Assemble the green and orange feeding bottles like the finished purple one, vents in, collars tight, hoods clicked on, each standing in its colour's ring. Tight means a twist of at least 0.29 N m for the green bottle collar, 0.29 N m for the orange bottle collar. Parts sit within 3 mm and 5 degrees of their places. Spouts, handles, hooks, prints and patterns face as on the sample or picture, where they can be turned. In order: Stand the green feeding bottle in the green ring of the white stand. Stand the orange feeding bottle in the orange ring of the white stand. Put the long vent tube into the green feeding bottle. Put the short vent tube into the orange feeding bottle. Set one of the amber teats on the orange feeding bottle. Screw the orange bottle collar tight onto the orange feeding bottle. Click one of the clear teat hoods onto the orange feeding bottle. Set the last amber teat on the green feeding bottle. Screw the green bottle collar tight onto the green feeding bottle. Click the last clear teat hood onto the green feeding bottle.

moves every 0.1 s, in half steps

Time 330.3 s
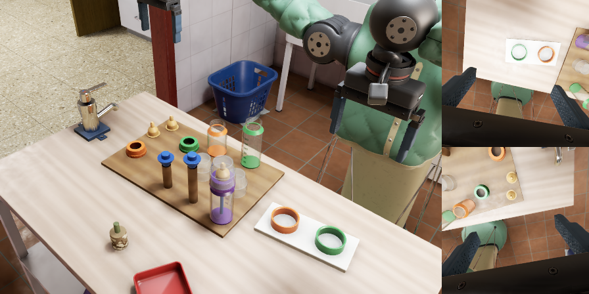C538 R464609510500600500424500565110e491575632 L566607391500600500424500565110e685572352

R503496501 L503498501
B500500494
B500500479
R504498502 B500500462
B500500450
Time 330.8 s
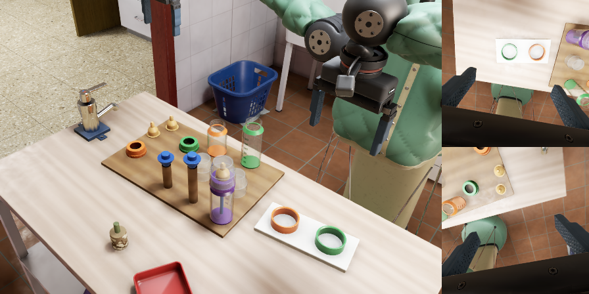C538 R463609525500600500429500571110e498575642 L555607398500600500429500571110e673572351

B500500447
B500500449
B500500462
B500500480
hold
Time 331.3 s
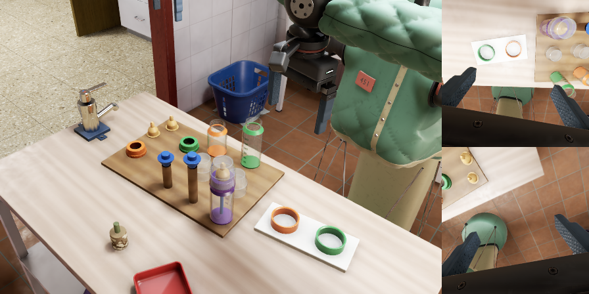C538 R464609550500600500439500580110e517575662 L539607411500600500439500580110e647573348

hold
hold
hold
hold
hold
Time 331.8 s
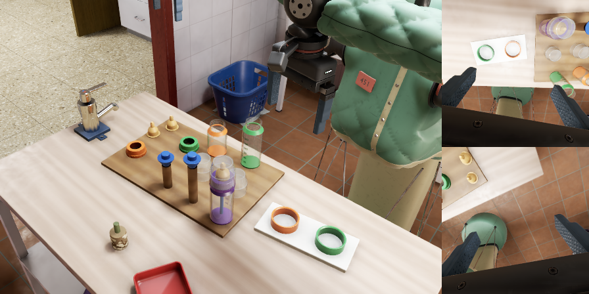C538 R464609550500600500440500580110e517575663 L538607412500600500440500580110e646572349

hold
R512496516 L500496516500498500500
R521496536 L494496536500494500500
R528498555 L488506558500492500500
R531498563 L486520571500490500462e452488517
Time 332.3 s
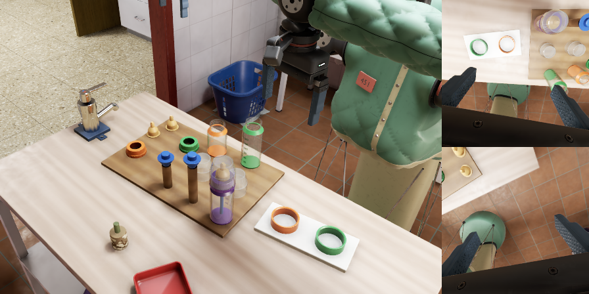C538 R468609558500600500439500580110e518586669 L536608421500600500436500577110e641570351

R531498560 L486534578500486500500e445486521
R529496553 L482540583501484502500e435490524
R525496539e481588504 L480548588501482502500e429492529
R518496526e499536505 L481552590501482502500e423494532
R512496516e512492509 L482552587500484500500e423494534
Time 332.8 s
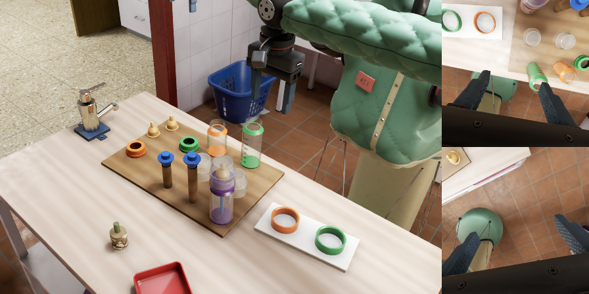C538 R473609569500600500439500580110e514611673 L530621444500600500425500566072e626566358

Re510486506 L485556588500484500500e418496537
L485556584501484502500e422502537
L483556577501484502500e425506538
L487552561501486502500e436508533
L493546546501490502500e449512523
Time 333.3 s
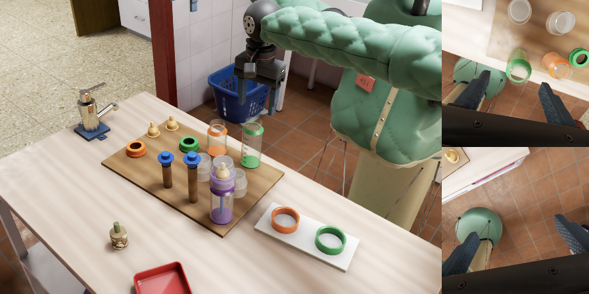C538 R474609570500600500439500580110e516610674 L526636465500600499416500554072e607565368

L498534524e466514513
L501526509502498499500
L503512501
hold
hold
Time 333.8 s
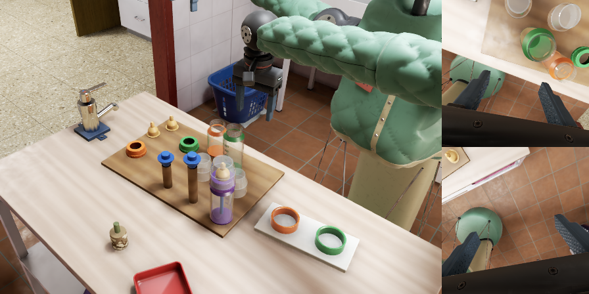C538 R474609569500600500439500580110e516609674 L525642467500600500415500553072e603567369

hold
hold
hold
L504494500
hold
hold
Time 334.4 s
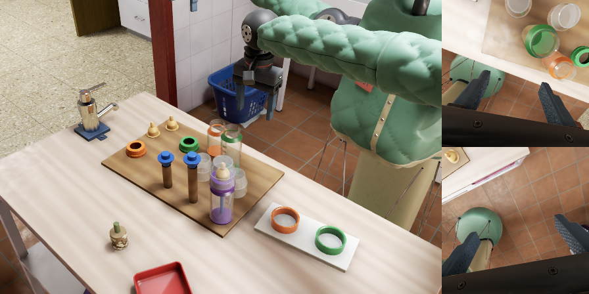C538 R474609569500600500439500580110e516610674 L526641467500600500415500553072e603567369

hold
L488498491
L473500481
L458506472
L449510470499500503500e478518506
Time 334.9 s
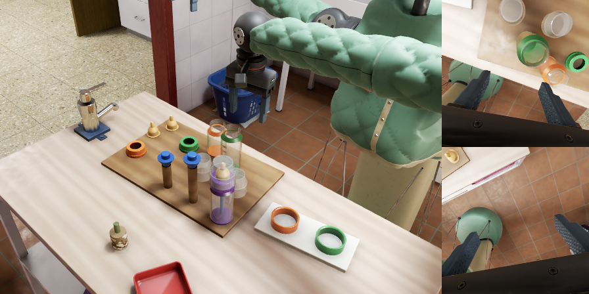C538 R474609569500600500439500580110e516610674 L520642463500600500415500553072e602570368

L453514472
L466518478
L484536489
L498550497
L503552501
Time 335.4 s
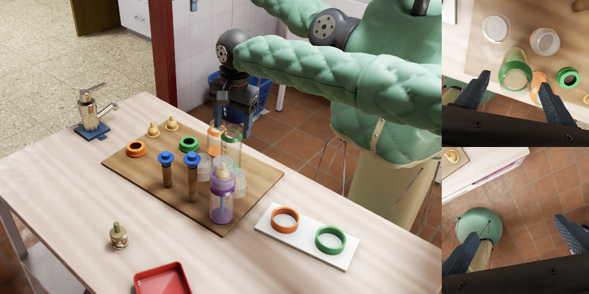C538 R474609569500600500439500580110e516609674 L511651459499600500415499553072e598575368

L503542501e480520502
L503530501
L503516501
L503506498
hold
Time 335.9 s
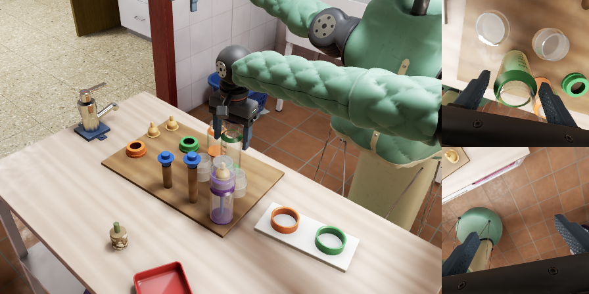C538 R474609569500600500439500580110e516610674 L511659459499600500415499553072e596578368

L503496498500500500496
hold
L503496501500500500496
L503498501500500500496
L503498501500500500496
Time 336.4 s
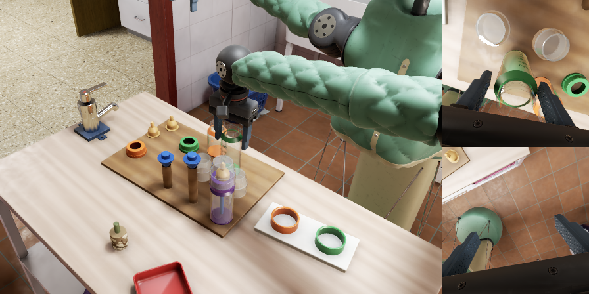C538 R474609569500600500439500580110e516610674 L511659459500600500415500553068e596578368

hold
L502496499500500500496
hold
L503496501500500500496
hold
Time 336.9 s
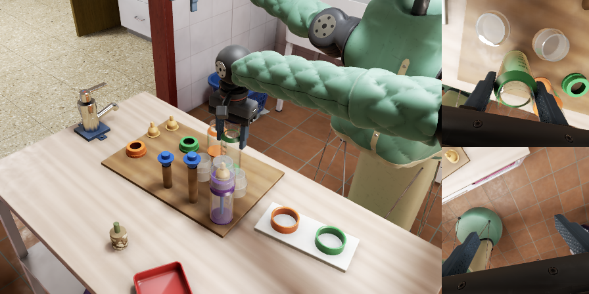C538 R474609569500600500439500580110e516610674 L511659459500600500415500553056e596578368

L503498498500500500496
L503498498
L503498498500500500496
L503498501
L503494501500500500496
L503476501
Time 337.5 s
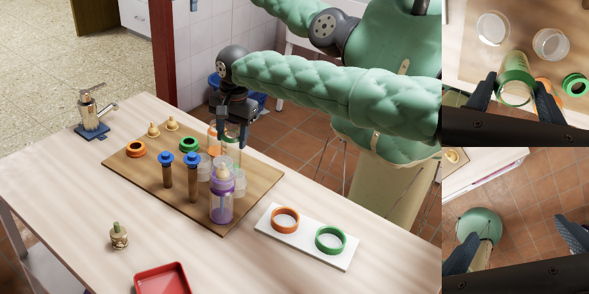C538 R474609569500600500439500580110e516610674 L511658459500600500415500553054e596578368

L503454498500498500500
L509426492501494502500e518470503
L517404485501490502500e530458503
L531402470500488500500e544460492
L543408456500488500500
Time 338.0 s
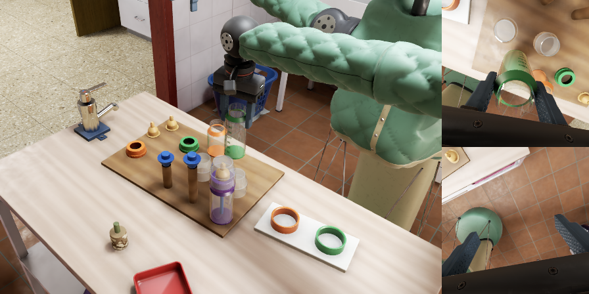C538 R474609570500600500439500580110e516610674 L515639455499600500412499547054e605569367

L556428441500488500500
L565448429500488500500e581492464
L572466422499488498500e589498461
L575480418499488498500e590508460
L575496418500488500500e591520457
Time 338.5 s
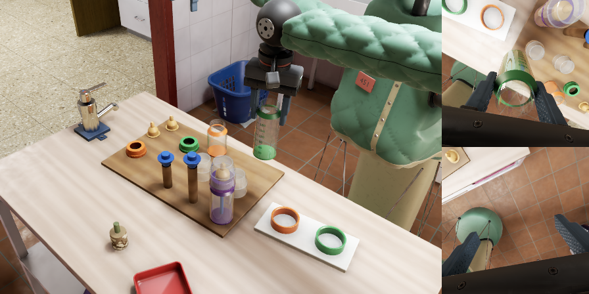C538 R474609569500600500439500580110e516610674 L532626436499600500407499537054e631566356

L575506418500488500500e590528460
L575516418499486498500e591534462
L575522418499486498500e592536466
L575530418500488500500e593544468
L571536423500488500500e589546473
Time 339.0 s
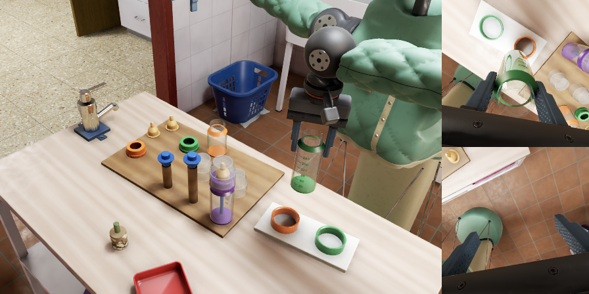C538 R474609569500600500439500580110e515610674 L552632413499600500403499525054e659575345

L565542429500488500500e580548478
L560546436500488500500e573548482
L544546453500492500500e553540487
L530544468499494498500
L514534485
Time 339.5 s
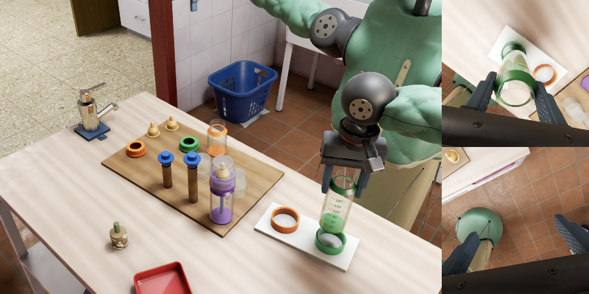C538 R474609569500600500439500580110e515611674 L565644398500600500401500516054e678587341

L505524497
L503510501
hold
hold
hold
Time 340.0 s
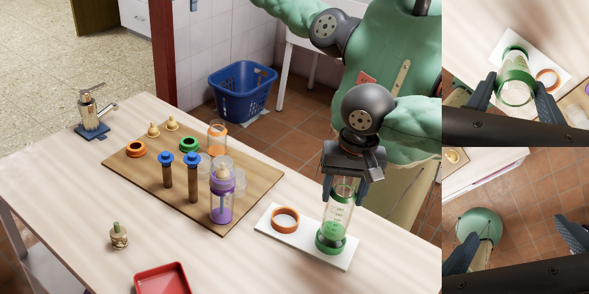C538 R474609569500600500439500580110e515611674 L566648398500600500401500516054e678588341

L504510500
L504524500
L503528498
L503524498
L503522501
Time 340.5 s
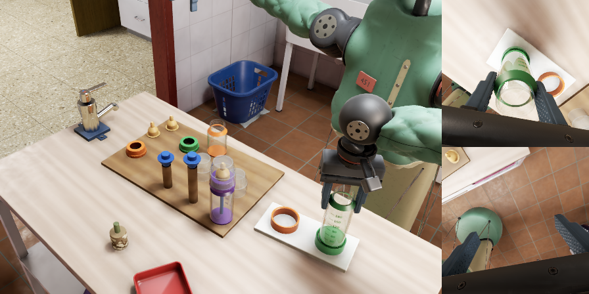C538 R474609569500600500439500580110e515611674 L566654398500600500401500516054e678591340

L503524501e493504497
L502518499
L502512499
hold
hold
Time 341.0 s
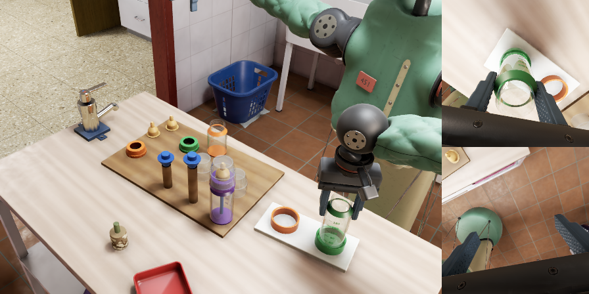C538 R474609569500600500439500580110e515611674 L566658398500600500401500516054e677592339

L503500501501500502520
hold
hold
hold
L503494498
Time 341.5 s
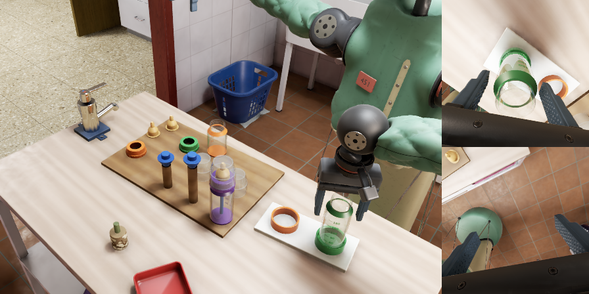C538 R474609569500600500439500580110e515611674 L566658398499600500401499516074e678592339

L503476498
L503454501
L503434501
L499416505e492466510
L486416523500496500500e470452513
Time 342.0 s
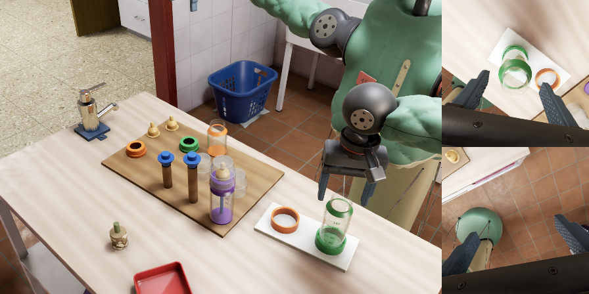C538 R474609569500600500439500580110e515611674 L566645398499600500401499516074e679588341

L470420543500492500500e445444517
L453442563500490500500e418448519
L441460577500490500497e399450523
L435476583500490500500e390454526
L437486582500490500500e392460529
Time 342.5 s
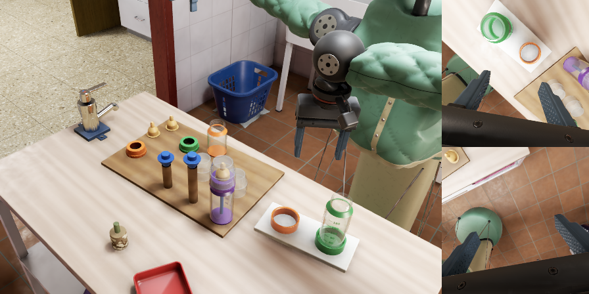C538 R474609569500600500439500580110e515611674 L552631416500600500400500507071e658573347

L438496583501492502500e392466534
L436500584501490502500e390470538
L438504583501490502500e392474541
L436508584501490502500e389478545
L436514584501490502500e391484548
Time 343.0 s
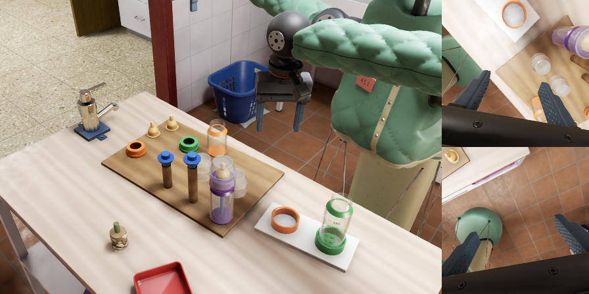C538 R474609569500600500439500580110e515611674 L534632438500600500400500498071e630564357

L435516586501490502500e390488554
L438518583500490500500e394494556
L440520582500490500500e398498559
L439524581501490502500e403502560
L439528578501490502500e405506563
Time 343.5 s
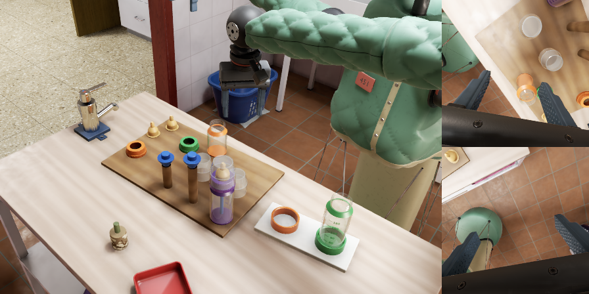C538 R474609570500600500439500580110e516610674 L515638462500600500401500488071e603560373

L443532573501492502500e410512560
L449534570501492502500e416516559
L462536553501494502500
L476534533499496503500
L489528516
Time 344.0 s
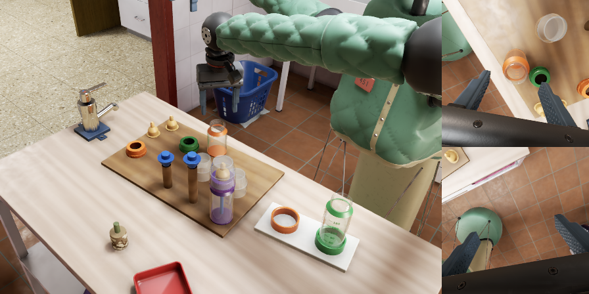C538 R474609570500600500439500580110e516610674 L503648478500600499402500481071e585563386

L499518505
L503508498
hold
hold
hold
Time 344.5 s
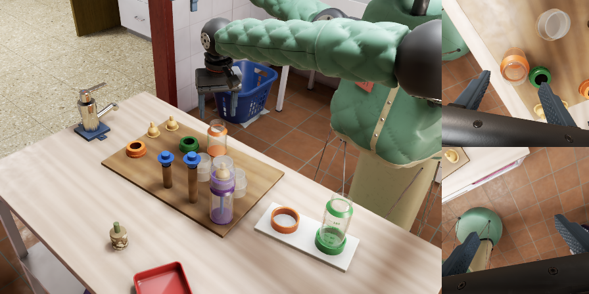C538 R474609570500600500439500580110e516610674 L502651479499600500402499481071e584564387

L503514501
L503532501
L504548500502500499500
L504556500e475530505
L503554501500500500500e475528508
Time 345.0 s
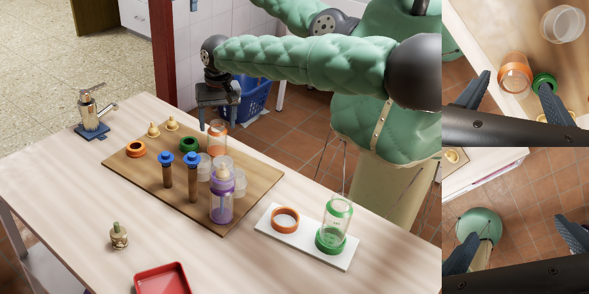C538 R474609569500600500439500580110e516610674 L502663479500600500402500481071e581569386

L503542501
L503526501
L503516498
L503506498
hold
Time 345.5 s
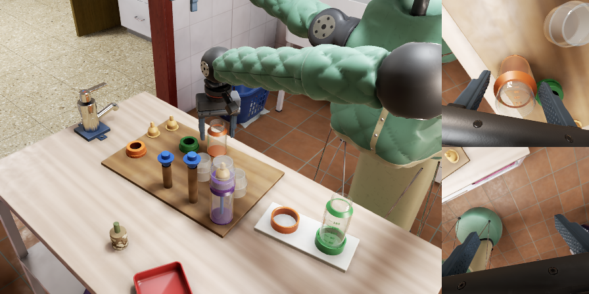C538 R474609569500600500439500580110e516610674 L502669479500600500402500481071e579572386

L503496501500500500496
hold
L502498499500500500496
L502498499500500500496
L502498499500500500496
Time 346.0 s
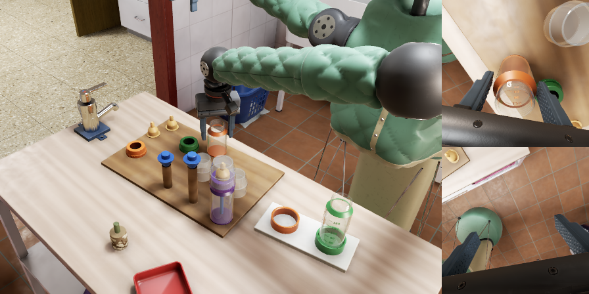C538 R474609570500600500439500580110e516610674 L502669479500600500402500481061e579572386

L503496501500500500496
L503496501500500500496
L503496501500500500496
L503498498501500502496
L503498498501500502496
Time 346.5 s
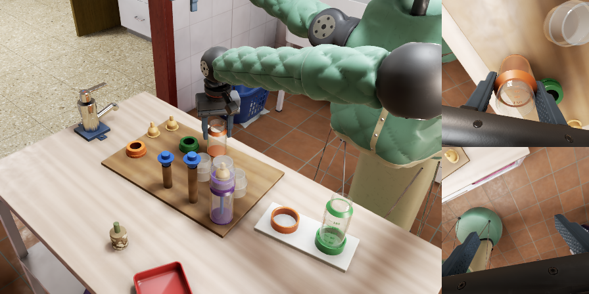C538 R474609570500600500439500580110e516610674 L502669479500600500402500481054e579572386

hold
L503498501500500500496
L503494501500500500496
L502478499500500500505
L506460494
L521444473498506501500
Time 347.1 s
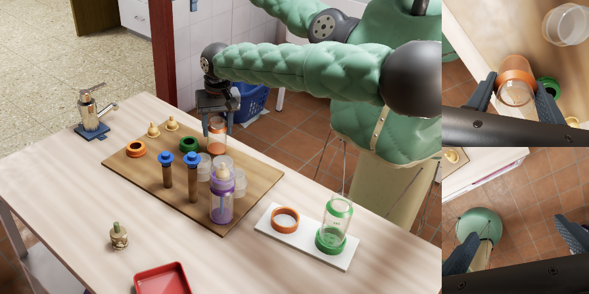C538 R474609570500600500439500580110e516610674 L502665478500600500402500481053e581571386

L535438449498512501500e547482465
L545442427500516500500e562486452
L552456420502516499500e567498444
Re499500498 L554464414500516500500e574506440
L555470412499518498500e576510441
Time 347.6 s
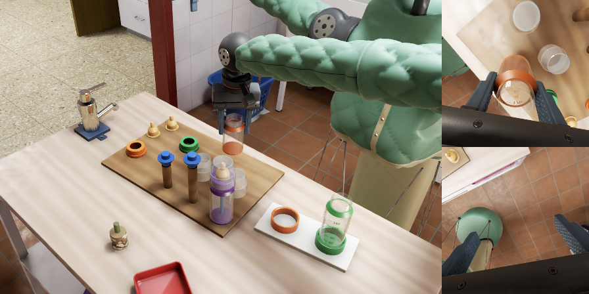C538 R474609569500600500439500580110e516610674 L514652459499600500400499495053e601567371

L556476413499518498500e577514442
L556478411500516500500e579516446
L556486411500516500500e580520450
L557490408499516498500e582524451
L558496410499516498500e582530454
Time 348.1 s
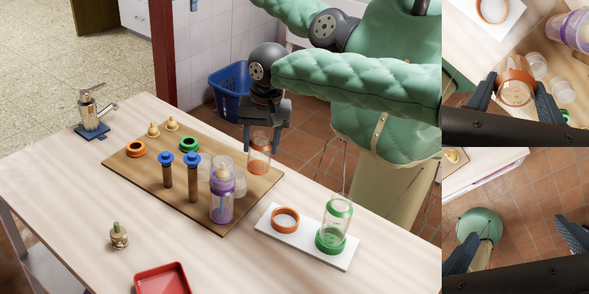C538 R474609569500600500439500580110e516610674 L529647435500600500401500511053e625571355

L557502412500516500500e580532459
L554512414500516500500e578534463
L547520426500514500500
L534532447499510498500
L521538469497506499500
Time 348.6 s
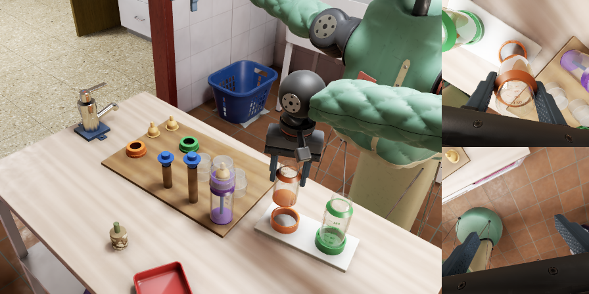C538 R474609569500600500439500580110e515611674 L541652414500600501403500524053e646580345

L509532488498504501500
L503520498
L503510501
hold
hold
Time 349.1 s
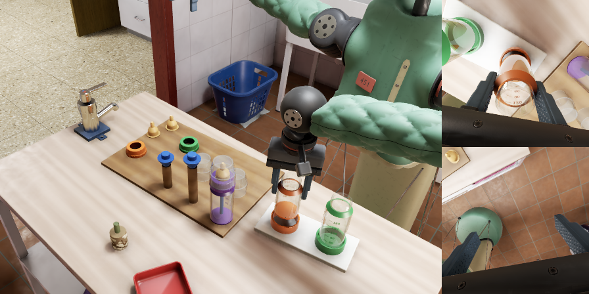C538 R474609569500600500439500580110e515611674 L542658412500600500403500526053e647583344

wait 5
L502498499
hold
hold
hold
L503510501
L504522500e487506501
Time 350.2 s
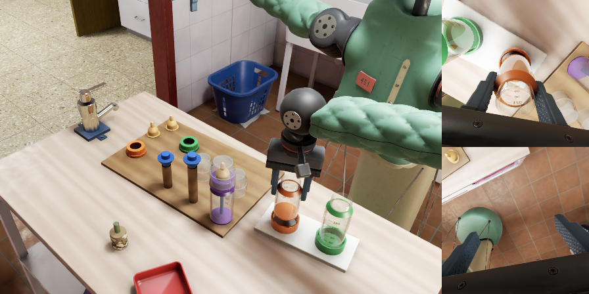C538 R474609569500600500439500580110e515611674 L542660413500600500403500526053e647584344

L503528498
L503524498
L503524501
L503522501
L502518499
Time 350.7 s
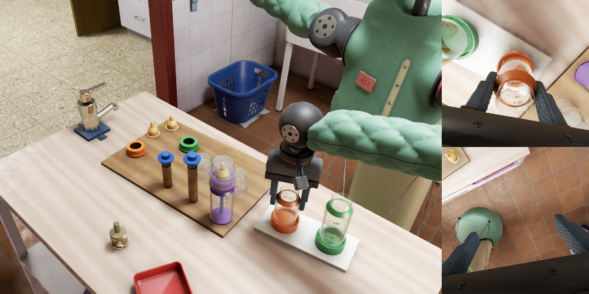C538 R474609569500600500439500580110e515611674 L542667412500600500403500526053e645586343

L502512499
hold
hold
L504500500500500500520
hold
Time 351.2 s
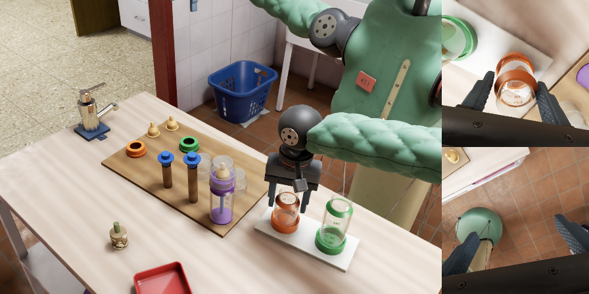C538 R474609569500600500439500580110e515611674 L542668412500600500403500526071e645587343

L502498499
L502496499
L503494501
L503480501
L502460499
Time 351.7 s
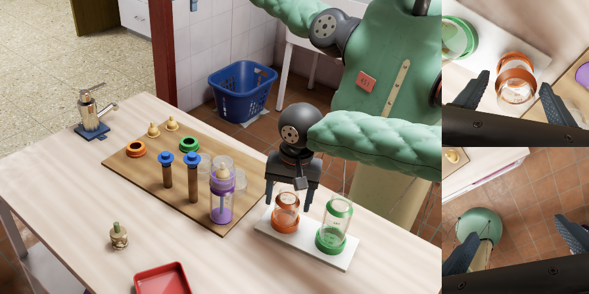C538 R474609569500600500439500580110e515611674 L542666412500600500403500526073e645587343

L502438499e502474508
L501424502500498500500e503464512
L491410505500492500500e493460516
L477408509500484500500e479460519
L455414515500480500500e455458527
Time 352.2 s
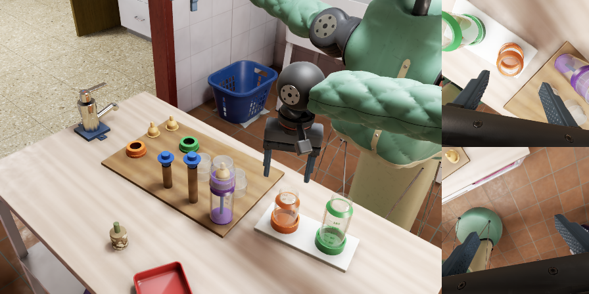C538 R474609569500600500439500580110e515611674 L538644414500600500402500518073e646577347

L436430522500478500496e435462532
L422446525500478500500e420464538
L415460530500478500496e412472540
L412472529501480502496e408482541
L411480530501480502500e407486544
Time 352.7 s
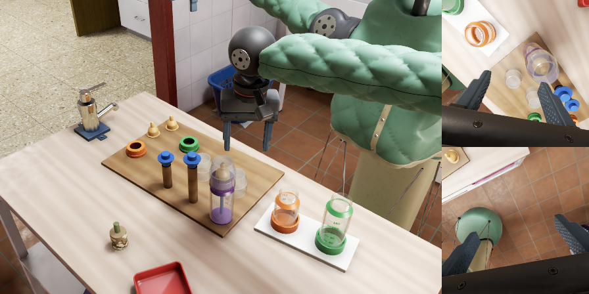C538 R474609569500600500439500580110e515610674 L515632421500600500400500498069e627567357

L409490531501478502496e405492547
L411498530498480501496e405500547
L417506529498482501500e411504546
L427514525499482503496e421508543
L446520518501486502500e438514532
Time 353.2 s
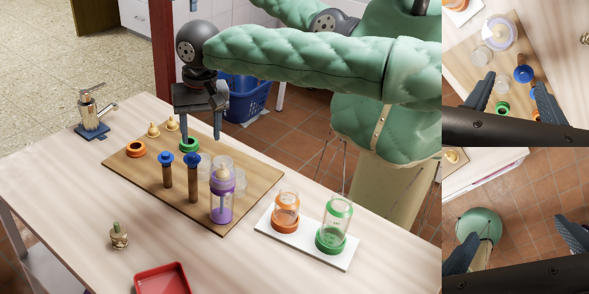C538 R474609569500600500439500580110e515610674 L492634429500600500402500479057e605565369

L463524513501492502496
L484522505499496503500
L498516501499498503496
L503506498500500500500
L503500498500500500496
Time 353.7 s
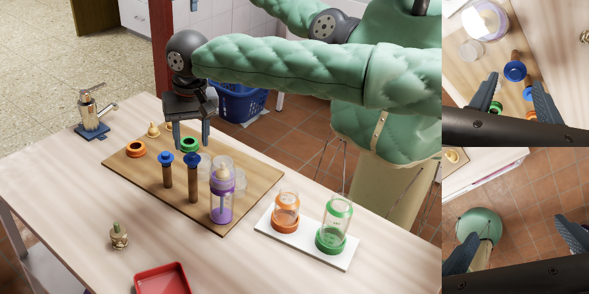C538 R474609569500600500439500580110e516610674 L488639430500600500403500476045e600568371

hold
L503496501500500500496
hold
L503496501500500500496
hold
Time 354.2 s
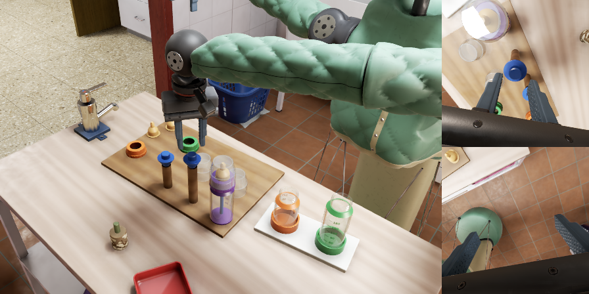C538 R474609569500600500439500580110e516610674 L488639431500600500403500476037e599568371

L503500498500500500497
L503510498
L503522498
L503528501
L503528501
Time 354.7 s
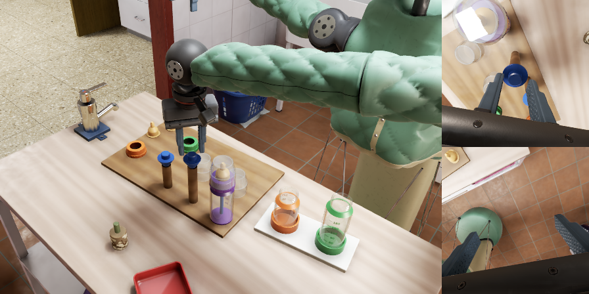C538 R474609569500600500439500580110e516610674 L488644430500600500403500476034e599570370

L503520501
L504512500
L504504500
hold
hold
L502496499501500502497
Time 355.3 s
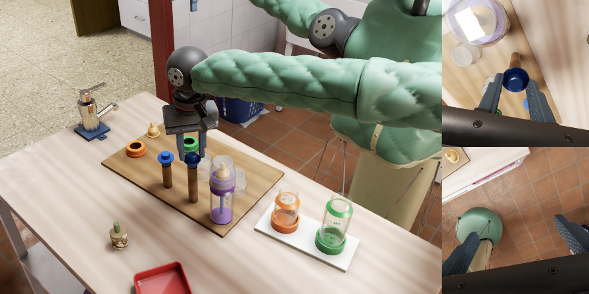C538 R474609569500600500439500580110e516610674 L488647430500600500403500476034e598572370

L502496499501500502496
hold
L503498501500500500497
hold
L503498501500500500497
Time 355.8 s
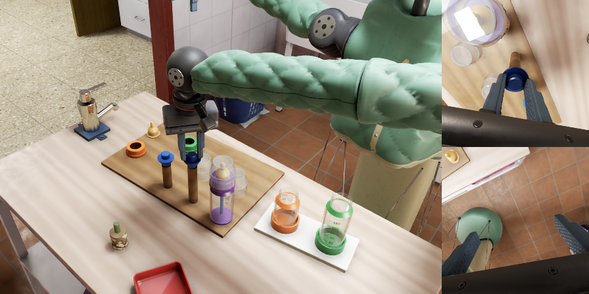C538 R474609569500600500439500580110e516610674 L488647430500600500403500476027e598572370

hold
L503496498500500500497
hold
L503496501500500500497
L503498501
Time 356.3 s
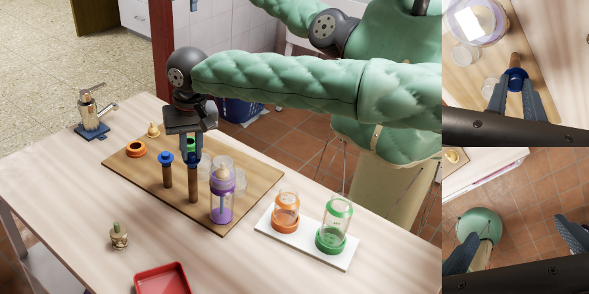C538 R474609569500600500439500580110e516610674 L488647430500600500403500476020e598572370

hold
L504486500
L504468500
L502444499e497480514
L503424501e499470517
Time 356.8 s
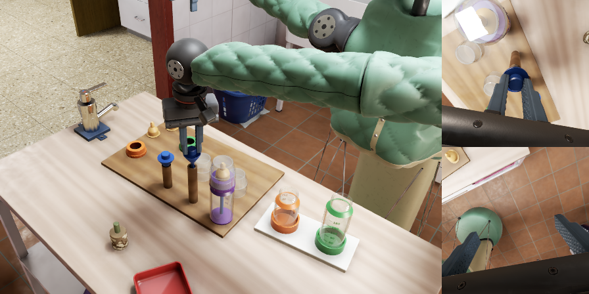C538 R474609569500600500439500580110e516610674 L488641430500600500403500476020e599569371

L503410501e500470519
L502404499
L504404500
L506398499500498500500
L518400494500492500500e511462519
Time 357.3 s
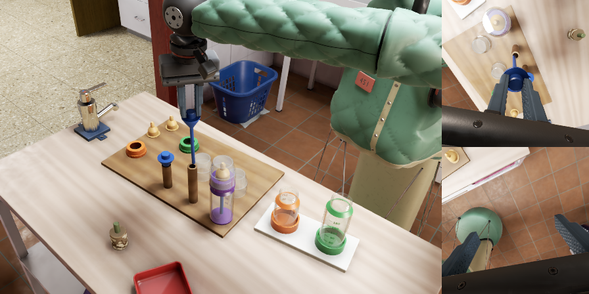C538 R474609569500600500439500580110e516610674 L488616430500600500403500476020e603559374

L534402487498488501500
L557412478500484500500
L573430470500484500500
L585448463500484500500e568480478
L591464462500484500500e575484474
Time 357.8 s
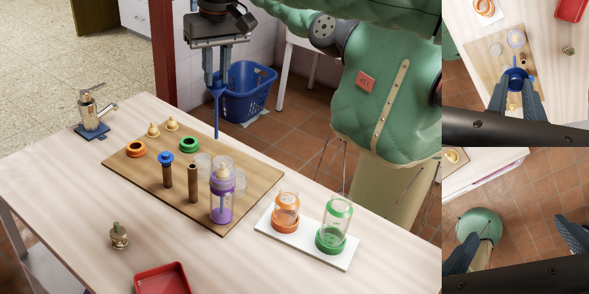C538 R474609569500600500439500580110e516610674 L504595424499600500407499463020e620550371

L596476462500484500500e578494470
L596484462500484500500e578502467
L598492461502484499500e581508468
L600498461501484497500e583512467
L602506460499484498500e584516469
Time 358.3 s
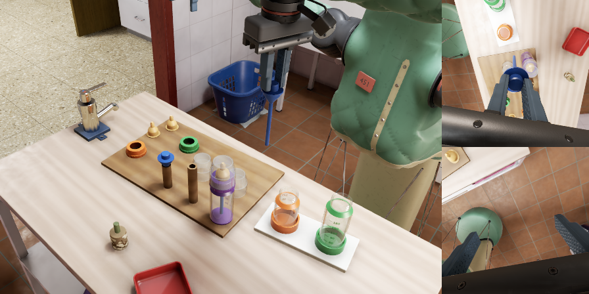C538 R474609569500600500439500580110e515611674 L529592413500600500414500449020e645550362

L599512460500484500500e585520470
L598516461500484500500e586526472
L598520461500484500500e584532473
Re503490501 L592528464502486499500e579534476
L585532466502486499500
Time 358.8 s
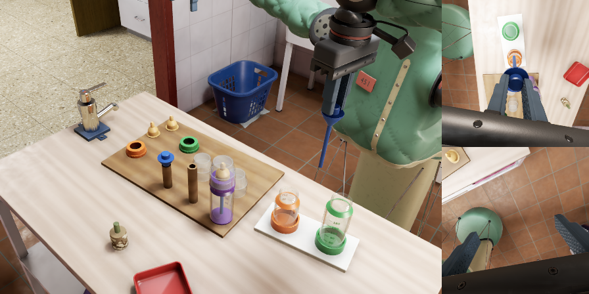C538 R474609569500600500439500580110e515611674 L555598402499600500422500437020e672557354

L567536472499488498500
L545538482499492498500
L527536491
L511524496
L504512500
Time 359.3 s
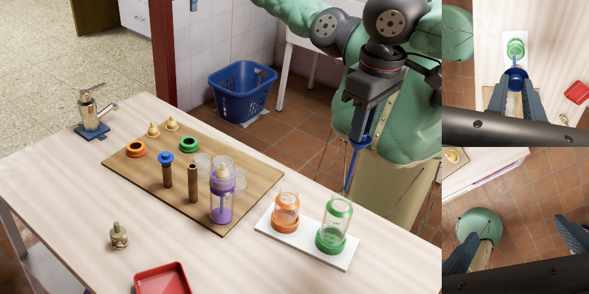C538 R474609569500600500439500580110e515610674 L566608398500600500427500432020e682565350

hold
hold
L503498498
hold
hold
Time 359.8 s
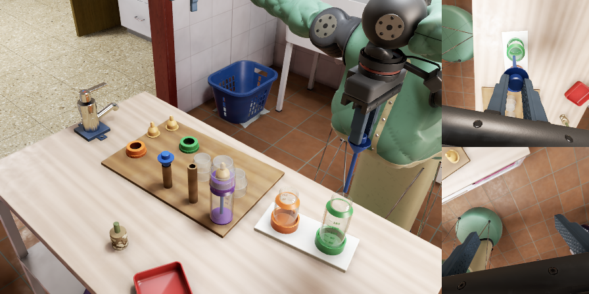C538 R474609569500600500439500580110e515610674 L566609398500600500427500432020e682565350

L503514501e493500500
L503534501e492506498
L502556499e489518490
L502574499e489526486
L502584499e486530485
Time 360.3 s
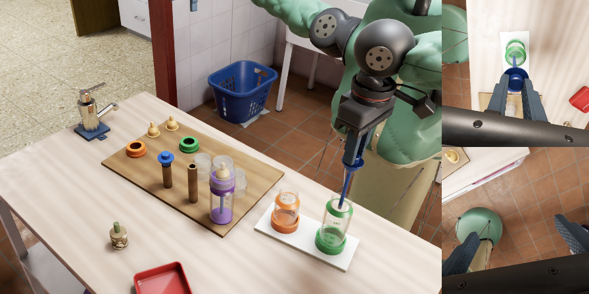C538 R474609569500600500439500580110e516610674 L565623398500600500427500432020e682568349

L504586500e486532485
L503580501e485528486
R504498502 L503568501e486524488
L503552501
L503538501
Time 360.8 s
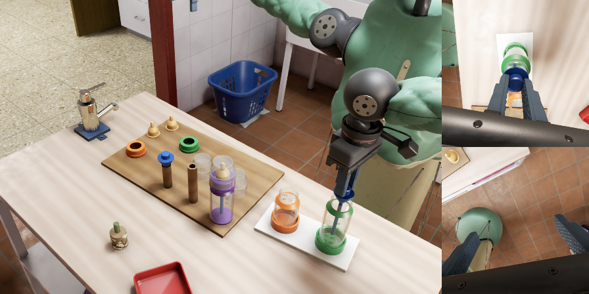C538 R474609569500600500439500580110e516610674 L565642398500600500427500432020e680576345

L502524499
L503516498
L504506500
hold
hold
hold
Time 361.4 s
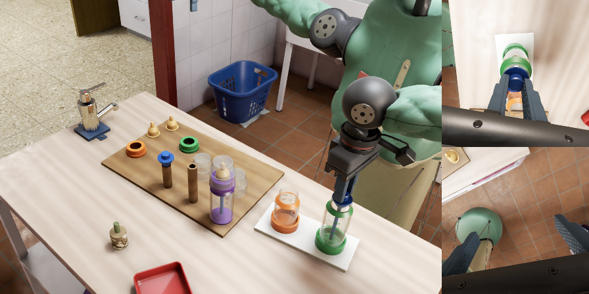C538 R474609569500600500439500580110e516610674 L566645398500600500427500432020e679577345

L502500499500498500516
hold
hold
hold
hold
hold
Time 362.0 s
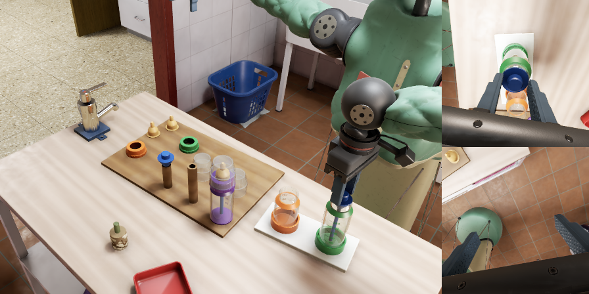C538 R474609569500600500439500580110e516610674 L565645398500600500427500431036e679577345

L503486501
L503468501
L488456507e479476508
L460452519500494500500e450460514
L433456533500490500500e418452519
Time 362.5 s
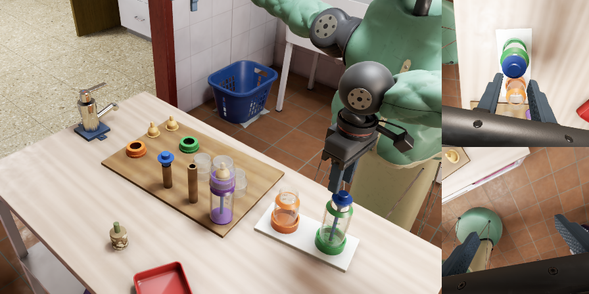C538 R474609569500600500439500580110e516610674 L561637400500600500428500430036e675572346

L415468541500488500500e398456521
L407478546500486500497e387460525
L407486546501486502500e385468529
L407490546501486502500e387472533
L408494545499486503500e389476536
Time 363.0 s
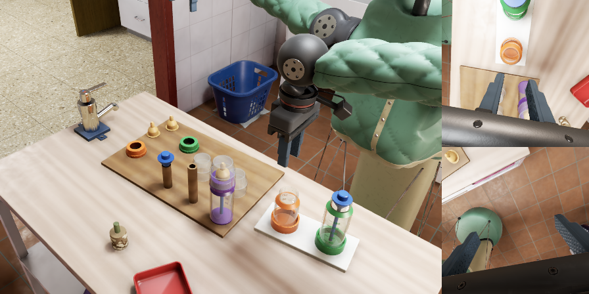C538 R474609569500600500439500580110e516610674 L536632412501600500438501422033e647561354

L406498545499488503500e388484539
L404500546501488502500e387490541
L402504547501486502500e388494546
L407506546499486503500e391498548
L408508545498486501500e393504552
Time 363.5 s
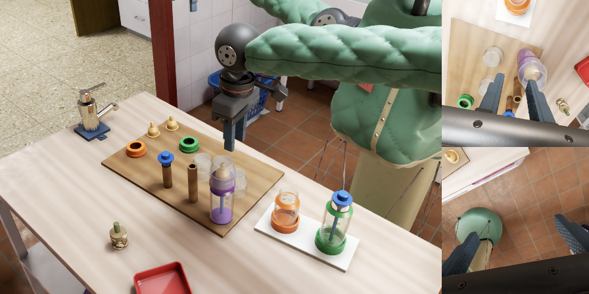C538 R474609569500600500439500580110e516610674 L509633425500600500448500415033e619557366

L406510545501486502500e395510553
L407514544501486502500e397516554
L406520545501486502500e398520559
L412524543499488503500
L419530539498488501500
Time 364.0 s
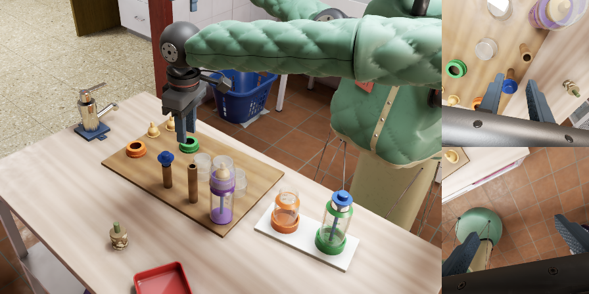C538 R474609569500600500439500580110e516610674 L483638438500600500460500409033e594560381

L433536533498490501500
L455540522501492502500
L477536512
L492524502
L503514501
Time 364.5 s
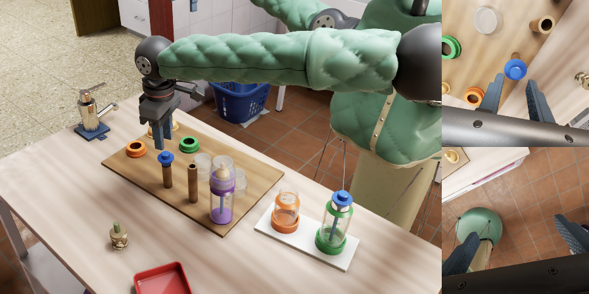C538 R474609569500600500439500580110e516609674 L471648443500600500465500406033e582566387

L504504500
hold
hold
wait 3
L504496500
hold
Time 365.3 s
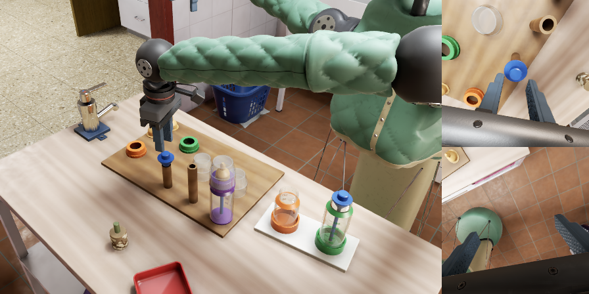C538 R474609569500600500439500580110e516609674 L471649443500600500465500406033e582566387

hold
hold
L503510498
L503522498
L503528498
L502528499e481518507
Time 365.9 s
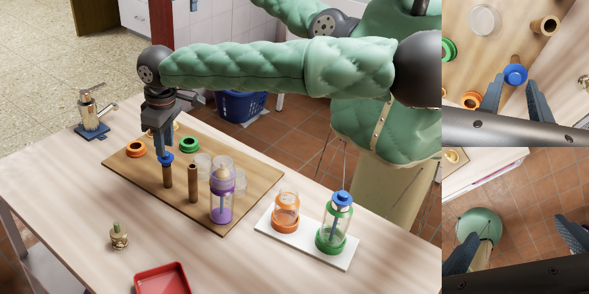C538 R474609569500600500439500580110e516609674 L471653443500600500465500406033e582568386

L503522501
L504512500
hold
hold
L503496501500500500497
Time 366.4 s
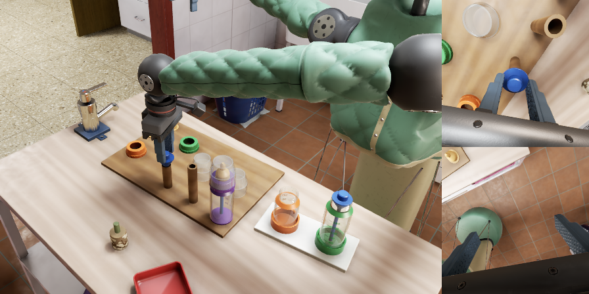C538 R474609569500600500439500580110e516610674 L471657443500600500465500406033e581569386

L503496501500500500496
hold
L502498499500500500497
hold
L503496501500500500497
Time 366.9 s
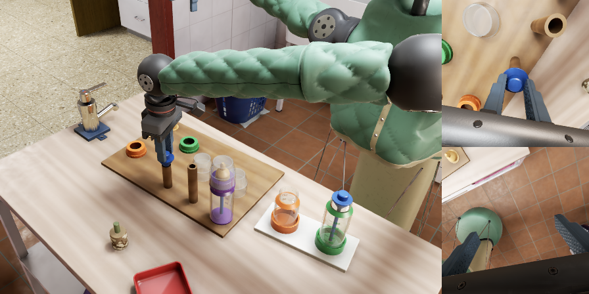C538 R474609569500600500439500580110e516610674 L471657443500600500465500406026e581569387

hold
L503496501498500501497
hold
hold
L503494498501500502497
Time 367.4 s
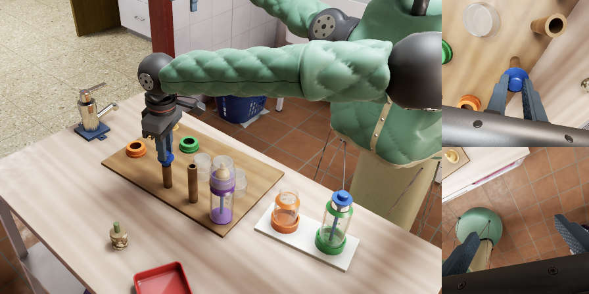C538 R474609569500600500439500580110e516610674 L471657443500600499465499406021e581569387

L503476498
L503454498500500500496
L503428501500500500509
L503410501
L506396499500496500500e507466519
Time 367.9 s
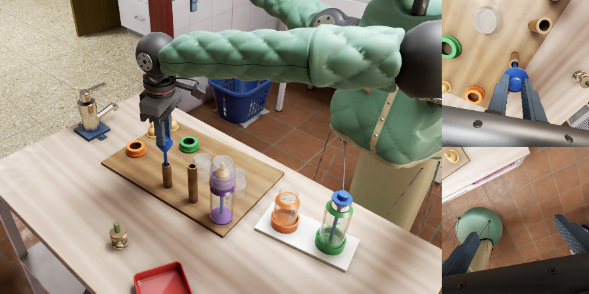C538 R474609569500600500439500580110e516610674 L471643443499600500465500406019e584564387

L514394496500492500500e511460519
L531396489500488500500e526460508
L549404480500484500500e539460495
L570418470500482500500e557462482
L585436463502484499500e565468473
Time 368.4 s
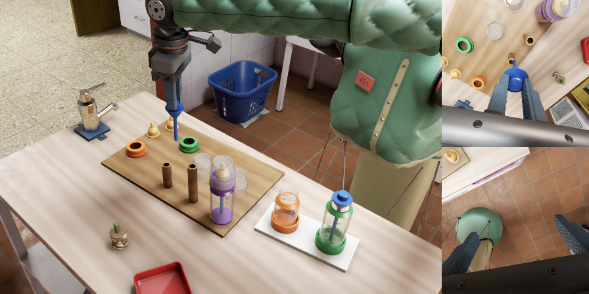C538 R474609569500600500439500580110e516610674 L481618439499600499477499403020e597550386

L595454460502484499500
L599468460500482500500
L603482458499482498500
L604492456501484497500e584490462
L604502456502484499500
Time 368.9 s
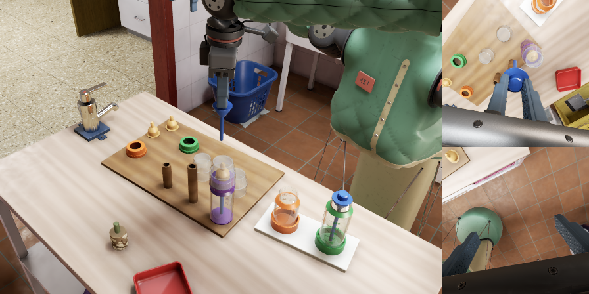C538 R474609569500600500439500580110e516610674 L507610427500600500493500400020e623544375

L604510456500482500500
L603518455499482498500
L600524457499482498500e580512466
L593536461500484500500e575514469
L581544468500486500500e563520472
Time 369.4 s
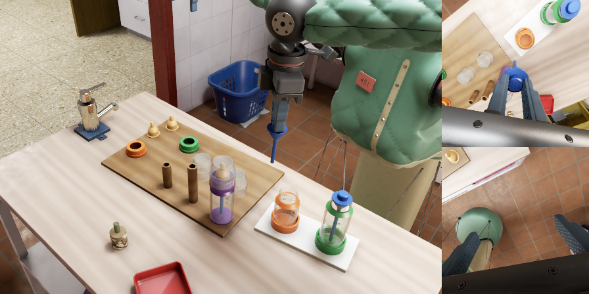C538 R474609569500600500439500580110e515611674 L534617416499600500509500400020e649546364

L557548478502488499500e535524477
L536548486501492497500
L516536493499496498500
L505524497
L504510500
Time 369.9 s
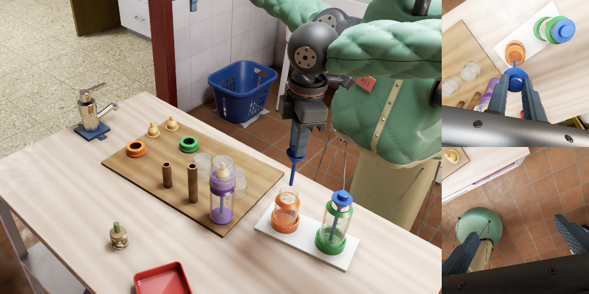C538 R474609569500600500439500580110e515611674 L542628412500600500515500401020e655550360

hold
hold
hold
L502514499
L502534499
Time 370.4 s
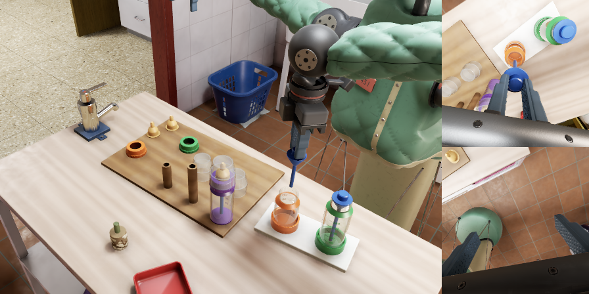C538 R474609569500600500439500580110e515610674 L543630412500600500515500401020e655551359

L502556499e476518491
L503572501e473520490
L504574500e471524490
L503566501e471526487
L503552501e473522490
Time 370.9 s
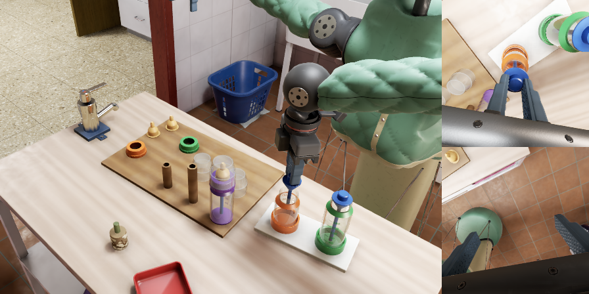C538 R474609569500600500439500580110e515610674 L542648412500600500515500401020e650556356

L502538499e478516494
L502526499e482512497
L504516500e485508498
L504506500
hold
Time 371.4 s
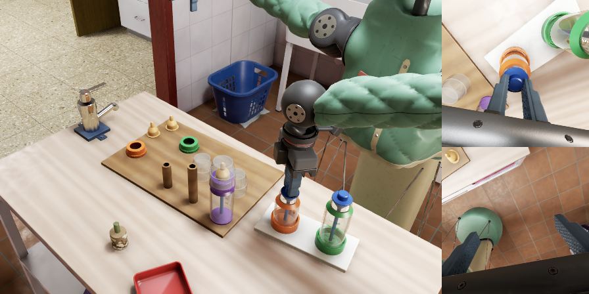C538 R474609569500600500439500580110e515611674 L543655412500600500515500401020e648558356

hold
L503500501501500502516
hold
L503498501
L502496499
L503486501
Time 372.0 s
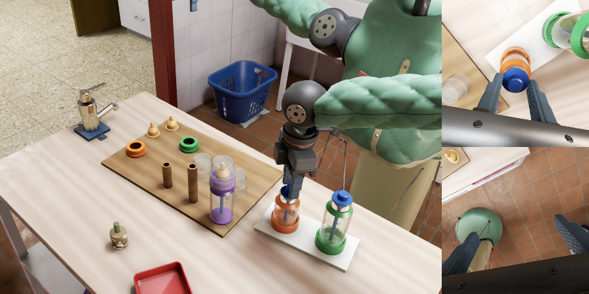C538 R474609569500600500439500580110e515610674 L542655412500600500515500401036e648559355

L501470502
L490458515500498500500
L473456537500494500500
L454466560500490500500e427468538
L441478577500488500500e406466549
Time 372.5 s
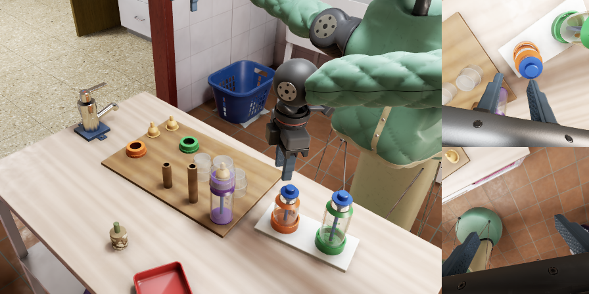C538 R474609569500600500439500580110e515611674 L537646420500600500520500402036e642553361

L434488588500486500500e394472556
L434494588500486500500e392480557
L433498587501486502510e395486558
L436502584501486502500e399490560
L436506587501486502500e397496566
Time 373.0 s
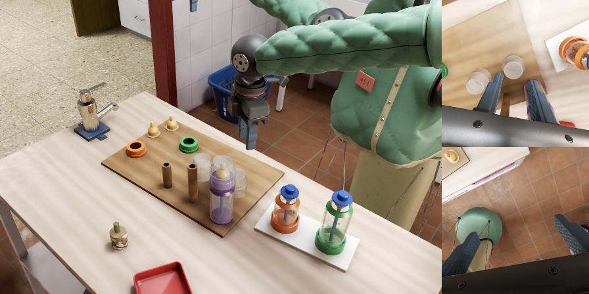C538 R474609569500600500439500580110e515610674 L518645444500600500532500405036e616546376

L434506588501486502500e399500569
L435506586501486502500e405504571
L435508586500486500500
L435512586500486500500
L433514584501486502500
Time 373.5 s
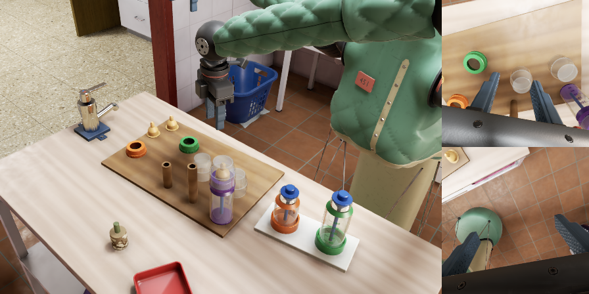C538 R474609570500600500439500580110e516610674 L499648468501600500545499411046e592546396

L435514586501486502500
L436516584501486502500e417520584
L438520583499486503500e421524586
L436520584499486503500e423534585
L437524582501486502500e425542584
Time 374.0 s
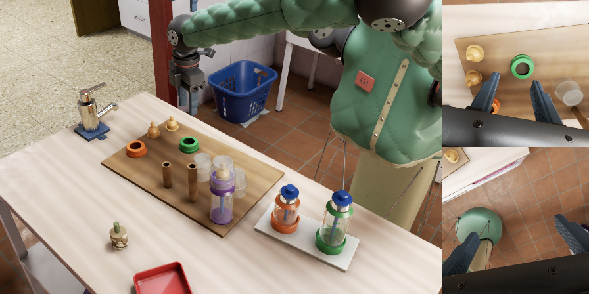C538 R474609570500600500439500580110e516609674 L480654492500600500557499418046e572550418

L442526574501486502500
L450530565501488502500
L462532550501492502500
L479530531
L493524511500498500500
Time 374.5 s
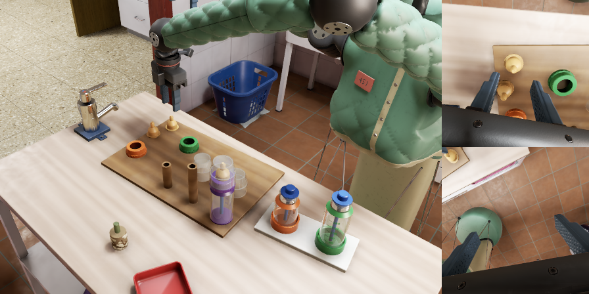C538 R474609570500600500439500580110e516609674 L468663507500600500564500423046e559559433

L501514502
hold
hold
hold
L504510500
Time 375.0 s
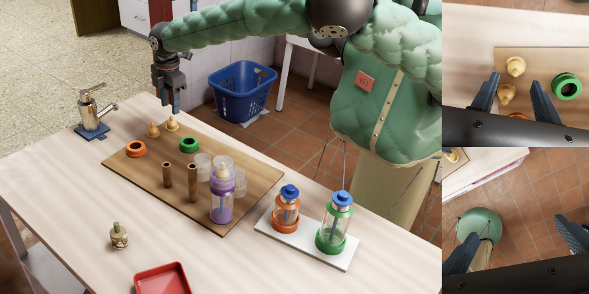C538 R474609570500600500439500580110e516609674 L467665508500600500564500423046e558560434

L504526500
L504542500
L502548499
L502544499
L503534501e478540499
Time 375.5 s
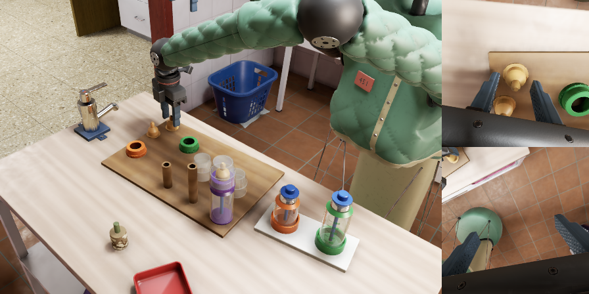C538 R474609570500600500439500580110e516609674 L467677508500600500564500423046e555565434

Re496506498 L504524500e480544491
L503514498e483540491
Le486530497
L503498501
hold
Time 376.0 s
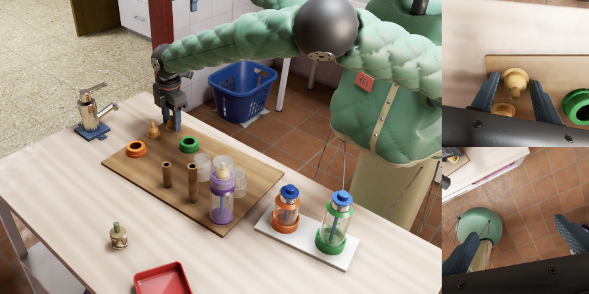C538 R474609570500600500439500580110e516609674 L468680508500600500564500423046e554570431

L503496501499500503497
hold
L502496499500500500500
L502496499500500500497
L502498499500500500500
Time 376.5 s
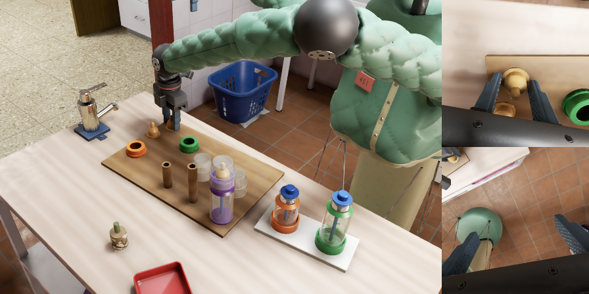C538 R474609570500600500439500580110e516609674 L468680508500600500564500423040e554570432

L503496498500500500497
hold
L503496501500500500497
hold
L503498501500500500497
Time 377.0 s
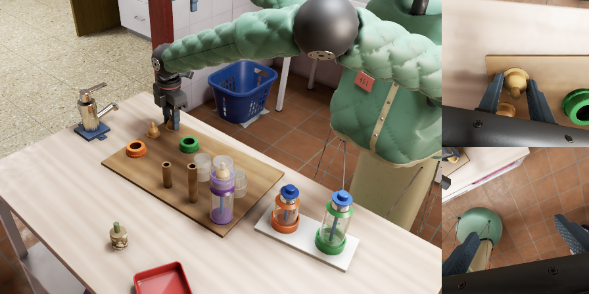C538 R474609570500600500439500580110e516609674 L468680508500600500564500423031e554570432

hold
L502496499500500500497
hold
hold
L504494500
L505480497
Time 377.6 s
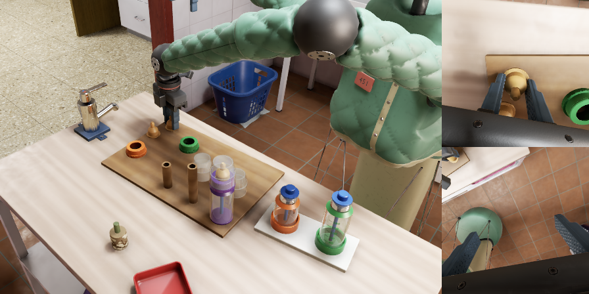C538 R474609570500600500439500580110e516609674 L468680508500600500564500423030e554570432

L508464493
L521454476501496502500
L537452457500490500500
L551450437500488500500
L559454428500488500500
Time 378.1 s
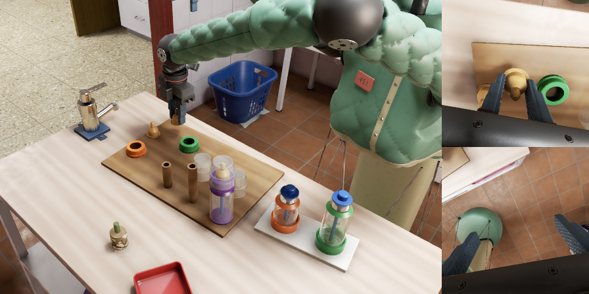C538 R474609570500600500439500580110e516609674 L474669499500600500568500427030e562560423

L562456424500486500500
L563460425500486500500
L564460420500484500500
L566462419499484498500
L564464420499486498500
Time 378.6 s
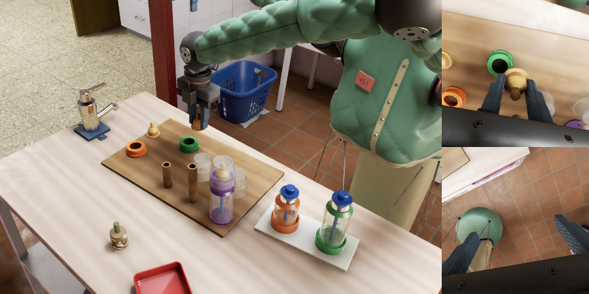C538 R474609570500600500439500580110e516609674 L491659478499600500578501437030e581548406

L565466422499486498500
L566468419500486500500e566478451
L564468420500486500500e570478454
L565468422501486497500e569484452
L567470421501486497500
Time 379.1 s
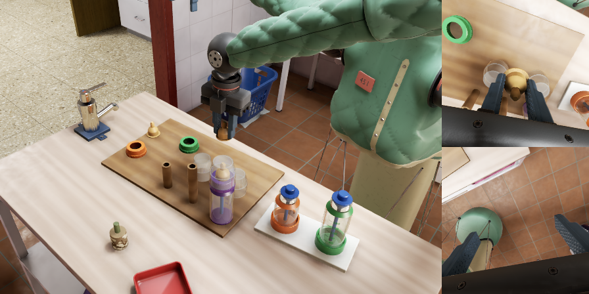C538 R474609569500600500439500580110e516610674 L508651456500600500586500448030e603540391

L564472420500486500500
L566472419500486500500
L565474422499486498500
L568476418499484498500
L566480419500486500500e578498467
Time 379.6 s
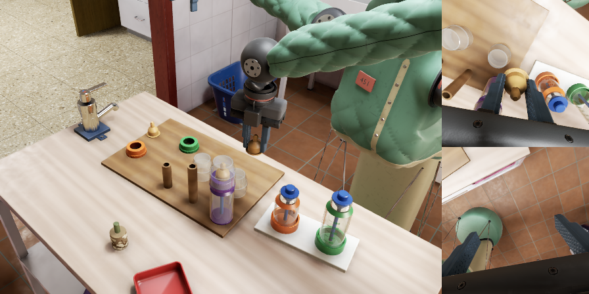C538 R474609569500600500439500580110e516610674 L526644434500600500592500460030e628538378

L565480417500486500500e582508463
L561486426499486498500e571538444
L555494432499488498500e560548441
L543508447500492500500e542548449
L530516464e523550456
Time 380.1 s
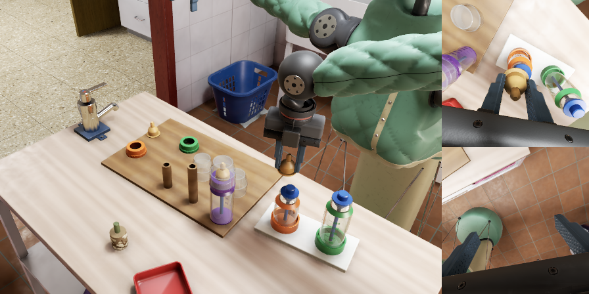C538 R474609569500600500439500580110e515610674 L541642415500600501596501471030e649546364

L518518483e503538473
L507516496e488518491
Le485508498
L503500501
L503498498500498500500
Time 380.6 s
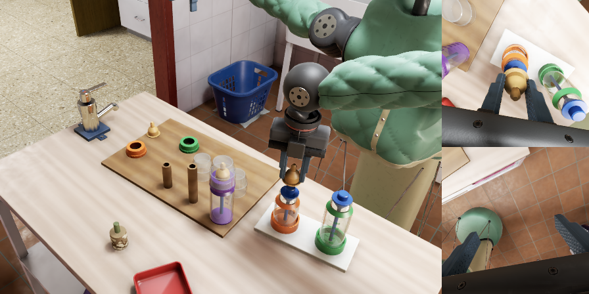C538 R474609569500600500439500580110e515611674 L542646412500600500596500471030e651551360

hold
hold
hold
hold
L501498502
hold
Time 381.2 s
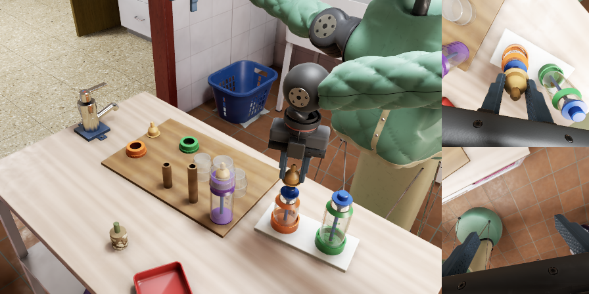C538 R474609569500600500439500580110e515611674 L542646412500600500596500472030e651551360

hold
hold
L503512501
L503526501
L502530499
L502528499
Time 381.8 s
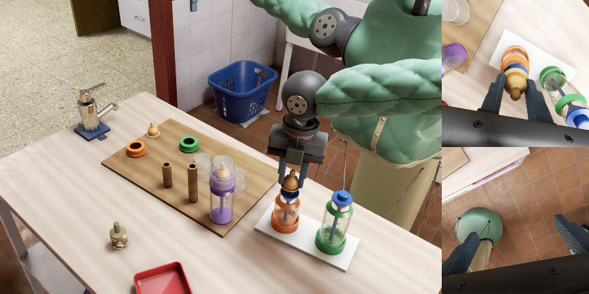C538 R474609569500600500439500580110e515611674 L542651412500600500596500472030e649552359

L503520501
L503510501
L503504501
hold
hold
L503498498500500500518
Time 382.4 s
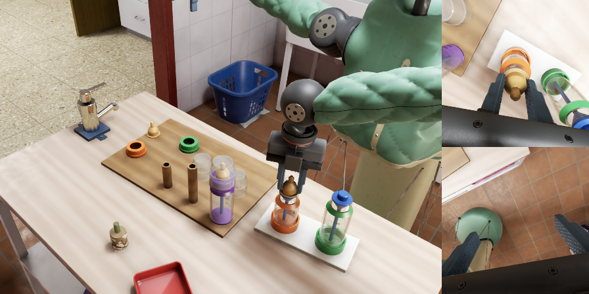C538 R474609569500600500439500580110e515611674 L542654413500600500596500472030e647553359

hold
hold
hold
L503486501
L503466501
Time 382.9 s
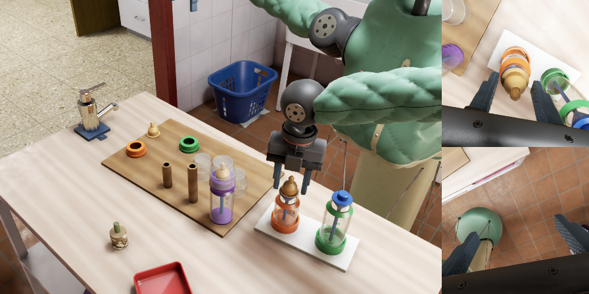C538 R474609569500600500439500580110e515611674 L542654412500600500596500472048e648553359

L501444502
L498424504e507474516
L480422514500496500500
L456434531500492500500
L432458545500490500500
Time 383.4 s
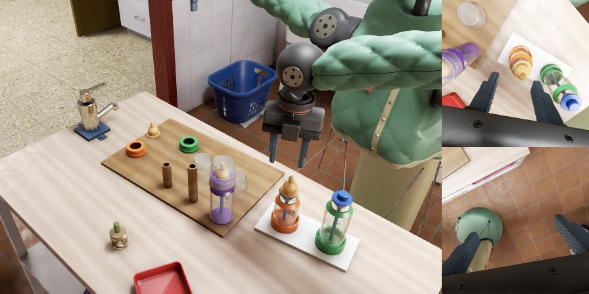C538 R474609569500600500439500580110e515611674 L537636416500600500597500475048e647546364

L419480555500488500500
L414496558500488500518e393482552
L412504559501488502500
L413510561499488503500
L416516559499488503500
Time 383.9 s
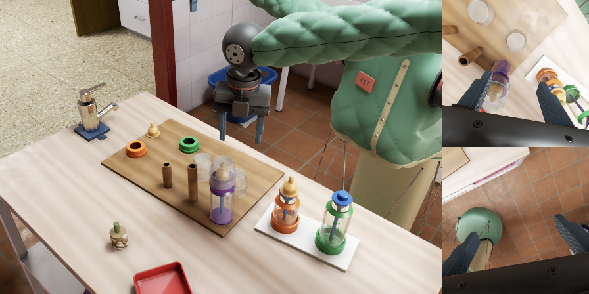C538 R474609569500600500439500580110e516610674 L513635432500600500599500486066e621542378

L415520557501488502500
L413524557501488502500
L415526557500488500500
L416528559500488500500e399524565
L414530558499488503500
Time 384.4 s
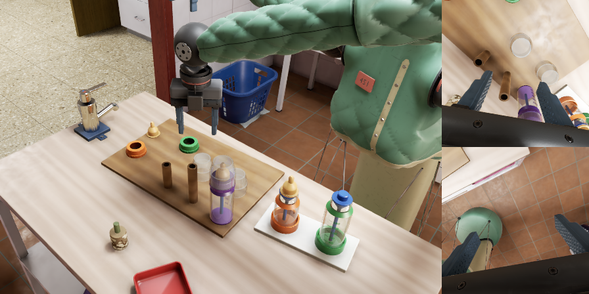C538 R474609569500600500439500580110e516610674 L488643448501600500600499498066e595545393

L417532556499488503500
L419534555501488502500
L418538554501488502500
L418540554499488503500
L421542554499488503500
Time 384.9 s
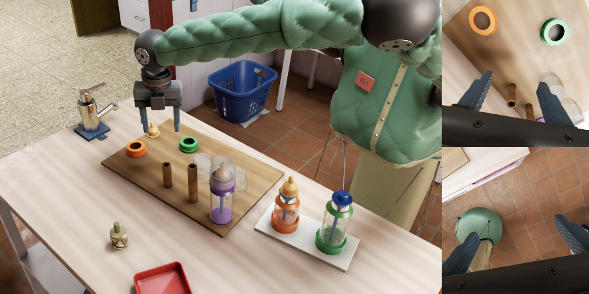C538 R474609569500600500439500580110e516609674 L464653464500600500600500509066e572556410

L424544552501488502500
L426546548501490502500
L441544538498492501500
L458542527498494501500
L477534516499496503500e463560520
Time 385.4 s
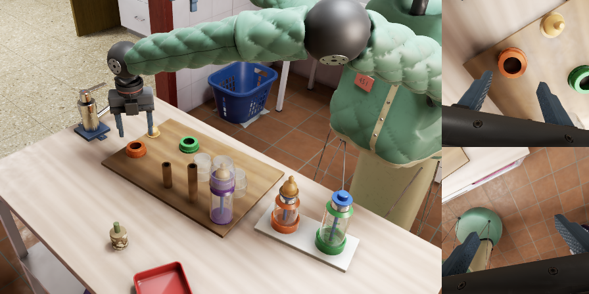C538 R474609570500600500439500580110e516609674 L446667476501600500598499518066e556570425

L492524507e476554498
L502514499e484540496
hold
hold
hold
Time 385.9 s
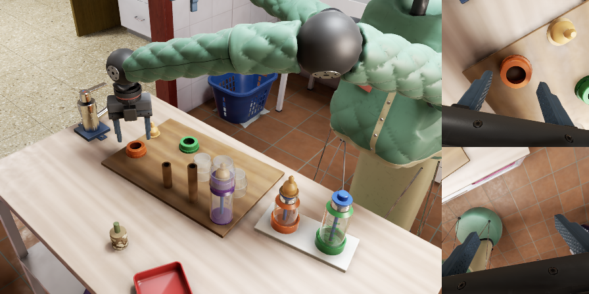C538 R474609570500600500439500580110e516609674 L445670477500600500598500519066e554575424

hold
hold
hold
L503496498
hold
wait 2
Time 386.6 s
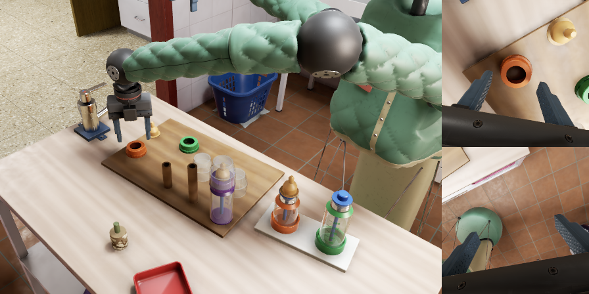C538 R474609570500600500439500580110e516609674 L445670477500600500598500519066e554575424

L504512500
L504526500
L504532500
L502528499
L502520499
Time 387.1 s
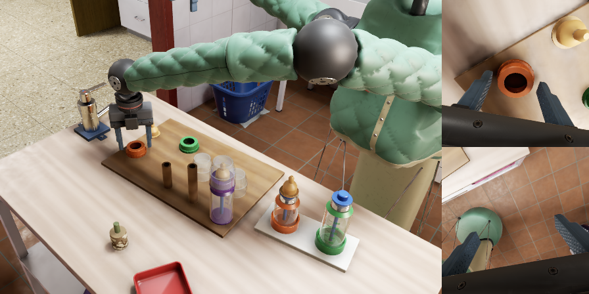C538 R474609570500600500439500580110e516609674 L445678477500600500598500519066e553578423

L503510501
L504504500
hold
hold
L502496499502500499460
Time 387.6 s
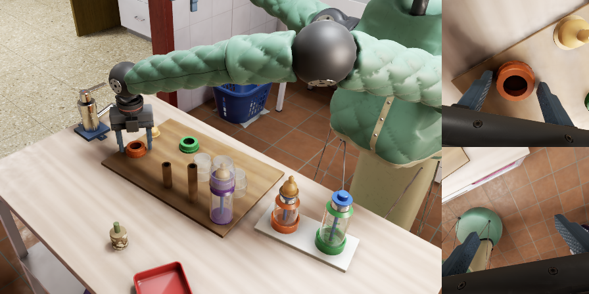C538 R474609570500600500439500580110e516609674 L445679477500600500598500519066e552579423

L502496499500500500460
L503496501500500500460
L503496501500500500490
L503494498500500500490
L503478498500500500490
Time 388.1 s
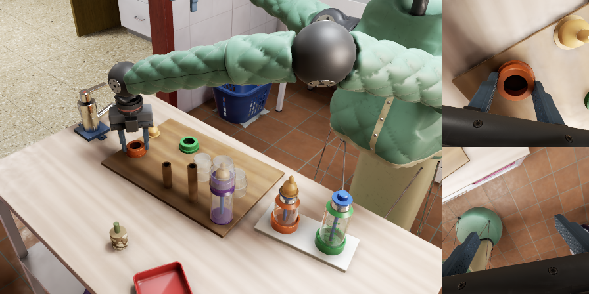C538 R474609570500600500439500580110e516609674 L445679477500600500598500519049e552579423

L508456498500498500500
L524436486500494500500
L544424472500490500500
L562424459501488502500
L573430454500488500500
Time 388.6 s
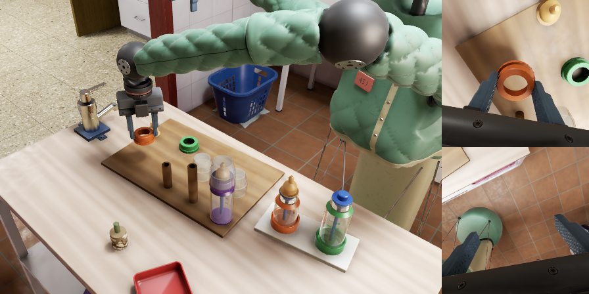C538 R474609570500600500439500580110e516609674 L455662470499600500597501526049e562567417

L578436451500486500500
L580442450502486499500
L579450448501488497500
L579452446499486498500
L582454446500486500500
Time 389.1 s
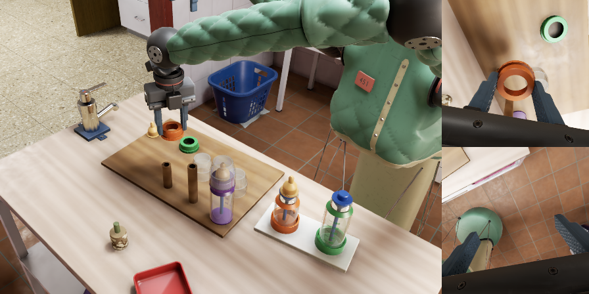C538 R474609569500600500439500580110e516610674 L476648456499600500592501539049e581551403

L584454445500486500500
L587458443501486497500
L587460443501486497500
L586464444500488500500
L586466444500488500500e575472469
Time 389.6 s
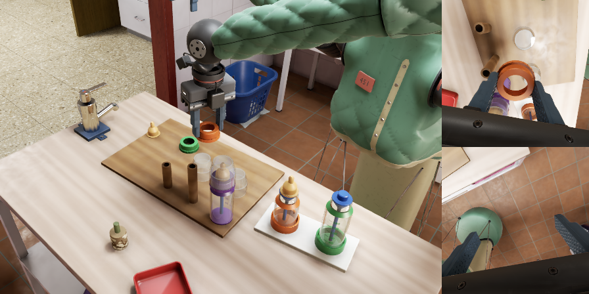C538 R474609569500600500439500580110e516610674 L499638441499600500587501550049e605540390

L589466442499486498500e578476470
L589468442499486498500e580484466
L586474442500486500500e577490466
L588478441500486500500e582492465
L591482441499486498500e584496469
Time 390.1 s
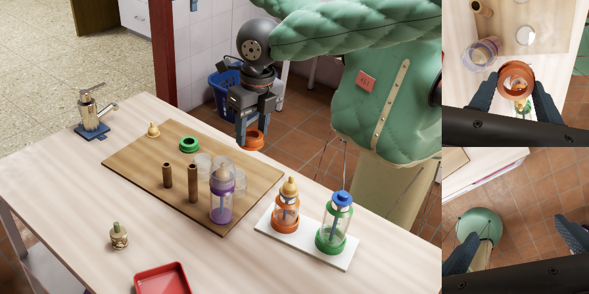C538 R474609569500600500439500580110e515610674 L523631425499600500579501561049e632534380

L589490442501488497500e580502471
L584500445502488499500
L575512451500488500500
L554528466499492498500
L531538482499496498500
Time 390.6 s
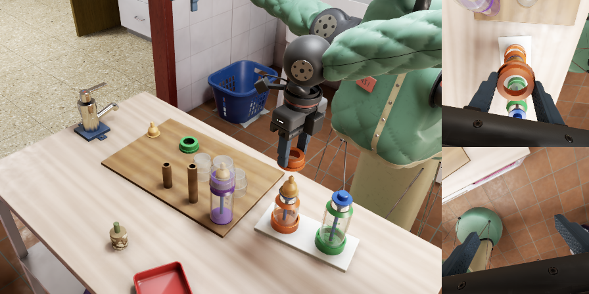C538 R474609569500600500439500580110e515610674 L541635413500600500573500568049e653535372

L514534492
L505520497
L502506499
L503500501
hold
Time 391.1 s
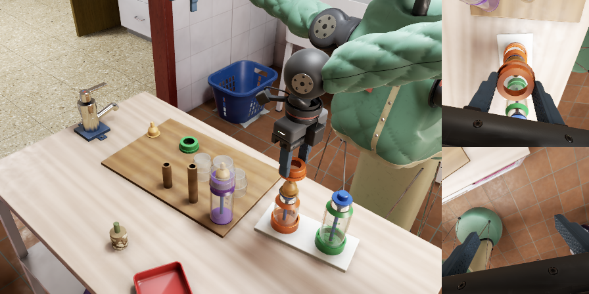C538 R474609569500600500439500580110e515611674 L542639412500600500573500568049e652537371

hold
L502518499
L502540499
L503550498
L504552500
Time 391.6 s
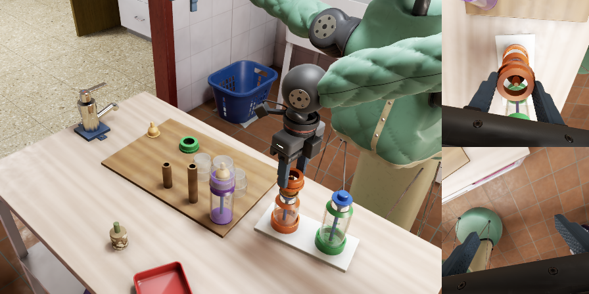C538 R474609569500600500439500580110e515610674 L542648412500600500573500568049e649539369

L503544501
L503534501
L504524500
L503518498
L502510499
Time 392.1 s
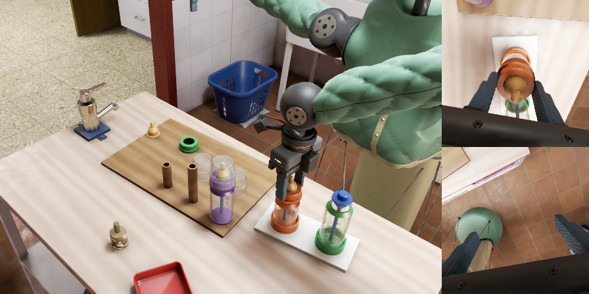C538 R474609569500600500439500580110e515611674 L542656412500600500573500568049e645542368

hold
hold
L503508501500514500500
L503512501500536500500
L503512501501568502500e489536474
L502512499501594502500e493548465
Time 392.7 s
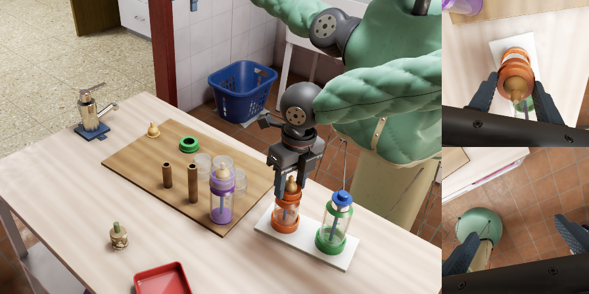C538 R474609570500600500439500580110e515610674 L542656412500600500589500546049e646545365

L502512499500608500500e493556460
L503512501500612500500e492558463
L503512501500610500500e492554467
L503512501501612502500e492554467
L503512501501612502500e492552470
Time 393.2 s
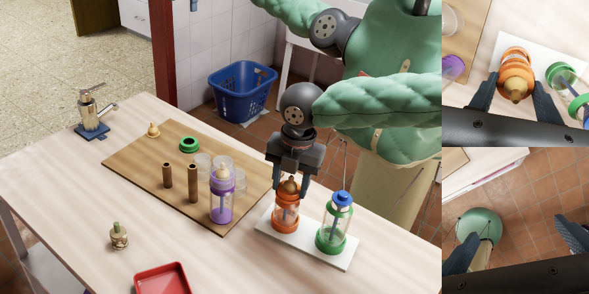C538 R474609569500600500439500580110e515611674 L542656412500600500585500447049e647558356

L504512500500610500500e492546475
L504512500500612500500e490548476
L504512500500610500500e491548477
L504512500500614500500e489548478
L504512500500614500500e489544481
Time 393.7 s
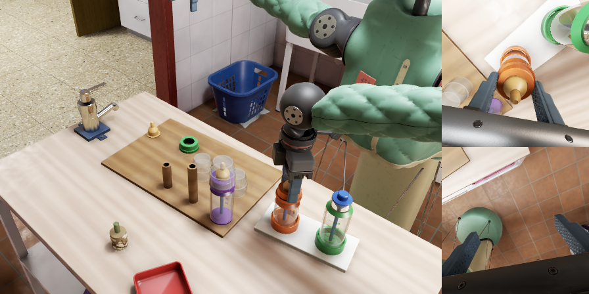C538 R474609569500600500439500580110e515610674 L542656412500600500498500400049e647568350

L504512500500610500500e488540484
L504512500500610500500e489540486
L504512500500614500500e489540486
L504512500500612500500e489538486
L504512500500612500500e488534488
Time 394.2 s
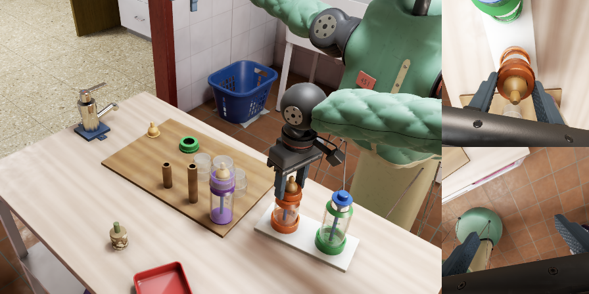C538 R474609569500600500439500580110e515611674 L542656412500600500413500451049e647577346

L503512498500610500500e488536488
Re503494501 L503512498500610500500e490538487
L503510498500608500500e489536490
L503506498500582500500e491526493
L503502498500550500516
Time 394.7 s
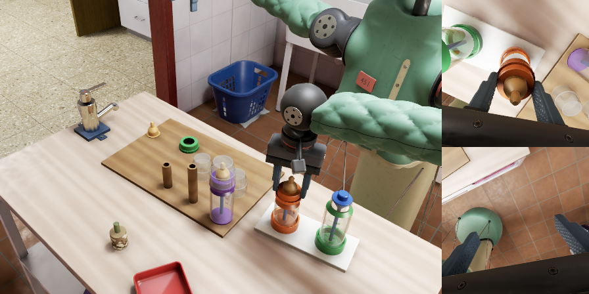C538 R474609569500600500439500580110e516610674 L542656412500600500409500541049e647584344

L504500500500526500500
hold
hold
L503496501498492501500
L503496501498454501500e491488505
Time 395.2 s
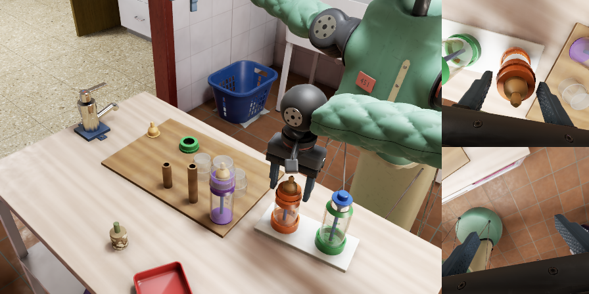C538 R474609569500600500439500580110e516610674 L542657412500600500413500549065e647584344

L503498501500414500500
L502496499500394500500e492476510
L502498499500392500500
L503496501501388502500e494470513
L504498500501390502500
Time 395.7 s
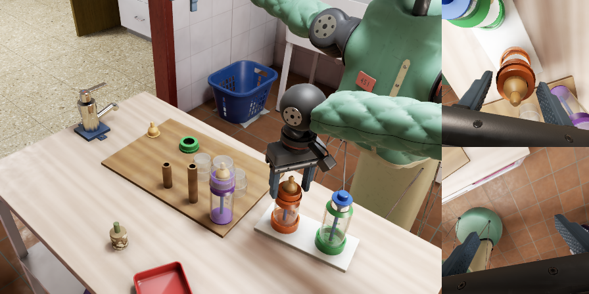C538 R474609569500600500439500580110e516610674 L542657412500600500409500459065e647578346

L503496498500390500500e494472513
L502498499500390500500
L502498499500388500500e490468515
L503498501500390500500
L503496501500392500500e490468518
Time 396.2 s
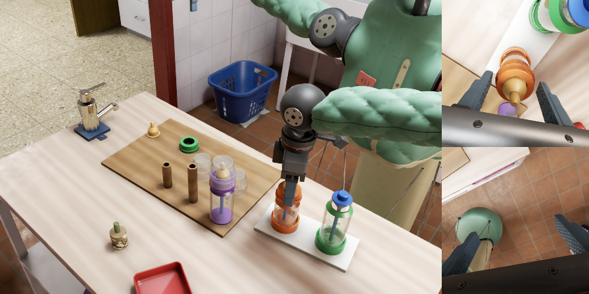C538 R474609569500600500439500580110e516610674 L542656412500600500489500401065e647569350

L504498500500390500500
L502496499498390501500e491464520
L503496501500388500500
L503496501500392500500e488462523
L503498498500392500500
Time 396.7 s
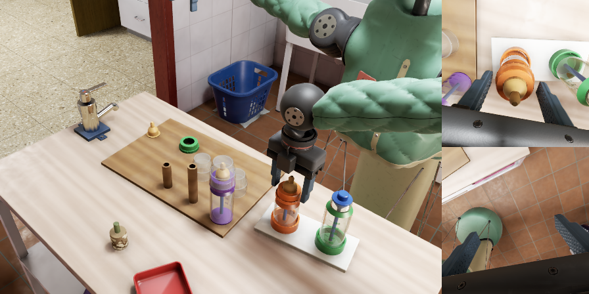C538 R474609569500600500439500580110e516610674 L542656412500600500581500441065e647559355

L503498501500392500500e485458530
L503498501500390500500
L503496501498392501500e484454535
L502496499498400501500
L502496499500436500500
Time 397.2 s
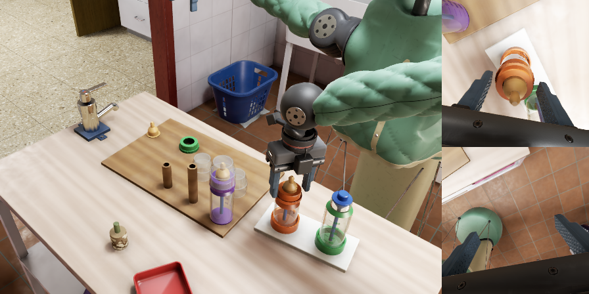C538 R474609569500600500439500580110e516610674 L542656412500600500593500537065e646546364

hold
L503500498500496500500
L503498498501500502460
L503498501501500502460
L503498501500500500460
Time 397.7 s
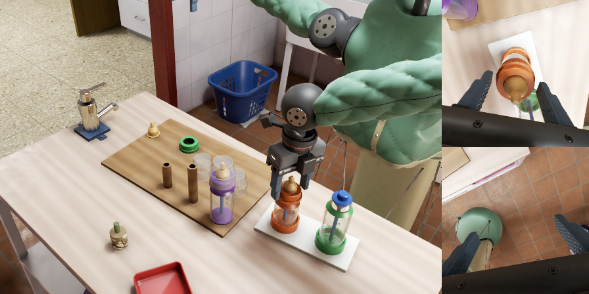C538 R474609569500600500439500580110e516610674 L542656412499600500589500546057e646545365

L503498501500500500460
L503498501500500500490
L504498500500500500490
L504498500500500500490
hold
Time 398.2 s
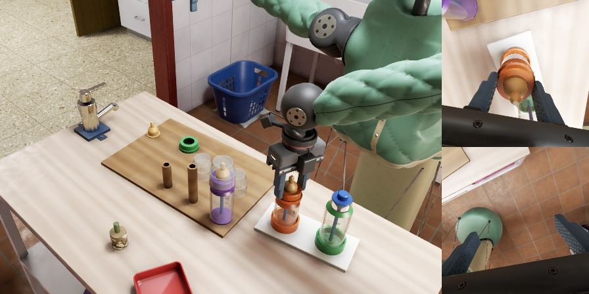C538 R474609569500600500439500580110e516610674 L542656412500600500589500546049e646545365

hold
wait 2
L502506499500516500500e487528482
L502512499500538500500e487554463
L503512498500568500500e490562459
L503512498500594500500e490558464
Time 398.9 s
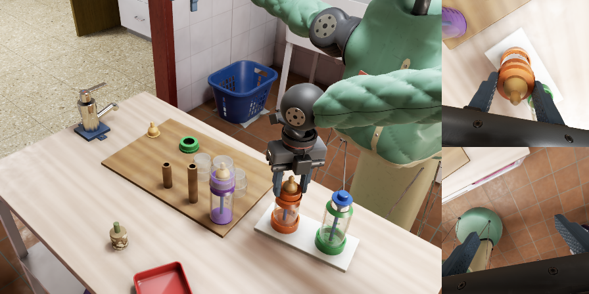C538 R474609569500600500439500580110e516610674 L542656412500600500599500510049e647553359

L503512501500610500500e489554469
L503512501500610500500e489548474
L503512501500612500500e490548476
L504512500500612500500e490548476
L504512500500612500500e491546477
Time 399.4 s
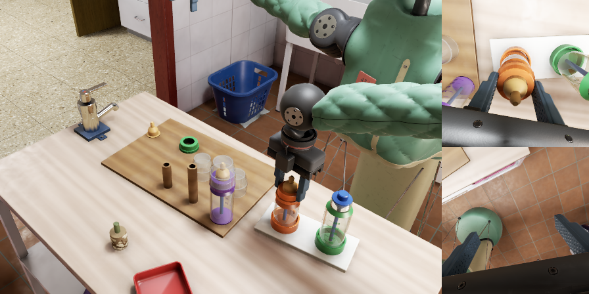C538 R474609569500600500439500580110e516610674 L542657412500600500559500420049e647564352

L504512500500612500500e488546479
L504512500500610500500e489542481
L503512498500610500500e488540484
L503512498500612500500e489540486
L504512500500612500500e487538487
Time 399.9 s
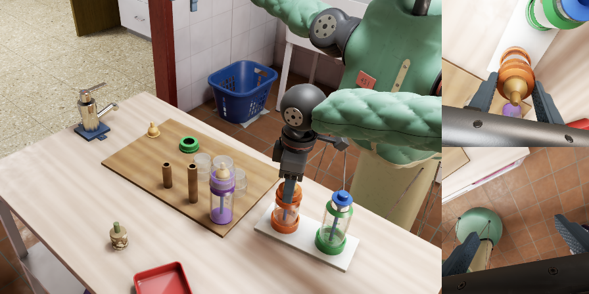C538 R474609569500600500439500580110e516610674 L542657412500600500460500408049e647574348

L504512500500612500500e487538487
L503512501500610500500e487534489
L503512498500610500500e488538488
L503512498500612500500e488538488
L503512498500610500500e488534491
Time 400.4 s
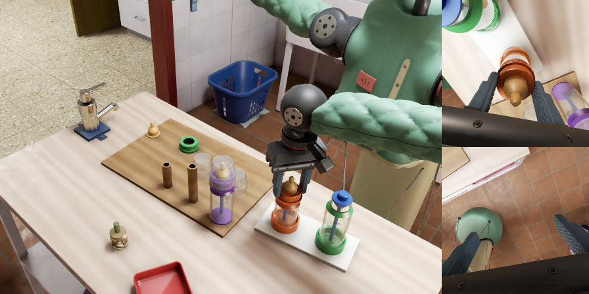C538 R474609569500600500439500580110e516610674 L542657412500600500401500487049e647582345

L503512501500610500500e488532491
L503512501500610500500e488532491
L503512498500612500500e489530493
L503512498500610500500e489532493
L503510501500606500500e487530494
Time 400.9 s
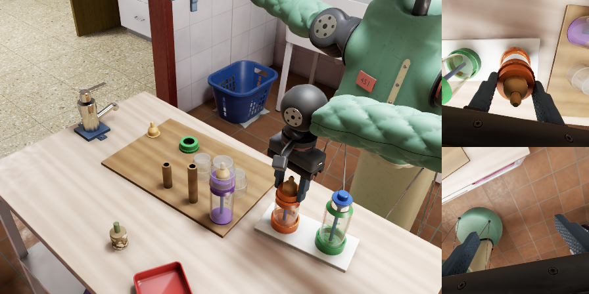C538 R474609569500600500439500580110e516610674 L542657412500600500438500578049e647588342

L503506501500582500500
L503502498500552500517
L503500498500526500500
L503500501
hold
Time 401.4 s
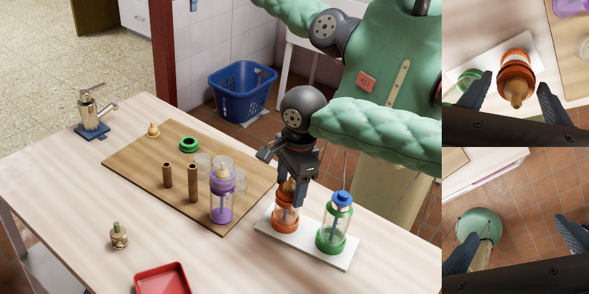C538 R474609569500600500439500580110e516610674 L542657412500600500467500594066e647591342

hold
hold
hold
L502498499500454500500e493490504
L502498499500408500500
L503496501500392500500e492480507
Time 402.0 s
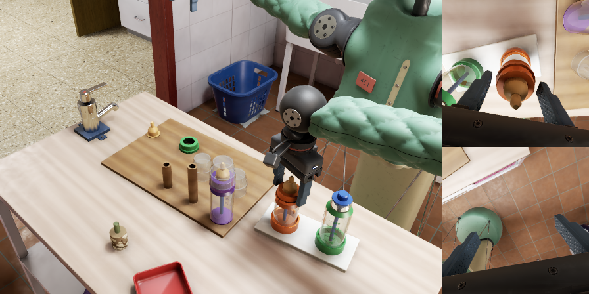C538 R474609569500600500439500580110e516610674 L542657412500600500437500578066e647589342

L503496501500394500500
L504498500500392500500e493476509
L502498499500390500500
L502496499498390501500e493478509
L503498501498392501500e494474510
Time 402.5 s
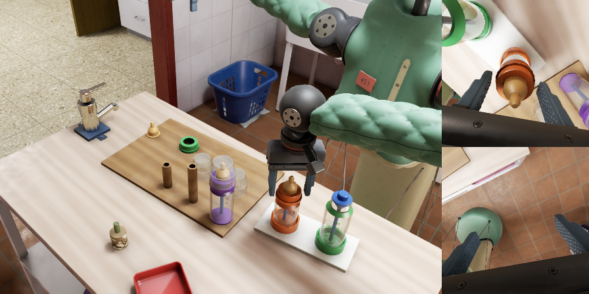C538 R474609569500600500439500580110e516610674 L542657412500600500401500487066e647582344

L503496501501392502500
L503496501501392502500e494476510
L503498498500392500500
L504498500500392500500e492470514
L503498501500392500500
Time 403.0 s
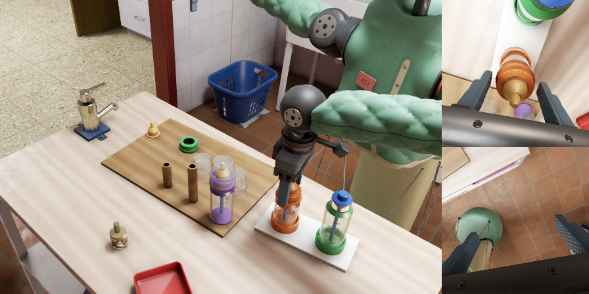C538 R474609569500600500439500580110e516610674 L542657412500600500460500408066e647574347

L503496501500392500500e490470515
L502498499500394500500
L502496499500390500500e491468517
L504498500500390500500
L503496501498392501500e489464521
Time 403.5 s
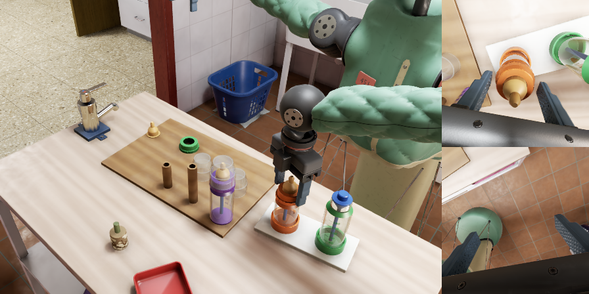C538 R474609569500600500439500580110e516610674 L542657412500600500558500418066e647566352

L503498501498392501500
L502496499500398500500e488464523
L503498498500436500500
L502496499500478500500
hold
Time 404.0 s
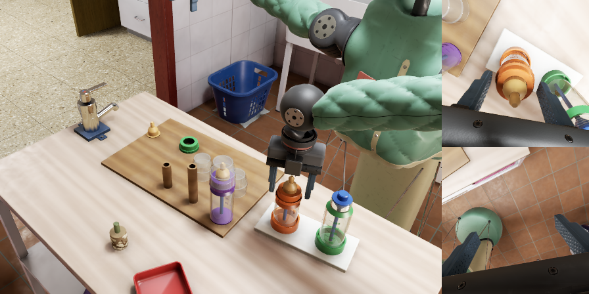C538 R474609569500600500439500580110e516610674 L542657412500600500597500474066e647558356

L503498501500500500460
L503498501500500500460
L503498501500500500460
L503498501501500502460
L504498500501502502490
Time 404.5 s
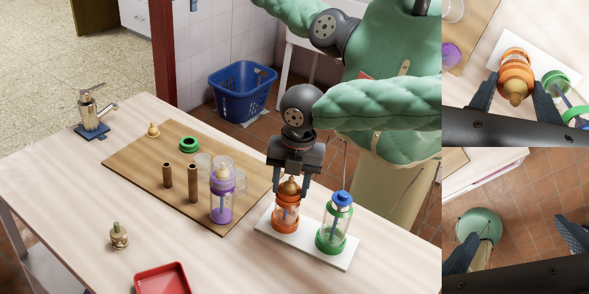C538 R474609569500600500439500580110e516610674 L542657412500600500597500475049e647558356

L503498498500502500490
L502500499500502500490
L503514501500514500500
L503526501500534500500
L502528499501564502500e484536481
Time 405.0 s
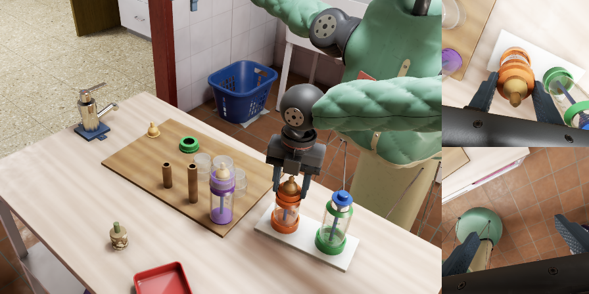C538 R474609570500600500439500580110e516610674 L542657412500600499593499462049e647560355

L502530499503590501500e487544478
L502530499502604499500e487550475
L503532498501606502500e489550478
L504532500501604502500
L504532500501604502500
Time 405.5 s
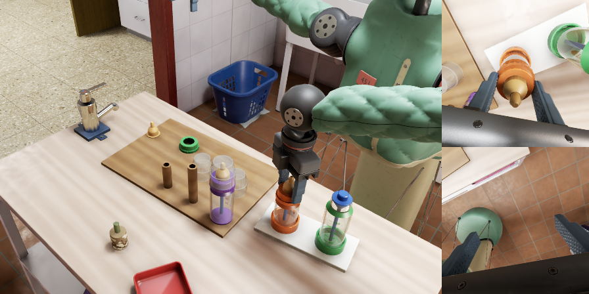C538 R474609570500600500439500580110e516610674 L542657412500600499527499404049e647568350

L502534499502606499500e486548480
L503534498502604499500e486542485
L504534500501606502500e488544484
L504536500501608502500e488546484
L504536500500608500500e486544485
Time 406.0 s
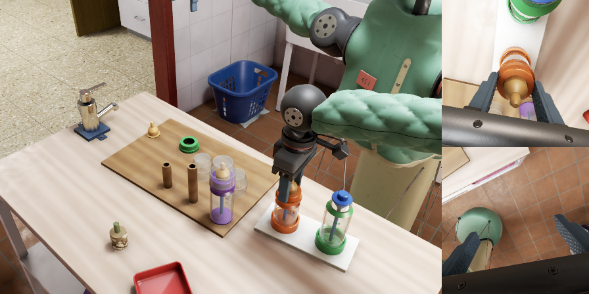C538 R474609570500600500439500580110e516610674 L542657412500600499434499425049e647576347

L503536498502604499500e487542487
L503538498502604499500e487544487
L504538500500606500500e487544487
L504538500500606500500e486542488
L503540498500602500500e487540489
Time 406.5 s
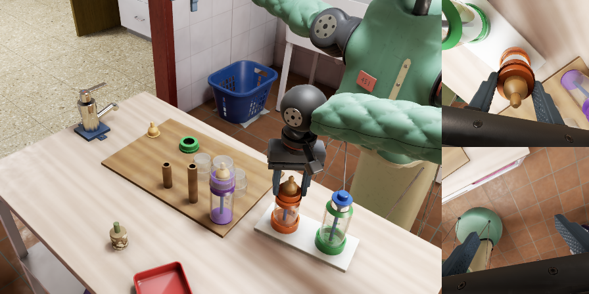C538 R474609570500600500439500580110e516610674 L542657412500600500401500512049e647583344

L503540498500590500500e488536491
L503540498500578500500e486534492
L504540500500572500500e486534492
L504540500500568500500e487530494
L504540500500554500500
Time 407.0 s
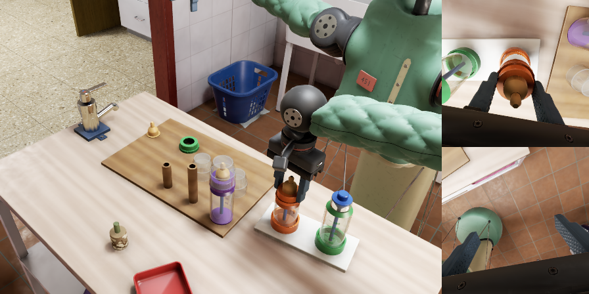C538 R474609570500600500439500580110e516610674 L542657412500600500433500574049e647587343

L504540500500538500500
L503540498500530500500
L503540498500528500500
hold
L503540498500510500500
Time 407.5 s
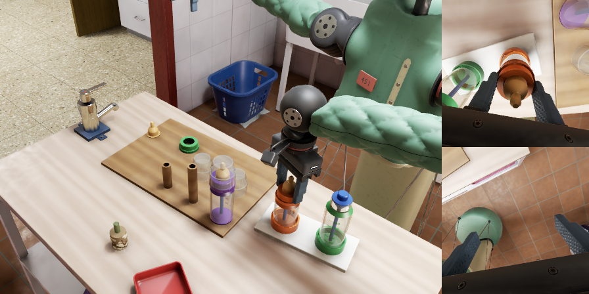C538 R474609570500600500439500580110e516610674 L542657412500600500452500587049e646589342

hold
hold
L504518500
L504502500500504500519
L504498500
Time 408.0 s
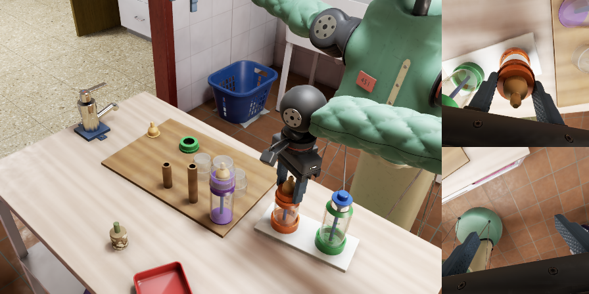C538 R474609569500600500439500580110e516610674 L542657412500600501453500588049e647589342

hold
L505496501
L505492501
L503480501e493488504
L502462499e495480508
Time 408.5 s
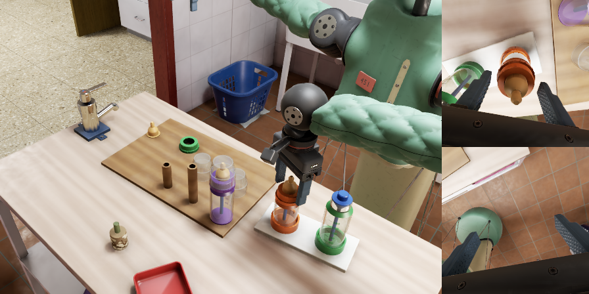C538 R474609569500600500439500580110e515610674 L542655412500600500454500589068e647588343

L502442499e498476508
L503428501e499474510
L495428508500496500500e489468513
L486438515500490500500
L468464533500488500500
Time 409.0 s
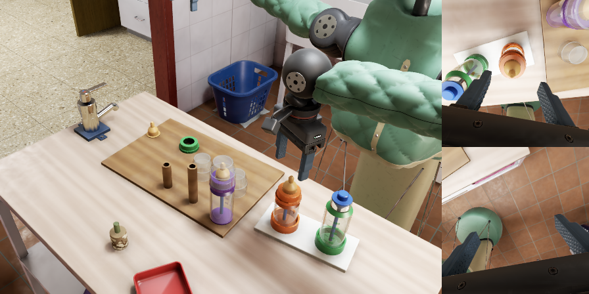C538 R474609569500600500439500580110e516610674 L541638414500600500451500587068e647579346

L453492546500486500506
L443520557500484500500e410488528
L441538561500482500500e405494531
L444550559500482500500e406506530
L448558557501482502500e408514529
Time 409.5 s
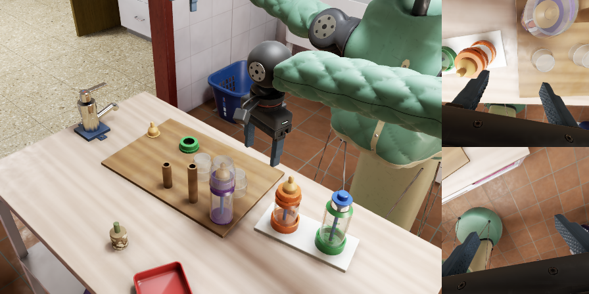C538 R474609569500600500439500580110e516610674 L525644429501600500438501579074e625576353

L452558549499484503500e417516529
L460554542499486503500e427520525
L470548532501488502500e442522520
L480540521501492502500
L493530511500496500500
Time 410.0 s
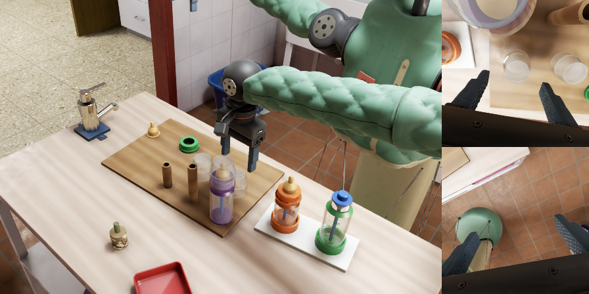C538 R474609569500600500439500580110e516610674 L515659439500600500429500571074e610580359

L501518502
hold
hold
L503498501
hold
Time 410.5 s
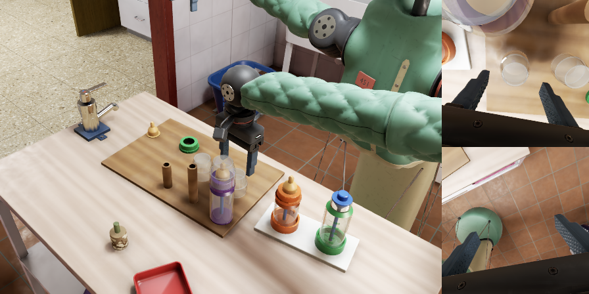C538 R474609569500600500439500580110e516610674 L514661440500600500429500570074e608581359

hold
hold
L503512498
L503530498
L503548498
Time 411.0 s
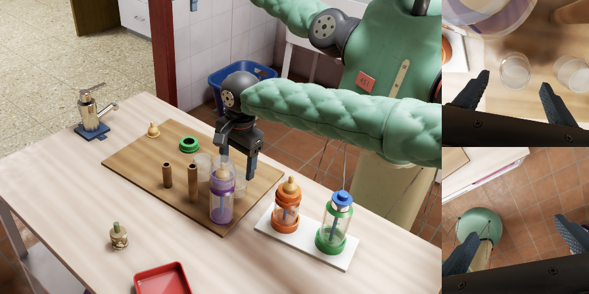C538 R474609569500600500439500580110e516610674 L515666440500600500429500570074e608583358

L502556499e480532498
L503554501e479528501
L503542501e482524501
L503528501
L502514499
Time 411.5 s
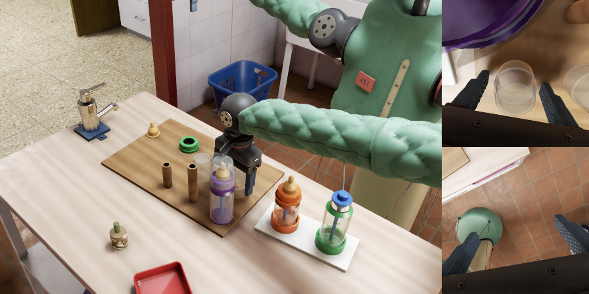C538 R474609569500600500439500580110e516610674 L515678440500600500429500570074e605589358

hold
L503500501
L503498501500500500460
L503498501500500500460
L502496499500500500460
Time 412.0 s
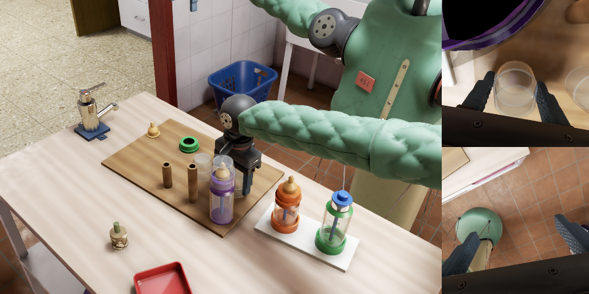C538 R474609569500600500439500580110e516610674 L515679440500600500429500570057e605589358

L502496499501500502460
L503494501501500502490
L504478500500500500490
L505458497500498500490
L511432491500496500500e517470501
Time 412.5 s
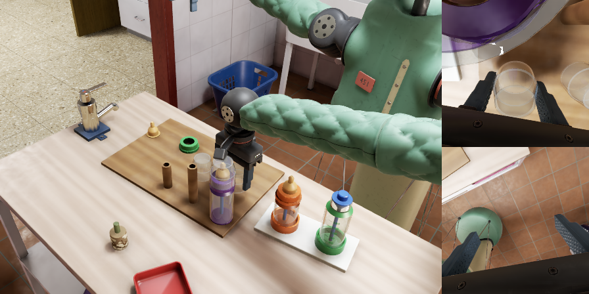C538 R474609569500600500439500580110e516610674 L515673439500600500428500570056e606588357

L520416483500494500500e530462499
L532406472500492500500e546462491
L542408461500490500500e558466484
L549416453500490500500e566472482
L554422449500492500500e570476481
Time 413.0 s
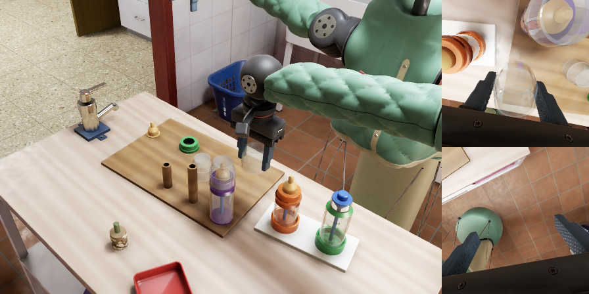C538 R474609569500600500439500580110e515610674 L525649430499600500423499564056e622577354

L557428447499492498500e572484480
L560432444499490498500e576484483
L560444444500492500500e576494483
L555458448500492500500e567502483
L543480458e546508487
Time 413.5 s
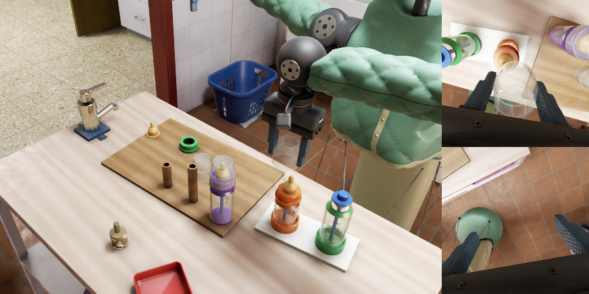C538 R474609569500600500439500580110e515610674 L540635415499600500418500557056e645574348

L529502471e526512489
L517514485500498500500
L507514496
L503508501
hold
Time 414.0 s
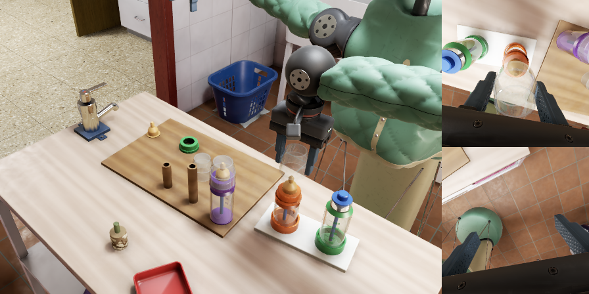C538 R474609569500600500439500580110e515611674 L542638412500600500418500557056e650576346

hold
hold
L502518499
L500540500
L502550499e482518497
L502550499
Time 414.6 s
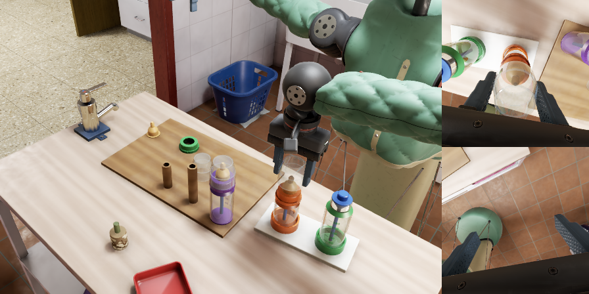C538 R474609569500600500439500580110e515611674 L542647412500600500418500557056e649578346

L503540501500500500500
L503534501
L503524501
L502518499
L503508498
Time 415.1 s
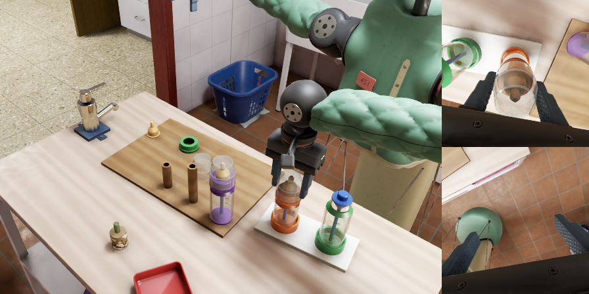C538 R474609569500600500439500580110e515611674 L542655412500600500418500557056e647583344

hold
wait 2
L503508501
L503518501
L502524499
L502530499
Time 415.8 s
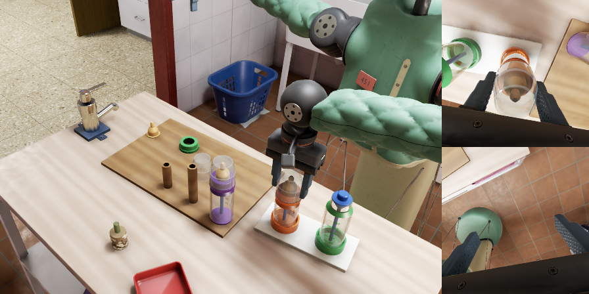C538 R474609570500600500439500580110e515610674 L542655412500600499418500557056e647583344

L503536498
L502538499
L502540499e487514498
Le489514497
L502532499
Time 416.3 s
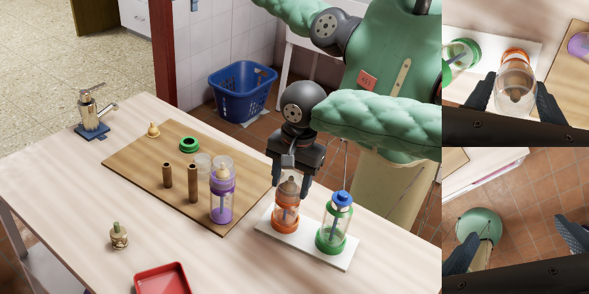C538 R474609570500600500439500580110e515610673 L542655412500600500418500557056e646583344

L502520499
L503510498
L504500500
L503490501
L503480501e496488505
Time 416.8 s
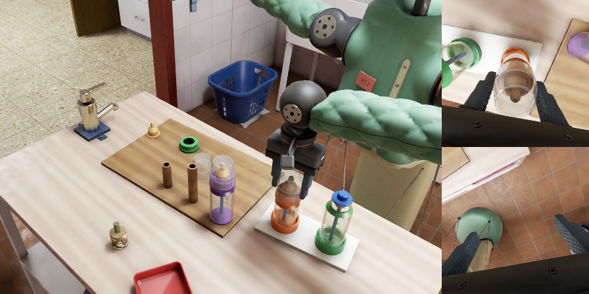C538 R474609569500600500439500580110e515610674 L542655412501600500418500557056e647583344

L503480501
hold
hold
hold
hold
hold
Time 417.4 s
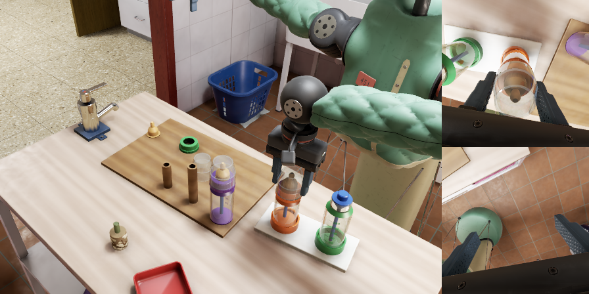C538 R474609569500600500439500580110e515611674 L542653412500600500418500557056e648581345

L502504499501502502500
L501512497501504502500
L501512497
L502506499498500501520
L502500499498500501500
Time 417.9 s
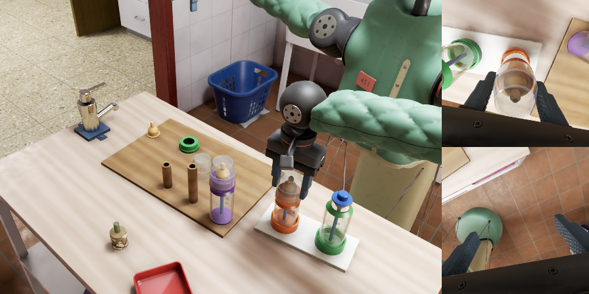C538 R474609569500600500439500580110e515611674 L542655412500600500418500558065e647583344

hold
hold
L504494500
L503478501
L503456501
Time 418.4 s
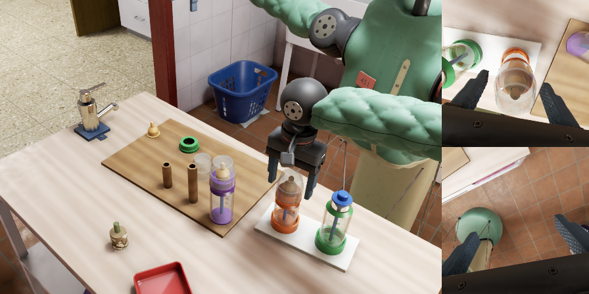C538 R474609569500600500439500580110e515611674 L542652412500600500419500558076e647582344

L503430501e502472511
L499414503500498500500e499462514
L484406516500492500500e478456522
L466412537500486500500e453452530
L447436555500484500500e426454537
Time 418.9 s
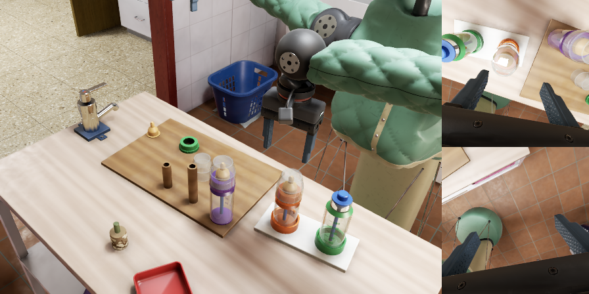C538 R474609569500600500439500580110e515611674 L536630417500600500415500552076e645571349

L431456569500484500500e407460544
L426478575500482500500e398468547
L427492576501482502470e397476550
L427500576501482502500e396482552
Re503494501 L427508573500482500500e397490557
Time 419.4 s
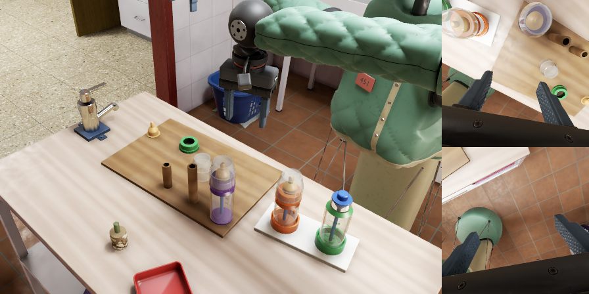C538 R474609569500600500439500580110e515611674 L515627438501600500407501537054e620562362

L425514577501482502500e395494562
L425518577501484502500e400498562
L427522573501484502500e401504564
L426526575499482503500e401508568
L427528573499482503500e405512571
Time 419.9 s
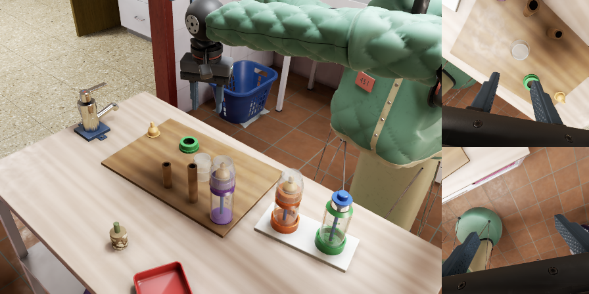C538 R474609569500600500439500580110e516610674 L494633459500600500402500521046e595560380

L430528574501482502500e410518572
L431532571501482502500e411524574
L429536572501482502500e412528578
L431536569501484502500e416530578
L431542571499484503500e418536581
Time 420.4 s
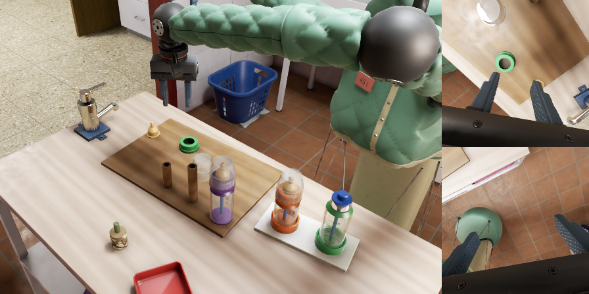C538 R474609570500600500439500580110e516609674 L474644479501600500400501504046e574564399

L433544568499482503500e421540582
L435546567500482500500e426546583
L439550562501484502500e431550580
L447554555499486503500
L461550540499488503500
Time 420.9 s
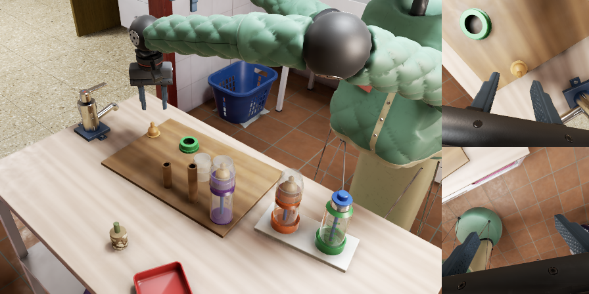C538 R474609570500600500439500580110e516609674 L457658496500600500401500489046e557574419

L476546526501492502500
L490534511
L498520501
L502508499
hold
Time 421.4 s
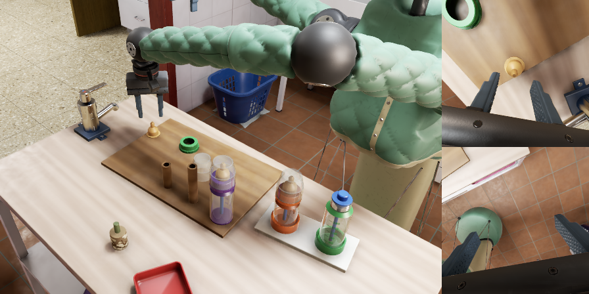C538 R474609570500600500439500580110e516609674 L454665499500600500401500487046e553579423

hold
L504510500
L505526501
L504542500
L503548501
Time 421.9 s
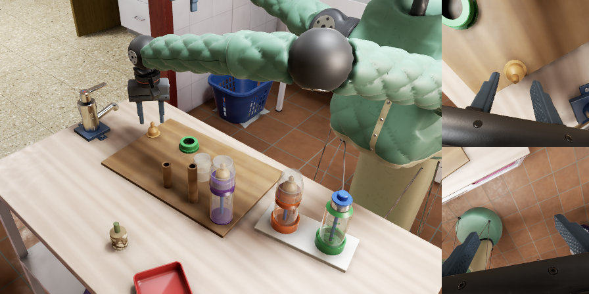C538 R474609570500600500439500580110e516609674 L454673499500600500401500487046e551582423

L503546501e481532516
L502534499
L502520499
L503512498
hold
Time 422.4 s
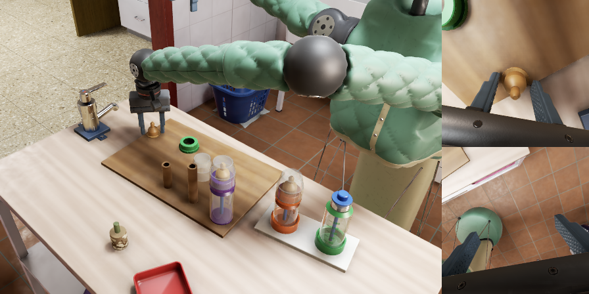C538 R474609570500600500439500580110e516609674 L454680499500600500401500487046e550586424

hold
L502496499500500500497
L503496501500500500496
hold
L502498499500500500497
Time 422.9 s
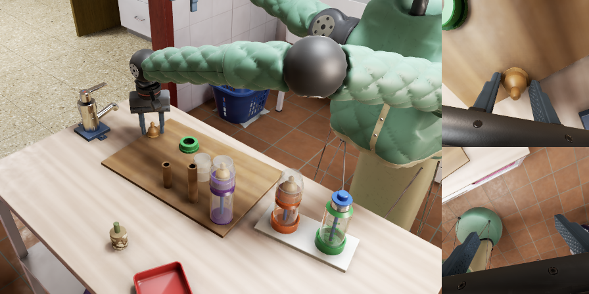C538 R474609570500600500439500580110e516609674 L454680499500600500401500487039e550586424

hold
L504496500500500500497
hold
L502496499500500500497
hold
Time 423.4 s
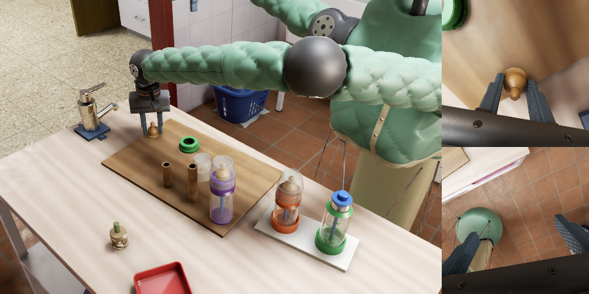C538 R474609570500600500439500580110e516609674 L454680499500600500401500487033e550586424

L503498501500500500497
hold
L504496500498500501497
hold
hold
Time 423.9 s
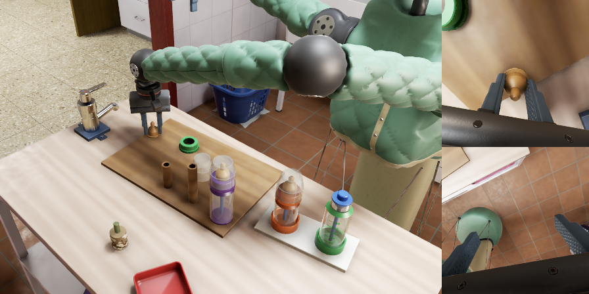C538 R474609570500600500439500580110e516609674 L454680499500600499401500487030e550586424

L502494499
L503480498
L510464494501498502500
L528452476501492502500
L549448457500486500500
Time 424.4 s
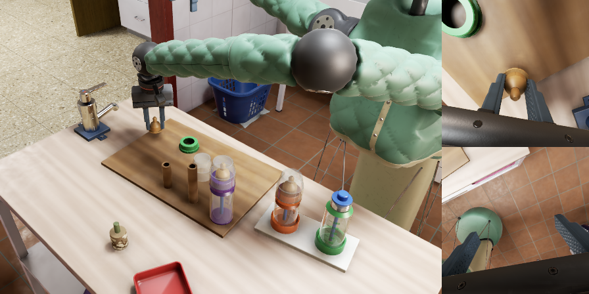C538 R474609570500600500439500580110e516609674 L458673495499600500402499483030e553581420

L564450443502480499500
L573452438502476499500e548456444
L578454432500474500500e557450443
L578456432499474498500e558456445
L579460430499474498500e561462443
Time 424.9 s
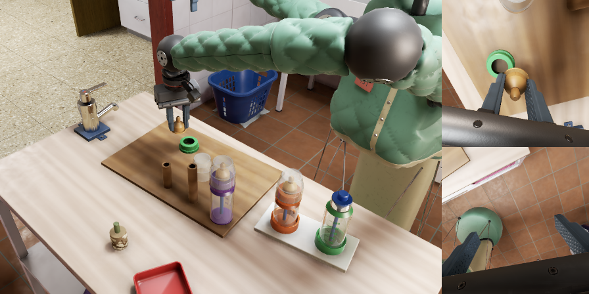C538 R474609570500600500439500580110e516610674 L478661478500600500408500461030e570566403

L577462431500474500500e563464446
L581462429500474500500e571464446
L580462431501474497500e570468449
L581462429501474497500e573470450
L579464430499474498500e575472453
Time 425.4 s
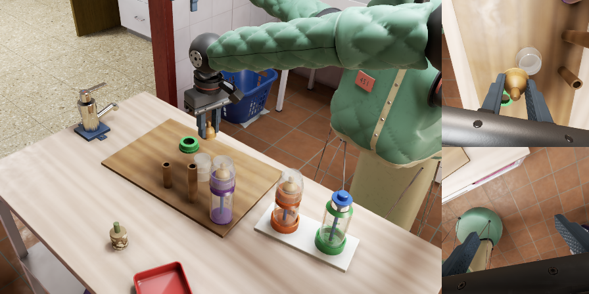C538 R474609569500600500439500580110e516610674 L499652458500600500420500440030e592554387

L581464429500474500500e580474455
L581466429500474500500e581478456
Re500496500 L583466428499474498500e585482459
L581466429499474498500e586486461
L579468430500474500500e588488464
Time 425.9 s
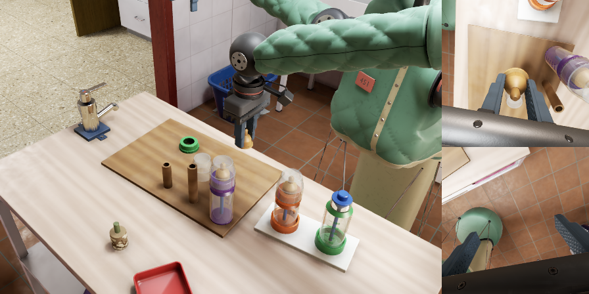C538 R474609569500600500439500580110e516610674 L520643439499600500438500422030e618547374

L581470429500474500500e591490465
L581472429499476498500e590494467
L581470429499474498500e594498470
L579472430500474500500e594502474
L581474429500474500500e597506475
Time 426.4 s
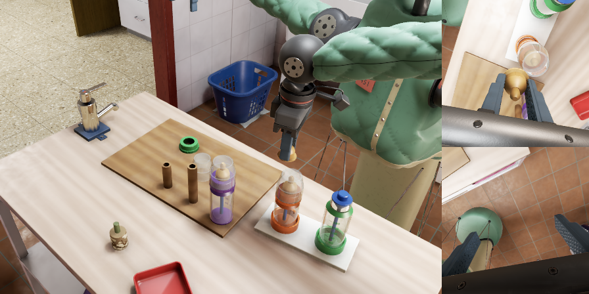C538 R474609569500600500439500580110e515610674 L542636419499600500459500409030e648545365

L581476429501476497500e595512476
L581478429501476497500e595538464
L578484432499476498500e589556458
L572490436500478500500e582552465
L556500450500484500500e559550470
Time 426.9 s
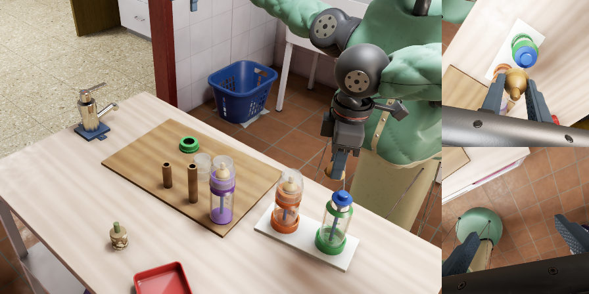C538 R474609569500600500439500580110e515611674 L562632401499600501479501402030e677555356

L542512466499492498500e534554471
L521518481e510540478
L508518493
hold
hold
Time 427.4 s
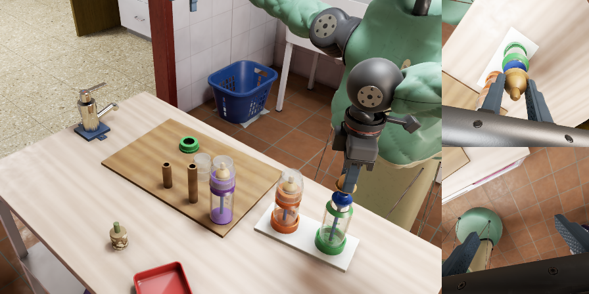C538 R474609569500600500439500580110e515611673 L566636398500600500481500402030e682563351

L503498501
hold
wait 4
L503498501
hold
hold
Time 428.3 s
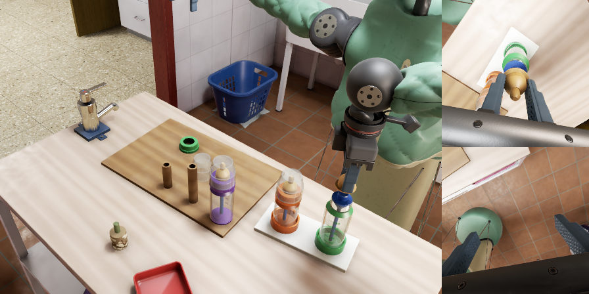C538 R474609569500600500439500580110e515611674 L566636398500600500481500402030e682563351

L503512498
L503526498
L503530498
L502526499498498501500
L503520501
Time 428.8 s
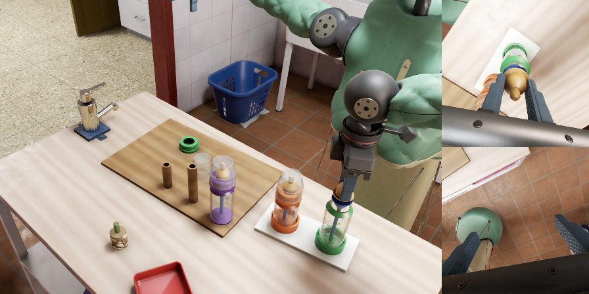C538 R474609569500600500439500580110e515611674 L566642398500600500482500402030e681566350

L503514501
hold
hold
L503500498
hold
L502500499500500500518
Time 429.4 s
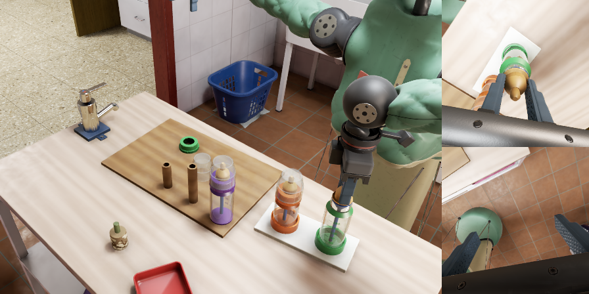C538 R474609569500600500439500580110e515611674 L566644398500600500482500402030e680567349

hold
hold
L504498500
L504486500
L503466501e500486507
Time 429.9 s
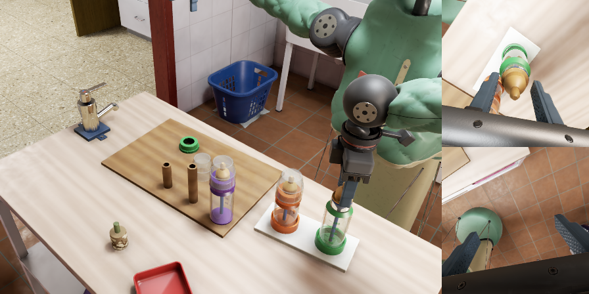C538 R474609569500600500439500580110e515611674 L566643397500600500482500402048e681566349

L501444502e500478512
L499426503500498500500e499474514
L487424517500492500500e482462520
L467436538500482500500e450450525
L445454556500474500500e425440531
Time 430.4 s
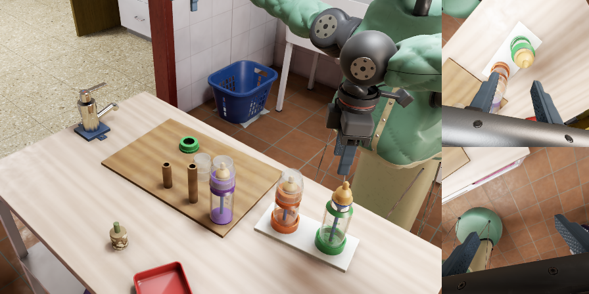C538 R474609569500600500439500580110e515611674 L560625403500600500491500400048e678557355

L433476570500470500500e403440537
L427494576500468500500e394446540
L427504576501468502500e392454541
L428510575501470502518e392460546
L429516577501470502500e390464549
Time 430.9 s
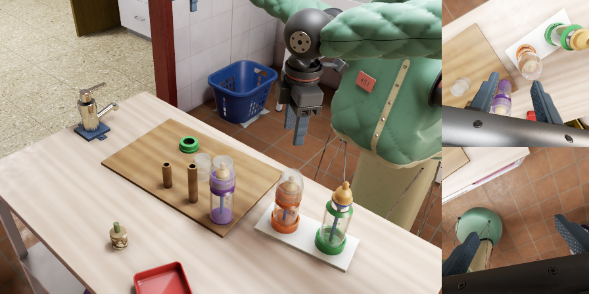C538 R474609569500600500439500580110e515610674 L540626424500600500521499402048e652542366

L430520574501470502500e391472551
L430524574501470502500e391476556
L430528574501468502500
L431528571501470502500
L432532573501470502500
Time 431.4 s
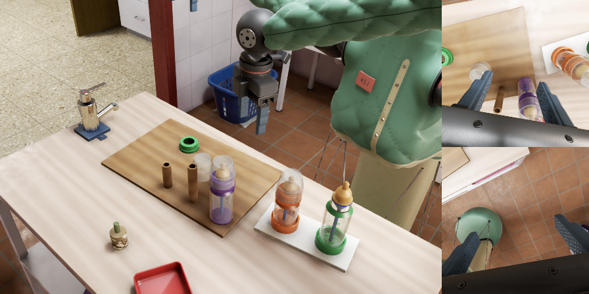C538 R474609570500600500439500580110e515610674 L519634445500600500548500412066e625535382

L433534570500470500500e396494571
L434536569500470500500
L434540572499470503500
L434544569499470503500
L437544566501470502500
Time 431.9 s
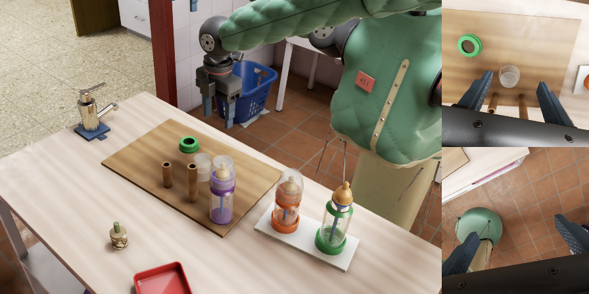C538 R474609570500600500439500580110e516610674 L501645464500600500571499430066e600534401

L435548567501470502500
L437554566501468502500
L444556562501470502500e416530578
L452558552500472500500e422534572
Re500498500 L462558541498478501500
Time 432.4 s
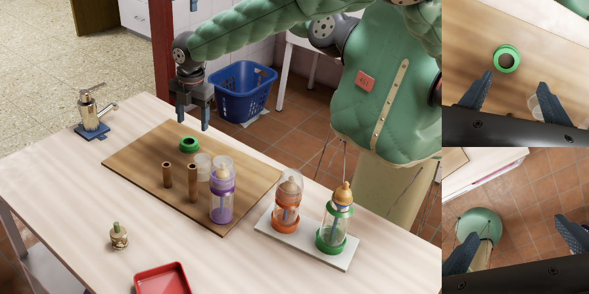C538 R474609570500600500439500580110e516610674 L484661481501600500588499452066e579540421

L478554525499486503500
L491544512501492502500
L497528502501496502500
L500514500
hold
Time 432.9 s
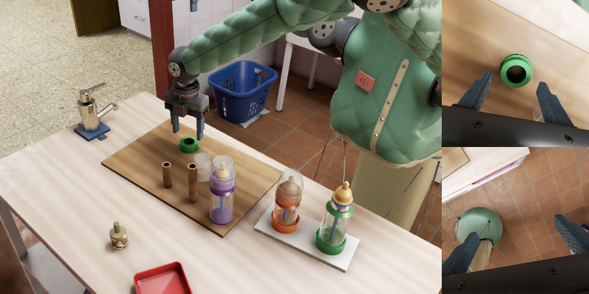C538 R474609569500600500439500580110e516608674 L482671483500600500590500457066e572545426

hold
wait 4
L504496500
hold
hold
hold
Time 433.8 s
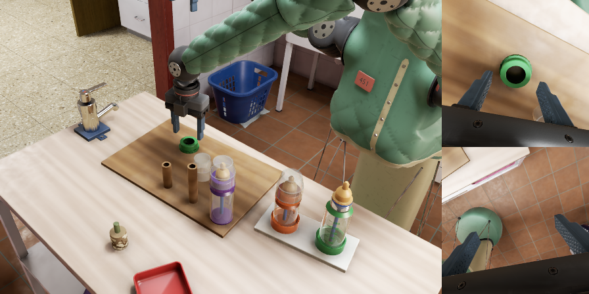C538 R474609570500600500439500580110e516608674 L482671483500600500590500457066e572545426

L504510500
L504524500
L503530501
L502530499
L503522498e479530496
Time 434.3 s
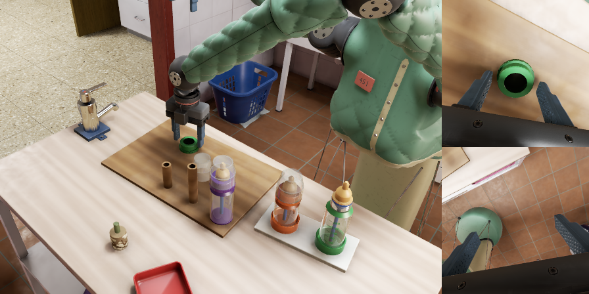C538 R474609570500600500439500580110e516608674 L482678483500600500590500457066e569548427

L503512498e483530487
hold
hold
hold
L503498501500500500460
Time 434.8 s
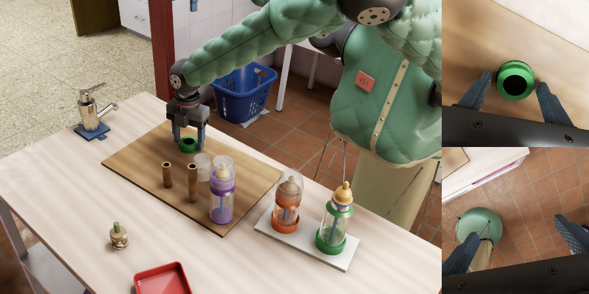C538 R474609570500600500439500580110e516609674 L482679483500600500590500457066e568550425

L503498501500500500460
L502496499500500500460
L502496499500500500460
L503496501500500500490
L503496501500500500490
L503486498501500502490
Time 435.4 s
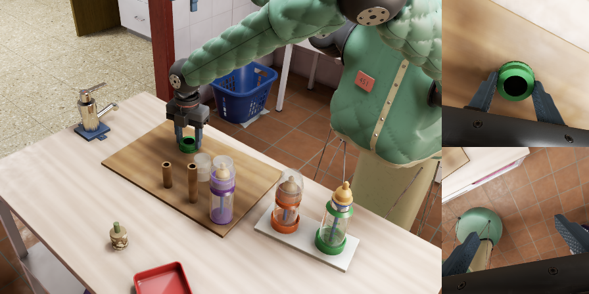C538 R474609570500600500439500580110e516608674 L482679483500600500590500457050e568550425

L505470497
L515450486500494500500
L534438471500482500500
L550432451500472500500
L560436441500468500500
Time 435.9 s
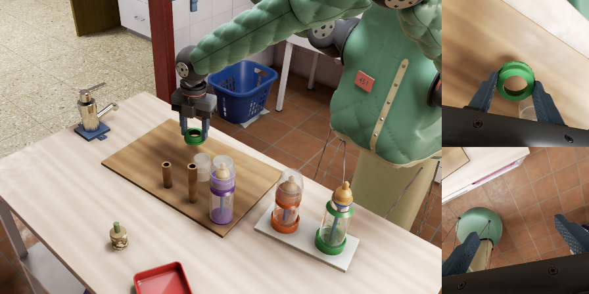C538 R474609570500600500439500580110e516608674 L488667477499600500595501468050e579540420

L564440436499466498500
L567446432499466498500
L570448430500466500500
L570450430500466500500
L569452431501468497500
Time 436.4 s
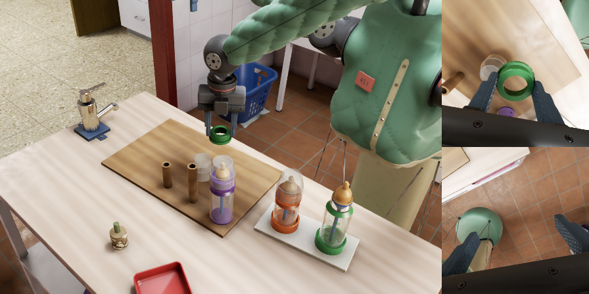C538 R474609570500600500439500580110e516609674 L506652459499600500600501500050e602526413

L572452429501466497500e574490440
L570454430500466500500e575512411
L571456428500466500500e580510422
L573458427499466498500e581514429
L573460431499466498500e581508445
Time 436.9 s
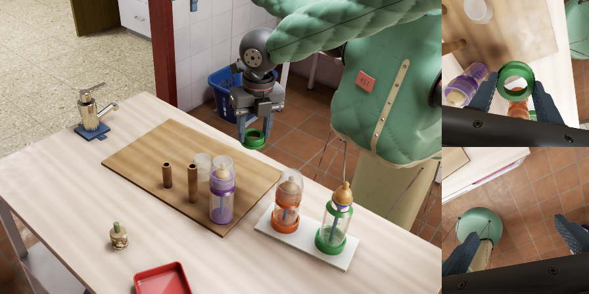C538 R474609569500600500439500580110e516609674 L525640439500600500595500532050e627524393

L573462431500466500500e585512447
L574460428500466500500e588516445
L574462425499466498500e590530437
L574464425499466498500e589538438
L576468424499466498500e590552432
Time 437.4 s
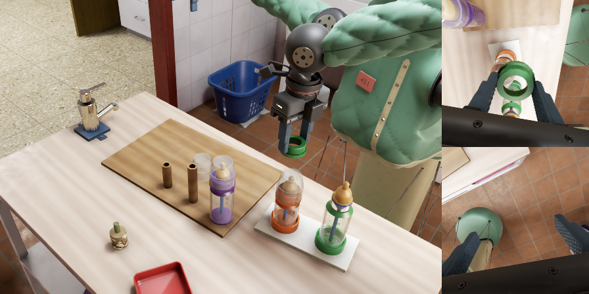C538 R474609569500600500439500580110e516610674 L544631420500600500580500561050e655530377

L574468425500466500500e592550443
L571474428500468500500e587556446
L568480434499470498500e577568445
L559490442499476498500e563568449
L542506457500486500500e540544469
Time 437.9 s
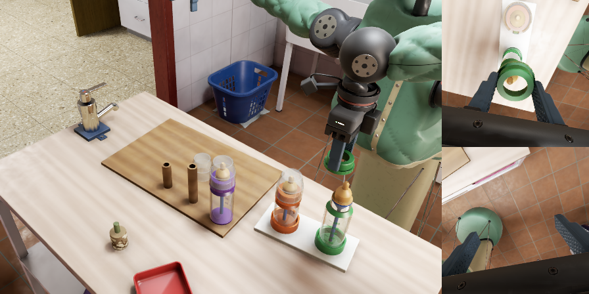C538 R474609569500600500439500580110e516610674 L563625401500600500559500581050e681547362

L527516475500492500500e519524484
L513518490
L503512498
hold
L504500500
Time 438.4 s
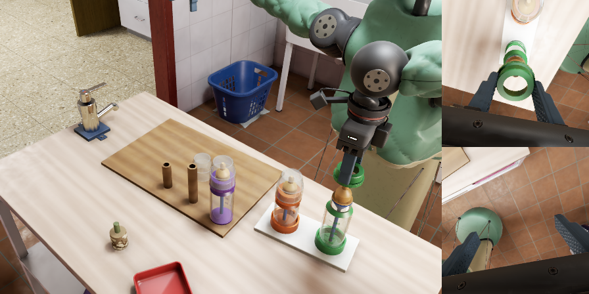C538 R474609569500600500439500580110e515610674 L566629398500600500556500583050e684550360

hold
hold
L503518501
L501540502
L502552499
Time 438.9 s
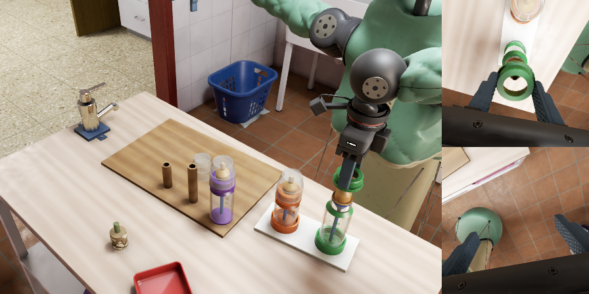C538 R474609569500600500439500580110e516610674 L566634398500600500556500583050e683552359

L502552499
L503544501
L504532500
L504524500e483500499
L503518501e483498499
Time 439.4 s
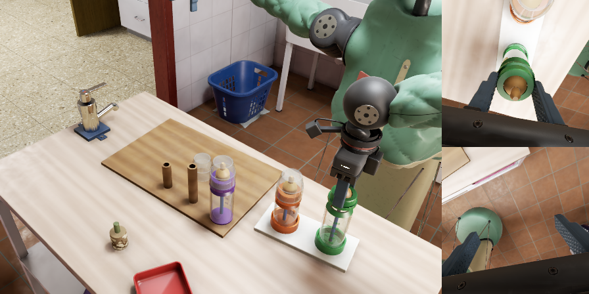C538 R474609569500600500439500580110e516610674 L566645397500600500556500583050e680554356

L503508501
hold
hold
hold
L502508499500514500500
L502512499500536500500
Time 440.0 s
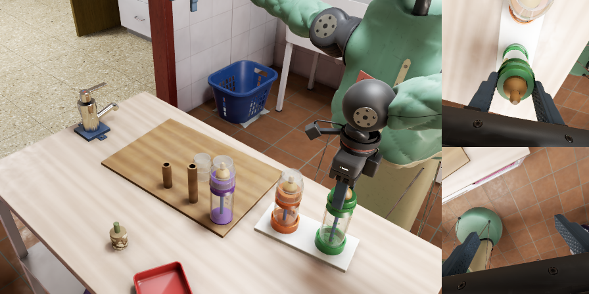C538 R474609569500600500439500580110e515610674 L566646398500600500560500580050e680555356

L503514501500566500500
L504514500500590500500e492536479
L503514498501602502500e495536480
L504514500500608500500
L503514501500608500500
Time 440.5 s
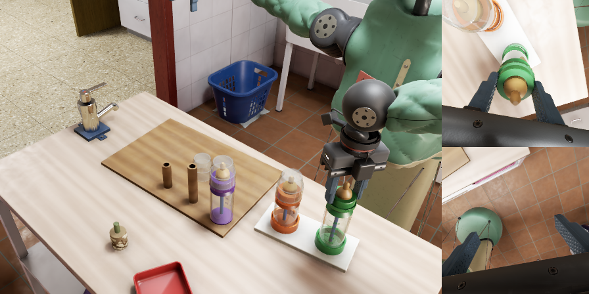C538 R474609569500600500439500580110e516610674 L566646398500600500599500512050e680563351

L504512500500606500500e490538480
L504512500501608502500e493534484
L504512500501608502500e494530485
L504512500500608500500
L504512500500606500500
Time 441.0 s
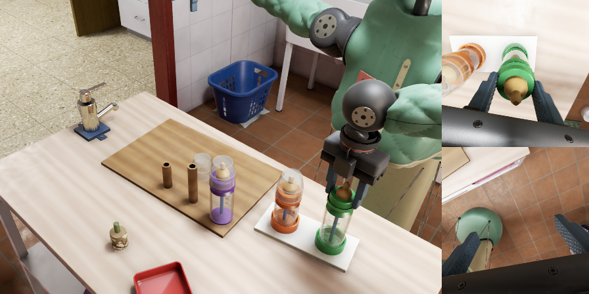C538 R474609569500600500439500580110e516610674 L566646398500600500564500423050e680571347

L504512500500604500500e491532485
L504512500500604500500e490528487
L504512500500606500500e489524490
L504512500500608500500e491528489
L504512500500608500500e488530488
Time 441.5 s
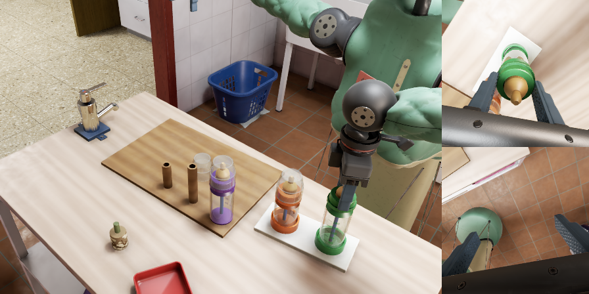C538 R474609569500600500439500580110e516610674 L566646398500600500471499404050e680578344

L504512500500604500500e487530489
L503512498500606500500e489526490
L503512498500608500500e490522492
L504512500500604500500e490522492
L504510500500602500500e488526491
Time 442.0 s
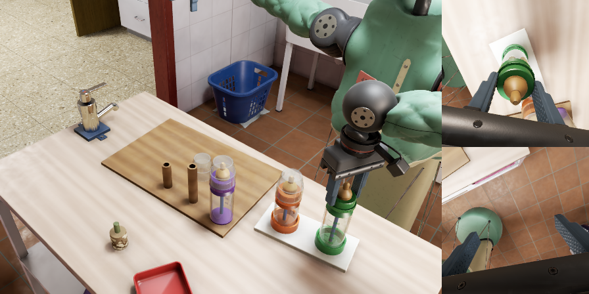C538 R474609569500600500439500580110e516610674 L566646398499600500404499471050e679583342

L503506498500580500500e489522493
L503502498500550500516
L504500500500524500500
hold
hold
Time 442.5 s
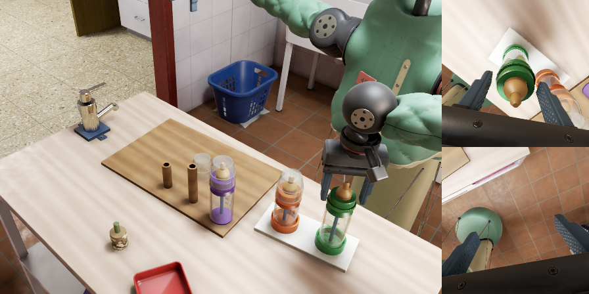C538 R474609569500600500439500580110e516610674 L566647397500600501401500513066e679586341

L503496501498492501500
L503498501500454500500e493486504
L503498501500414500500
L502496499500396500500e494480506
L502498499500390500500
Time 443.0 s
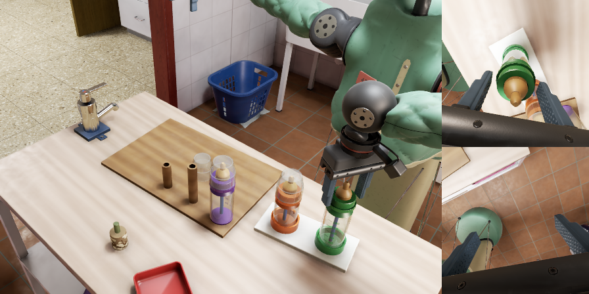C538 R474609569500600500439500580110e515610674 L566646398500600500408500460066e679583342

L504498500500390500500e493478509
L504498500500390500500
L503498501500390500500e493476509
L502498499500388500500
L502498499500392500500e493476509
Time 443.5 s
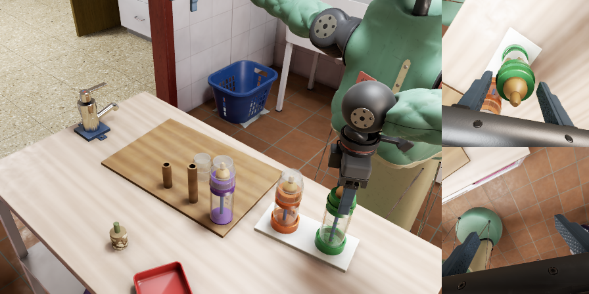C538 R474609569500600500439500580110e515610674 L566646398500600500489500401066e680577345

L503498501500392500500
L503496501500392500500e493472511
L503498501498392501500
L503498501498390501500e492470514
L504498500500388500500
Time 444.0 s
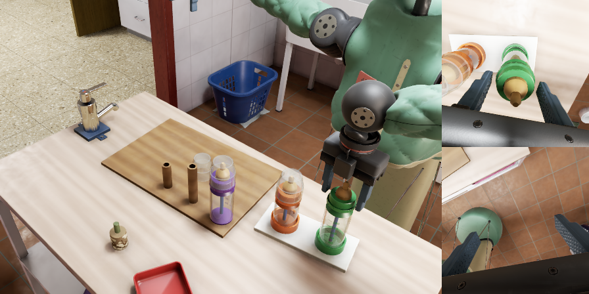C538 R474609569500600500439500580110e515610674 L566647398500600500580500440066e680569348

L502496499500390500500e492468514
L502498499500390500500
L503496501500388500500e491462520
L503498501500388500500
L503496501500390500500e490460522
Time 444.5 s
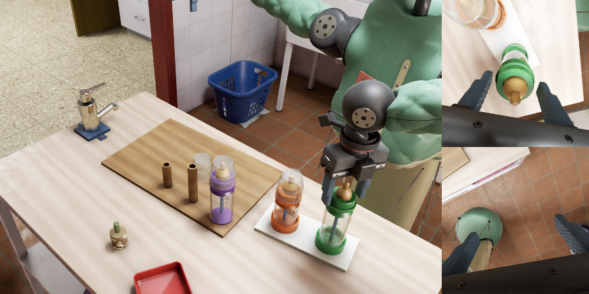C538 R474609569500600500439500580110e516610674 L566646398500600500592500539066e680560353

L504498500500398500500
L503498498500438500500
L502498499500480500500
L502498499
L503498501500500500460
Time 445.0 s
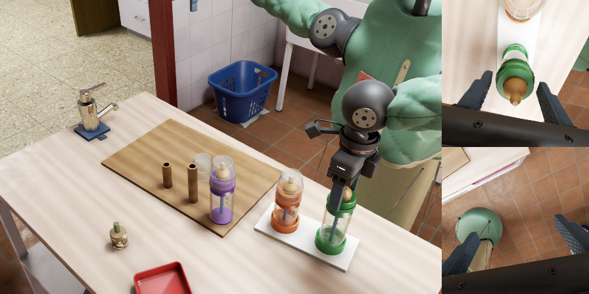C538 R474609569500600500439500580110e516610674 L566646398500600500563500577066e680555356

L504498500500500500460
L503498501500500500460
L503498501501500502460
L503498501501500502490
L503498498500500500490
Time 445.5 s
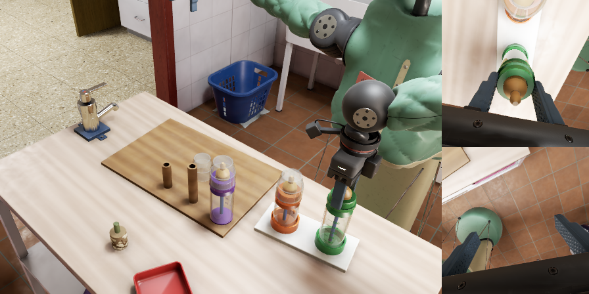C538 R474609569500600500439500580110e516610674 L566646398500600500563500577049e680556356

L502498499500500500490
hold
L503498501
hold
hold
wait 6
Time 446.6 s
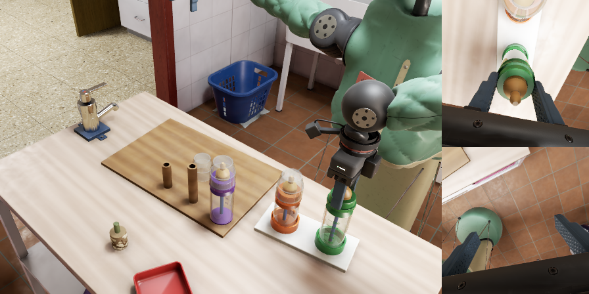C538 R474609569500600500439500580110e516610674 L566646398500600500563500577049e680555356

L503506501500516500500
L503514501500534500500e488536477
L503514501501556502500e491556466
L503514498501576502500
L503516498501588502500
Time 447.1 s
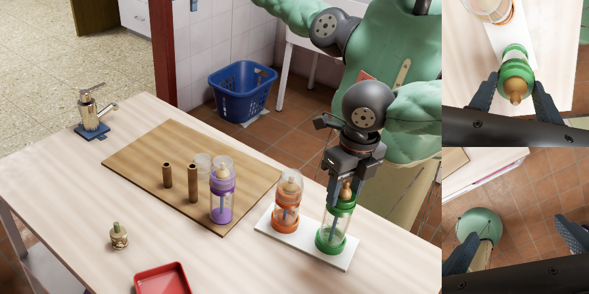C538 R474609569500600500439500580110e515610674 L566646398500600500592500540049e680563351

L503514501500600500500e490538480
L503514501500610500500e490536483
L503514501501610502500e493534484
L504514500501610502500e493534484
L504514500501612502500e491534485
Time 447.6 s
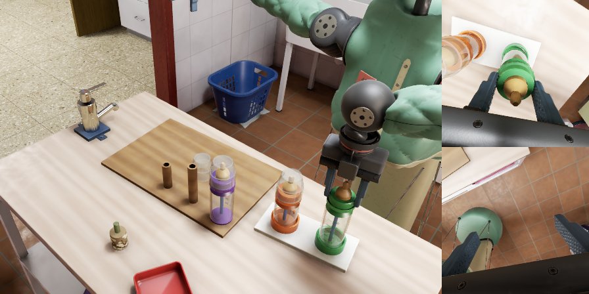C538 R474609569500600500439500580110e515610674 L566646398500600499582500443049e679571347

L504514500502610499500e491534485
L504514500502612499500e491534485
L504514500502612499500e492532486
L505514501502612499500e490530487
L505514501502612499500e490530487
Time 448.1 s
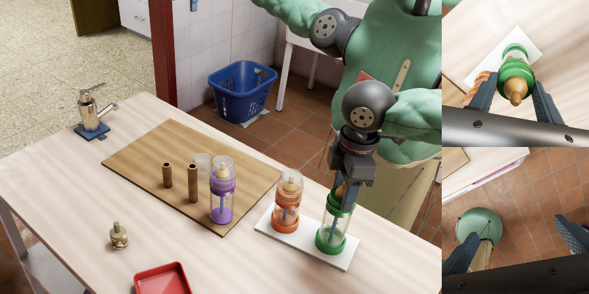C538 R474609569500600500439500580110e516610674 L566647398500600499493499400049e679578344

L504514500502612499500e488530488
L504514500502612499500e489526490
L504514500502610499500e489526490
L504514500499612498500e488528488
L504514500499610498500e485528490
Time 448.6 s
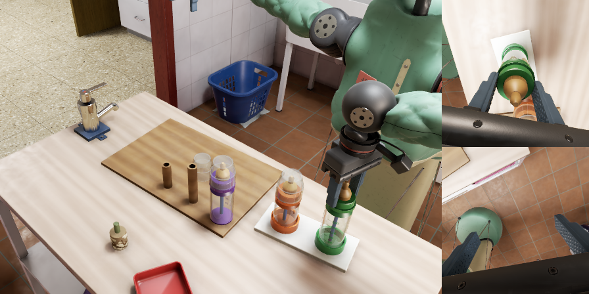C538 R474609569500600500439500580110e515610674 L565647398499600500410499456049e679584342

L504514500499612498500e488524491
L504514500499610498500e490520492
L504514500499612498500e488526491
L504514500499610498500e490522492
L503514498499614498500e489522493
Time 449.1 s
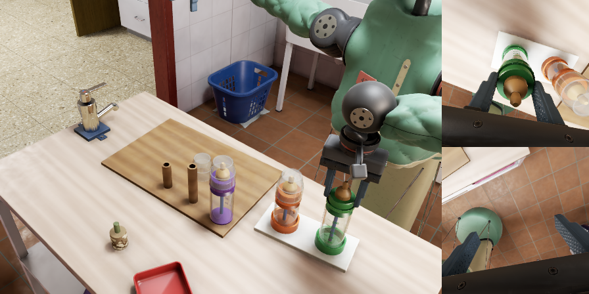C538 R474609569500600500439500580110e516610674 L566647398499600500416499555049e678589340

L503514498499610498500e489520493
L504510500500598500500e490520494
L504506500498570501500e491514496
L504502500498540501517
L503502498500518500500
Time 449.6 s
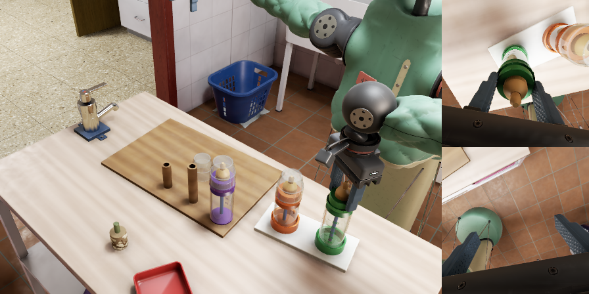C538 R474609569500600500439500580110e516610674 L566647398500600501467499594060e678593339

hold
hold
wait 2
L503498501
hold
hold
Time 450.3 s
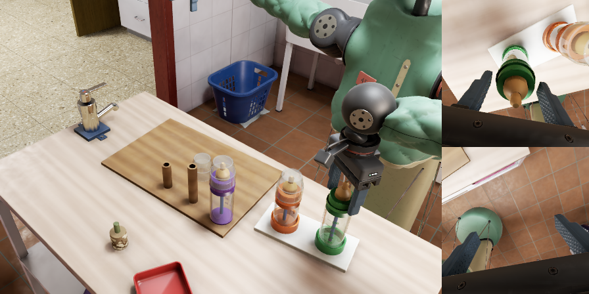C538 R474609569500600500439500580110e515611674 L566647398500600500468500595066e678593339

L502498499500454500500
L502498499500408500500e493484504
L503498501500394500500
L504498500500392500500e496484505
L504498500500390500500
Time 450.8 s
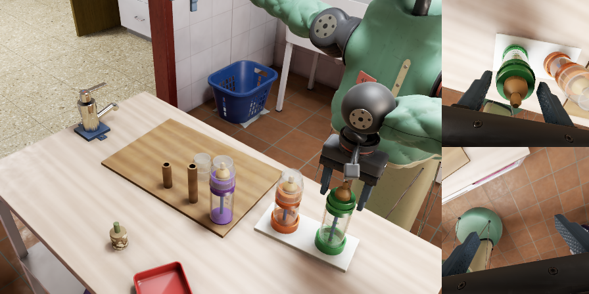C538 R474609569500600500439500580110e515611674 L566647398500600500412500548066e678590340

L503498501500390500500e494480506
L503498501500392500500
L502496499500392500500e494480506
L502498499500392500500
L503498501500390500500e495476508
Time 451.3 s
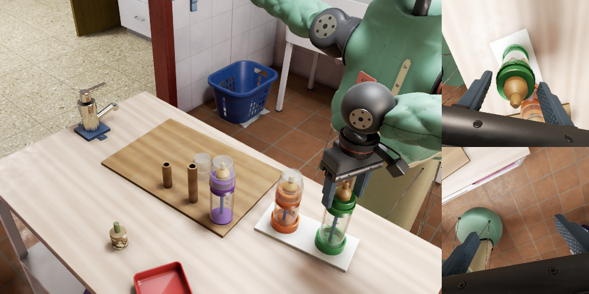C538 R474609569500600500439500580110e515611674 L566647398500600500414500450066e679584342

L504498500500392500500
L503496498498392501500e497480507
L502498499498390501500
L503498501501390502500e494474510
L503498501501392502500
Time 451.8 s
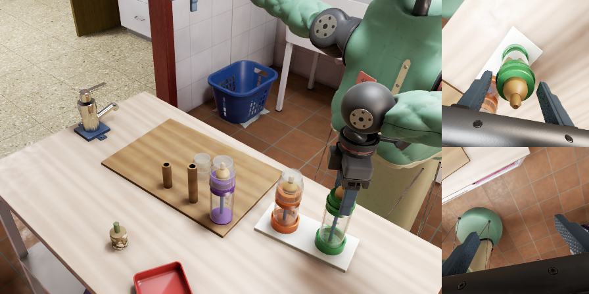C538 R474609569500600500439500580110e515611674 L566647398500600500499500400066e679578344

L503496501500392500500
L502498499500390500500e492476510
L503498498500398500500
L504496500500436500500
L503498501
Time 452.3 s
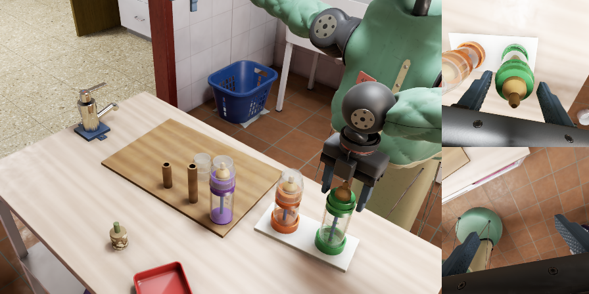C538 R474609569500600500439500580110e515611674 L566647398500600500576500436066e680573346

hold
L502498499500500500460
L503498501500500500460
L503498501500500500460
L503498501500500500460
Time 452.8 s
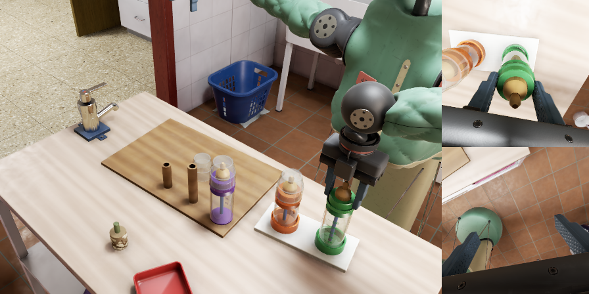C538 R474609569500600500439500580110e515611674 L566647398500600500577500437050e680573346

L503498501500500500490
L504498500500500500490
L503500498501504502490
L502514499501516502500
L502526499500534500500e484512493
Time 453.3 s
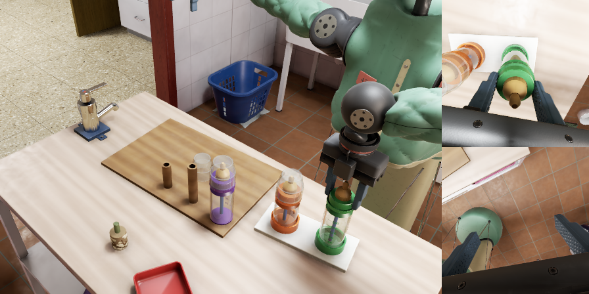C538 R474609570500600500439500580110e515610674 L566647398500600500572500430050e680574346

L502530499500566500500e485520490
L502530499501596502500e490532487
L503532498501610502500e492538486
L503532498503610501500e489540486
L502534499500610500500e489536486
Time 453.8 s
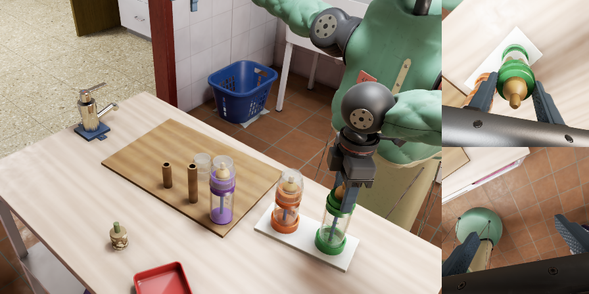C538 R474609570500600500439500580110e515610674 L566647398500600499489499401050e679578344

L503534501500614500500e487534487
L504534500502612499500e490534487
L504536500502614499500e490534487
L504536500502612499500e490534487
L503536501502612499500e488532488
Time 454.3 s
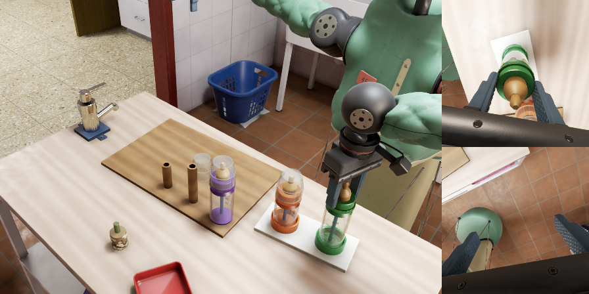C538 R474609570500600500439500580110e515610674 L566647398500600500409499459050e679584342

L503538501500612500500e488534488
L504538500500612500500e488530491
L504538500500612500500e488530491
L504540500499610498500e487534489
L504540500499596498500e488530491
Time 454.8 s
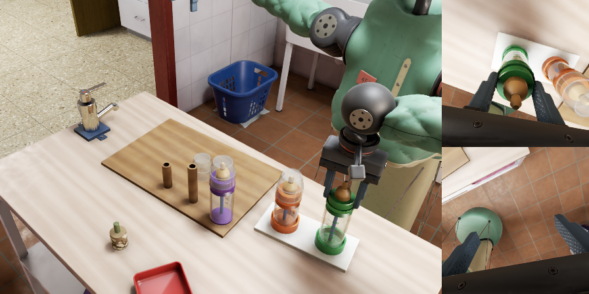C538 R474609570500600500439500580110e515610674 L565648398500600500417500556050e678589340

L504540500500580500500e490522494
L504538500500572500500
L504538500499568498500
L504538500499554498500
L506538499499538498500
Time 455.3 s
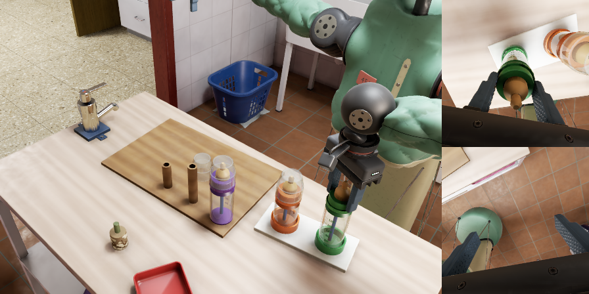C538 R474609570500600500439500580110e516610674 L565648398499600500459499591050e678592340

L506538499499530498500
L506538499499526498500
L505538497499518498500e489510497
Le493506497
hold
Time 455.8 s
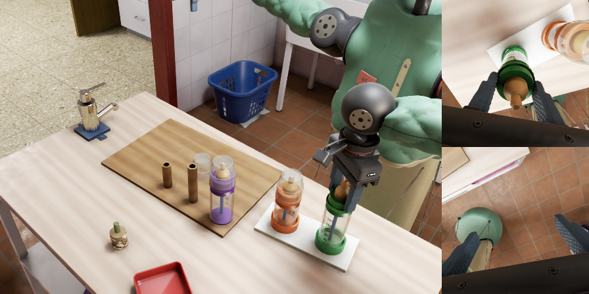C538 R474609570500600500439500580110e516610674 L565648398499600501471499596050e678592339

hold
L505520497
L505504497499504498518
L506500499
L506500499
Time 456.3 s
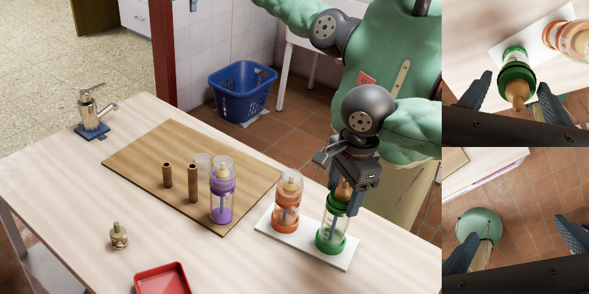C538 R474609569500600500439500580110e516610674 L566648397500600501472499596068e678593339

hold
L504492502
L503476501
L502456499
L503434501e495472508
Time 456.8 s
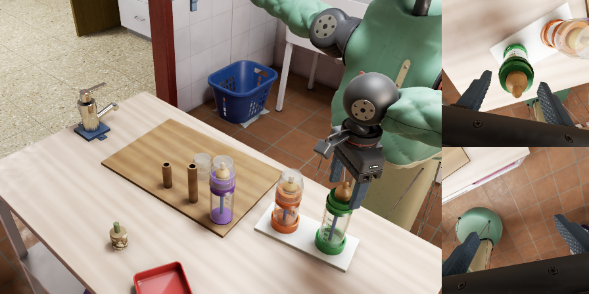C538 R474609569500600500439500580110e515610674 L566641398501600500473500596068e678591340

L501416502498498501500e494462510
L492410510500484500500e482456513
L479420519500470500500e464454514
L460438531500464500500e444452515
L446460542500462500500e427452518
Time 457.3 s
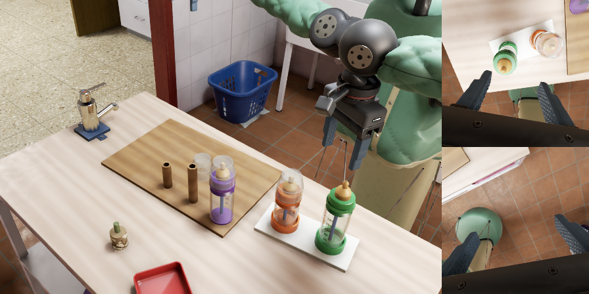C538 R474609569500600500439500580110e515610674 L559621403500600500452500588068e672578344

L438480548500462500500e416456520
L436496552501462502506e413462522
L436508552501462502500e413470522
L438516548500462500500e414474523
L438522548500464500500e413476526
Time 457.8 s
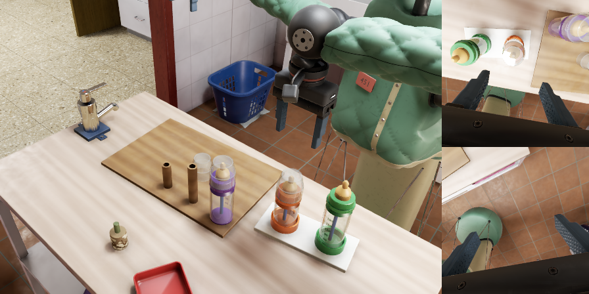C538 R474609569500600500439500580110e515610674 L541622417501600500424501565074e650567350

L439524550499464503500e417480529
L441528549499462503500e417486529
L440530547501462502500e416488531
L440534547501462502500e415488534
L443536545501462502500e417494536
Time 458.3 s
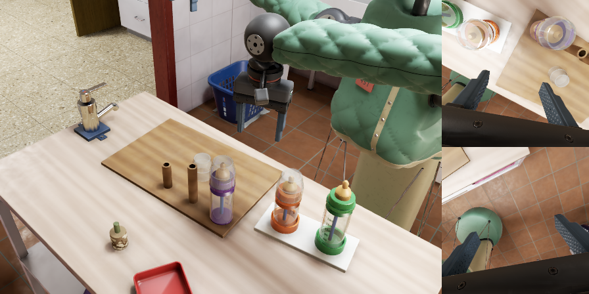C538 R474609569500600500439500580110e515610674 L523631431500600500406500534074e629562359

L444536547500462500500e418496537
L442540546500462500500e415498541
L443540545499464503500e420500541
L445542544499464503500e420504541
L445544544501462502500e421508543
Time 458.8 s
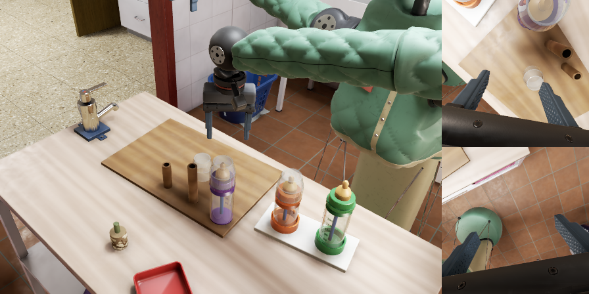C538 R474609569500600500439500580110e515610674 L507643443500600500400500498074e609560370

L448546542501462502500e424510545
L450548541501462502500
L454550539501464502500
L462550530500472500500
L475546520500480500500
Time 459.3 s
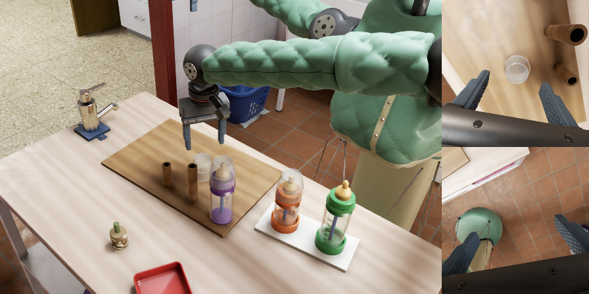C538 R474609570500600500439500580110e516610674 L494657453501600500406501467074e592563380

L488534512499490503500
L499520503
L504508500e485508506
Le488506507
L503498501
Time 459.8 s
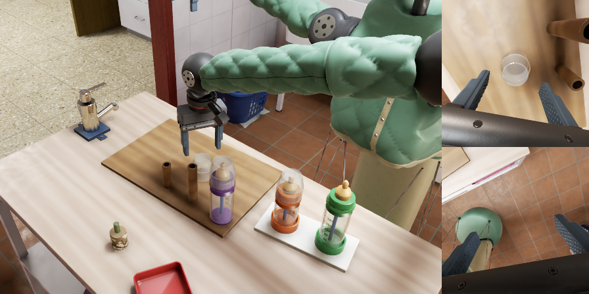C538 R474609569500600500439500580110e516610674 L493662454500600500406500465074e589564382

hold
L502500499
L502512499
L504528500
L504546500
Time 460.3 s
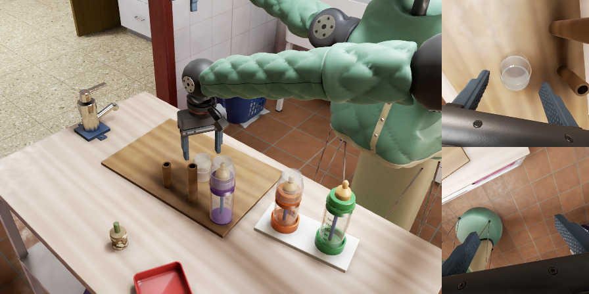C538 R474609569500600500439500580110e516610674 L493667454500600500406500465074e588566382

L503556501e473532505
L503550501e474530506
L503540501e477528504
L502526499e480524502
L503516498e485518502
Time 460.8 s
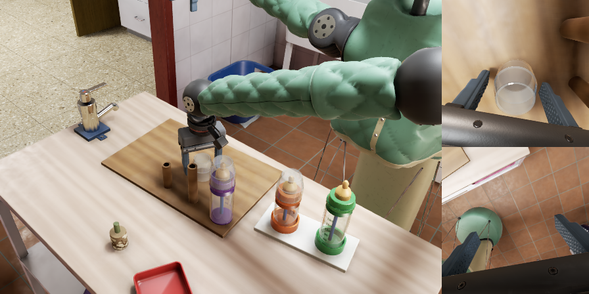C538 R474609569500600500439500580110e516610674 L493678454500600500406500465074e584572382

Le489512504
L503500501
hold
L502496499500500500460
L502498499500500500460
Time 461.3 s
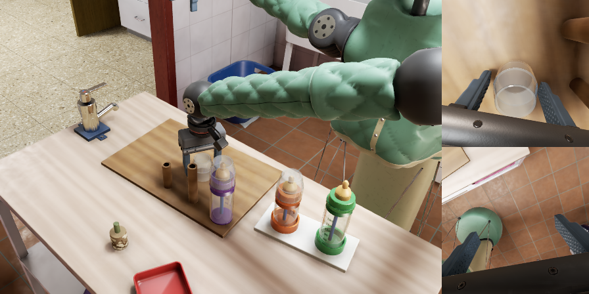C538 R474609569500600500439500580110e516610674 L493679454500600500406500465059e584572382

L503498501500500500460
L503498501500500500490
L503494501500500500490
L503476498500498500490
L507456496500496500500
L521438488500484500500
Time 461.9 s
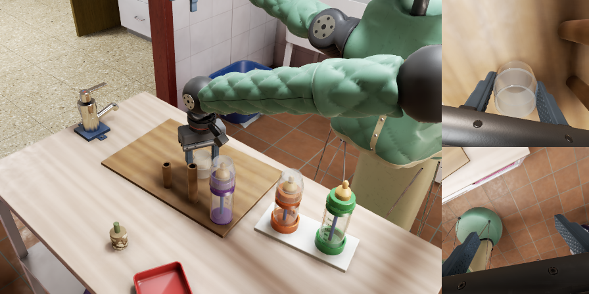C538 R474609569500600500439500580110e516610674 L493675454500600500407500463055e585570381

L533428478500470500500e537460492
L542430468500464500500e547456489
L548436464500462500500e552460485
L551442460502462499500e555462483
L554446458500462500500
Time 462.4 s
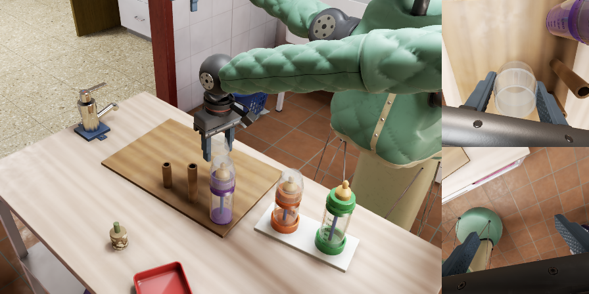C538 R474609569500600500439500580110e516610674 L504657446500600500424500436055e601557377

L558448456500462500500
L559452458500464500500
L560454455500464500500
L561454454500462500500e567472488
L561456454499462498500e568472492
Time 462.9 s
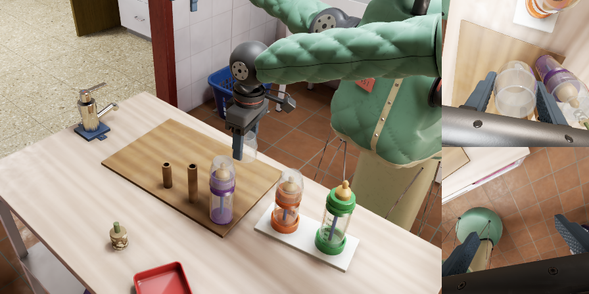C538 R474609569500600500439500580110e515610674 L520645434499600500451500413055e623547372

L563456453499462498500e569476491
L563458453500462500500e570480489
L565460452500462500500e573482489
L564462450500462500500e572486492
L563464453502464499500e570488493
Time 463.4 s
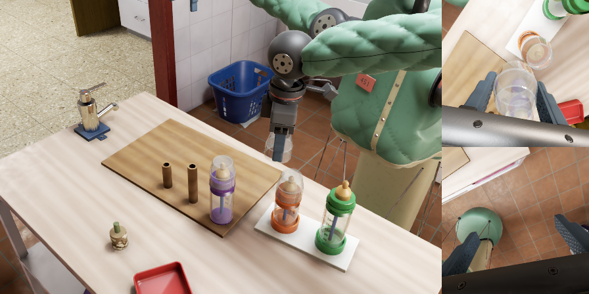C538 R474609569500600500439500580110e515611674 L536634421499600500486500401055e646541368

Re503494501 L565466452501462497500e570496489
L565468452499462498500e570524470
L566468451500462500500e574542460
L567472448500464500500e571550460
L569476447499462498500e572540469
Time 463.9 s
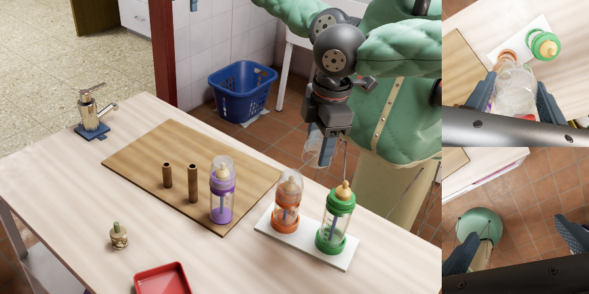C538 R474609569500600500439500580110e516610674 L554626407499600500521500402055e670548360

L565484452499464498500e565542473
L553498464500472500500e550550470
L541512471500482500500e534544475
L522516482499492498500
L509518495
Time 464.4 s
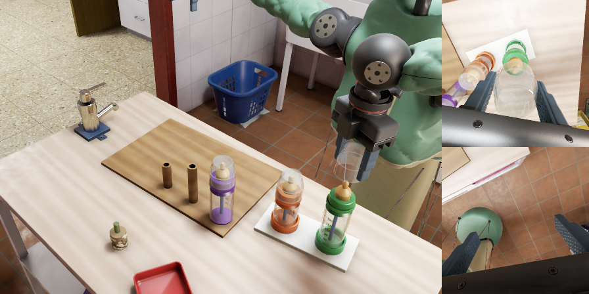C538 R474609569500600500439500580110e515610674 L566627398500600500542500409055e684558354

L503510501
hold
hold
hold
hold
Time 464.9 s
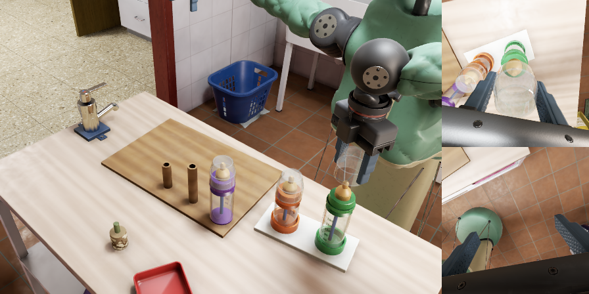C538 R474609569500600500439500580110e515610674 L566628398500600500542500409055e684558354

L501520502
L502540503
L503550501
L503550501501500502500
L504544500e484528484
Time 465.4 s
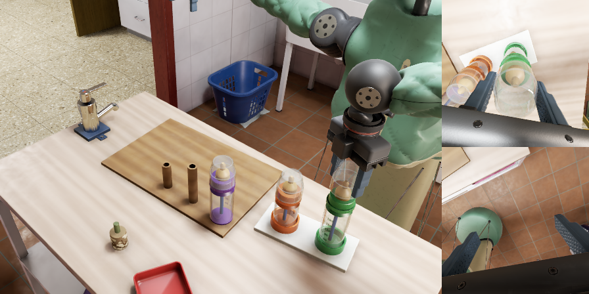C538 R474609569500600500439500580110e516610674 L566639398500600500542500409055e681562352

L504532500e486536480
L502522499e485530483
L502518499
L503508501
hold
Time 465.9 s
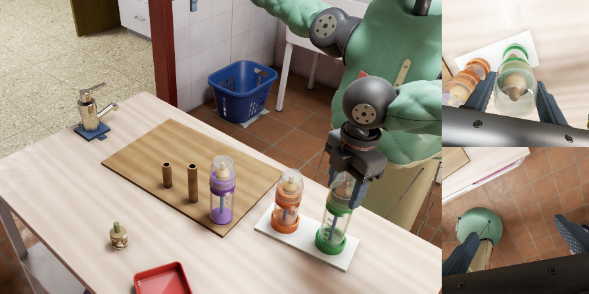C538 R474609569500600500439500580110e515610674 L566645398500600500542500409055e680568349

hold
hold
L503510501
L503518501
L503526501
L503532501
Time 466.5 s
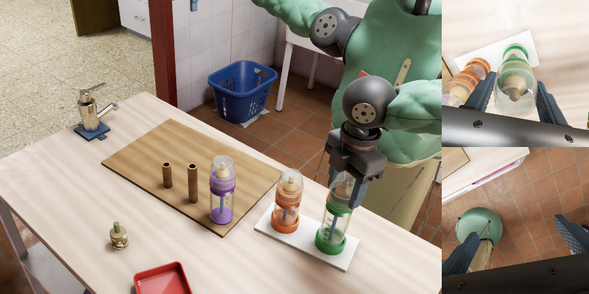C538 R474609570500600500439500580110e515610674 L566645398500600499542500409055e680568348

L504536500
L502540499
L504542500
L504542500
L504534500
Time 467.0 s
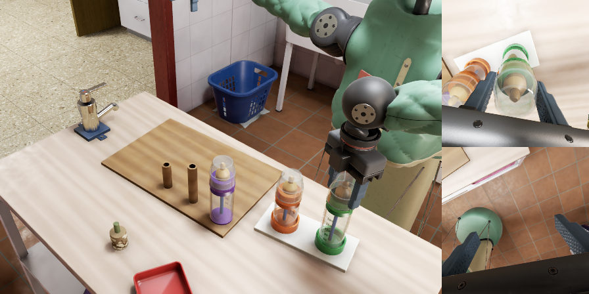C538 R474609570500600500439500580110e515610674 L566645398500600500542500409055e679568348

L504522500
L504512500
L504502500e495494503
L503492501
L504482502
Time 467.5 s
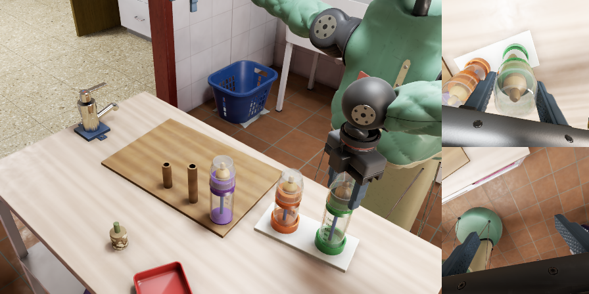C538 R474609569500600500439500580110e516610674 L565645398500600500542500409055e680568349

L504482502
hold
hold
hold
L504498500500542500500
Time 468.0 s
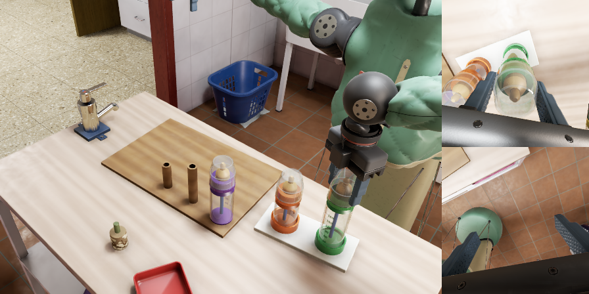C538 R474609569500600500439500580110e516610674 L566643398500600500542500409055e680567349

L504498500500584500500e491524489
L503498501501598502500
L502496499501600502500e491524489
L503498501502598499500
L503498501500598500500e488524488
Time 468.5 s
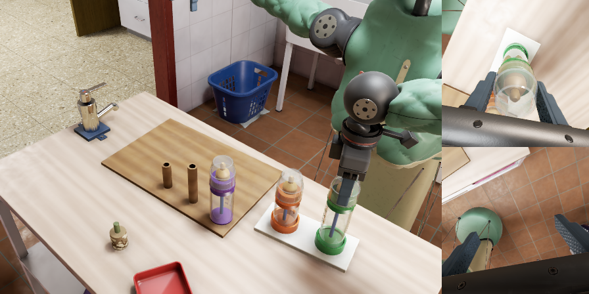C538 R474609569500600500439500580110e516610674 L566643398500600500458500409055e680574346

L503500501500598500500
L503498501502598499500e491522489
L503498498502600499500
L504496500501598502500e491520493
L503498501501598502500
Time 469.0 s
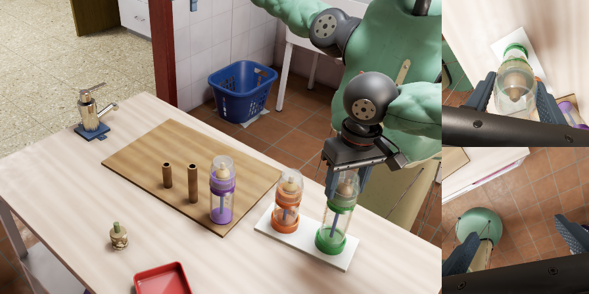C538 R474609569500600500439500580110e516610674 L566643398500600500402500480055e680580343

L503498501500598500500e488522491
L502500499500600500500
L502500499500594500500e490516494
L504504500500570500500
L504508500500540500500
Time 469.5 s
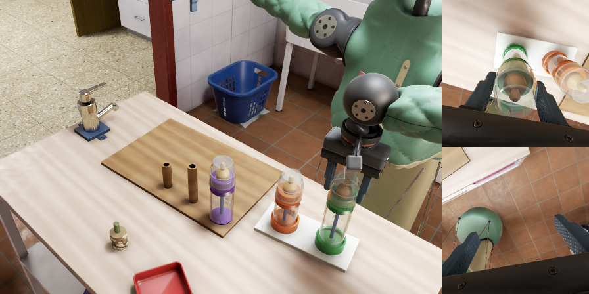C538 R474609569500600500439500580110e516610674 L566643398500600500420500560055e679585342

L503508498500518500500
L502506499
hold
hold
L503500501500500500521
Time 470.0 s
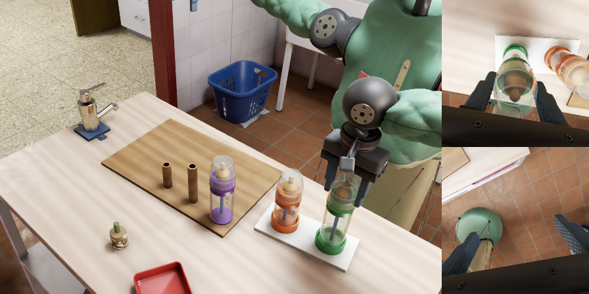C538 R474609569500600500439500580110e516610674 L566645398500600500425500566055e679586341

hold
hold
hold
L503494501
L503480501
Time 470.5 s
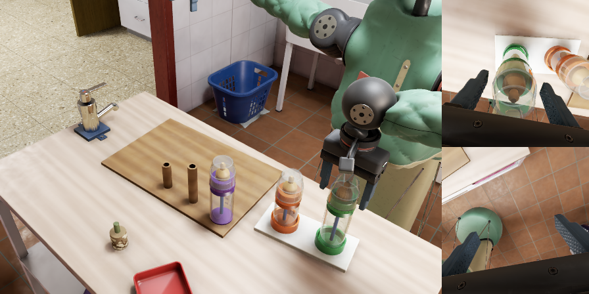C538 R474609569500600500439500580110e516610674 L566645398500600500425500566076e678586341

L504462500
L504442500e500476507
L503428501e496470509
L509424511e497468511
L519434524
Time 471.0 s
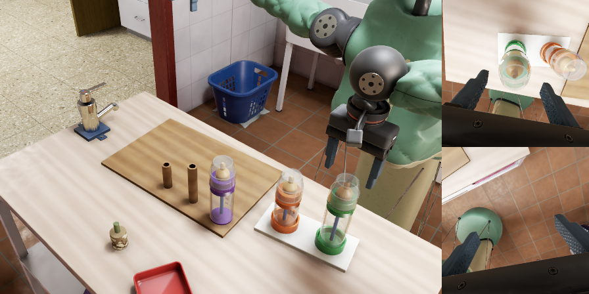C538 R474609569500600500439500580110e515610674 L567630399500600500425500566076e680580343

L528450539
L535466551
L532476551e500480507
L525482539e500480507
L518486526e498488504
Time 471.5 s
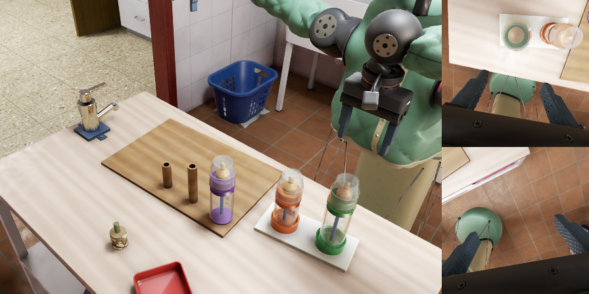C538 R474609569500600500439500580110e516610674 L574621411500600500425500566076e681574346

L514492515
hold
hold
hold
L503498501
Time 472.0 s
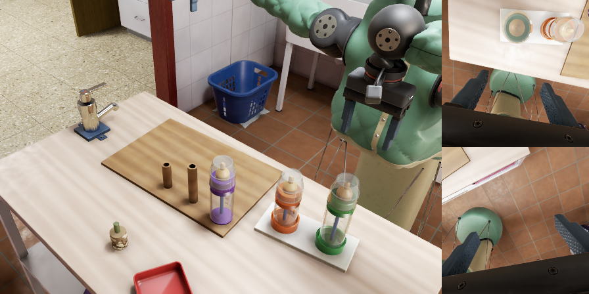C538 R474609569500600500439500580110e516610674 L575620413500600500425500566076e682574346

hold
hold
hold
hold
hold
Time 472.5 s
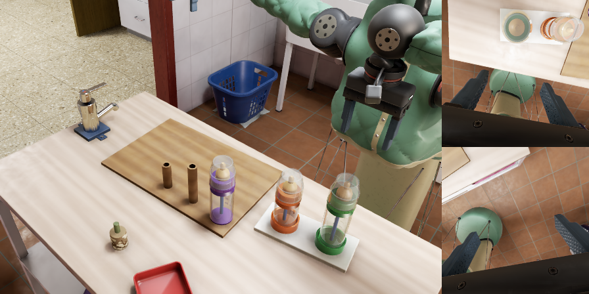C538 R474609569500600500439500580110e516610674 L575620413500600500425500566076e682574346

done
